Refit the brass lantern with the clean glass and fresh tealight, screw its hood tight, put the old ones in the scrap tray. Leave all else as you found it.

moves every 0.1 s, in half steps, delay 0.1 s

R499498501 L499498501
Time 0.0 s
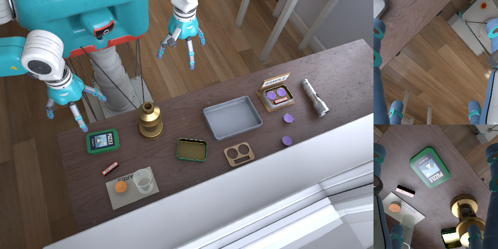C564 R434656338500600501591500542126t500427623i572500623m500572623r428500623e364615342 L508648388500600501409500458126t500573623i573500623m500427623r427500623e551606444

R499492501 L499492501
R499480501e504506496 L500480503e504504493
R500462503e507504493 L499464504e505498489
R500452503e507492496 L497452503e504486490
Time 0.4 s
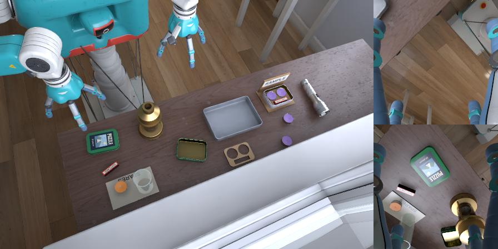C564 R434652338500600501591500542126t500427623i572500623m500572623r428500623e364615341 L508644388500600501409500458126t500573623i573500623m500427623r427500623e551606443

R497444503e508482500 L499444501e500480489
R497448503e506480500 L499448501e500478492
R500454503e506476500 L499454501e500474494
R501454501e504472501 L500454503e500470497
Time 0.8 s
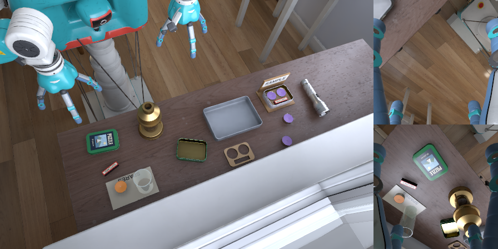C564 R434640338500600501591500542126t500427623i572500623m500572623r428500623e366610341 L508632388500600501409500458126t500573623i573500623m500427623r427500623e551601441

R500454500e504472501 L499454501e498470496
R499456501e504474501 L499456501e498472496
R499460501e504476501 L499460501e500476494
R499460501e504478501 L500460500e500476494
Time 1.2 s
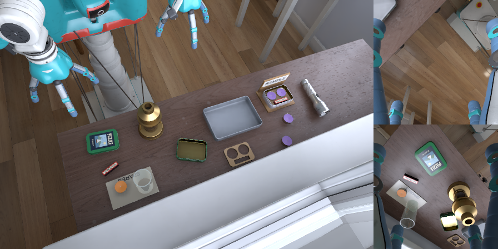C564 R434632338500600501591500542126t500427623i572500623m500572623r428500623e367604341 L508623388500600501409500458126t500573623i573500623m500427623r427500623e551595440

R499464501e506482500 L500464500e500478494
R499476501e504492498 L499476501e503488494
Re504504498 Le501498496
L500498503
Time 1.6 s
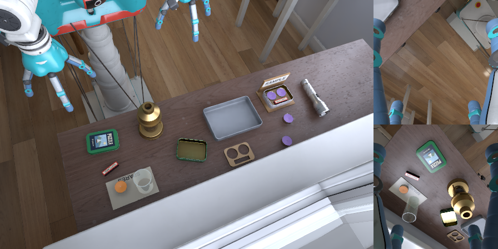C564 R434628338500600501591500542126t500427623i572500623m500572623r428500623e368602341 L508619388500600500409500458126t500573623i573500623m500427623r427500623e551592439

hold
hold
hold
B501500503
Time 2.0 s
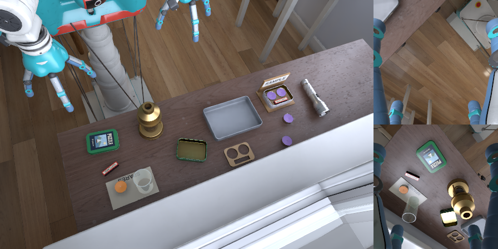C564 R434628338499600501591500542126t500427623i572500623m500572623r428500623e368603341 L508620388500600501409501458126t500573623i573500623m500427623r427500623e551592439

B506500514
B513500533
R506498500 B519501550
L504500501 B523503559
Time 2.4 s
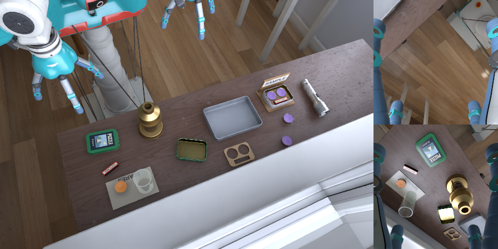C564 R446628335500600501587500549126t500427623i572500623m500572623r428500623e380603333 L515619392500600501413501450126t500573623i573500623m500427623r427500623e554592445

B524505558
B523507545
B518509525
L499496499 B511511504
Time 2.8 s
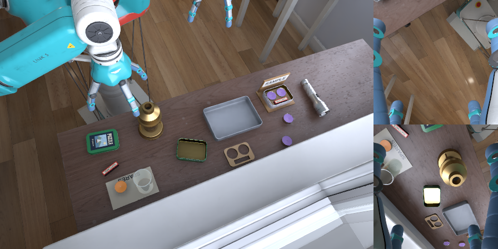C564 R471628333499600501576500564126t500427623i572500623m500572623r428500623e407603319 L529620401500600501424500435126t500573623i573500623m500427623r427500623e556592461

R492496500 L494496500
hold
hold
hold
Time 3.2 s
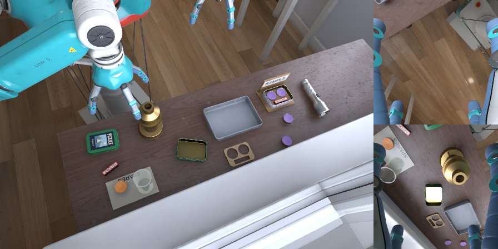C564 R469628332499600500578500563126t500427623i572500623m500572623r428500623e405603318 L528619399500600501423501436126t500573623i573500623m500427623r427500623e557592459

L501498499
hold
hold
hold
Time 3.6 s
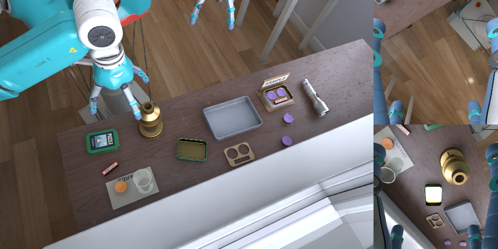C564 R469628332499600501578500563126t500427623i572500623m500572623r428500623e405603319 L528620399500600501423501436126t500573623i573500623m500427623r427500623e557592459

hold
hold
B500500500
L494500500499500501500
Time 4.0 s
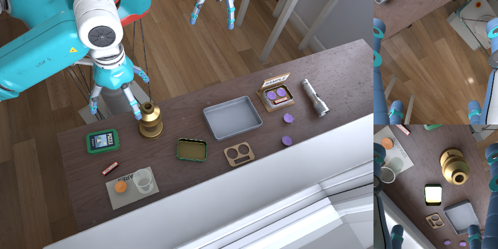C564 R469628332499600501577500563126t500427623i572500623m500572623r428500623e404603319 L528620399500600501423501436126t500573623i573500623m500427623r427500623e557592459

L484506499497502506500
L478516491498504511500e501506499
L471526484498506517500e501508499
L458528486495506520500e501508499
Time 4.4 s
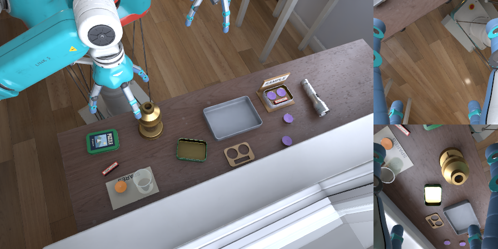C564 R470628332499600501577500563126t500427623i572500623m500572623r428500623e405603319 L524623397492600499422493438126t500573623i573500623m500427623r427500623e557593459

L444532486492506526500e503516497
L439534484493506531500e504520498
L433538481493504537500e504522498
L424538481493502540500e504522498
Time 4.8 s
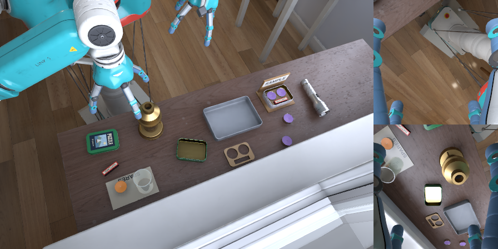C564 R470628332499600501577500563126t500427623i572500623m500572623r428500623e405603319 L510631393470595495423473442126t500573623i573500623m500427623r427500623e558597458

L417534486492500544500e504526498
L415530486492496547500e504530498
R499498501 L416524484492490550500e504530501
L416520484495486553500e504532501
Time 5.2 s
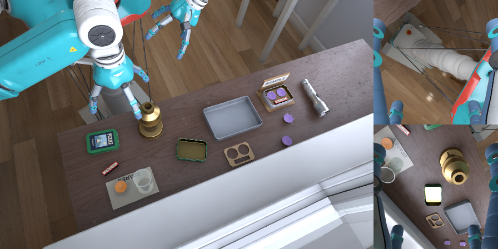C564 R469628332499600501577500563126t500427623i572500623m500572623r428500623e405603319 L489639388437577487442442442126t500573623i573500623m500427623r427500623e559603457

L420514483496482554500e503534500
L427508481496478554500e503536500
L440506479499472551500e503536503
L451506476502466551500e503536506
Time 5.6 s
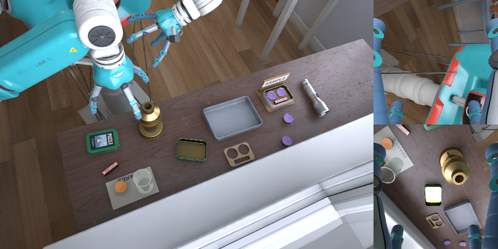C564 R469628332499600501577500563126t500427623i572500623m500572623r428500623e405603319 L476640384418551475474427437126t500573623i573500623m500427623r427500623e559610457

L464508474504462548500e503536508
L475512474507458542500e502534507
L486520474511456538500e502536507
L498526473512456534500e502536507
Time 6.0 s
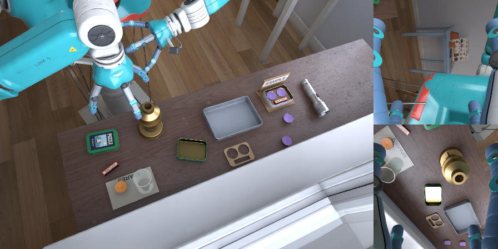C564 R469628332499600501577500563126t500427623i572500623m500572623r428500623e405603319 L470643378417526451518429432126t500573623i573500623m500427623r427500623e559617458

R499496501 L508530477514456529500
L516538482516456524500
L519542488518458519500e500526508
L522544494517460514500e499524507
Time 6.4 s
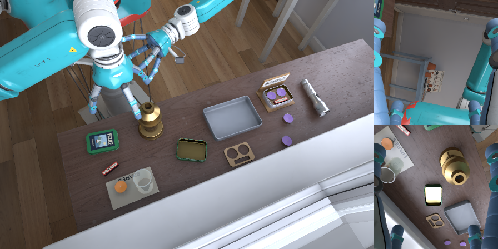C564 R469628332499600501577500563126t500427623i572500623m500572623r428500623e405603319 L473651373432519429552443436126t500573623i573500623m500427623r427500623e559623460

L523546499519464509500e497522506
L523544502517468508500e497518503
L520542505514472505500e497518503
L517536508514476502500e499516504
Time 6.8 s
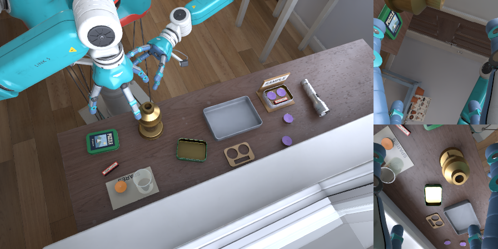C564 R469628332499600501577500563126t500427623i572500623m500572623r428500623e405603319 L479662373451526417571456445126t500573623i573500623m500427623r427500623e559628461

L513528509513482501500e499512504
L510522510508486500500e499508501
L506512505506492500500
L503502503
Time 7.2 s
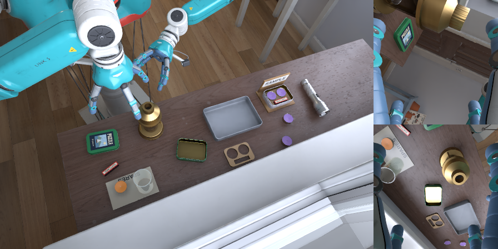C564 R469628332499600501577500563126t500427623i572500623m500572623r428500623e405603319 L481667374458530414576459449126t500573623i573500623m500427623r427500623e559629461

hold
hold
hold
hold
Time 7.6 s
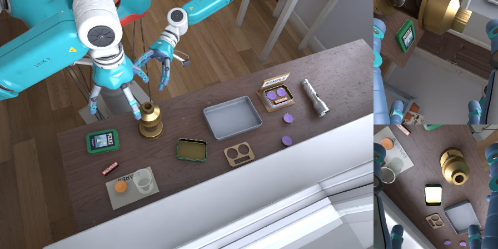C564 R469628332499600501577500563126t500427623i572500623m500572623r428500623e405603319 L482667374458531415576460449126t500573623i573500623m500427623r427500623e559629461

hold
L497496503
hold
L499496501
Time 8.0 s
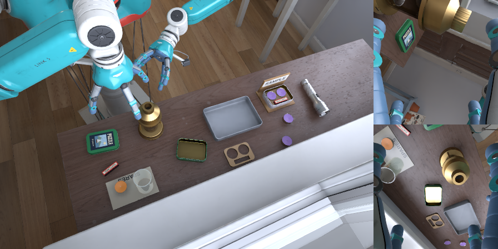C564 R469628332499600501577500563126t500427623i572500623m500572623r428500623e405603319 L481666374458531415576460448126t500573623i573500623m500427623r427500623e559629461

hold
hold
R502502504500514500500t500505500i495500500m500495500r505500500e497492500 L501506496494494495500
R504508507500530500500t500512500i488500500m500488500r512500500e492478500 L504516490488486486500
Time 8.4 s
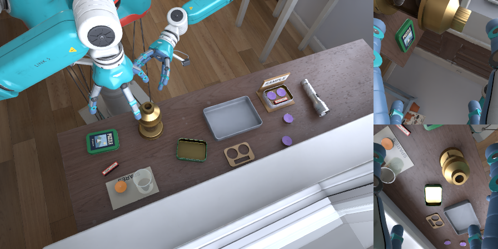C564 R469628332499600501580500560126t500428623i571500623m500571623r429500623e404602319 L482667374460530413576458450126t500573623i573500623m500427623r427500623e558630461

R510514512500556500500e492462503 L508532480482476475500
R512522517500580500500t500510499i490500499m500490499r510500499e495458506 L509546470478468465500
R513528518500594500500t500507499i490500499m500490499r510500499e503478506 L509554464479470467500
R515530516500598500500t500506500i489500500m500489500r511500500e510498504 L504554463485476475500
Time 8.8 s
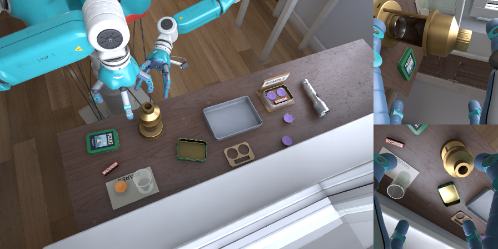C564 R472634335499600501600501502099t500443623i556500623m500556623r444500623e404595320 L485678366486522404571434475126t500573623i573500623m500427623r427500623e552644455

R516530518499600499500t500505500i488500500m500488500r512500500 L502544469491486486500
R516530518499602499500t500505500i494500500m500494500r506500500 L499528477
R515528519501602499500t500507500i495500500m500495500r505500500 L500512489
R516528518501600499500t500508500i496500500m500496500r504500500 L498502496
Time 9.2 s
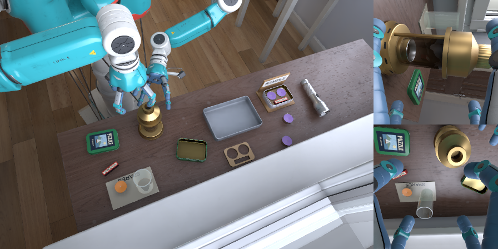C564 R476641339499600501575501433084t500450623i547500623m500547623r453500623e407597320 L485684362491520403569431479126t500573623i573500623m500427623r427500623e547651452

R516530518500600500500t500499500i496500500m500496500r504500500e516504507
R515530519500602500500t500507500i482500498m500482498r518500498e516502507
R515528519499602499500t500503500i499500500m500499500r501500500e516504507
R515528516500602497500e514508505
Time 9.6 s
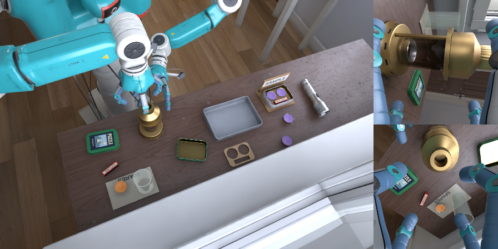C564 R479647342499600500519500402068t500455623i537500622m500537622r463500622e410598322 L485683362491520403569431479126t500573623i573500623m500427623r427500623e547651452

R515530516501600499500t500501500i507500501m500507501r493500501e516506507
R515530519501598499500e516508507
R513530518500586500500
R510530512500570500500
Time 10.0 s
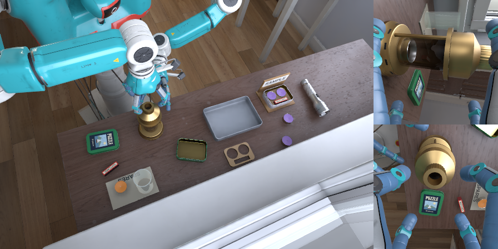C564 R483654345500600500451500413074t500456623i543500623m500543623r457500623e414600323 L485683362491520403569431479126t500573623i573500623m500427623r427500623e547651452

R506524508500544500500 L499498501
R502516504500520500500
R500506503
R499500501
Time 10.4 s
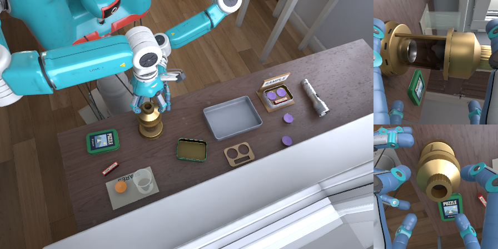C564 R483659346499600500434500425074t500456623i544500623m500544623r456500623e415602324 L485684362491520403569431479126t500573623i573500623m500427623r427500623e547651452

R499498501499500499500
hold
R499496501
hold
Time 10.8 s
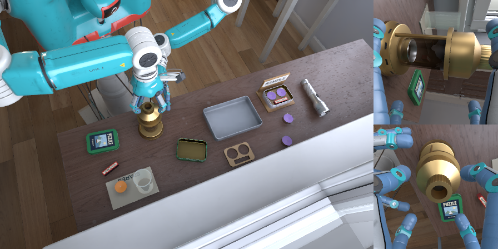C564 R483659346500600500434500425074t500456623i544500623m500544623r456500623e415602324 L485684362491520403569431479126t500573623i573500623m500427623r427500623e547651452

hold
R499494501
R497494503
hold
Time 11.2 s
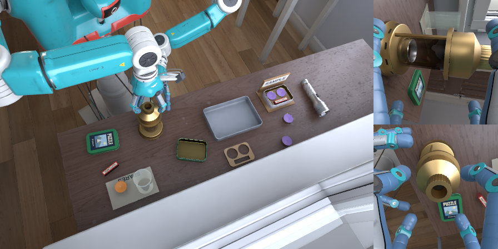C564 R483658346500600500434500425074t500456623i544500623m500544623r456500623e415601324 L485684362491520403569431479126t500573623i573500623m500427623r427500623e547651452

R499496501
hold
hold
R499504501t500508500i492500500m500492500r508500500 L498500496
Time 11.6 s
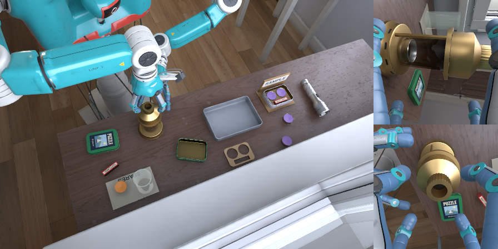C564 R483658346500600500434500425074t500456623i544500623m500544623r456500623e415601324 L485684362491520403569431479126t500573623i573500623m500427623r427500623e547651452

R497514500t500512500i488500500m500488500r512500500 L497504486
R494530497t500512500i488500500m500488500r512500500 L495512470
R494538495t500512500i487500500m500487500r513500500 L493518461
R494532495t500512500i487500500m500487500r513500500 L494518456
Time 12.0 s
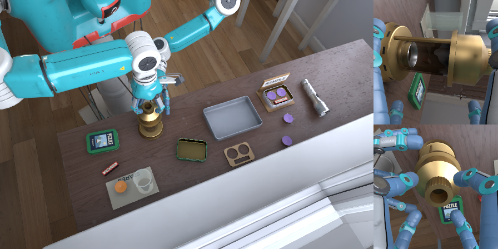C564 R483664345500600500434500425049t500469623i532500624m500532624r468500624e414605323 L484687356491520403569431479126t500573623i573500623m500427623r427500623e544653448

R496520499t500512500i487500500m500487500r513500500 L494516459
Rt500505500i495500499m500495499r505500499 L495510468
R499500501t500507497i488500495m500488495r512500495 L496506475
Rt500516492i476500487m500476487r524500487 L497502483500498500500
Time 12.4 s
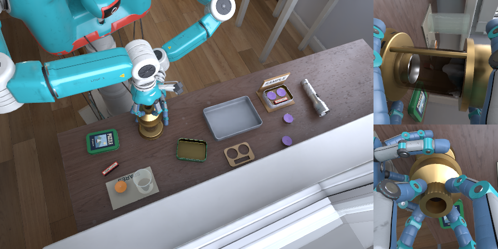C564 R482667345500600500434500425032t500477623i523500623m500523623r477500623e414606323 L484690349491520403569431479126t500573623i573500623m500427623r427500623e541655444

R499498501t500524485i466500477m500466477r534500477 L497498492
Rt500524486i466500478m500466478
Ri467500478 L500498500
hold
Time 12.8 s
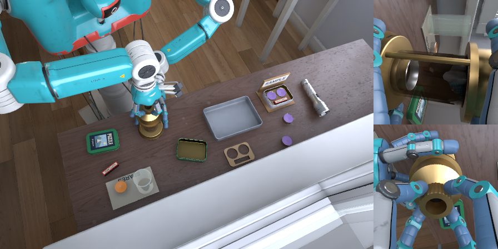C564 R482667345500600500433500425029t500479622i521500622m500522622r479500622e414606323 L483690347492520402569431480126t500573623i573500623m500427623r427500623e540655443

hold
Li500500499m500500499
Li492500502m500508502
Li485500504m500515504
L499496501i485500504m500515504
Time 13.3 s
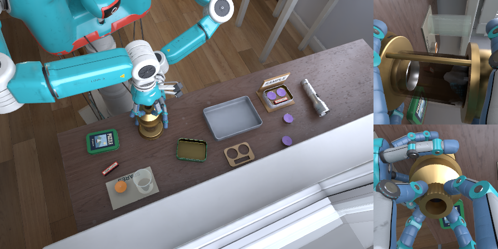C564 R482667345500600500433500425029t500479622i521500622m500522622r479500622e414606323 L483690347492521403569431479126t500573623i566500625m500433625r427500623e540655443

Li484500503m500516503
Li484500503m500516503
hold
Li485500503m500515503
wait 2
R499496501500492500500
R499496501500484500500
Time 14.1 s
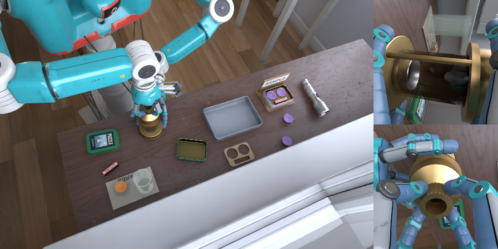C564 R482667345500600500434500425029t500479622i521500622m500522622r479500622e414606323 L483690347492521403569431479125t500573623i564500625m500434625r427500623e540655443

R499496501500474500500
R497496503500464500500
R497496503500452500500
R497496503500436500500e500496500
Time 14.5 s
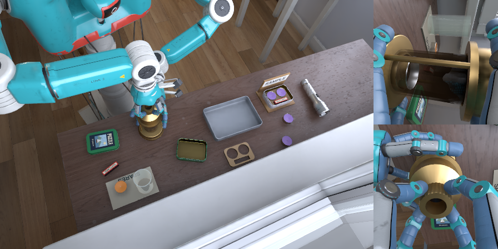C564 R482667345500600500451500413029t500479622i521500622m500522622r479500622e414607323 L483690347492521402569431480123t500573623i564500625m500436626r427500623e540655443

R497496503500416500500
R496496502500398500500
R497496500499390499500
R499496501497388500500
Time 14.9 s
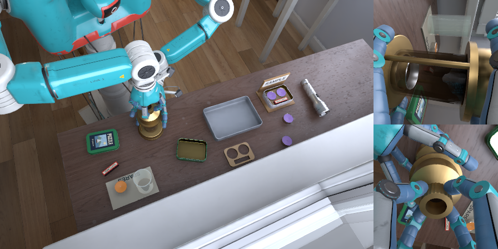C564 R482667345501600500523500403029t500479622i521500622m500522622r479500622e413608322 L483690347492521403569431480123t500573623i564500626m500436626r427500623e540655443

R499496501499388501500
R499496501500388500500e500496500
R499496501500390500500
R499496501497390500500
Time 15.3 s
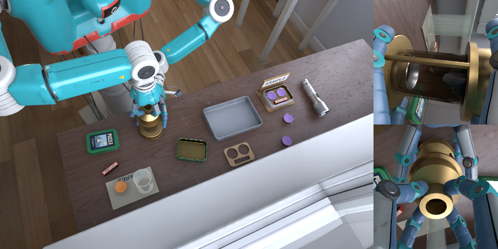C564 R482667345500600500581500442029t500479622i521500622m500522622r479500622e414608322 L483690347492521403569431479123t500573623i564500626m500436626r427500623e540655443

R499496501499390499500
R499496501500388500500
R499496501499388501500
R499496501497390500500
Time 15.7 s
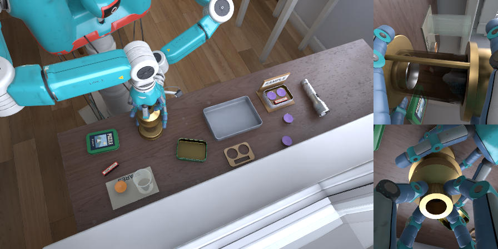C564 R482667345500600500596500529029t500479622i521500622m500522622r479500622e414609322 L483690347492521403569431479123t500573623i564500626m500436626r427500623e540655443

R499496501499390499500e500496500
R499494501500390500500
R501496501500390500500
R500496503500390500500
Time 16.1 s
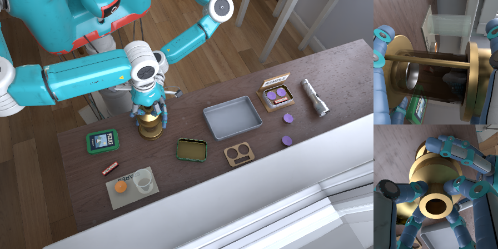C564 R482667345500600501554500584029t500479622i521500622m500521622r479500622e414609322 L483690347492521402569431480123t500573623i564500626m500436626r427500623e540655443

R500494503499390499500
R500496503499388499500
R500496503499388499500
R500494503497390500500e500498500
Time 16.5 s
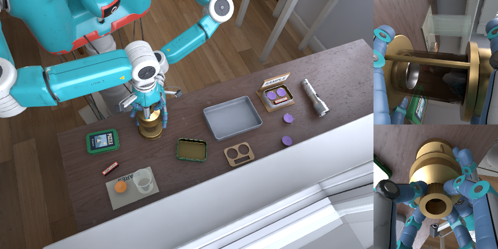C564 R482667345500600501475499597029t500479622i521500622m500521622r479500622e414610322 L483690347492521403569431480123t500573623i564500626m500436626r427500623e540655443

R500494503499390501500
R499496501500388500500
R499496501500390500500e500500500
R497496503499392499500t500523486i468500479r532500480
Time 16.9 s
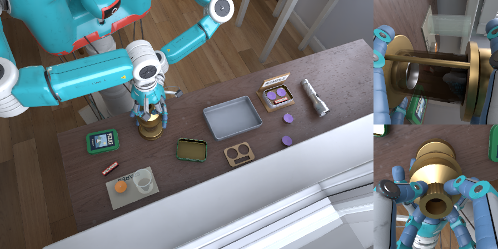C564 R482667345499600500412499548029t500479622i521500622m500521622r479500622e414610322 L483690347492521403569431479123t500573623i564500626m500436626r427500623e540655443

R499496504500406500500
R499496501500428500500
R499496501500460500500
R497496503500484500500
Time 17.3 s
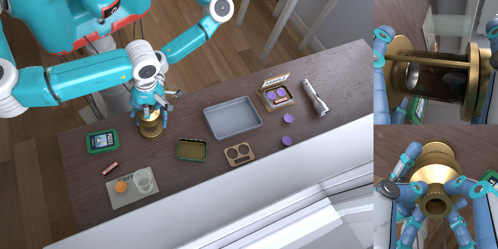C564 R482667345499600500401499489028t500479622i521500622m500521622r479500622e414611322 L483690347492521403569431479123t500573623i564500626m500436626r427500623e540655443

hold
hold
R500496503500504500500t500518490i474500486m500474485r525500486
R500496503500510500500t500506497i490500496m500490496r509500496
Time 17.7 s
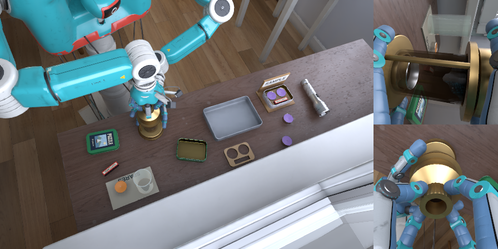C564 R482667345499600500401499486028t500479622i521500622m500521622r479500622e414611322 L483690347492521403569431479123t500573623i564500626m500436626r427500623e540655443

R499496501501528499500t500499500i501500500m500501500r499500500e500490500
R499496501501550499500t500498500i502500500m500502500r498500500
R499496501500578500500t500497500i503500500m500503500r497500500
R499498501500598500500t500496500i503500500m500503500r496500500
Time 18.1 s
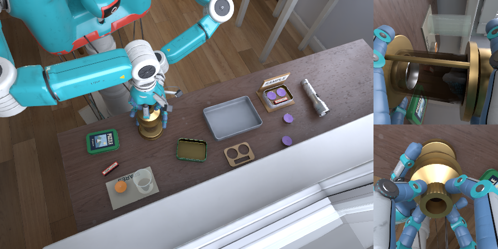C564 R482667345500600500403500522034t500476622i524500623m500524623r477500622e414610322 L483690347492521403569431479123t500573623i564500626m500436626r427500623e540655443

R499498501500604500500t500494500i506500500m500506500r494500500
R499498501500606500500
R499498501500606500500e500496500
R499498501500606500500t500498500r498500500
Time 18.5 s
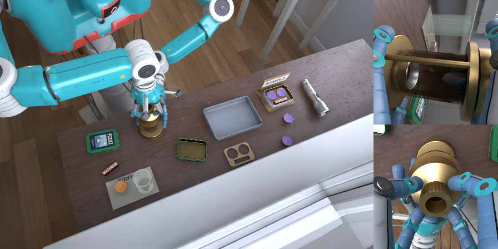C564 R482667345500600500438500579044t500471622i529500623m500529623r472500622e414610322 L483690347492521403569431479123t500573623i564500626m500436626r427500623e540655443

R497496500501606499500t500499501r498500501
R499496501501608499500
R500498500500608500500e501492501
R500498500500606500500
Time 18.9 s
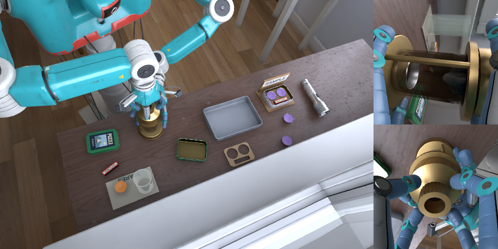C564 R482667345500600500512500599047t500470623i530500623m500530623r470500623e414609322 L483690347492521403569431479123t500573623i564500626m500436626r427500623e540655443

R499496501500606500500
R499498501503606500500
R500498503501606499500
R499498501500608500500e500494500
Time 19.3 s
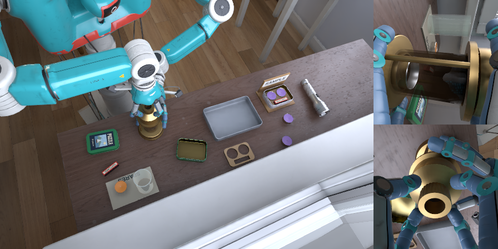C564 R482667345500600500584500554047t500470623i530500623m500530623r469500623e414609322 L483690347492521403569431479123t500573623i564500626m500436626r427500623e540655443

R499496501500606500500
R500496500501606499500
R500496500501606499500
R499498501501604501500e501492501
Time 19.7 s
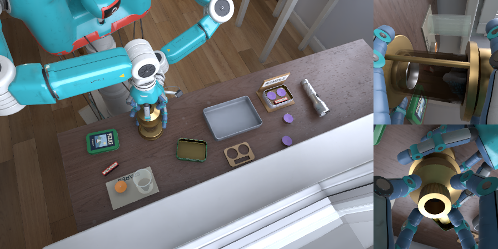C564 R482667345500600500599500488047t500470623i530500623m500530623r469500623e414609322 L483690347492521403569431479123t500573623i564500626m500436626r427500623e540655443

R499498501501592501500
R499496501500572500500
R497498500500540500500
R499498501500514500500
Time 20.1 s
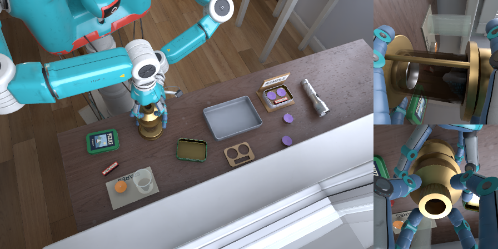C564 R482667345500600500575500434047t500470623i530500623m500530623r469500623e414607323 L483690347492521403569431479123t500573623i564500626m500436626r427500623e540655443

hold
hold
R501498499500498500500t500505500i496500500m500497500r505500500
R503496497500494500500t500512500i489500500m500489500r513500500
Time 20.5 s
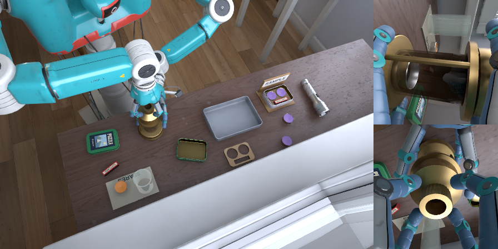C564 R482667345500600500573500432045t500471623i530500623m500530623r470500623e414607323 L483690347492521403569431479123t500573623i564500626m500436626r427500623e540655443

R503496500499480499500t500512500i489500501
R501496501499464499500t500506499i489500500m500489500r506500499
R500498500500434500500t500500499i494500500m500495500r501500499
R500498500500408500500t500508497i493500497m500493497r512500496
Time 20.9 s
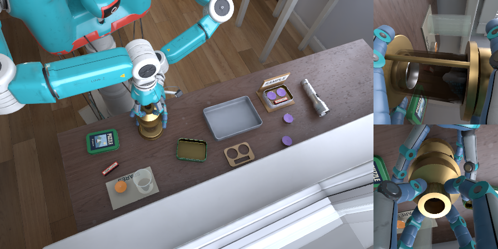C564 R483666345500600500589500455031t500476624i521500624m500521624r476500624e414608323 L483690347492521402569431479123t500573623i564500626m500436626r427500623e540655443

R500498500500394500500t500518492i481500489m500481490r525500488
R500498500499392499500t500523489i476500485m500477486r529500484e500496500
R500496500499390499500t500521490r528500485
R500496500499390499500t500523488i473500484m500475485r530500483
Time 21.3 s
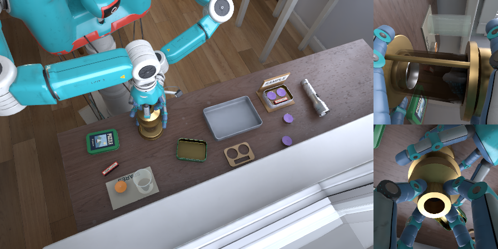C564 R482667345500600500598500522029t500478624i520500623m500520623r478500623e414608323 L483690347492521402569431480123t500573623i564500626m500436626r427500623e540655443

R501496499499392499500t500525486i470500481m500472482r533500480
R501496499499392499500t500527484i467500478m500469479r535500477
R501496501499390501500
R501496501499390501500r535499477
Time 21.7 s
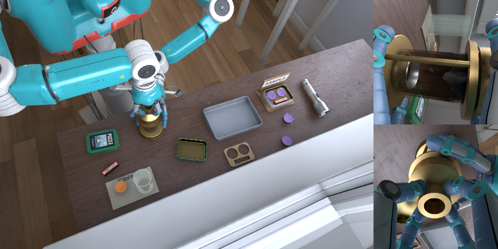C564 R482666345500600500552500585028t500478623i520500623m500520622r478500623e414609323 L483690347492520402569431480123t500573623i564500626m500437626r427500623e540655443

R501496501499390499500m500468478r536499476e500498500
R500496500500392497500
R500496500500392500500
R501496501500390500500
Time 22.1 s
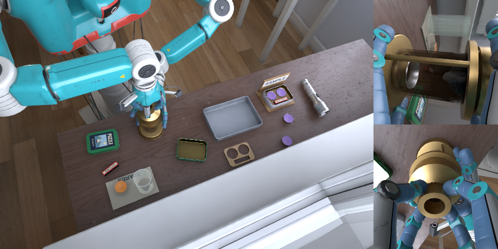C564 R482666345500600500475500597028t500478623i520500623m500520622r478500623e414610322 L483690347492520402569431480122t500573623i564500626m500437626r427500623e540655443

R501496501499390499500
R501496501499392499500i467499477r536499476e500496500
R501496501499392499500
R501496501500394500500
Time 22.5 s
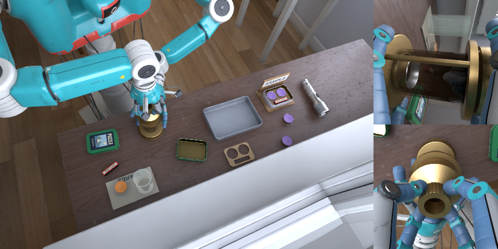C564 R482666345500600500413500549028t500478623i520500623m500520622r478500623e414610322 L483690347492520402569431480122t500573623i564500626m500437626r427500623e540655443

R501496501500406500500
R501496501499426499500
R500496503499458499500
hold
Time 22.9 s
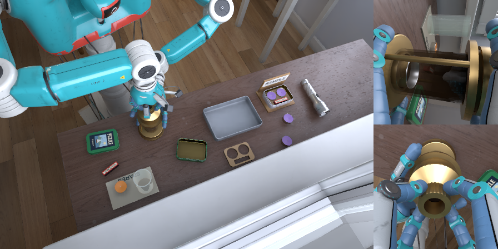C564 R482666345500600500401500490028t500478623i520500623m500520622r478500623e414611322 L483690347492521402569431480122t500573623i564500626m500437626r427500623e540655443

Rt500527484i467499477r536499476
Ri467499477r536499476
Rt500521489i473499484m500474485r529499484
R503496503500502500500t500508497i490500496m500490496r511500496
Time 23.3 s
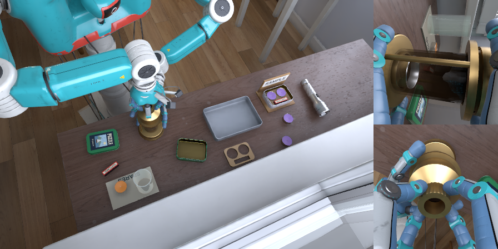C564 R482666345500600500401500487028t500478623i520500623m500520622r478500623e414611322 L483690347492521402569431480122t500573623i564500626m500437626r427500623e540655443

R503496503500508500500t500499500i501500500m500501500r499500500
R502496504501528499500t500498500i502500500m500502500r498500500
R502496504501552499500t500497500i503500500m500503500r497500500
R501496501500578500500t500496500i503500500m500503500r496500500e501490501
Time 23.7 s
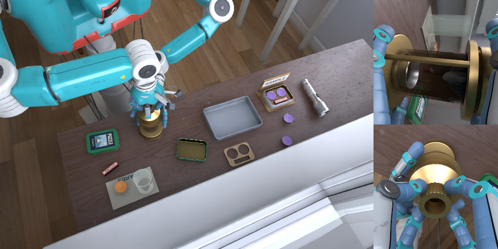C564 R483666345500600501400500501033t500477624i523500623m500524623r476500624e414611322 L483690347492521402569431479122t500573623i564500626m500437626r427500623e540655443

R500498503500598500500t500493500i507500500m500506500r493500500
R500498503500606500500i508500499m500506499r495500499
R499498501500606500500i505500500
R500496503500606500500i502500500m500502500
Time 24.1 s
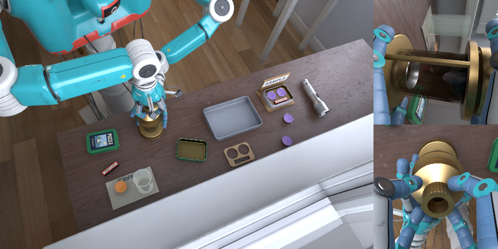C564 R483666345500600500431500573047t500470624i530500623m500530623r470500623e414610323 L483690347492521402569431479122t500573623i564500626m500437626r427500623e540655443

R500498503500606500500e500498500
R499498501501606499500
R499496501501606499500
R499496501500606500500e501494501
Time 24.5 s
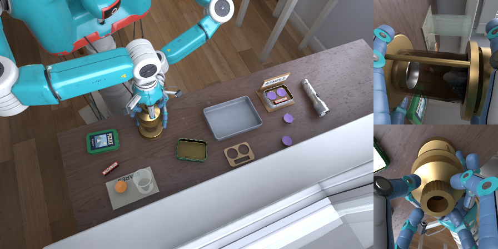C564 R483666345501600500503500600048t500469624i530500623m500531623r470500623e414610323 L483690347492521403569431479122t500573623i564500626m500437626r427500623e540655442

R499498501501606501500
R499496501503606500500
R499498501501606499500e500496500
R500498500500606500500
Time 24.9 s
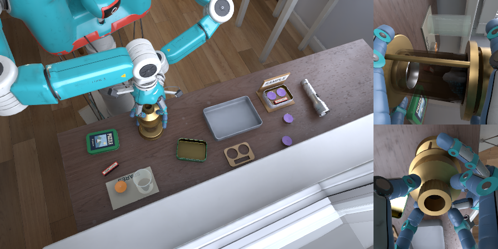C564 R483666345500600501566499576048t500469624i530500623m500531623r470500623e414609323 L483690347492521402569431480122t500573623i564500626m500437626r427500623e540655443

R500496500500606500500
R499498501500606500500
R499498501501606499500e500492500
R499498501501606499500
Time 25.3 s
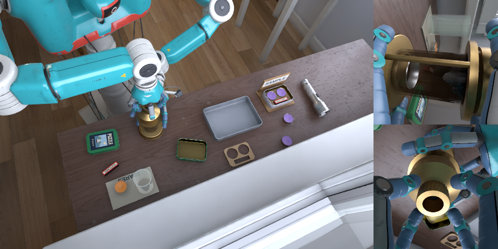C564 R483666345500600500600500507048t500469624i530500623m500531623r470500623e415608323 L483690347492521402569431480122t500573623i564500626m500437626r427500623e540655443

R499496501500604500500
R499498501501592501500
R499496501501572499500
R499498501501540499500
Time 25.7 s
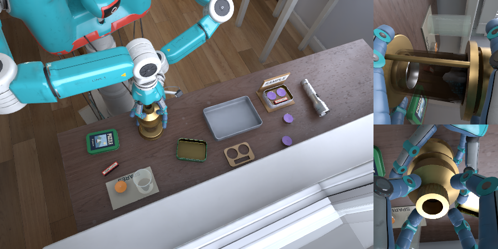C564 R483666345500600500577500436048t500469624i530500623m500531623r470500623e415608323 L483690347492521402569431479122t500573623i564500626m500437626r427500623e540655443

R499498501500514500500
hold
hold
R497496497500498500500t500505500i496500500m500496500r504500500
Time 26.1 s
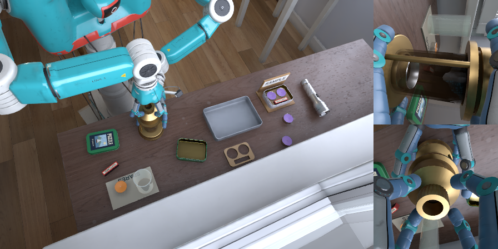C564 R483666345500600500573500431048t500469624i530500623m500531623r470500623e415608323 L483690347492521402569431479122t500573623i564500626m500437626r427500623e540655443

R497496494500494500500t500513500i488500500m500488500r511500500
R498498496500480500500t500513500i488500500m500488500r511500500
R499498499500464500500t500502499i496500500m500495500r504500500
R500498500499432499500t500507495i492500495m500492495r509500495e500494500
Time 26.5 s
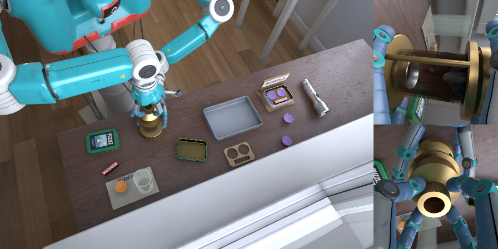C564 R483666345500600500579500439032t500476625i522500624m500522624r476500624e414608323 L483690347492521402569431480122t500573623i564500626m500437626r427500623e540655443

R501498499499400499500t500517490i480500488m500480488r522500488
R500496500499386499500t500522488i474500483m500476485r526500484
R500494500499384501500t500523487i472500482m500475484r528500483
R500494500497382500500t500523487i471500482m500473483r529500482
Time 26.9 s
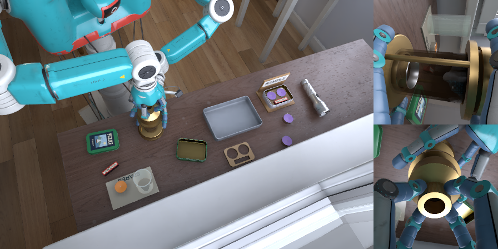C564 R483666344500600500600500506029t500477622i521500622m500520621r479500622e414608323 L483690347492520402569431480122t500573623i564500626m500437626r427500623e540655443

R500494500499382499500t500521489i474500485m500477486r526500485
R499494501500384500500t500517492i479499489m500481490r521499489
R500494500499384501500t500519490i476499486m500478487r524499486e501494501
R500494500499382499500t500518491i477499487m500480489r523499487
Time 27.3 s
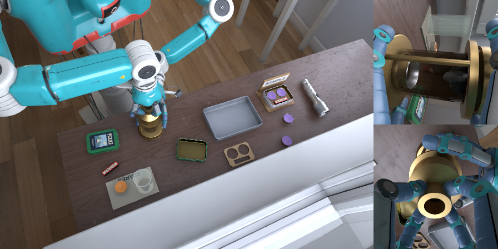C564 R483666345500600501560500580029t500478622i521500621m500520621r479500622e414609323 L483690347492520402569431480122t500573623i564500626m500437626r427500623e540655443

R500494500499382499500t500520490i475499486m500478487r524499486
R499494501499384499500t500516492i480499489m500483491r520499489
R500494500497384500500t500518491i477499487m500479489r523499487
R500494500497382500500t500521489i474499484m500476486r526499484
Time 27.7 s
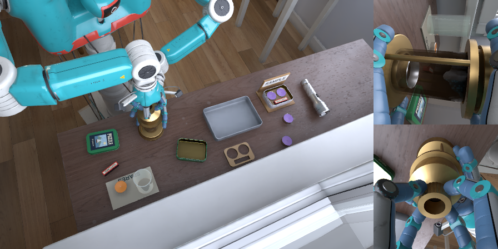C564 R483666344500600500479500598029t500478622i521500621m500520621r479500622e414610322 L483690347492520402569431480122t500573623i564500626m500437626r427500623e540655443

R500494500499382499500t500523487i471499481m500473483r529499481e499498499
R501494501500384500500i471499481r529499481
R500494500497386500500i471499482r529499481
R501494501499398499500i471499482r529499481
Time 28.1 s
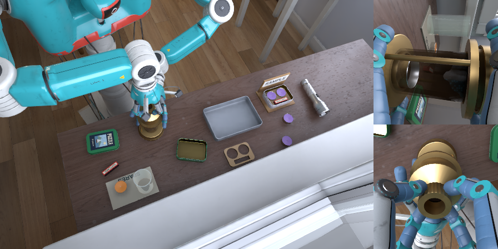C564 R483666344500600500412499548028t500478622i521500621m500520621r479500621e414610322 L483690347492520402569431480122t500573623i564500626m500437626r427500623e540655442

R500494503499414499500i471499482r529499482e500498500
R500490500500436500500i471498482m500474484r529498482
R500488500500458500500i471498482r529498482
R499486501500480500500i471498482r529498482
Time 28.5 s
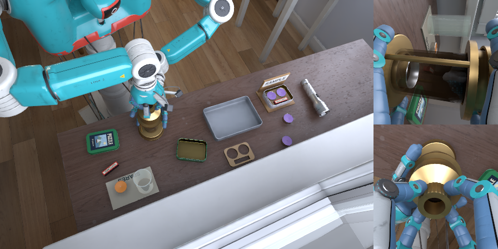C564 R483665344500600500400500493028t500478622i521500621m500520621r479500621e414610322 L484690347492520402569431480122t500573623i564500626m500437626r427500623e540655442

R497482503i471498482r529498481
Ri471498482r529498481
R499492501i471498482r529498481
Ri471498482r529498481
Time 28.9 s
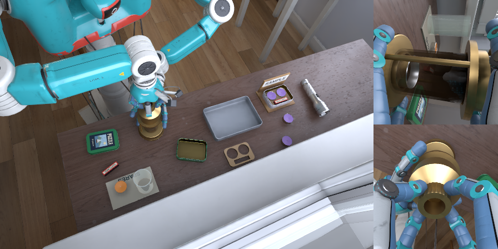C564 R483663344500600500401500488028t500478622i521500621m500520621r479500621e414609322 L483690347492520402569431480122t500573623i564500626m500437626r427500623e540655442

Ri471498482r529498481
Ri471498482r529498481 Li489500502m500509502
R499488501i471498482r529498481 L499498504i496500501m500503501
R499478501i471498482m500474485r529498482 L500498508t500501500i501500500m500499500
R497466500500502500500i471497482r529497481 L501494520
R491462495500508500500i471497482r529497481 L503490535
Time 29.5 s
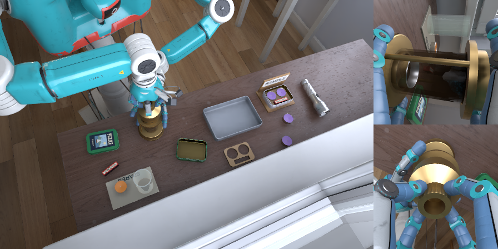C564 R483660344500600500401500488028t500478622i521500621m500520621r479500621e414607323 L484690348492520402569431480124t500573623i565500625m500436626r427500623e541655444

R476470472500528500500i471497482r529497481 L505482551
R460484449500550500500i471497482r529497481e451486479 L505478559t500499500i503500499m500496499e525486535
R441504426500572500500i471497482r529497481e428494471 L503478552i505500499m500494499
R429522412500588500500i471497482r529497481e418504470 L501482540i506500498m500493498
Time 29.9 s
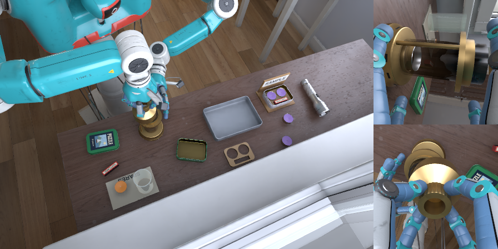C564 R475656334500600500403500522028t500478622i521500621m500520621r479500621e404604318 L485686360492521402569431480126t500573623i568500625m500433625r427500623e546653450

R425538405500594500500i471497482r529497481 L501490523
R427544405500594500500i471497482r529497481 Li503500499m500497499
R426550406500592500500i471497482r529497481 Lm500498499
R426550406500592500500i471497482r529497481
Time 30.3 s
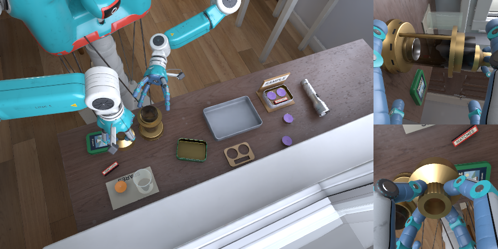C564 R461664316500600500433500574028t500478622i521500621m500520621r479500621e387608314 L485685363492521402569431479126t500573623i572500624m500428624r427500623e547653452

R426550406500592500500i471497482r529497481
R428550408500592500500i471497482m501475485r529497481e445516498
R433550413500586500500i471497482r529497481e456516500
R439552421500578500500i471497482r529497481e466522501
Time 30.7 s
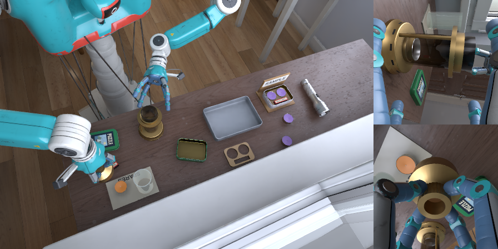C564 R444677293500600500503500600028t500478622i521500621m500520621r479500621e375613313 L485685363492520402569431480126t500573623i573500623m500427623r427500623e547652452

R456556445500556500500i471497482r529497481e479526502
R474556470500532500500i471497482r529497481
R491546489i471497482r529497481
R497538497497504500500i471496482r529497481
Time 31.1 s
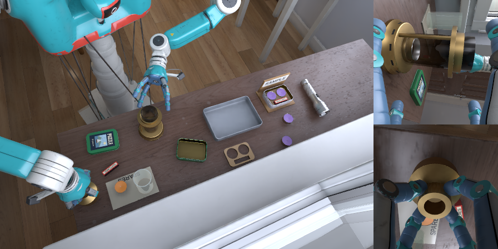C564 R438688285500600501531499595028t500478622i521500621m500520621r479500621e373618313 L485685363492520402569431480126t500573623i573500623m500427623r427500623e547652452

R499522501i471496482m501475486r529496481
R500508503i471496482m501475486r529496481
R500500503i471496482m501475486r529496481
Ri471496482m501475486r529496481
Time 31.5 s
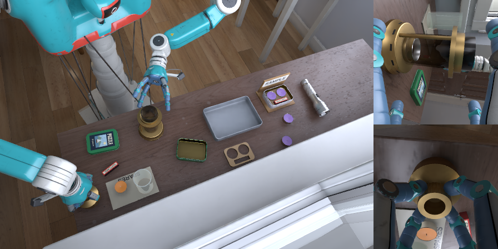C564 R438693285500600499531500595028t500478622i521500621m500520621r479500621e374620313 L485685363492520402569431480126t500573623i573500623m500427623r427500623e547652452

Ri471496482m501475486r529496481
Ri471496482m501475486r529496481
Ri471496482m501475486r529496481 Lt500495500i496500500m500504500r504500500
Ri471496482m501475486r529496481 L500492497508498500500t500488500i488500500m500512500r512500500
Ri471496482m501475486r529496481 L498486493520498502500t500488500r512500500
Rt500523486i471496481m501475486r529496480 L497478483537498504500t500490499i490500499m500511499r511500499
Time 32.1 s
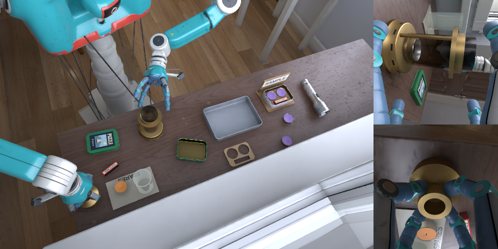C564 R438693285500600499531501595028t500478622i521500621m500520621r479500621e374620313 L485684362492527404570433476112t500563623i563500624m500437624r437500624e547649449

Ri471496481m501476486r529496480 L496472477551498504500t500493499i490500499m500510499r511500499
Ri471496481m501476486r529496480 L495468476558496502500t500495500i491500500m500504500r504500500
Ri471496482m501475486r529496481 L495470476561494502500t500495500i495500500m500505500r505500500
Rt500523487i471496482m501475486r529496481 L496470475561494502500t500499501
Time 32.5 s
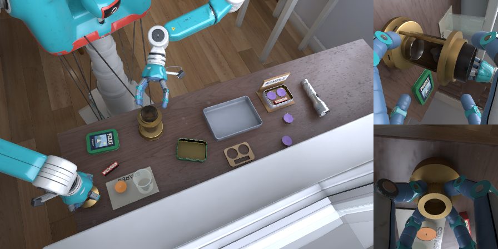C564 R438693285500600500531500595028t500478622i521500621m500520621r479500621e374620313 L484680357493557418572446456098t500556623i554500623m500445623r445500623e547626434

Ri471496481m501476486r529496481 L495470476561492502500t500498501i487500500m500516500r516500500
Ri471496481m501476486r529496481 L496470475562490501500t500499500i499500500m500502500r502500500e450422442
Ri471496481m501476486r529496481 L495468473565490501500t500496500i493500500m500507500r507500500e444454445
Ri471496482r529496481 L493468472566490499500t500498500i505500500m500495500r494500500
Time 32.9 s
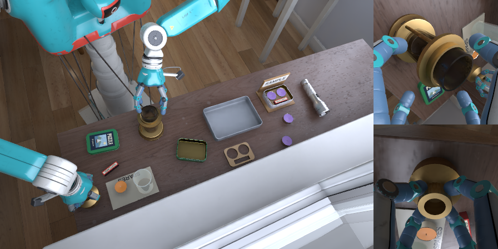C564 R437693285500600500531500595028t500478622i521500621m500520621r479500621e374620313 L484674352497587451576470442087t500553624i548500624m500453623r453500623e537608421

Ri471496481m501476486r529496480 L492468473565490498500t500499500m500496500
Ri471496482m501476487r529496481 L491470478557490498500r495500500
Ri471496482m501476487r529496481 L494480486542492499500
Ri471496482m501476487r529496481 L497488492525496499500
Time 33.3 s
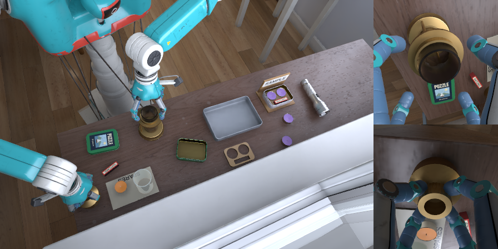C564 R438693285500600500531500595028t500478622i521500621m500520621r479500621e374620313 L483669347500600492580496440089t500552623i551500624m500449623r449500623e521605410

Ri471496482m501476487r529496481
Ri471496482m501476487r529496481
Ri471496482m501476487r529496481
Ri471496482m501476487r529496481
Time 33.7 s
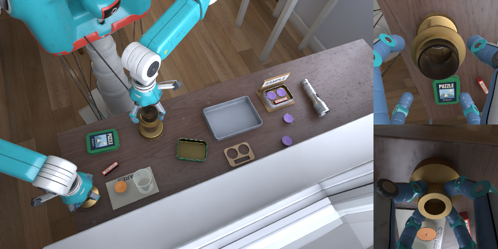C564 R438693285500600500531500595028t500478622i521500621m500520621r479500621e374620313 L483668346500600500581500441089t500552623i552500624m500449623r449500623e518605408

Ri471496482m501476487r529496481
Ri471496482m501476487r529496481 Lt500497500i498500500m500502500r502500500
Ri471495481m501476486r529496480 L500506500t500488500i490500500m500511500r511500500
Ri471495481m501476486r529496480 L503518497t500487500i489500500m500512500r512500500
Ri471495481m501476487r529496481 L504526498t500491500i489500500m500512500r512500500
Ri471495481m501476487r529495481 L504526498t500490500i488500500m500512500r512500500
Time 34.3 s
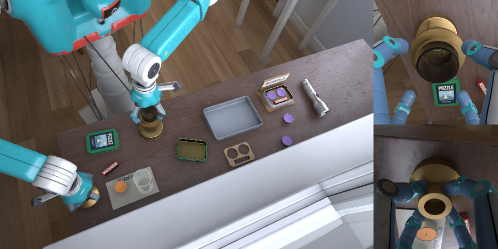C564 R438693285500600500531500595028t500478622i521500621m500520621r479500621e374620313 L484671346500600500581500441070t500541624i543500624m500458623r457500623e518608408

Ri471495481m501476487r529495481 L501516499t500488500i488500500m500512500r512500500
Ri471495481m501476487r529495481 Lt500487500i487500500m500512500r512500500
Ri471495481m501476487r529495481 Lt500498499i496500499m500503499r503500499
Ri471495481m501476487r529495480 Lt500496498i494500498m500508498r507500498
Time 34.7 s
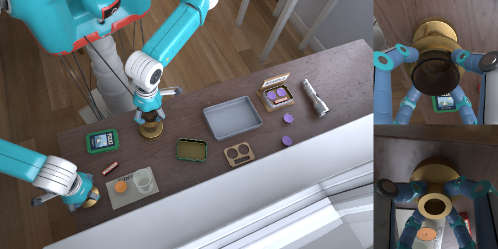C564 R438693285500600500531500595028t500478622i521500621m500520621r479500621e374620313 L484674345500600500581500441049t500530624i531500624m500468624r468500624e518609408

Ri471495481m501476487r529495480 Lt500491496i487500495m500516494r514500495
Ri471495481m501476487r529495480 Lt500486495i481500493m500521492r520500493
Ri471495481m501476487r529495481
Ri471495481m501476487r529495480 Li483500494
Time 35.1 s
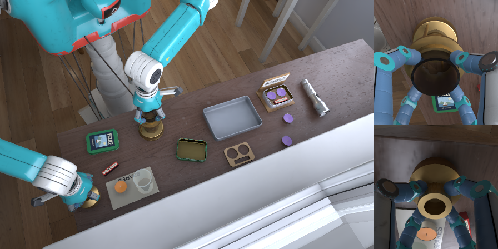C564 R438693285500600500531500595028t500478622i521500621m500520621r479500621e374620313 L484674345500600500581500441047t500530623i530500623m500469623r470500623e518609408

Ri471495481m501476487r529495480 Lm500519493r518500493
Ri471495481m501476487r529495480 L499492501
Ri471495481m501477487r529495480 L499486501
Ri471495481m501477487r529495480 L499464501
Ri471495481m501477487r529495480 L499440501
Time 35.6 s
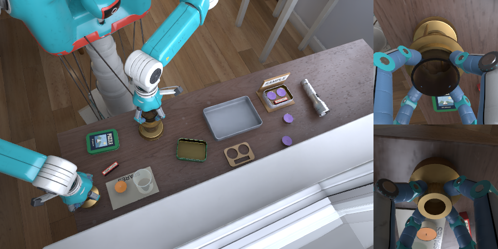C564 R438693285500600500531500595028t500478622i521500621m500520621r479500621e374620313 L484673345500600500581500441047t500529623i530500623m500469623r470500623e518607408

Ri471495481m501477487r529495481 L500416503e500454503
Ri471495481m501477487r529495480 L500400503e497442506
Ri471495481m501477487r529495480 L500408503e495448506
Ri471495481m501477487r529495480 L503430503
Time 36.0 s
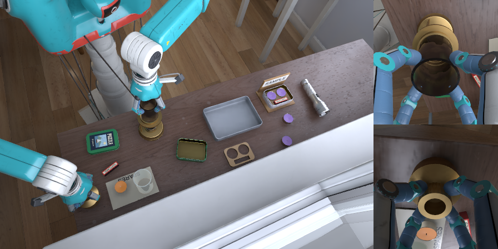C564 R438693285500600499531501595028t500478622i521500621m500520621r479500621e374620313 L484655346500600499581500441047t500529623i530500623m500469623r470500623e518597409

Ri471495481m501477487r529495480 L524456506500498500500
Ri471495481m501477487r529495480 L551480512500494500500
Ri471495481m501477487r529495480 L586496520500488500500
Ri471495481m501477487r529495480 L610506523500484500500
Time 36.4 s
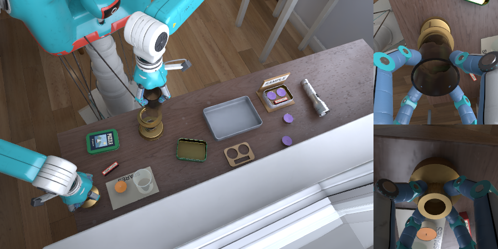C564 R438693285500600500531500595028t500478622i521500621m500520621r479500621e374620313 L495648348500600499583500445047t500529623i530500623m500469623r470500623e525595414

Ri471495481m501477487r529495480 L620518527500484500500e567510543
Ri471495481m501477487r529495480 L620526527500484500500e561510546
Ri471495481m501477488r529495481 L620530527500484500500
Ri471495481m501477488r529495481 L621534526500484500500
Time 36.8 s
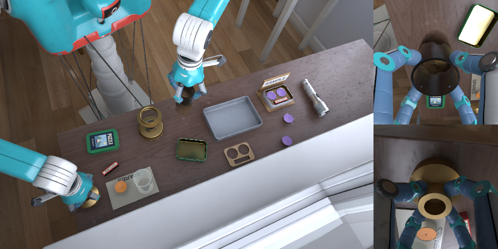C564 R438693285500600500531500595028t500478622i521500621m500520621r479500621e374620313 L518653353500600499589500454047t500529623i530500623m500469623r470500623e538598424

Ri471495481m501477488r529495481 L621534526501484499500
Ri471495481m501477487r529495480 L620534527501484499500
Ri471495481m501477487r529495480 L620534527500484500500e528522532
Ri471495481m501477488r529495481 L620534527500484500500e521520525
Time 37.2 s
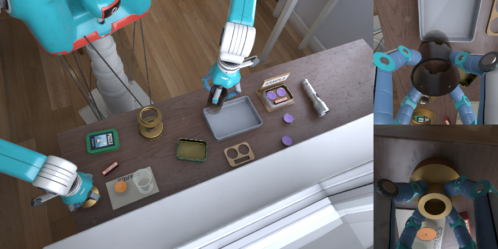C564 R438693285500600500531500595028t500478622i521500621m500520621r479500621e374620313 L544661359500600500594500465047t500529623i530500623m500469623r470500623e546603431

Ri471495481m501477488r529495481 L610534523499486499500
Ri470495481m501477488r529495481 L595538521499488499500
Ri471495481m501477488r529495481 L566546515499492499500
Ri471495481m501477488r529495481 L533550509500496500500
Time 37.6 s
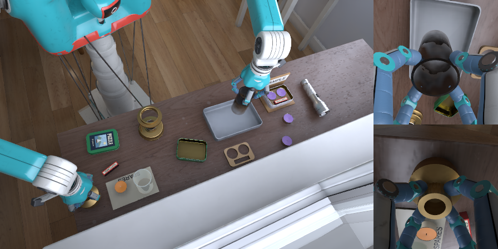C564 R438693285500600500531500595028t500478622i521500621m500520621r479500621e374620313 L566670364500600500597500475047t500529623i530500623m500469623r470500623e548610433

Ri471494481m501477488r529495481 L510544504
Ri471494481m501477488r529495481 L501532501
Ri471494481m501477488r529495481 L500518500
Ri470494481m501477488r529494481 L499508501
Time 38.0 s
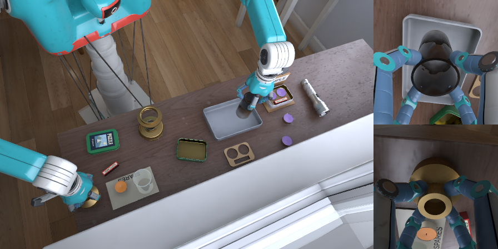C564 R438693285500600500531500595028t500478622i521500621m500520621r479500621e374620313 L569679364500600500597500475047t500529623i530500623m500469623r470500623e547615432

Ri470494481m501477488r529494481
Ri470494481m501477488r529494481
Ri470494481m502477488r529494481
Ri470494481m502477488r529494481
Ri470494481m502477488r529494480
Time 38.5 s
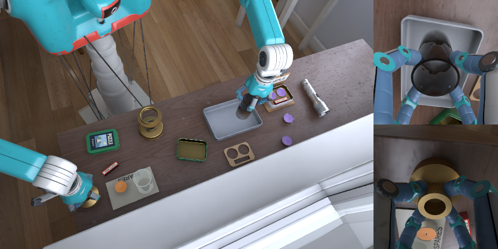C564 R438693285500600500531500595028t500478622i521500621m500520621r479500621e374620313 L569680364500600500597500475047t500529623i530500623m500469623r470500623e547615432

Ri470494481m502477488r529494480 L499498501
Ri470494481m502477488r529494480 L499500501
Ri470494481m502477488r529494480 L499502501
Ri470494481m502478488r529494480 L499504501
Ri470494481m502478488r529494481 L499496501
Ri470494481m502478488r529494481
Ri470494481m502478488r529494480
R499496501i470494481m502478488r529494480
Ri470494481m502478488r529494480
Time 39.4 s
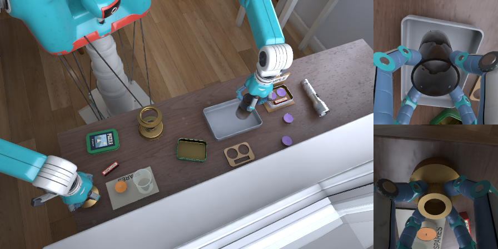C564 R438693285500600500531500595028t500478622i521500621m500520621r479500621e374620313 L569679364500600500597500475047t500529623i530500623m500469623r470500622e547615432

Ri470494481m502478488r529494481
Ri470494481m502478488r529494481 Lt500512501i505500500m500494500r492500501
Ri470494481m502478488r529494480
Ri470494481m502478488r529494480 Lt500513501i505500500r492500501
Ri470494481m502478488r529494480 Lt500513500i506500500m500494500r492500501
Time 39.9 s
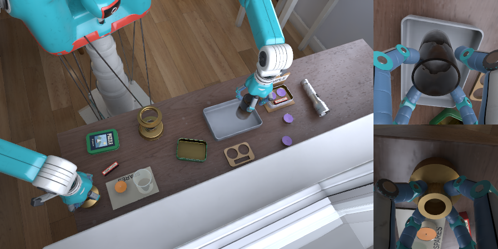C564 R438693285500600500531500595028t500478622i521500621m500520621r479500621e374620313 L569679364500600500597500475064t500541624i534500623m500464623r463500623e547615432

Ri470494481m502478488r529494480 Lt500513500i506500500m500495500r492500501
Ri470494480m502478488r529494480 Lt500513499r492500500
Ri470494480m502478488r529494480 Lt500511499r492500500
Ri470494480m502478488r529494480 Lt500508500r492500500
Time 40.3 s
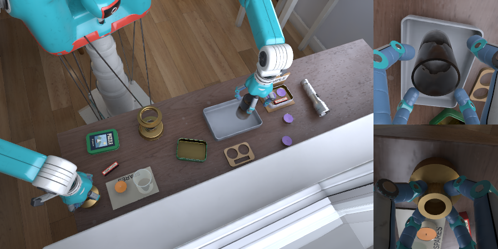C564 R438693285500600500531500595028t500478622i521500621m500520621r479500621e374620313 L569679364500600500597500475083t500556623i539500623m500460623r454500624e547615432

Ri470494481m502478488r529494480 Lt500505500r492500500
Ri470494480m502478488r529494480 Lt500504500r492500499
Ri470494480m502478488r529494480 Lt500505500r491500499
Ri470494480m502478488r529494480 Lr492500499
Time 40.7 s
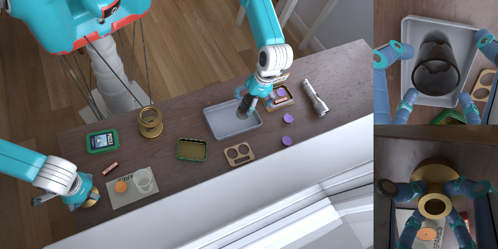C564 R438693285500600500531500595028t500478622i521500621m500520621r479500621e374620313 L569679364500600500597500475088t500561623i540500623m500460623r446500624e547615432

Ri470494480m502478488r529494480 Lt500504500r492500499
Ri470494480m502478488r529494480 L499492501t500507499r490500498
Ri470494480m502478488r529494480 L499484501t500507499r491500499
Ri470494480m502478488r529494480 L499470501t500507499r493500499
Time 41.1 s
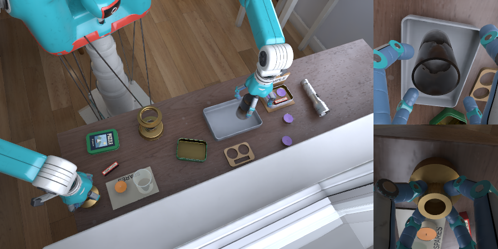C564 R438693285500600500531500595028t500478622i521500621m500520621r479500621e374620313 L569678364500600500597500475095t500569623i540500623m500460623r435500622e547614432

Ri470494480m502478488r529494480 L499458501t500507498r494500499
Ri470494480m502478488r529494480 L487460502497500497500t500507498r494500499
Ri470494480m502478488r529494480 L466474501491500495500t500507498
Ri470494480m502478488r529494480 L442492503484500491500t500506498r495500499
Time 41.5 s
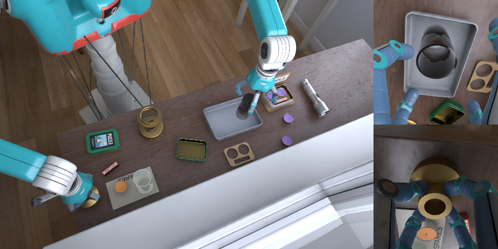C564 R438693285500600500531500595028t500478622i521500621m500520621r479500621e374620313 L566672364502600497597497475104t500578620i540500623m500460623r428500621e549610436

Ri470494480m502478488r529494480 L418504503477500487500t500506498r495500499
Ri470494480m502478488r529494480 L400510502473500485500t500506497r495500499
Ri470494480m502478488r529494480 L385512502470500483500t500504498r495500499e514486526
Ri470494480m502478488r529494480 L377514503468500481500r495500499
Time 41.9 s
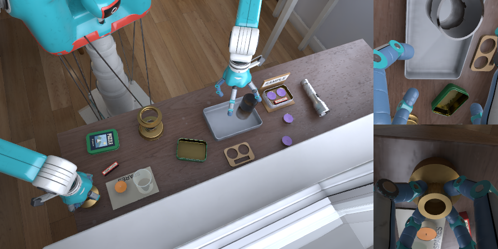C564 R438693285500600500531500595028t500478622i521500621m500520621r479500621e374620313 L546674364514597478596481477111t500585617i540500623m500460623r422500620e554608444

Ri470493480m502478488r529494480 L374516503467502483500t500499500r495500498
Ri470493480m502478488r529494480 L374516503467500483500t500499500
Ri470493480m502478488r529493480 L376518501465500481500
Ri470493480m502478488r529493480 L377516500465500481500t500499500
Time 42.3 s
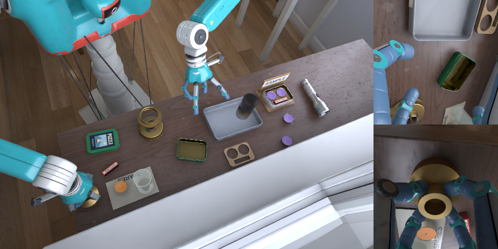C564 R438693285500600500531500595028t500478622i521500621m500520621r479500621e374620313 L520677363527585455591463483110t500584617i540500623m500460623r418500618e551610438

Ri470493480m502478488r529493480 L376516501465500481500
Ri470493480m502478488r529493480 L376516501465498481500
Ri470493480m502478488r529493480 L377516500465498481500
Ri470493480m502479488r529493480 L381518498467500480500
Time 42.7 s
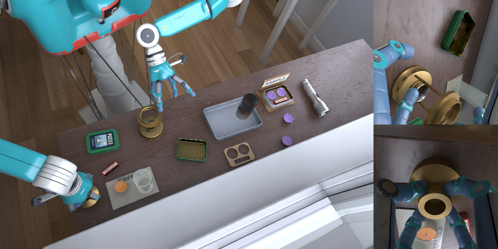C564 R438693285500600500531500595028t500478622i521500621m500520621r479500621e374620313 L494681362537567436585448495109t500583618i540500623m500460623r418500618e537622422

Ri470493480m502479488r529493480 L395518495470500483500
Ri470493480m502479489r529493480 L418522491477500487500
Ri470493480m502479489r529493480 L456526486486500492500
Ri470493480m502479489r529493480 L485528481493500496500
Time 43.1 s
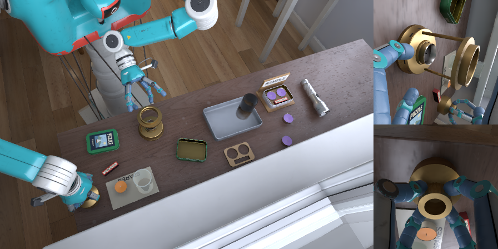C564 R437693285500600499531500595028t500478622i521500621m500520621r479500621e374620313 L477687359544551426579439505109t500583618i540500623m500460623r418500618e519632411

Ri470493480m502479489r529493480 L502522483
Ri470493480m502479489r529493480 L504512490
Ri470493480m502479489r529493480 L503504497
Ri470493480m502479489r529493480
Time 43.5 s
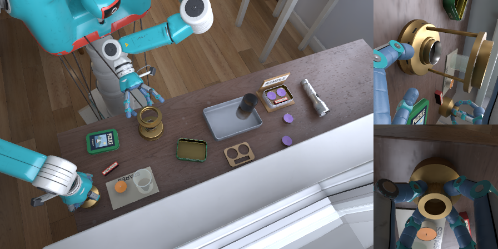C564 R437693285500600500531500595028t500478622i521500621m500520621r479500621e374620313 L477689357544550426579439505109t500583618i540500623m500460623r418500618e518634411

Ri470493480m502479489r529493480
Ri470493480m502479489r529493480
Ri470493480m502479489r529493480 L501496499
Ri470493480m502479489r529493480 L504498493
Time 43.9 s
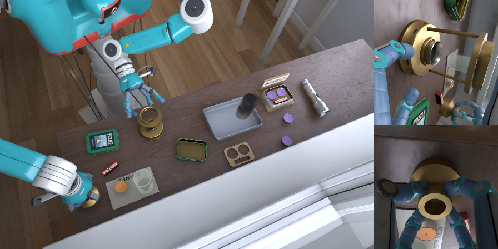C564 R437693285500600500531500595028t500478622i521500621m500520621r479500621e374620313 L477689356544550426579439505109t500583618i540500623m500460623r418500618e518634412

Ri470493480m502479489r529493480 L509500487500502500500
Ri470493480m502479489r529493480 L513502477
Ri470493480m502479489r529493480 L519502468499502499500
Ri470493480m502479489r529493480 L521502465
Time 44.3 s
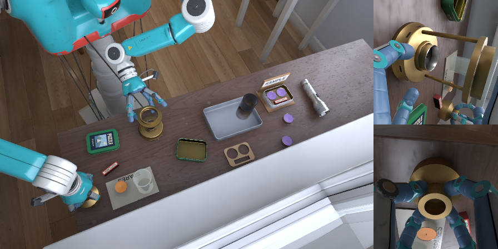C564 R438693285500600499531500595028t500478622i521500621m500520621r479500621e374620313 L480690351543550425579439505109t500583618i540500623m500460623r418500618e519633412

Ri470493480m502479489r529493480 L520502467
Ri470493480m502479489r529493480 L516502474
Ri470493480m502479489r529493480 L511500480
Ri470493480m502479489r529493480 L505498489
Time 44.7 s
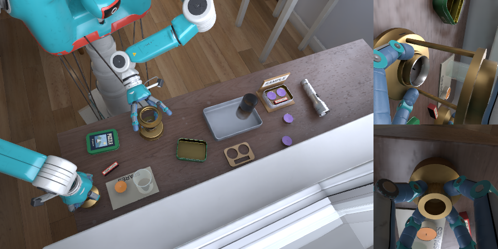C564 R438693285500600500531500595028t500478622i521500621m500520621r479500621e374620313 L484691345543550425579439504109t500583618i540500623m500460623r418500618e520633412

Ri470493480m502479489r529493480 L503498494
Ri470493480m502479489r529493480 Li500500501
Ri470493480m502479489r529493480 Lm500500501
Ri470493480m502479489r529493480 Li501500502
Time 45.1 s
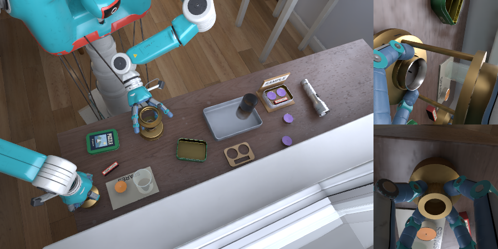C564 R437693285500600499531500595028t500478622i521500621m500520621r479500621e374620313 L484691345543550425579439504109t500583618i539500623m500460623r418500618e520633412

Ri470493480m502479489r529493480 Li502500502m500500502
Ri470493480m502479489r529493480 Li492500501m500508501
Ri470493480m502479489r529493480 Li491500500m500509501
Ri470493480m502479489r529493480 Lm500509500
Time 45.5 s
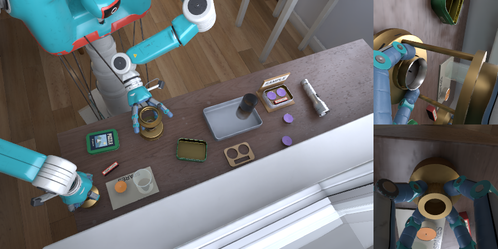C564 R438693285500600500531500595028t500478622i521500621m500520621r479500621e374620313 L485691344543550425579439504104t500583618i535500624m500465624r418500618e520633412

Ri470493480m502479489r529493480 L499498501500502500500i495500500
Ri470493480m502479489r529493480 Li495500500
Ri470493480m502479490r529493480
Ri470493480m502479490r529493480 Lt500501500
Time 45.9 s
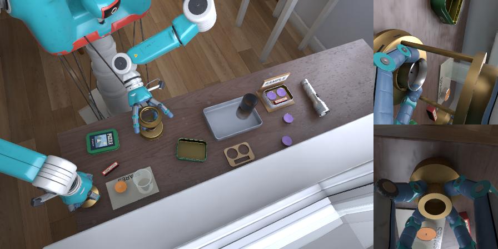C564 R438693285500600500531500595028t500478622i521500621m500520621r479500621e374620313 L485691344542550425579439504103t500583618i533500625m500466625r418500618e520633412

Ri470493480m502479489r529493480
Ri470493480m502479489r529493480
Ri470493480m502479489r529493480
Ri470493480m502479489r529493480
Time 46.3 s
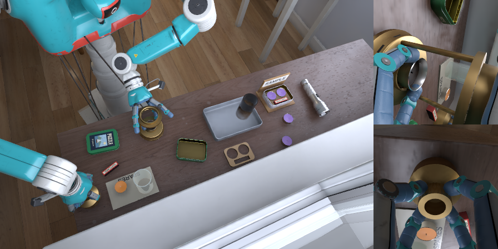C564 R438693285500600500531500595028t500478622i521500621m500520621r479500621e374620313 L485691345542550425579439504104t500584617i533500625m500466625r418500618e520632412

Ri470493480m502479489r529493480
Ri470493480m502479489r529493480
Ri470493480m502479489r529493480 L499496501
Ri470493480m502479489r529493480 L499492501
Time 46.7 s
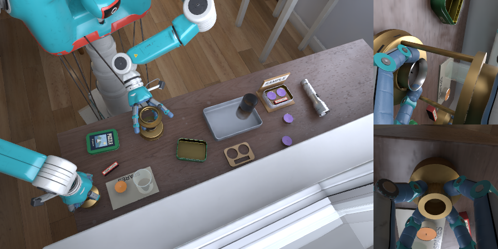C564 R438693285500600500531500595028t500478622i521500621m500520621r479500621e374620313 L484691345542550425579439504104t500584617i533500625m500466625r418500618e520632412

Ri470493480m502479489r529493480 L500488500
Ri470493480m502479489r529493480 L500486503
Ri470493480m502479489r529493480 L497484506
Ri470493480m502479489r529493480 L492488514
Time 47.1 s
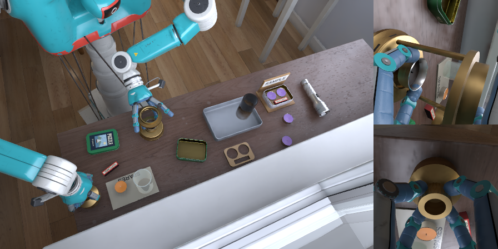C564 R438693285500600500531500595028t500478622i521500621m500520621r479500621e374620313 L485689345542550424579439504104t500584617i533500625m500466625r418500618e521631412

Ri470493480m502479489r529492480 L484492526
Ri470492480m502479489r529492480 L475496545
Ri470492480m502479489r529492480 L471496555e491504497
Ri470492480m502479489r529492480 L478494550
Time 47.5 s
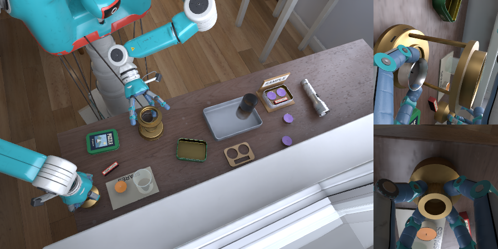C564 R438693285500600500531500595028t500478622i521500621m500520621r479500621e374620313 L480688353542550424579439504104t500584617i533500625m500466625r418500618e520632412

Ri470492480m502479489r529492480 L496490540
Ri470492480m502479489r529492480 L531484532503502500500
Ri470492480m502480490r529492480 L564476525504504501500
Ri470492480m502480490r529492480 L591468522504506501500
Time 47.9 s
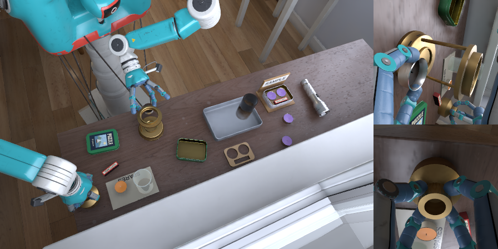C564 R438693285500600500531500595028t500478622i521500621m500520621r479500621e374620313 L485685360541551425579439501104t500584617i533500625m500466625r418500618e527628416

Ri470492480m502480490r529492480 L605464522503506503500
Ri470492480m502480489r529492480 L610464520503504503500
Ri470492480m502480490r529492480 L609472512504504501500e576436577
Ri470492480m502480490r529492480 L609486495504504501500
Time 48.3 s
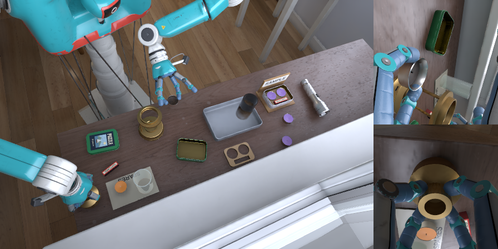C564 R438693285500600500531500595028t500478622i521500621m500520621r479500621e374620313 L508679364537554425580440497104t500584617i533500625m500466625r418500618e546616431

Ri470492480m502480490r529492480 L610496479504504501500
Ri470492480m502480490r529492480 L611506469504504501500
Ri470492480m502480490r529492480 L609510462503504503500
Ri470492480m502480490r529492480 L608512461503504503500
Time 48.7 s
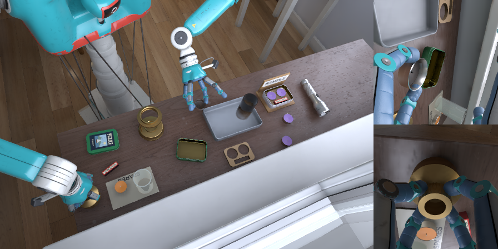C564 R438693285500600500531500595028t500478622i521500621m500520621r479500621e374620313 L532681358534557425581442493104t500584617i533500625m500466625r418500618e554610443

Ri470492480m502480490r529492480 L602514464503504500500e508494515
Ri470492480m502480490r529492480 L587522469503504500500e503504506
Ri470492479m502480489r529492480 L566530477501504501500e500516500
Ri470492480m502480490r529492480 L536540487
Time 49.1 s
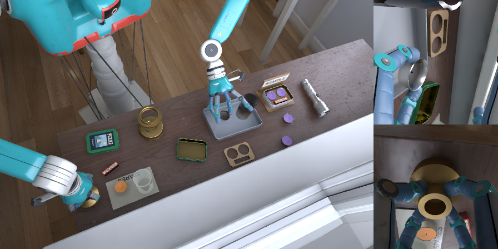C564 R438693285500600500531500595028t500478622i521500621m500520621r479500621e373620313 L551686351531559425581443489104t500584617i533500625m500466625r418500618e555611445

Ri470492480m503480490r529492480 L511546497
Ri470492480m503480490r529492480 L499542501
Ri470492480m503480490r529492480 L500526500
Ri470492480m503480490r529492480 L499514501
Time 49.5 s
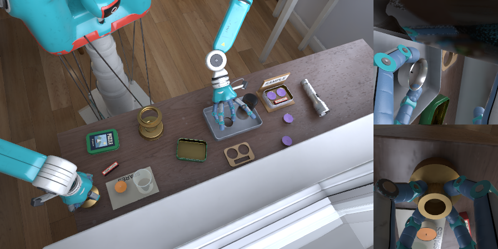C564 R438693285500600500531500595028t500478622i521500621m500520621r479500621e374620313 L553695351531559425581443489104t500584617i533500625m500466625r418500618e554618444

Ri470492480m503480490r529492480 L499506501
Ri470492480m503480490r529492480
Ri470492480m503480490r529492480
Ri470492480m503480490r529492480
Ri470492480m503480490r529492480
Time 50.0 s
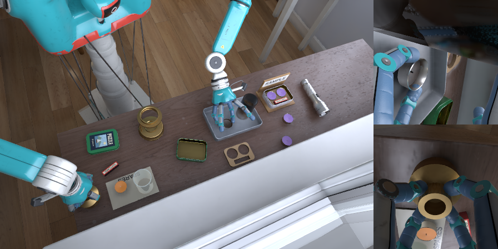C564 R438693285500600500531500595028t500478622i521500621m500520621r479500621e374620313 L553696351531559425581443489104t500584617i533500625m500466625r418500618e554620444

Ri470492480m503480490r529492480 Li507500500m500493500
Ri470492480m503480490r529492480 Li511500500m500489500
Ri470492480m503480490r529492480 Li511500500m500489500
Ri470492480m503480490r529492480 Li506500499m500494499
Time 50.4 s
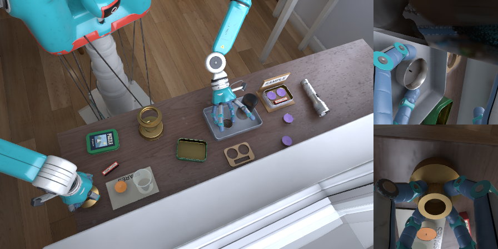C564 R438693285500600500531500595028t500478622i521500621m500520621r479500621e374620313 L553696351531559425581443489112t500584617i541500625m500458625r418500618e554620444

Ri470492480m503480490r529492480 Li500500499m500501499
Ri470492480m503480490r529492480 Li497500499m500505498
Ri470492479m503480490r529492480 Li497500499m500504499
Ri470492479m503480490r529492480 Lt500499500
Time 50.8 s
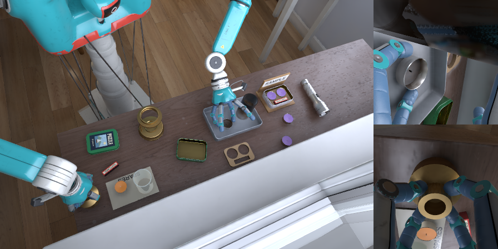C564 R438693285500600500531500595028t500478622i521500621m500520621r479500621e374620313 L553696351531559425581443489110t500584617i541500624m500460623r418500618e554619444

Ri470492479m503480490r529492480 Li499500499
Ri470492480m503480490r529492480
Ri470492480m503480490r529492480
Ri470492480m503480490r529492480
Ri470492480m503480490r529492480
Rt500516493i478496488m502487494r521496488 L499494501
Rt500504499i494498498m500497499r505498498 L499486501
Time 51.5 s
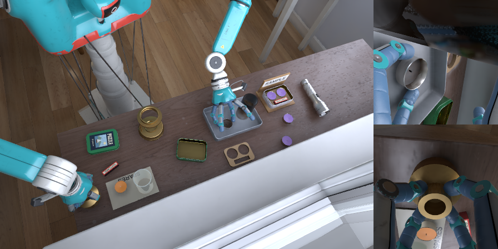C564 R438693285500600500531500595029t500478622i521500621m500520621r479500621e374620313 L553696351531559425581443489109t500583618i539500623m500461623r418500618e554619444

R499494501t500499500i501500500m500501500r499500500 L499472501
R499488501t500498500i502500500m500502500r498500500 L499454501
R499480501t500497499i503500500m500503500r497500500 L494444503499502499500
R500464503499500499500t500495499i505500500m500506500r495500500 L483448509496508499500
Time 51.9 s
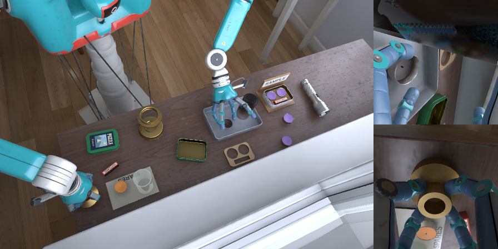C564 R438692285500600500531500595033t500475622i523500622m500522622r476500622e373619313 L553689351531558425581442489109t500583618i539500623m500461623r418500618e555613446

R503454506494500495500t500487500i514500501m500514501r487500501 L465458517490514499500
R510454512484496488500t500488501m500514501r487500501 L443468526482524499500
R519462521474490478500m500511501r490500501 L422476534474532498500
R529466527459486467500i505500501 L411478537470536497500
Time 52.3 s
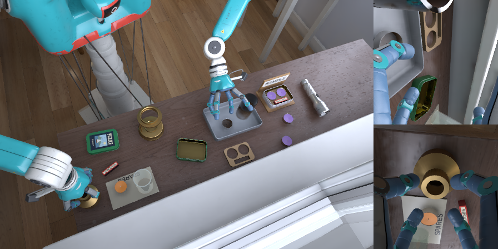C564 R439683286506599492529506595057t500464623i535500623m500534622r465500622e368615313 L543681354521550416579440484109t500583618i539500623m500461623r417500618e558615455

R535472533451484462500r497500501 L408478537467536497500e512556555
R537484537446484461500i502500500 L409478536466536495500e506560549
R538498538446484461500i501500500 L420480532469530495500e503556544
R539512537446486461500 L444486524479522496500
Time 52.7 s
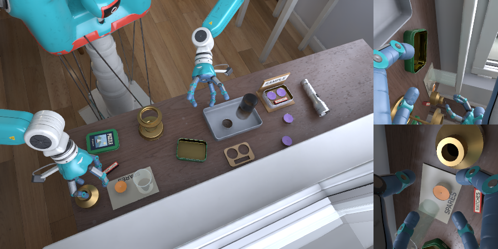C564 R448679293534585460524534591062t500462623i538500623m500538623r461500623e359617315 L524677361499529404572433479109t500583618i539500623m500461623r417500618e560627465

R538520533448488465500 L465490514486514498500
R532530524455490472500 L483494506
R526536519464492477500
R513534512477496487500
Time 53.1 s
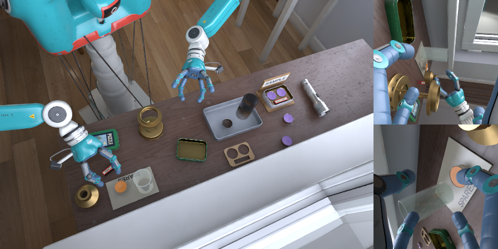C564 R456685298556557439526557578063t500462623i538500623m500538623r461500623e359633317 L517675364491521403569431479109t500583618i539500623m500461623r417500618e560630467

R503528506490500493500
R501514501
hold
hold
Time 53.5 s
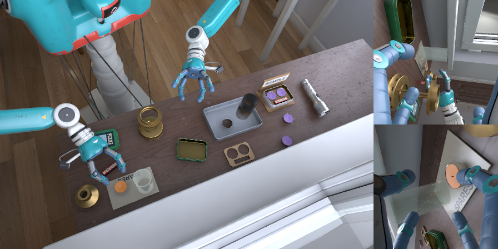C564 R457690299559550436529561574063t500462623i538500623m500538623r461500623e360638318 L517675364491521403569431479109t500583618i539500623m500461623r417500618e560630467

hold
Rt500482500i501500500m500502500r510500500
Rt500486501
Rt500483500r509500500
Rt500488499i501500500
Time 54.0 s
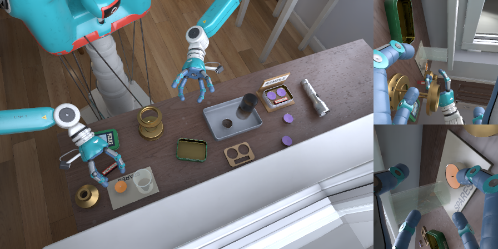C564 R457690299559550436528561574079t500447624i539500623m500539623r470500623e360638318 L517675364491521403569431479109t500583618i539500623m500461623r417500618e560630467

Rt500489499
Rt500491500
R499498501t500493500
Rt500493500
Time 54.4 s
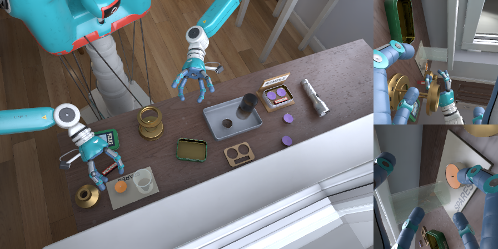C564 R457690299559550436528561574090t500436623i539500623m500540623r471500623e360638318 L517675364491521403569431479109t500583618i539500623m500461623r417500618e560630467

Rt500492499
Rt500492498
Rt500492497
Rt500492497
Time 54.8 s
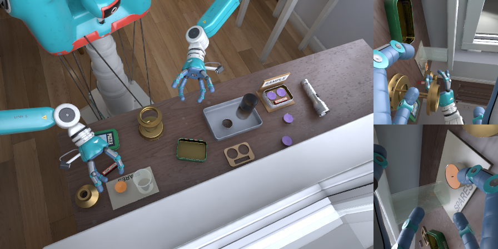C564 R457690299558550436528561574100t500426622i539500623m500540623r471500623e360638318 L517675364491521403569431479109t500583618i539500623m500461623r417500618e560630467

R500498500t500493498
R503500497500502500500t500494498
R505506491500504500500t500494497
R511512485500508500500
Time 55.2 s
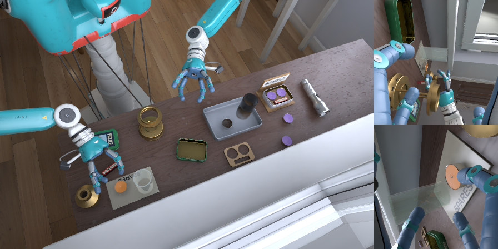C564 R458690299558550436529561574109t500417619i539500623m500540623r471500623e361639318 L517675364491521403569431479109t500583618i539500623m500461623r417500618e560630467

R515518478500512500500
R518520478500512500500
R516516480500510500500
R514510483
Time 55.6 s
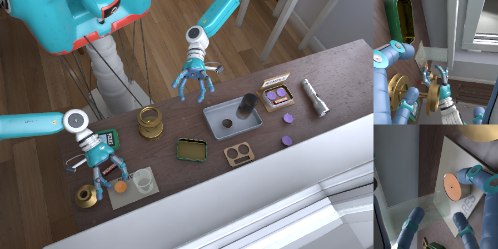C564 R461695294552550431535561571112t500414617i539500623m500540623r471500623e367643319 L517675364491521403569431479109t500583618i539500623m500461623r417500618e560630467

R509506487
R505502491
R503500497
R501498499
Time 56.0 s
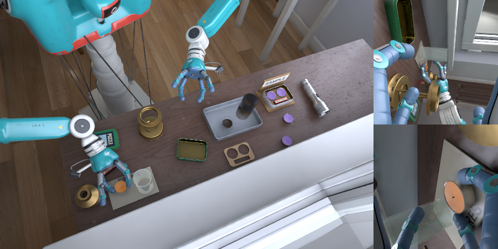C564 R463696291552550431536561571112t500414617i539500623m500540623r471500623e368644319 L517675364491521403569431479109t500583618i539500623m500461623r417500618e560630467

hold
hold
Ri501500501
Rm500492501
Ri490500501
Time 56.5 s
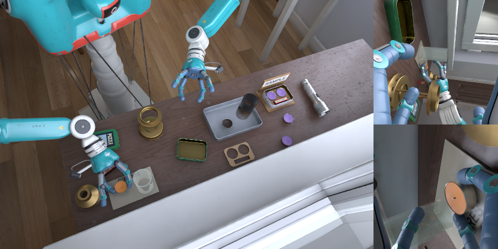C564 R463696291552550431536561571109t500414617i539500624m500537623r471500623e369644319 L517675364491521403569431479109t500583618i539500623m500461623r417500618e560630467

Ri490500500
Rm500496500
Ri494500499m500496499
Rm500494498
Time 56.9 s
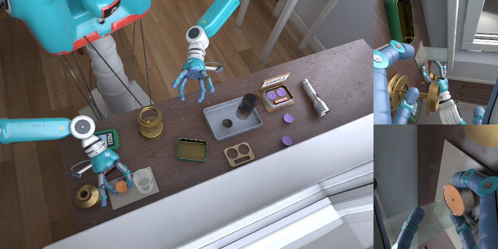C564 R463696291552550431536561571106t500414617i533500624m500534624r471500623e368644319 L517675364491521403569431479109t500583618i539500623m500461623r417500618e560630467

Rm500492497
Rm500490497
Rm500489497
hold
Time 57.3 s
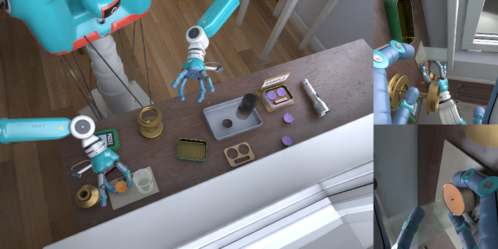C564 R463696291552550431536561571103t500414617i534500624m500531622r471500623e368644319 L517675364491521403569431479109t500583618i539500623m500461623r417500618e560630467

hold
R497490503
R496482504
R493468507
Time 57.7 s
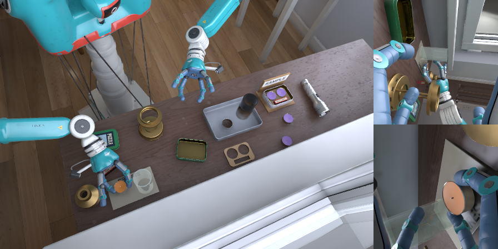C564 R463695292552550431536561571102t500414617i536500624m500529622r471500623e368643319 L517675364491521403569431479109t500583618i539500623m500461623r417500618e560630467

R493456513501500501500
R494446521506500505500
R500438533515500511500e507452484
R506424547525502518500e522434479
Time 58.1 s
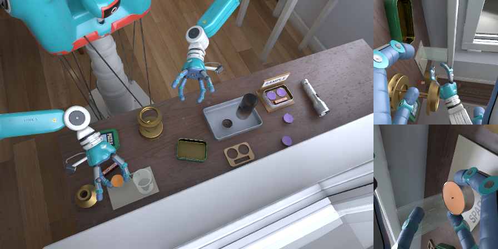C564 R462683297549558435532558575101t500414617i536500624m500529622r471500623e367636316 L517675364491521403569431479109t500583618i539500623m500461623r417500618e560630467

R510412559533504523500e538428480
R511412570536504526500e549432486
R511422582532504524500e556440490
R513444594522504518500e562464495
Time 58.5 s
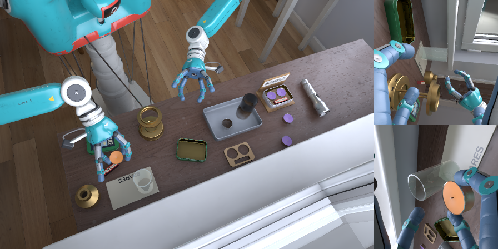C564 R464668310537577448527545585101t500414617i536500625m500529622r471500623e377621313 L517675364491521403569431479109t500583618i539500623m500461623r417500618e560630467

R515468604515504511500
R515486613507506504500
R515496616501506501500
R517508614496506496500e599512526
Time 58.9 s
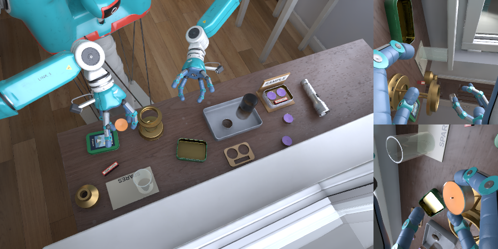C564 R467664337531581451529541586101t500414617i536500625m500529622r471500623e394622315 L517675364491521403569431479109t500583618i539500623m500461623r417500618e560630467

R516522611488506492500e609488533
R513544603477506487500e620482547
R510566592465504481500e628500568
R510576578464504477500e626514588
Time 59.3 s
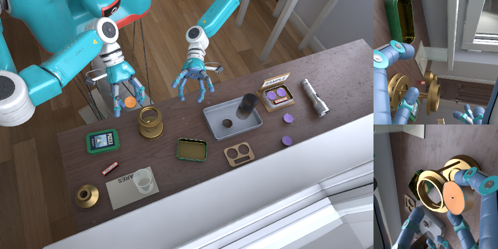C564 R470673355536569437536552578101t500414617i536500625m500529622r471500623e419620326 L517675364491521403569431479109t500583618i539500623m500461623r417500618e560630467

R511578562465502479500e615516599
R512566534474502484500e579512577
R514548505487500491500e541506547
R510532490496500496500e518496519
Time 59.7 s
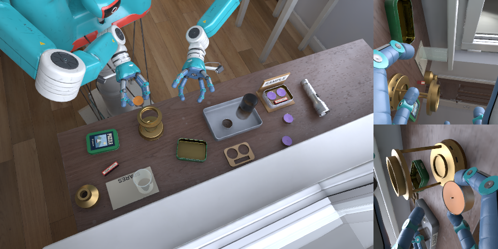C564 R473687362543550425544561566101t500414617i536500625m500529622r471500623e436623342 L517675364491521403569431479109t500583618i539500623m500461623r417500618e560630467

R505518489e507492507
R504506496e503494503
hold
hold
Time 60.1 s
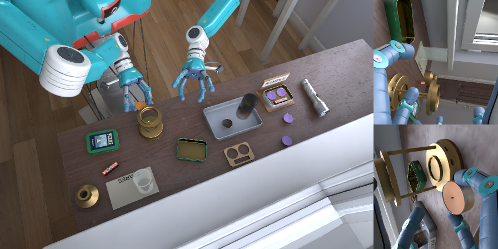C564 R474690360543550425544561566101t500414617i536500625m500529622r471500623e438622343 L517675364491521403569431479109t500583618i539500623m500461623r417500618e560630467

hold
Rm500504502r490500500
Rm500506502r485500502
Rm500508503r485500502
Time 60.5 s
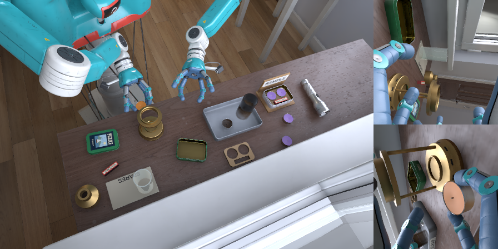C564 R474690361543550425544561566106t500414617i534500624m500533624r465500624e438622343 L517675364491521403569431479109t500583618i539500623m500461623r417500618e560630467

Rm500504501r485500501
Rm500498499r485500499
Ri495500500m500493498r485500499
Ri495500499r485500498
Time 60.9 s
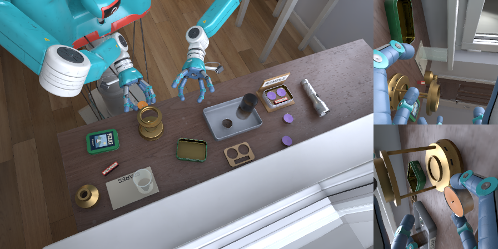C564 R474690361543550425544561566109t500414617i531500624m500537624r447500625e438622343 L517675364491521403569431479109t500583618i539500623m500461623r417500618e560630467

Ri494500499r485500497
Rm500495499r487500497
hold
hold
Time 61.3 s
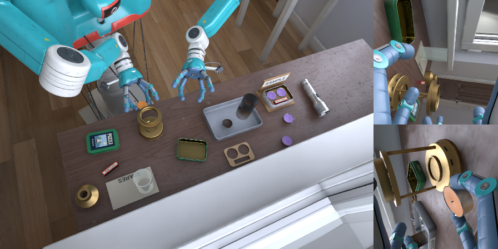C564 R474690360543550425544561566109t500414617i530500624m500536624r432500622e438622343 L517675364491521403569431479109t500583618i539500623m500461623r417500618e560630467

R500496494e501492501
R504496487500500497500e503482500
R508496477501500496500e503472500
R512494467501500496500e494472489
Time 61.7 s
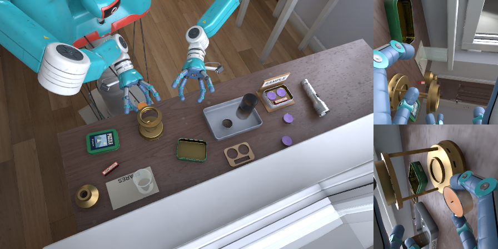C564 R475689357544549425545560566109t500414617i530500624m500536624r430500622e438618343 L517675364491521403569431479109t500583618i539500623m500461623r417500618e560630467

R514494461503500494500e487478482
R516496460
R516496463503500497500
R516496466
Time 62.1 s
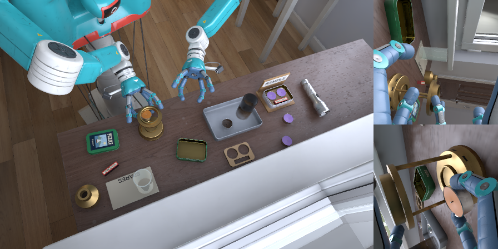C564 R479689349545549426547558567109t500414617i530500624m500536624r430500622e435614339 L517675364491521403569431479109t500583618i539500623m500461623r417500618e560630467

R515496470
R513498474
R509498481
R505498489
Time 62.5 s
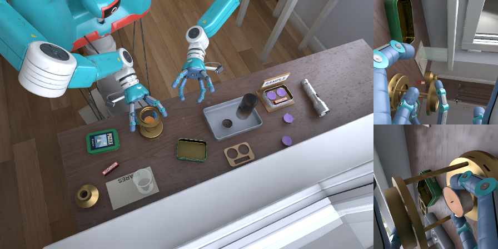C564 R481689343545550426547557567109t500414617i530500624m500536624r430500622e433613337 L517675364491521403569431479109t500583618i539500623m500461623r417500618e560630467

hold
R500500500
R500504503
R500508503
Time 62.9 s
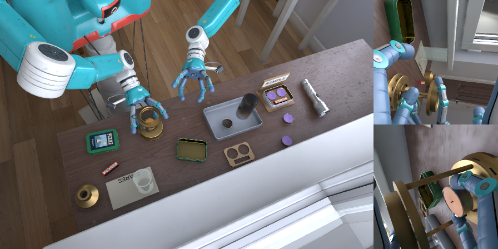C564 R482690343545550426547558567109t500414617i530500624m500536624r430500622e433613337 L517675364491521403569431479109t500583618i539500623m500461623r417500618e560630467

R499506501
hold
R499500501
hold
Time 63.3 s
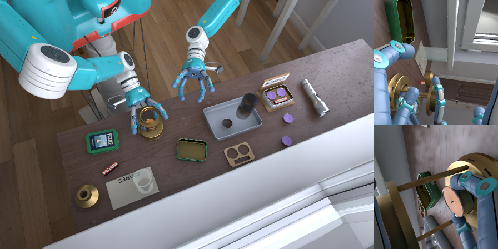C564 R482691343545550426547558567109t500414617i530500624m500536624r430500622e433614337 L517675364491521403569431479109t500583618i539500623m500461623r417500618e560630467

hold
hold
Rt500501500i510500500m500503500r495500499
Rm500505500
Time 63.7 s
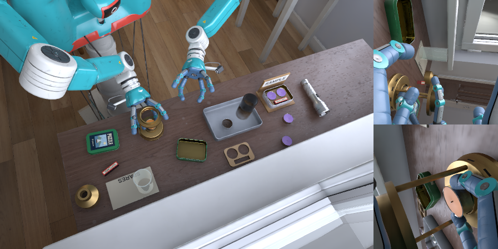C564 R482691343545550426547558567109t500414617i531500624m500537624r430500621e433614337 L517675364491521403569431479109t500583618i539500623m500461623r417500618e560630467

Ri511500500m500506500r495500499
Ri508500500m500503500r495500499
Rm500499500r495500499
Ri505500500r495500499
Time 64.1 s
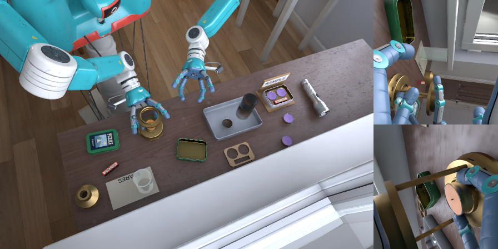C564 R482691343545550426547557567112t500415617i539500624m500541624r422500620e433614337 L517675364491521403569431479109t500583618i539500623m500461623r417500618e560630467

Rt500500501r495500498
Rt500501501r496500498
Ri504500500m500499500
Ri503500500
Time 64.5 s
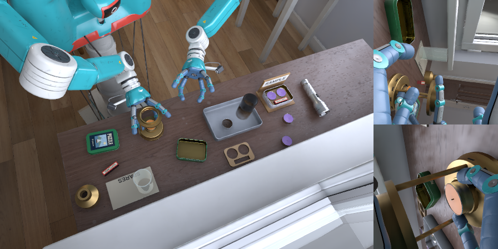C564 R482691343545550426547557567109t500416618i539500624m500539624r418500618e433614337 L517675364491521403569431479109t500583618i539500623m500461623r417500618e560630467

Rt500501500i502500500
hold
Ri501500501
hold
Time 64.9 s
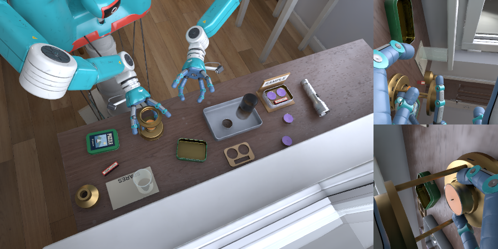C564 R482691343545550426547557567108t500417618i539500624m500539624r417500618e433614337 L517675364491521403569431479109t500583618i539500623m500461623r417500618e560630467

hold
R501496501i501500501
R502496504
R499494510i501500500
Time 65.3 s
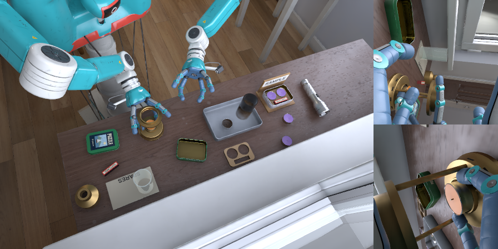C564 R482691343545550426547558567108t500417618i539500625m500539624r417500618e433614337 L517675364491521403569431479109t500583618i539500623m500461623r417500618e560630467

R492494520i500500499
R481492535
R473490546m500500499
R469488553m500501499
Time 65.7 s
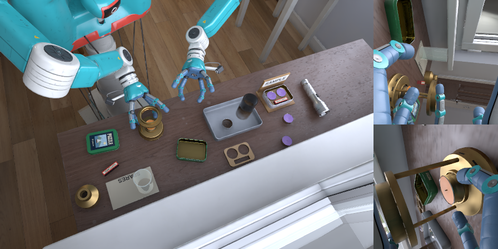C564 R479690349545550426547558567108t500417618i539500624m500539624r417500618e435615339 L517675364491521403569431479109t500583618i539500623m500461623r417500618e560630467

R471488552e519510523
R477492542
R487494526
R492496512
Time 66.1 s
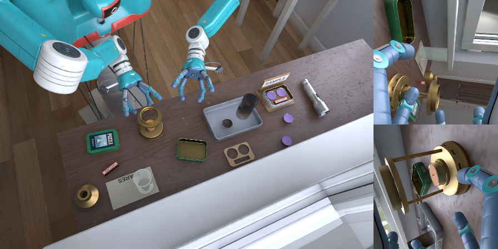C564 R474688358545549426547558567109t500417618i539500624m500540623r417500618e438617342 L517675364491521403569431479109t500583618i539500623m500461623r417500618e560630467

R496496504
hold
hold
hold
hold
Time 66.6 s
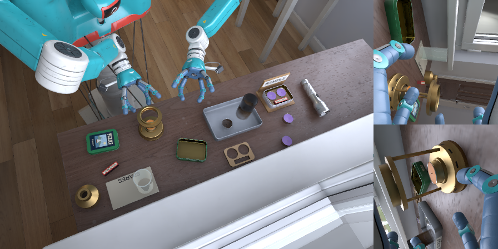C564 R474688359545549426547558567109t500417618i539500624m500540623r417500618e438617342 L517675364491521403569431479109t500583618i539500623m500461623r417500618e560630467

R500498500
R500500500
hold
R499498501
hold
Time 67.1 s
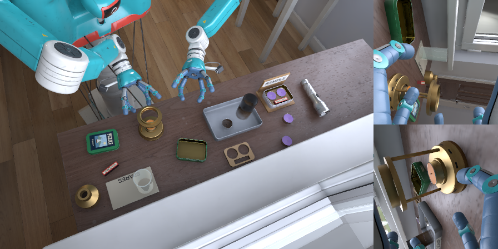C564 R474689358545549426547558567109t500417618i539500624m500540623r417500618e438618342 L517675364491521403569431479109t500583618i539500623m500461623r417500618e560630467

hold
R501498496
R507498490499500501500
R513500480497500503500
R519502471497500503500
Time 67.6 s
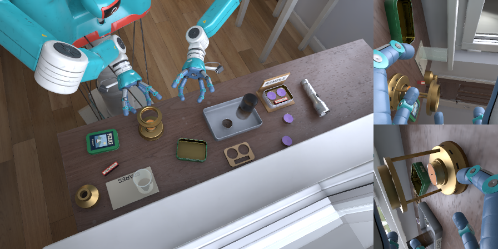C564 R475689357545549426546558567109t500417618i539500624m500540623r417500618e437617342 L517675364491521403569431479109t500583618i539500623m500461623r417500618e560630467

R521504465499500504500
R523504464499500504500
R521504465499500504500
R517504470
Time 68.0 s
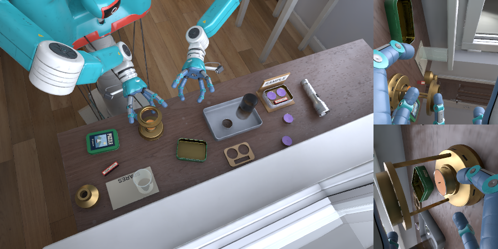C564 R480690349543550425545561566109t500417618i539500624m500540623r417500618e435615340 L517675364491521403569431479109t500583618i539500623m500461623r417500618e560630467

R515502475499500501500
R511500483
R507498490
R503498494i501500499
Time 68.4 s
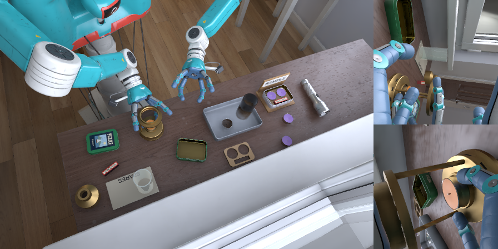C564 R483691344543550425544562566109t500417618i539500624m500540623r417500618e434615338 L517675364491521403569431479109t500583618i539500623m500461623r417500618e560630467

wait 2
Rm500501501
Rm500502501
Ri493500501m500500501
Ri493500500m500491500
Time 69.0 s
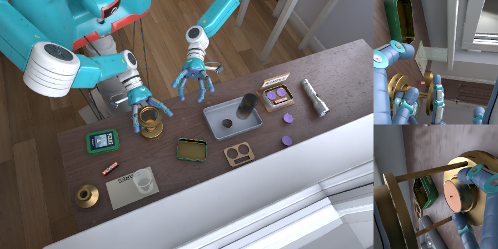C564 R483691344543550425544562566108t500417618i539500623m500539623r417500618e434615338 L517675364491521403569431479109t500583618i539500623m500461623r417500618e560630467

Rm500490500
Ri493500500
Ri489500499
Ri488500499
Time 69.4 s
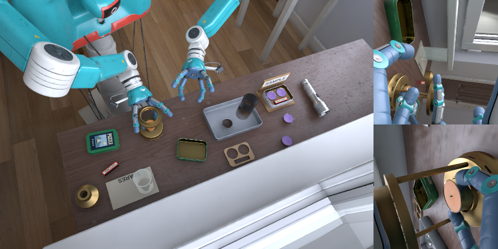C564 R483691343542550424544562565100t500417618i537500624m500531624r417500618e434615338 L517675364491521403569431479109t500583618i539500623m500461623r417500618e560630467

Ri486500497
Rt500499500i486500497
Ri486500497
Ri488500496
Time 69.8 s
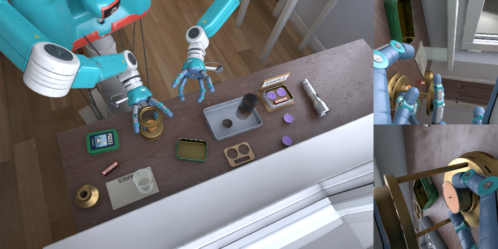C564 R483691343542550424544562565104t500416618i531500623m500533624r417500618e434615338 L517675364491521403569431479109t500583618i539500623m500461623r417500618e560630467

Ri491500497
Ri493500497
Ri496500498
Ri505500499m500501500
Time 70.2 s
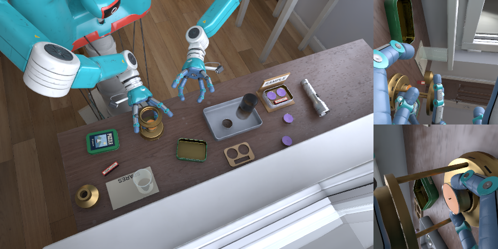C564 R483691343543550424544562565104t500416618i531500622m500534624r417500618e434615338 L517675364491521403569431479109t500583618i539500623m500461623r417500618e560630467

Ri509500499m500506500
Ri510500500m500511500
Ri512500500m500509500
Ri510500501m500509500
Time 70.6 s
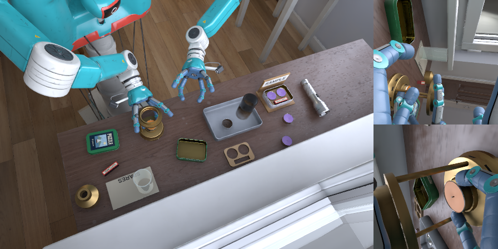C564 R483691344543550425544562566109t500416618i541500622m500538624r417500618e434615338 L517675364491521403569431479109t500583618i539500623m500461623r417500618e560630467

Ri502500501m500508500
Ri497500502
Ri494500502m500508501
Ri491500501m500506501
Rt500501500i495500500m500504502
Ri500500499m500503502
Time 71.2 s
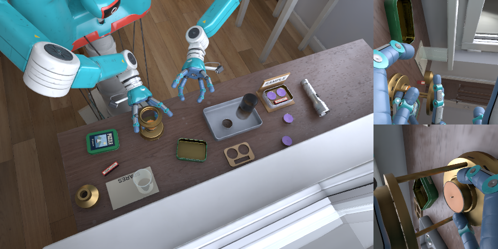C564 R483691344543550425544562566110t500416618i537500624m500540624r417500618e434615338 L517675364491521403569431479109t500583618i539500623m500461623r417500618e560630467

Ri503500498m500501502
Ri504500498m500500501
Ri502500500m500500499
R500496500m500499498
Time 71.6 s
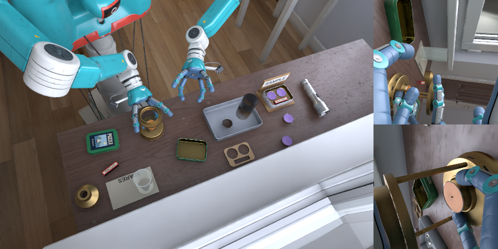C564 R483691344543550425544561566108t500417618i539500623m500539625r417500618e434615338 L517675364491521403569431479109t500583618i539500623m500461623r417500618e560630467

R500496503m500502498
R495494509m500501498
R488494519m500501499
R480492533e512502514
R473490546e515502516
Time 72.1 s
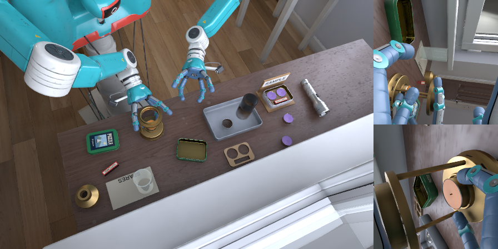C564 R481691346543550425544561566109t500417618i539500623m500539623r417500618e435615340 L517675364491521403569431479109t500583618i539500623m500461623r417500618e560630467

R469488553e518508522
R468488552i501500500
R477492539
R485494525e513500518
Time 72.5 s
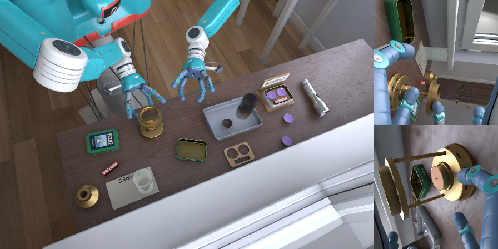C564 R475689357543550425544561566109t500417618i539500623m500539623r417500618e438616343 L517675364491521403569431479109t500583618i539500623m500461623r417500618e560630467

R493496513e510492512
hold
hold
hold
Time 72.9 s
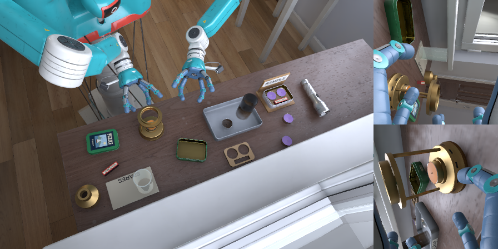C564 R474688359543550425544561565109t500417618i540500623m500539623r417500618e440615345 L517675364491521403569431479109t500583618i539500623m500461623r417500618e560630467

R498482490504500504500t500511504i512500500m500512500r514500505
R496462477513498509500t500523505r522500505
R497434456525498518500t500523505
R497408439533496526500t500519502r515500502
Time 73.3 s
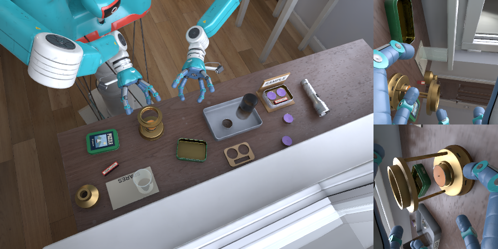C564 R474681354539560430539558572100t500436623i550500623m500549623r435500623e433606337 L517675364491521403569431479109t500583618i539500623m500461623r417500618e560630467

R495392429539496528500t500512500r513500500
R496396425541494530500t500505501i491500500m500491500r510500502
R503420415541494527500t500499500i501500500m500501500r502500500
R508450404539494526500t500501500r503500500
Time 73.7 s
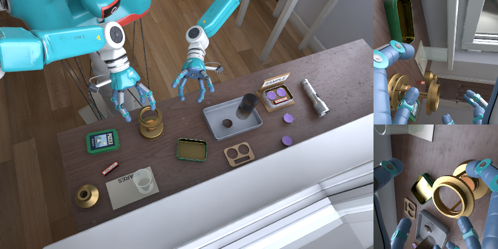C564 R473662338526585453526540588087t500446624i547500623m500547623r446500624e408585324 L517675364491521403569431479109t500583618i539500623m500461623r417500618e560630467

R515488391538494524500t500507500i492500500m500493500r512500500
R520516382536494523500t500516499i478500497m500478497r525500497
R520528385533494523500t500502500i499500500m500499500r502500500
R519528395530494520500t500496500i510500500m500510500r492500500
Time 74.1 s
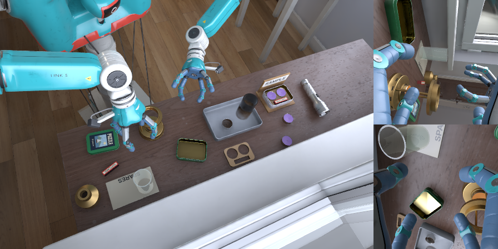C564 R477663315512597479518519597067t500456623i536500622m500536622r462500623e402591320 L517675364491521403569431479109t500583618i539500623m500461623r417500618e560630467

R518526407526496516500t500492500m500515501
R514526420523496513500m500509500
R511526433517496511500
R506522456510498507500i501500500
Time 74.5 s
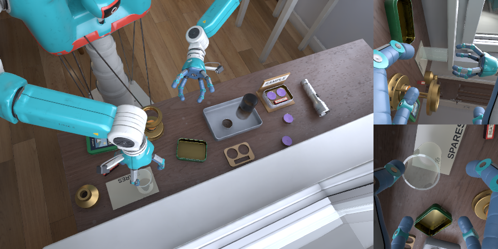C564 R481670296501600498513501599089t500448623i551500623m500551623r449500624e412604322 L517675364491521403569431479109t500583618i539500623m500461623r417500618e560630467

R501516479506500503500
R500506494
hold
R500498500
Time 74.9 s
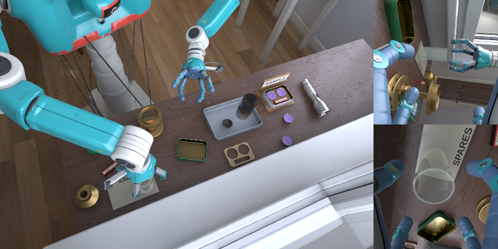C564 R481672295500600500513500599090t500448623i552500623m500551623r448500624e415607323 L517675364491521403569431479109t500583618i539500623m500461623r417500618e560630467

hold
Rt500505500i496500500m500496500r503500500
R499508499t500512500i488500500m500488500r511500500
R498520496
R498526496t500508500i488500500m500488500r511500500
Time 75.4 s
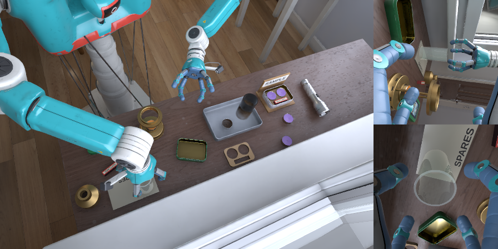C564 R481675294500600500513500599072t500458623i543500623m500543623r456500624e416609323 L517675364491521403569431479109t500583618i539500623m500461623r417500618e560630467

R499522499t500511500i488500500m500488500r512500500
R499512501t500512500i488500500m500488500r512500500
R499502499t500512500i488500500m500488500r513500500
R499498499500502500500t500503499i496500499m500496499r504500499
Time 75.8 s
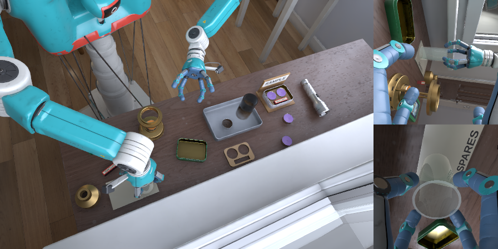C564 R481678293500600500513500599049t500469624i532500624m500532624r469500624e416611324 L517675364491521403569431479109t500583618i539500623m500461623r417500618e560630467

Rt500505498i491500497m500491497r508500497
Rt500510496i484500494m500483494r515500494
Rt500514495i480500492m500480492r519500493
Ri481500493
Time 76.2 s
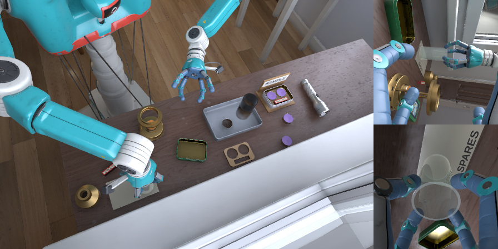C564 R481679293500600500514500599047t500470623i531500623m500530623r470500623e416611324 L517675364491521403569431479109t500583618i539500623m500461623r417500618e560630467

Rt500512495r517500494
hold
hold
R500494503t500512496
hold
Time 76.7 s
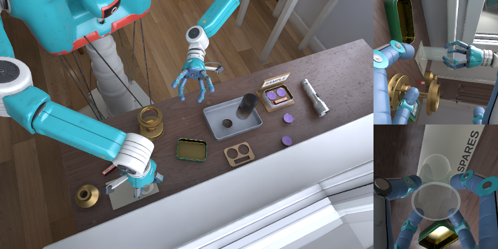C564 R481679293500600500514500599046t500470622i530500623m500530623r470500623e416611324 L517675364491521403569431479109t500583618i539500623m500461623r417500618e560630467

R499494501
hold
hold
R499484501
R499472504e501480499
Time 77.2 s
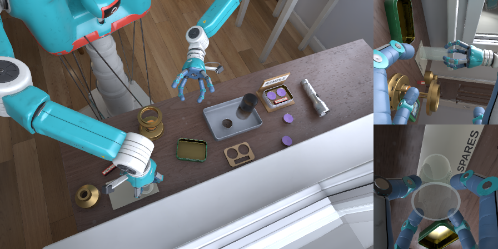C564 R481678293500600500514500599046t500470622i530500623m500530623r470500623e416611324 L517675364491521403569431479109t500583618i539500623m500461623r417500618e560630467

R499454513e491466497
R499438527e489460495
R502424554e480446495
R503418576
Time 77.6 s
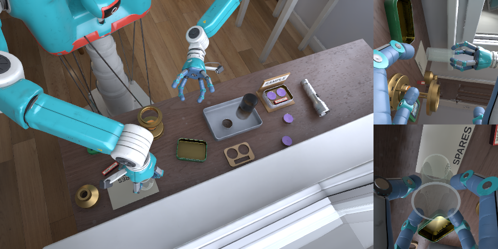C564 R481668297500600500514500599046t500470622i530500623m500530623r470500623e413602323 L517675364491521403569431479109t500583618i539500623m500461623r417500618e560630467

R502416592
R502418600
R505436609500498500500
R505458614e505458515
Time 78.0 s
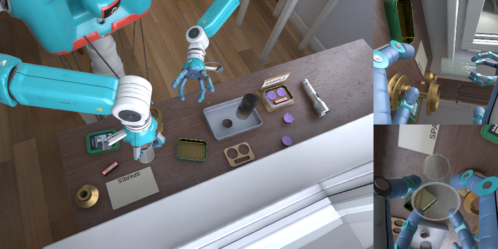C564 R482651317500600500514500599046t500470622i530500623m500530623r470500623e410590324 L517675364491521403569431479109t500583618i539500623m500461623r417500618e560630467

R505482617e513466518
R504494610
R503502579
R502502545
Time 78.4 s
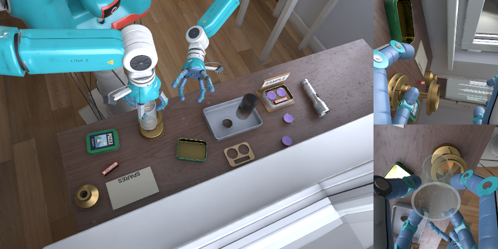C564 R483649342500600500514500599046t500470622i530500623m500530623r470500623e413585327 L517675364491521403569431479109t500583618i539500623m500461623r417500618e560630467

R501500520
hold
R499496501
Ri481499493m501481493r517499494
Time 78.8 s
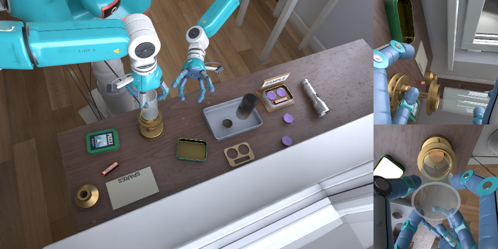C564 R483649344500600500514500599046t500470622i530500623m500530623r470500623e414585328 L517675364491521403569431479109t500583618i539500623m500461623r417500618e560630467

Ri481499493m501481493r517499494
R499498501i481499493m501481493r517499494
R499500501i481499493m501481493r517499494
R497506503i481499493m501481493r517499494
R497512503i481499493m501481493r517499494
R496518502i481499493m502481493r517499494
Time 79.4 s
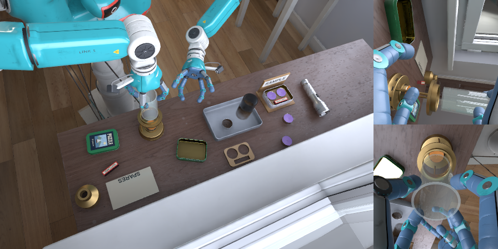C564 R483650344500600500514500599046t500470622i530500623m500530623r470500623e414586327 L517675364491521403569431479109t500583618i539500623m500461623r417500618e560630467

R496524502i481499493m502481493r517499494
R499536501i481499493m502481493r517499494
R500548503i481499493m502481493r517499494
R499556501i481499493m502481493r517499494e508526497
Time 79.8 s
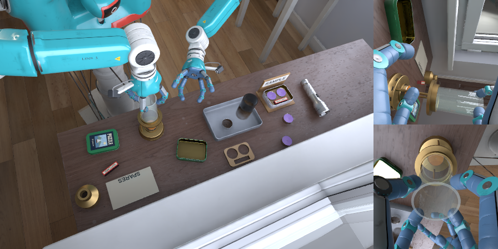C564 R483657344500600500514500599046t500470622i530500623m500530623r470500623e415590326 L517675364491521403569431479109t500583618i539500623m500461623r417500618e560630467

R499558501i481499493m502481493r517499494e510526498
R499552501i481499493m502481493r517499494e510528498
R499542501i481499493m502481493r517499494e507524498
R499530501i481499493m502481493r517499494
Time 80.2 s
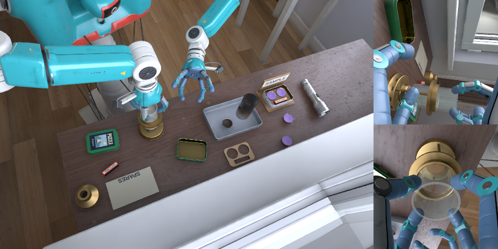C564 R483670344500600500514500599046t500470622i530500623m500530623r470500623e417596326 L517675364491521403569431479109t500583618i539500623m500461623r417500618e560630467

R499518501i481499493m502481493r517499494
R500510500i481499493m502481493r517499494
R500504500i481499493m502481493r517499494
R499500501i481499493m502481493r517499494
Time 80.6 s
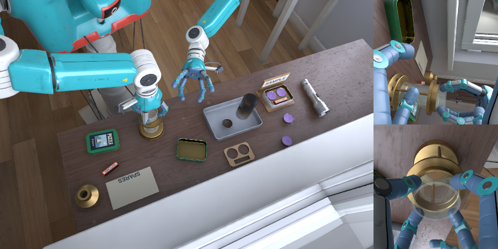C564 R483674344500600500514500599046t500470622i530500623m500530623r470500623e417598326 L517675364491521403569431479109t500583618i539500623m500461623r417500618e560630467

Ri481499493m502481493r517499494
Ri481499493m502481493r517499494
Ri481499493m502481493r517499494
Rt500509497i486499495m502486495r513499496
Rt500503499i495500499m501495499r504500499
R499494501t500499500i501500500m500501500r499500500
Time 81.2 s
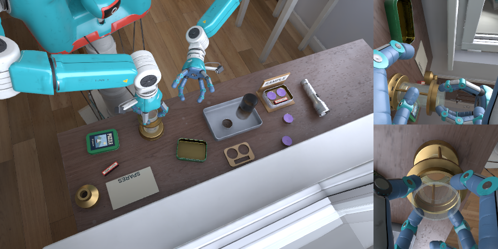C564 R483675344500600500514500599047t500470622i531500623m500530623r470500623e417598326 L517675364491521403569431479109t500583618i539500623m500461623r417500618e560630467

R499486501t500498500i502500500m500502500r498500500
R499476501t500497500i503500500m500503500r497500500
R494466497500498500500t500496500i504500500m500504500r496500500
R488462489500494500500t500489500i510500500m500511500r489500500
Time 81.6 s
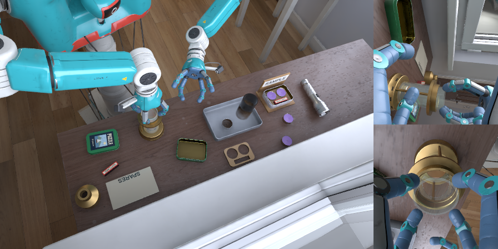C564 R483671344500600500513500599054t500466623i534500623m500533623r467500623e416596326 L517675364491521403569431479109t500583618i539500623m500461623r417500618e560630467

R471474464500482500500i510500500
R451488438500470500500r492500500e445494474
R435502417499458501500e431502468
R427510405499452501500r498500500e418510467
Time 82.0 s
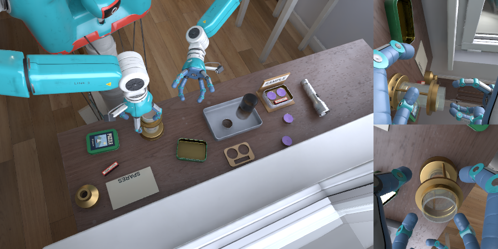C564 R474668332500600500493500600072t500457623i543500623m500543623r458500623e405594320 L517675364491521403569431479109t500583618i539500623m500461623r417500618e560630467

R422518399500450500500e416516470
R420520398500450500500e419518476
R420522401499448501500e424522481
R422522402499448501500e433522487
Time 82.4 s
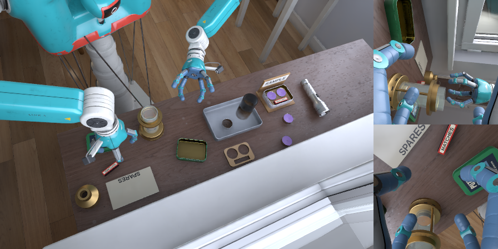C564 R457672310500600500457500590073t500457623i543500623m500543623r457500623e388598315 L517675364491521403569431479109t500583618i539500623m500461623r417500618e560630467

R423522401500450500500e436518492
R425524402499450499500e447516495
R435526417499456499500e463520496
R450526437499466501500
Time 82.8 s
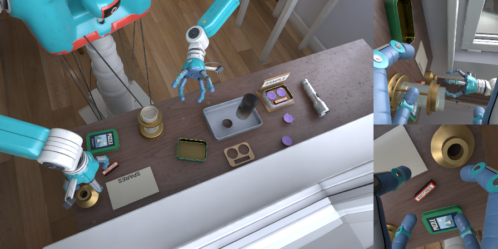C564 R440679288500600500426500567073t500457623i543500623m500543623r457500623e377602313 L517675364491521403569431479109t500583618i539500623m500461623r417500618e560630467

R469524463499480501500
R487518485
R497508497500498500500
R499500501
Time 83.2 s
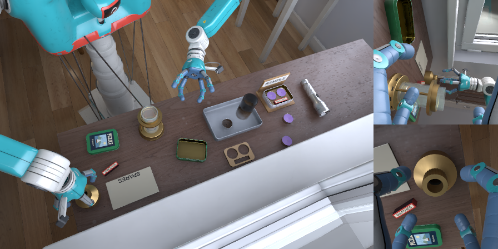C564 R437683285500600500422500563073t500457623i543500623m500543623r457500623e375605313 L517675364491521403569431479109t500583618i539500623m500461623r417500618e560630467

hold
hold
R500504503t500508500i492500500m500492500r508500500
R501516501t500512500i488500500m500488500r512500500
R501530501t500512500i488500500m500488500r512500500
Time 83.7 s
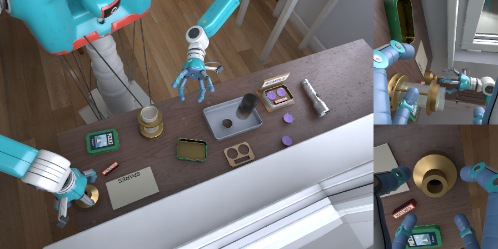C564 R437684285500600500422500563067t500460623i541500623m500540623r460500623e376606313 L517675364491521403569431479109t500583618i539500623m500461623r417500618e560630467

R501538501t500511500i488500500m500488500r512500500
R500534503t500511500i488500500m500488500r512500500
R500522503t500511500i488500500m500488500r512500500
R499510501t500510500i488500500m500489500r511500500
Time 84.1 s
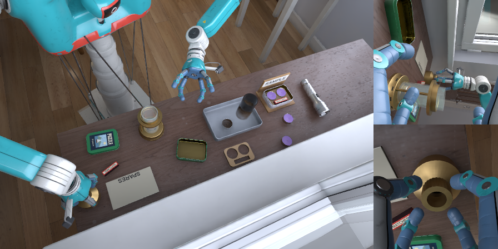C564 R438691285499600500422500563038t500475623i527500623m500526623r474500623e377610313 L517675364491521403569431479109t500583618i539500623m500461623r417500618e560630467

Rt500505498i491500497m500491497r509500497
Rt500510494i483500491m500482490r517500491
Rt500518489i473500483m500473482r526500483
Rt500519489i472500482m500472482r527500483
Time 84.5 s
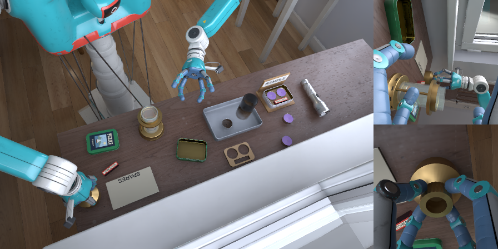C564 R438692285499600500422500563030t500478622i522500623m500522623r479500623e377611313 L517675364491521403569431479109t500583618i539500623m500461623r417500618e560630467

Rt500516492i476500487m500476487r523500487
Rt500514493i478500488m500479489r521500489
hold
hold
R499488501 L482496502t500486506i529500500m500471500r514500505
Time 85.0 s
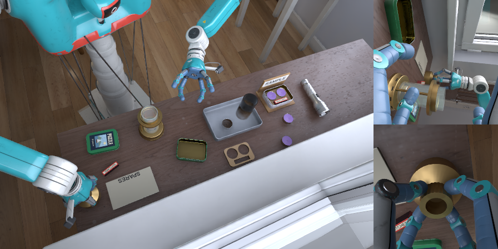C564 R438692285499600500422500563029t500479622i522500622m500521622r479500622e377611313 L517675364491521403569431479109t500583618i539500623m500461623r417500618e560630467

R500478503 L462496503t500490506i530500501m500470501r510500505
R506464511500498500500 L429498502i526500499m500473499
R513454521500494500500 L401500503i514500498m500486498
R528446540500486500500e509468503 L390502504e469534430
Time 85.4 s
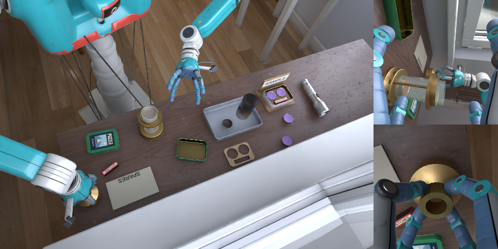C564 R439686287500600500421500561029t500479622i522500622m500521622r479500622e377608313 L504675364491521403569431479126t500573623i569500624m500431624r427500623e557634460

R543444557500480500500t500517491i475500485m500475486r524500486e519466504 L395506501
R552444570500476500500t500519489i472500482m500472483r527500483e526466505 L421518494
R555444576500476500500t500521488i469500480m500469480r530500480 L450530492
R556442575499474501500 L476528491
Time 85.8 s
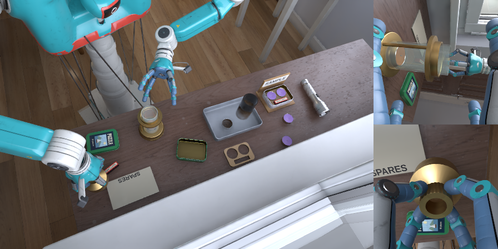C564 R448676299500600500413500549029t500479622i522500622m500521622r479500622e382600314 L487678363491521403569431479126t500573623i573500623m500428623r427500623e550642448

R558444576500474500500 L491522492
R556444575500474500500 L498510496
R555444576500474500500
R556442577500474500500e554468518
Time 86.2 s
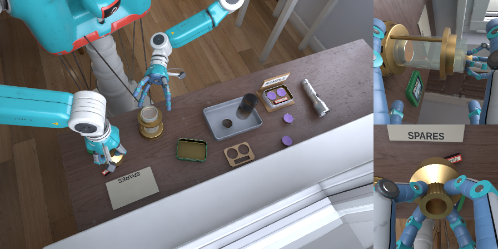C564 R461665314500600499405500532028t500479621i522500622m500521622r480500622e391596316 L485682361491521403569431479126t500573623i573500623m500428623r427500623e548645447

R556444577500474500500
R556456577500476500500
R556472577501476499500
R555494576500474500500
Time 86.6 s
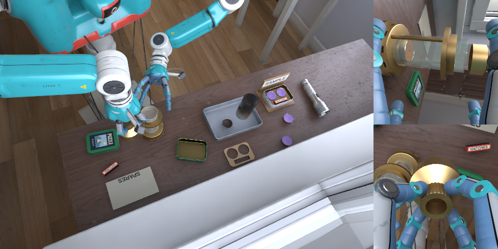C564 R473655331500600499401500513028t500479621i522500622m500521622r480500622e404591321 L485683361491521403569431479126t500573623i573500623m500428623r427500623e548645447

R550512569500476500500e563506526
R539516552500482500500e547504522
R524512533501490499500
R510506515
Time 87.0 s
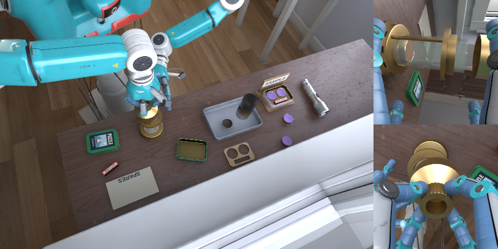C564 R483657344500600499400500498028t500479621i522500622m500521622r480500622e415593325 L486683361491521403569431479126t500573623i573500623m500428623r427500623e548645447

R503500506500498500500
hold
hold
R497498500 L500502494
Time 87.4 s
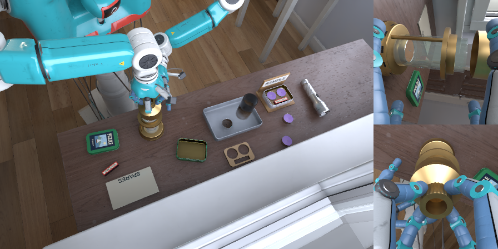C564 R484658345500600499400500496028t500479621i522500622m500521622r480500622e415593326 L486682361491521403569431479126t500573623i573500623m500428623r427500623e548645447

R494500500 L497506486
R494506500 L495514473
R494510500 L493520463
R496512502 L493522458
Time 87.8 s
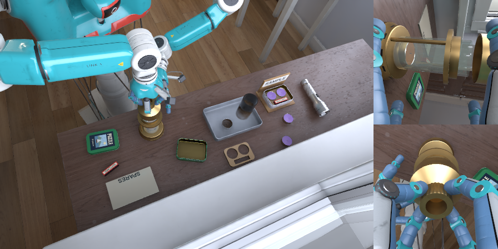C564 R483660344500600499400500497028t500479621i522500622m500521622r480500622e415594325 L485686356491521403569431479126t500573623i573500623m500428623r427500623e545647444

R497512503 L493520458
R497512503 L495514465
R499510501 L496506475
R499506501 L497500483
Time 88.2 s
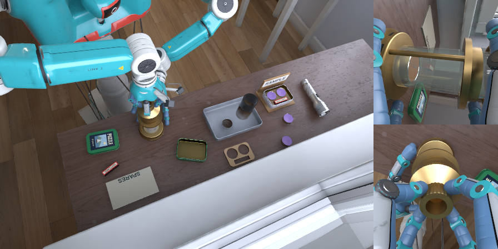C564 R483663345500600499400500496028t500479621i522500622m500521622r480500622e415596325 L484690349491521403569431479126t500573623i573500623m500428623r427500623e541650440

R499502501 L497498492
R499500501
L500498500
hold
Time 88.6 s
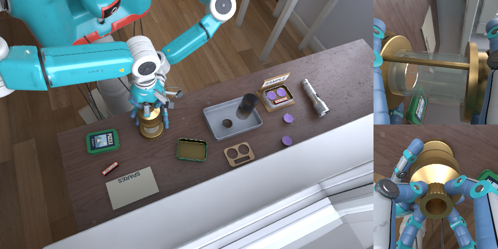C564 R483664345500600499400500496028t500479621i522500622m500521622r480500622e415596325 L484690347491521403569431479126t500573623i573500623m500428623r427500623e541650439

hold
Li500500499m500500499
Li492500502m500509503
Li485500504m500515504
Li485500504m500516504
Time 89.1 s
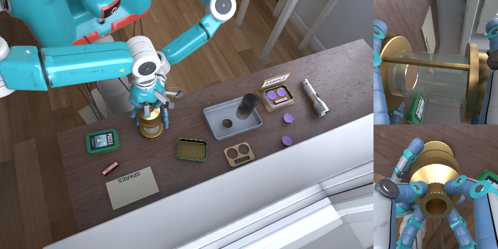C564 R483664345500600499400500497028t500479621i522500622m500521622r480500622e415596325 L484690347491521403569431479126t500573623i565500625m500434625r427500623e541650439

Li484500503m500516503
Li484500503m500516503
hold
hold
Li486500503
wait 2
R500502503
R500506503
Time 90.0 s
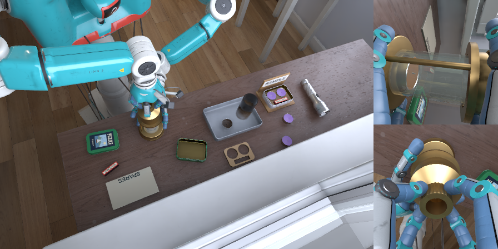C564 R483664345500600499400500497028t500479621i522500622m500521622r480500622e415596325 L484690347491521403569431479124t500573624i564500626m500435625r427500623e541650439

R499506501
R500504500500502500500
R499502501500514500500
R499500501500528500500
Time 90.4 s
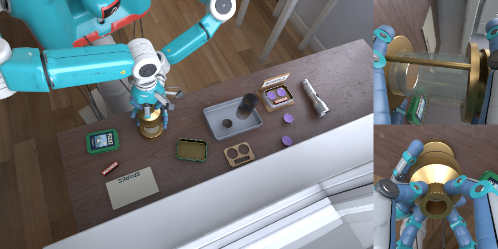C564 R483666345499600499400499501028t500479621i522500622m500521622r480500622e415597325 L484690347491521403569431479124t500573624i564500626m500435625r427500623e541650439

R499498501500548500500t500521488i469499480r529499481
R499498501500568500500e502486504 L499496501
R499498501500590500500
R499498501500604500500
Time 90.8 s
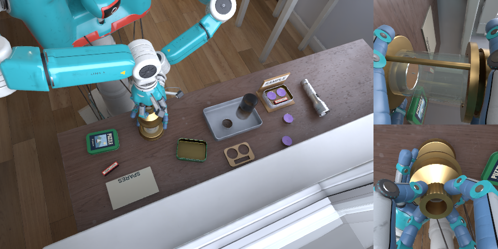C564 R483666344499600500412500547028t500479621i522500622m500521622r480500622e416595325 L484690347491521403569431479124t500573624i564500626m500435625r427500623e541650439

R499498501500610500500e502488504
R499498501500612500500
R497498503500614500500
R497498503500614500500e504484507
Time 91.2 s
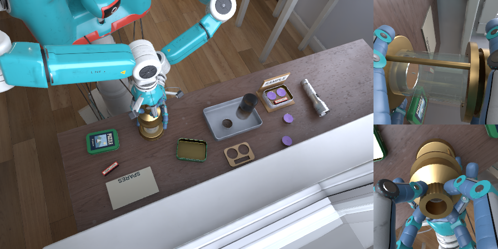C564 R483666344499600500475500597028t500479621i522500622m500521622r480500622e416593326 L484690347491521403569431479124t500573624i564500626m500435625r427500623e541650439

R499498501500612500500
R500498503500612500500
R497498503500612497500e502482507
R497498503500612497500
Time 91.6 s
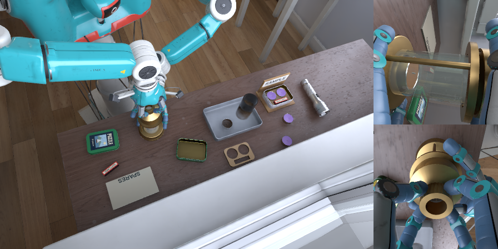C564 R483666344500600500563500578028t500479621i521500622m500521622r480500622e417589328 L484690347491521403569431479124t500573624i564500626m500435625r427500623e541650439

R497498503500614500500e505480510
R499498501501614501500
R500498503501612499500e506480511
R497500503501612499500
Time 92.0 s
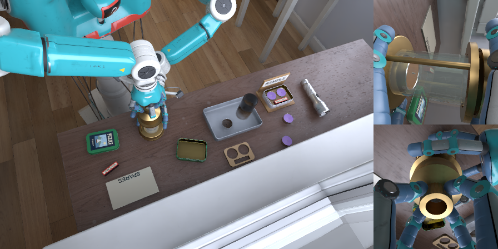C564 R483666344500600500599500516028t500479621i521500622m500521622r480500622e417585330 L484690347491521403569431479124t500573624i564500626m500435625r427500623e541650439

R497500503500612500500e506478514
R499500504500612500500
R499500504500612500500e509478517
R497500503501614499500i470499481m501470481r529499481
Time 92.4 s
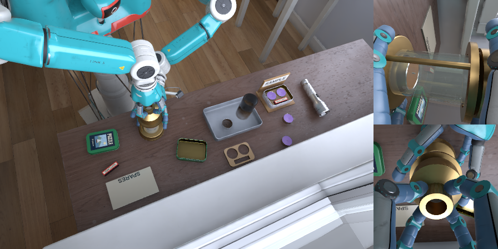C564 R483666344500600500579500439028t500479621i521500622m500521622r480500622e419581333 L484690347491521403569431479124t500573624i564500626m500435625r427500623e541650439

R497500503500614500500i470499481m501470481r529499481e509476520
R499500504500612500500i470499480m501469481r529499481
R499500504500612500500i469499481m501469481r529499482e512476525
R497500503500612500500i469499481m501469481r529499482
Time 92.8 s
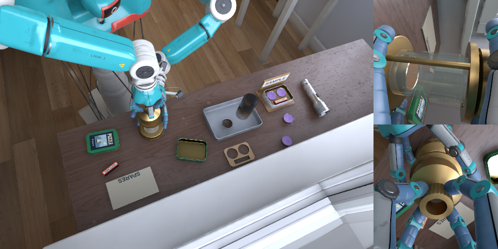C564 R483666344500600500508500400028t500479621i522500622m500521622r480500622e421575337 L484690347491521403569431479124t500573624i564500626m500435625r427500623e541650439

R499500504500612500500i469499481m501469481r529499482e515476528
R497500503500610500500i469499481m501469481r529499482
R497500503500594500500i469499481m501469481r529499482
R497500503500574500500i469499481m501470481r529499482e514486524
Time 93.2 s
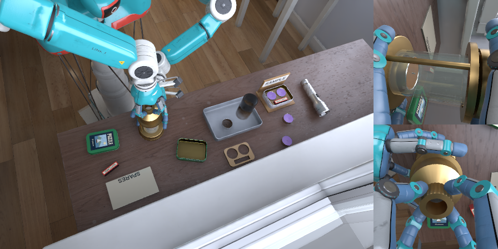C564 R483666344500600500436500423028t500479621i522500622m500521622r480500622e424571342 L484690347491521403569431479125t500573624i564500626m500435625r427500623e541649439

R497500503500542500500i469499481m501470481r529499482
R497500503i469499480m501470481r529499481
R497500503500502500500
hold
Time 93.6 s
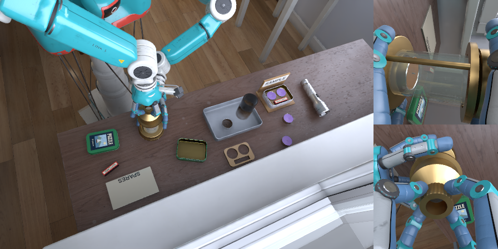C564 R483666344501600499422500437028t500479621i522500622m500521622r480500622e425569345 L484690347491521403569431479125t500573624i564500626m500435625r427500623e541650439

hold
R497500503500496500500t500516492i476499487m501476487r523499488
R497498503500490500500t500506498i491500497m500491497r508500497
R497498503500472500500t500499500i501500500m500501500r499500500
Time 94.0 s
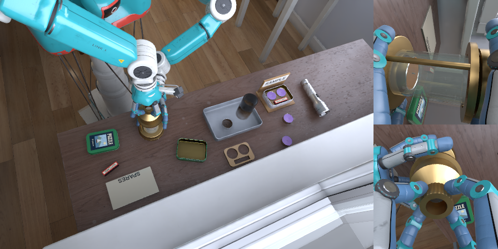C564 R483666344501600499424500435029t500479622i522500622m500522622r479500622e424569344 L484690347491521403569431479125t500573624i564500626m500435625r427500623e541650439

R497498503500448503500t500498500i502500500m500502500r498500500
R497498503500422503500t500497500i502500500m500503500r497500500
R499498501500404500500t500496500i502500500m500503500r496500500e488520475
R500498500501396499500t500495501i504500500m500505500r494500501
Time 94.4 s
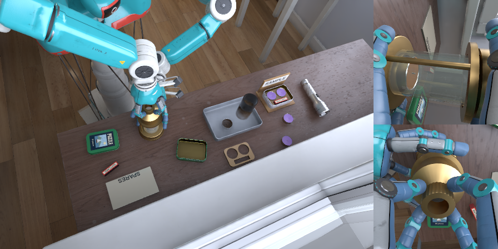C564 R483666345500600500467500406037t500475622i526500623m500525623r476500622e422573340 L484690347491521403569431479124t500573624i564500626m500435625r427500623e541650439

R500496500500394500500t500496501m500505500r494500501
R500496500500394500500t500497501e489522479
R499496501500394500500
R499498501500396500500t500498500r498500500
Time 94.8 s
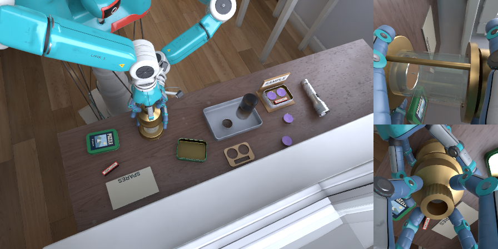C564 R483666345500600500543500410045t500471623i529500623m500530623r471500623e420578335 L484690347491521403569431479124t500573624i564500626m500435625r427500623e541650439

R500498500500396500500e494522483
R500496500500394500500
R499496501500394500500
R499498501500396500500e494516489
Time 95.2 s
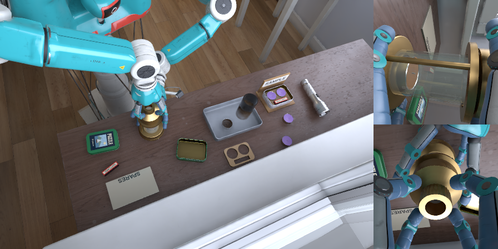C564 R483666345500600500594500466047t500470623i530500623m500530623r470500623e418583331 L484690347491521403569431479124t500573624i564500626m500435625r427500623e541650439

R499498501499396499500
R500496503497394500500
R497498500499398501500
R500498500500410500500e498514493
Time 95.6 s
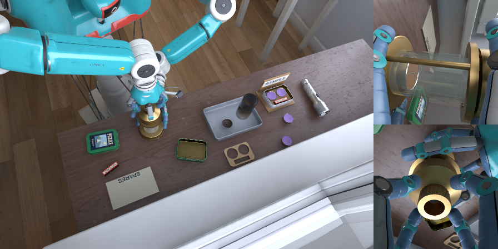C564 R483666345500600500591500541047t500470623i530500623m500530623r470500623e417587329 L484690347491521403569431479124t500573624i564500626m500435625r427500623e541650439

R499498501500428500500
R499496501500458500500
R499498501
hold
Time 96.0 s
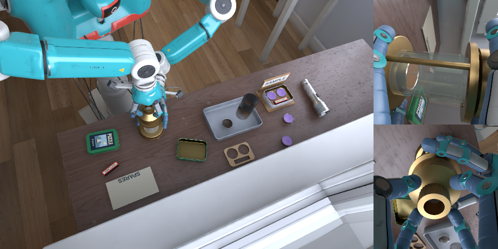C564 R483666345500600500572500569047t500470623i530500623m500530623r470500623e417588328 L484690347491521403569431479124t500573624i564500626m500435625r427500623e541650439

hold
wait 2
R500496500500502500500t500508500i492500500m500493500r508500500
R503496500500506500500t500511500i489500500m500489500r512500500
R503498500500518500500t500511500i489500500r512500500
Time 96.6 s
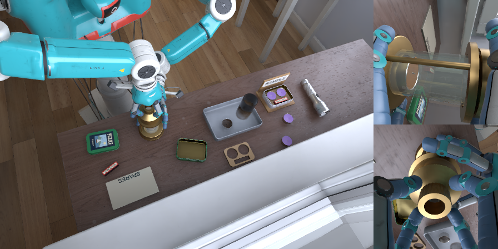C564 R483666344500600500574500567037t500476623i525500623m500526623r475500623e417588328 L484690347491521403569431479124t500573624i564500626m500435625r427500623e541649439

R500498500500536500500t500502499i497500499m500498499r503500499
R499498501500564500500t500510495i485500493m500487494r514500493
R500498503500590500500t500519489i472500483m500475485r526500484e506482511
R500498503500602500500t500523486i467500477m500469480r531500478
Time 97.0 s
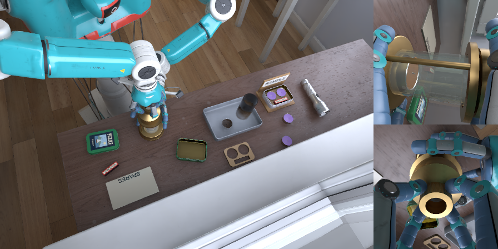C564 R483667344500600500596500529029t500478622i522500622m500521622r479500622e418587329 L484690347491521403569431479124t500573624i564500626m500435625r427500623e541650439

R500496503499604499500t500517491i475500485m500478488r524500486
R499496501499606499500t500515493i477500488m500480490r521500489e506478514
R500496503501604499500
R500496503501604499500e508478515
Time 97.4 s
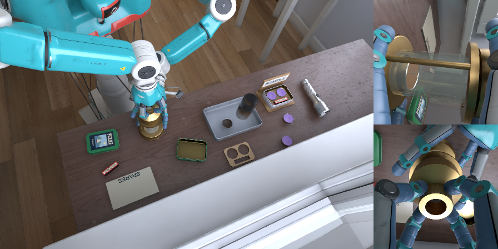C564 R483667344500600500589500454029t500479622i522500622m500521621r479500622e419582332 L484690347491521403569431479124t500573624i564500626m500435625r427500623e541650439

R499498501500604500500
R499498504500604500500t500516491i476500486m500479488r523500487
R499498501500606500500t500515493i477500488m500480490r521500489e509476520
R499498501500606500500t500517491i474500485m500477487r524500486
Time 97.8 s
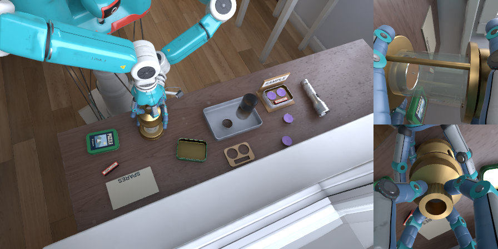C564 R483667344500600500532500405029t500479622i522500622m500521621r479500622e421578335 L484690347491521403569431479124t500573624i564500626m500435625r427500623e541649439

R500498503500604500500t500519489i471500482m500474484r527500483
R500498503500604500500t500515493i477500488m501480490r521500489e511478524
R499498501499604499500t500517491i474500485m501477487r524500486
R499498504499604499500t500519489i471500482m501474484r527500483
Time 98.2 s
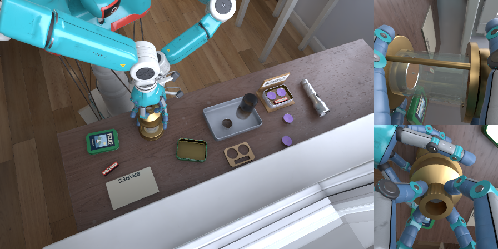C564 R483667344500600500448500414029t500479622i522500622m500521621r479500622e423573340 L484690347491521403569431479124t500573624i564500626m500435625r427500623e541649439

R497498503500602500500t500521488i468500479m501471482r530500481e514478529
R499498501500590500500t500519490i471500482m501474485r527500484
R500498503500572500500t500521488i468500479m501471482r530500481
R500498503500542500500m501471482
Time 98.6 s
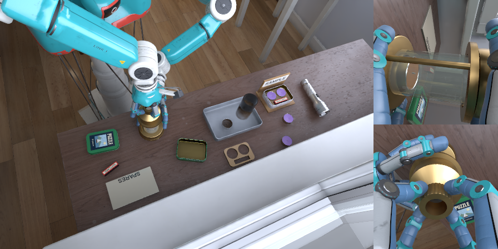C564 R483667344500600500411500455028t500479622i522500622m500521621r480500622e425569346 L484690347491521403569431479124t500573624i564500626m500435625r427500623e541649439

Rm501471482
Rm501471482
hold
Rt500516492i475500486m501477488r523500487
R499498501500496500500t500506498i491500497m500492497r509500497
R499498501500492500500t500499500i501500500m500501500r499500500
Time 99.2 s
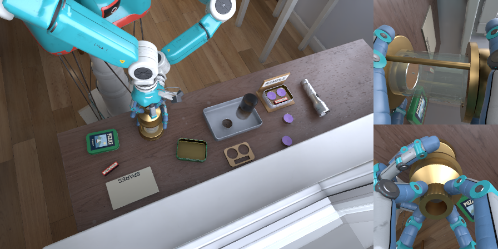C564 R483667344500600500408500461029t500479622i522500622m500521621r479500622e426569346 L484690347491521403569431479124t500573624i564500626m500435625r427500623e541649439

R499498501500472500500t500498500i502500500m500502500r498500500
R500498503500448500500t500497500i503500500m500503500r497500500
R500498503500420500500t500496500i503500500m500503500r496500500e491514480
R499496501500400500500t500495500i505500500m500505500r494500500
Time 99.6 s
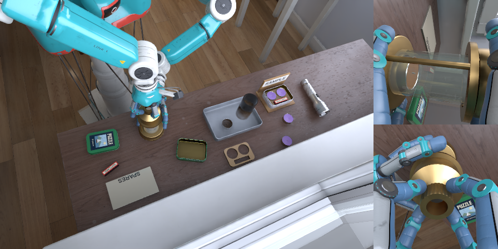C564 R483667345500600500422500438035t500476622i525500623m500525622r477500622e424571343 L484690347491521403569431479124t500573624i564500626m500435625r427500623e541650439

R499496501500392500500t500495501m500506501r494500501
R497498500500390500500m500504501e486522474
R500498500500390500500m500502501
R501496501500390500500t500499500
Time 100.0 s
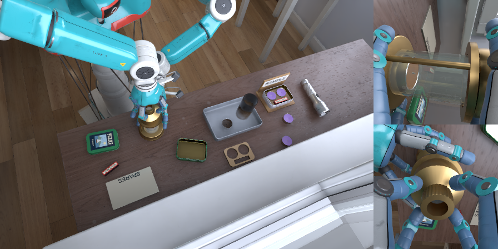C564 R483667345500600500490500400046t500471623i529500623m500530623r471500623e422576337 L484690347491521403569431479124t500573624i564500626m500435625r427500623e541650439

R499496499500392500500t500499500r499500500e489522479
R497496500500390500500
R499496504500390500500
R499498501500390500500e494524483
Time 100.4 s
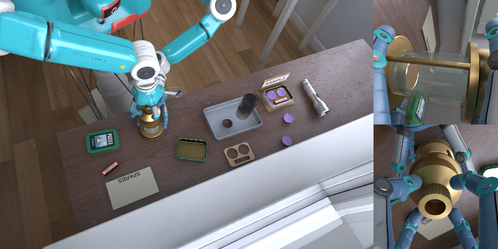C564 R483667345500600500573500432047t500470623i530500623m500530623r470500623e419581333 L484690347491521403569431479124t500573624i564500626m500435625r427500623e541650439

R500498500500390500500
R500496500500390500500e495520487
R499498501500390500500
R499498501497390500500
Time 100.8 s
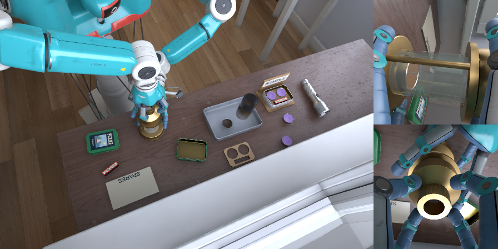C564 R483667345500600500600500506047t500470623i530500623m500530623r470500623e418586330 L484690347491521403569431479124t500573624i564500626m500435625r427500623e541649439

R499498501497390500500e497518492
R499496501500392500500
R499496501500390500500e497518492
R500498500500390500500
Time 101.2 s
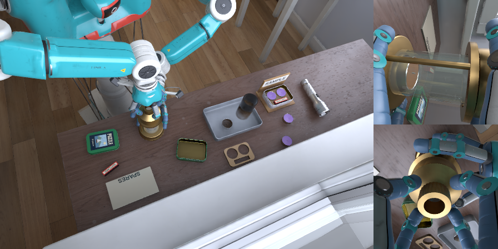C564 R483667345500600500572500570047t500470623i530500623m500530623r470500623e417590327 L484690347491521403569431479124t500573624i564500626m500435625r427500623e541650439

R499496501499390501500e501514496
R499498501500394500500
R499498501500408500500
R499498501500426500500e500510497
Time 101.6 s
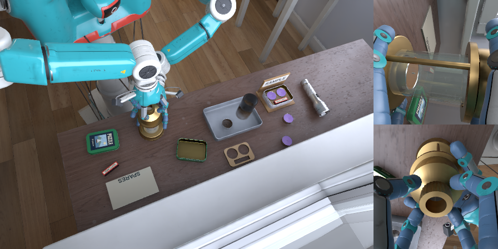C564 R483667345500600500501500600047t500470623i530500623m500530623r470500623e416593326 L484690347491521403569431479124t500573624i564500626m500435625r427500623e541650439

R499496501499458499500
hold
R499496501500498500500
hold
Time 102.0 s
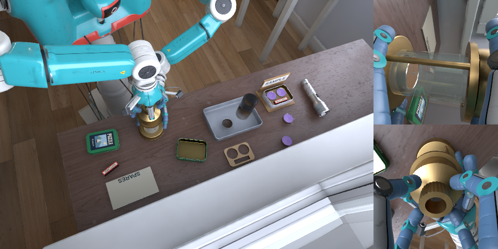C564 R483667345500600500475500597047t500470623i530500623m500530623r470500623e416593326 L484690347491521403569431479124t500573624i564500626m500435625r427500623e541650439

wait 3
R499498501
R499500501
hold
hold
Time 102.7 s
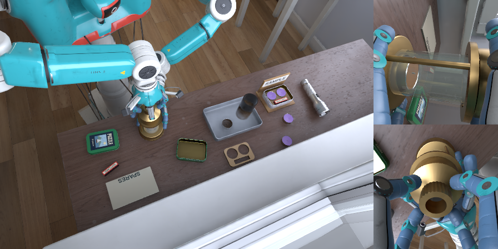C564 R483667345500600500475500597047t500470623i530500623m500530623r470500623e416594326 L484690347491521403569431479124t500573624i564500626m500435625r427500623e541650439

hold
R499496499500502500500t500508500i493500500m500492500r508500500
R499496499500506500500t500512500i489500500m500488500r512500500
R499496499500520500500t500512500i489500500m500488500r512500500
R497498500500536500500t500503499i496500499m500496499r504500499
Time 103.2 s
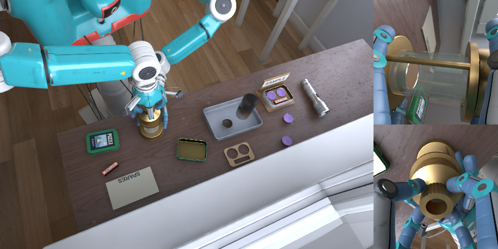C564 R483667344500600500482500598032t500478624i524500623m500524624r477500624e416594326 L484690347491521403569431479124t500573624i564500626m500435625r427500623e541650439

R499498501500566500500t500510494i484500492m500483491r515500492e502488504
R499500501500592500500t500519488i472500483m500470481r527500482
R499498501499606499500t500523486i469500480m500467478r532500478
R499496501500608500500i469500480e503482508
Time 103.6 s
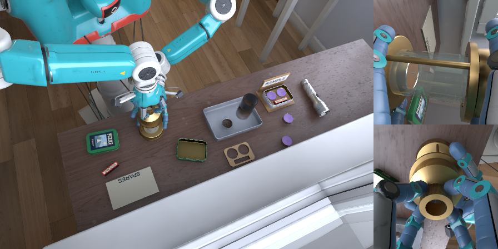C564 R483667344500600500541500591029t500479622i521500622m500522622r479500622e416591327 L484690347491521403569431479124t500573624i564500626m500435625r427500623e541649439

R499496501500608500500r531500480
R499496501500608500500
R499496501501608499500e505480510
R499496501501608499500
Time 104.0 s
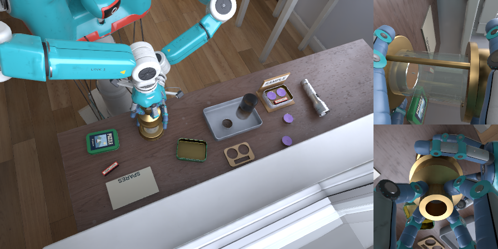C564 R483667344500600500594500534028t500480622i521500622m500522622r479500622e417588329 L484690347491521403569431479124t500573624i564500626m500435625r427500623e541650439

R500496503499608499500
R499496501500608500500e507480512
R499496501500608500500
R499496501500610500500
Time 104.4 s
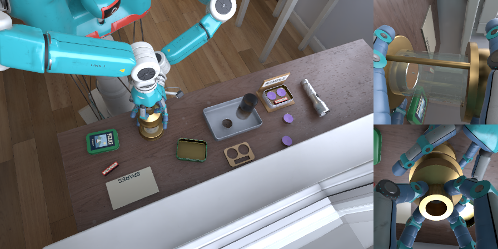C564 R483668344500600500590500457028t500480622i521500622m500522622r479500622e419583331 L484690347491521403569431479124t500573624i564500626m500435625r427500623e541650439

R499496501500608500500e508478515
R499496501500608500500
R499496501499608499500e509476520
R499496501499604499500
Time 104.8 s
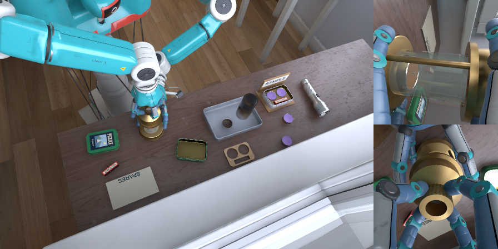C564 R483668344500600500523500403028t500480622i521500622m500522622r479500622e420579335 L484690347491521403569431479124t500573624i564500626m500435625r427500623e541650439

R499496501500586500500e508480518
R499496501500564500500
R499496501500546500500
R497496500500532500500
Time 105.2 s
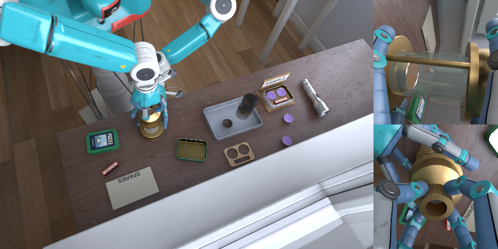C564 R483668344500600500482500402028t500480622i521500622m500522622r479500622e422576338 L484690347491521403569431479124t500573624i564500626m500435625r427500623e541650439

R497496500500526500500
R499496501500524500500
R497498503500524500500 L499496501500500500500
R497496503500524500500
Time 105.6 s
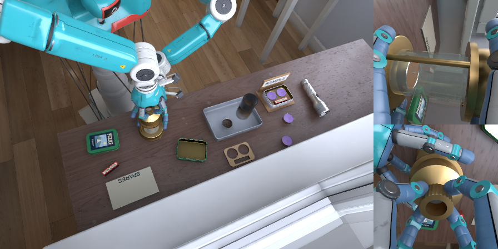C564 R483668344500600500464500407028t500480622i521500622m500522622r479500622e422575338 L484690347490521403569431478124t500573624i563500626m500435625r427500623e541649439

R497496503500518500500
R499496501500512500500
R500496503500510500500
R500496503499510499500
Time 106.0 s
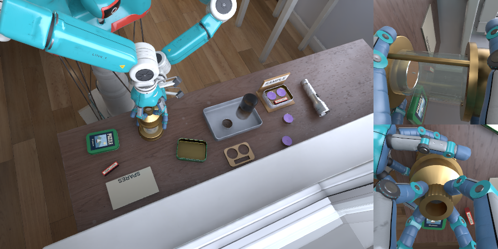C564 R483668344500600500455500411028t500480622i521500622m500522622r479500622e422575339 L484690347490521403569431478125t500573624i562500627m500434625r427500623e541649439

R500496503499510499500
R500496503500510500500e504494507
R499496501500510500500
R499496501500510500500
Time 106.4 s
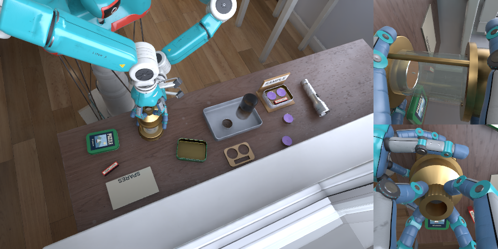C564 R483667344500600500450500413028t500480622i521500622m500522622r479500622e423573340 L484690347490521403569431478125t500573624i562500627m500434625r427500623e541649439

R499496501500510500500
R500498503500512500500
R500496503500512500500
R499496501500510500500
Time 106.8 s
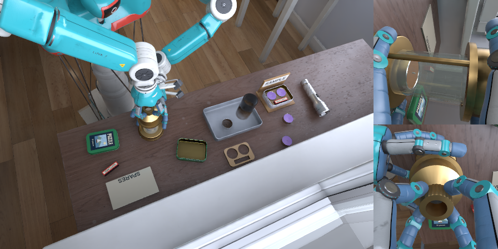C564 R483668344500600500445500417028t500480622i521500622m500522622r479500622e423573340 L484690347490521403569431478125t500573624i562500627m500434625r427500623e541649439

R499496501500510500500
R500496503500510500500
R500496503500512500500
R499496501500512500500
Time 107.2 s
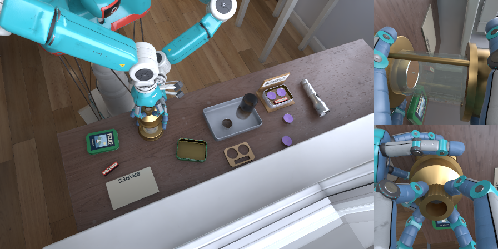C564 R483668344500600500440500420028t500480622i521500622m500522622r479500622e423573341 L484690347490521403569431478125t500573624i561500627m500434625r427500623e541649439

R499496501500510500500
R500496503500510500500
R500496503500510500500
R499496501500512500500
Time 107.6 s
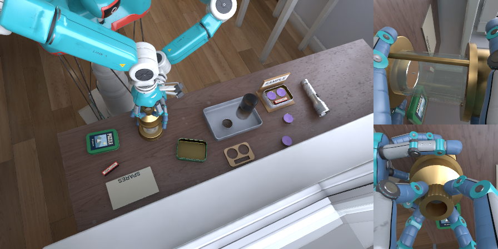C564 R483667344500600500435500424028t500480622i521500622m500522622r479500622e423573341 L484690347490521403569431478126t500573624i561500627m500434625r427500623e541649439

R499498501499512499500
R499498501500500500500 L499498501500500500500
hold
hold
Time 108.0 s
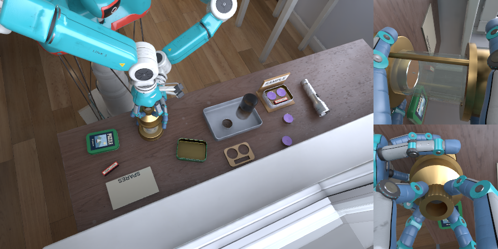C564 R483668344500600500435500424028t500480622i521500622m500522622r479500622e423573341 L484690347489521403569431477126t500573624i561500627m500434625r427500623e541649439

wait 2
Rt500519489i472500483m500470481r528500483 L499496501500500500500i490500502m500515503
R499496501t500509496i486500494m500485494r514500494 L499496504500502500500i496500501m500507502
Rt500499500i500500501m500500501r500500501 L500496511i501500500m500499500
R499492501t500498500i502500500m500502500r498500500 L501496520
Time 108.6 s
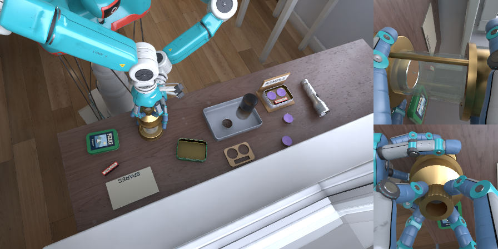C564 R483667344500600500435500424029t500479622i522500622m500522622r479500622e423573341 L484690347488521403568431476126t500573624i562500627m500433625r427500623e542648440

R499482501t500497500i503500500m500503500r498500500 L502492532
R497468503t500497500i503500499m500503499r497500499 L504486542
R489454506500498500500t500490501i510500500m500510500r489500500 L505478551i505500499m500497499
R475446509t500483501i517500501m500516500r482500500 L505472554i507500498m500496499
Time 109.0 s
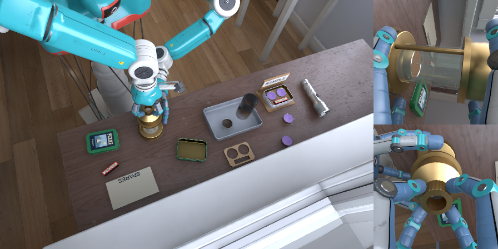C564 R482663344500600500435500424036t500475622i525500622m500526623r476500622e421570341 L485688354488522403569431476126t500573624i562500627m500433625r427500623e546648445

R452448516499494499500i515500501r484500501 L504460545i508500497m500496499
R429454524499492499500t500490500m500510500e441444505 L502452532i506500497m500497499
R416460525500490500500e432446505 L501458520i505500498m500498499
R417466527500490500500 L499470513
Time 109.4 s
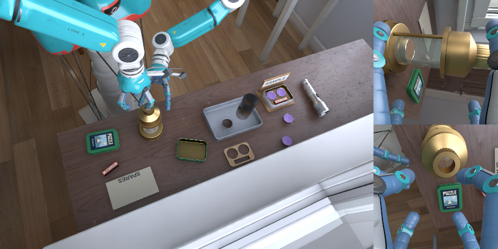C564 R471653348500600500438500421067t500459623i540500623m500540623r460500623e409559342 L486680363488521403569431476126t500573624i570500624m500429624r427500623e550643449

R437476520500492500500 L499484504
R459484514
R480490506500498503500
hold
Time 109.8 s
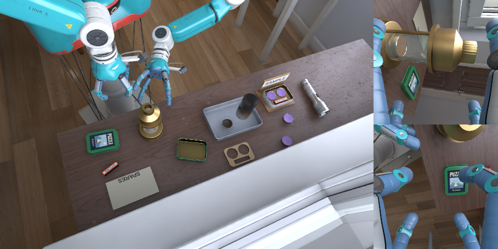C564 R459649352501600500442500419069t500459623i541500623m500541623r459500623e400554342 L486677364488521403568431476126t500573623i573500623m500428623r427500623e551642449

hold
hold
R499498501
hold
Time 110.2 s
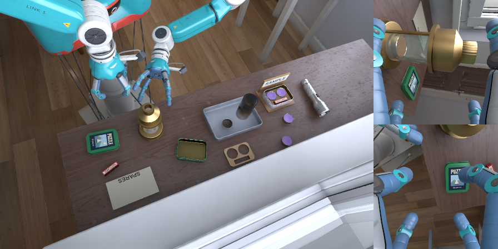C564 R459649352500600500442500418069t500459623i541500623m500541623r459500623e400554342 L486677364488521403569431476126t500573623i573500623m500428623r427500623e551642449

hold
hold
hold
hold
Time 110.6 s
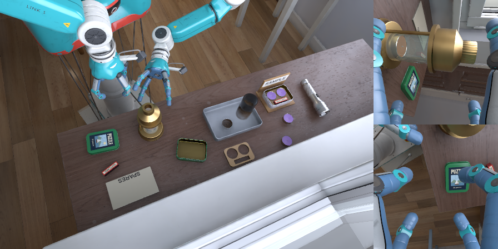C564 R459649352500600500442500418069t500459623i541500623m500541623r459500623e400554342 L486677364488521403569431476126t500573623i573500623m500428623r427500623e551642449

hold
hold
hold
hold
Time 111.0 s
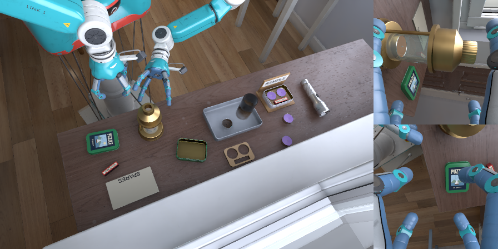C564 R459649352500600500442500418069t500459623i541500623m500541623r459500623e400554342 L486677364488521403569431476126t500573623i573500623m500428623r427500623e551642449

done
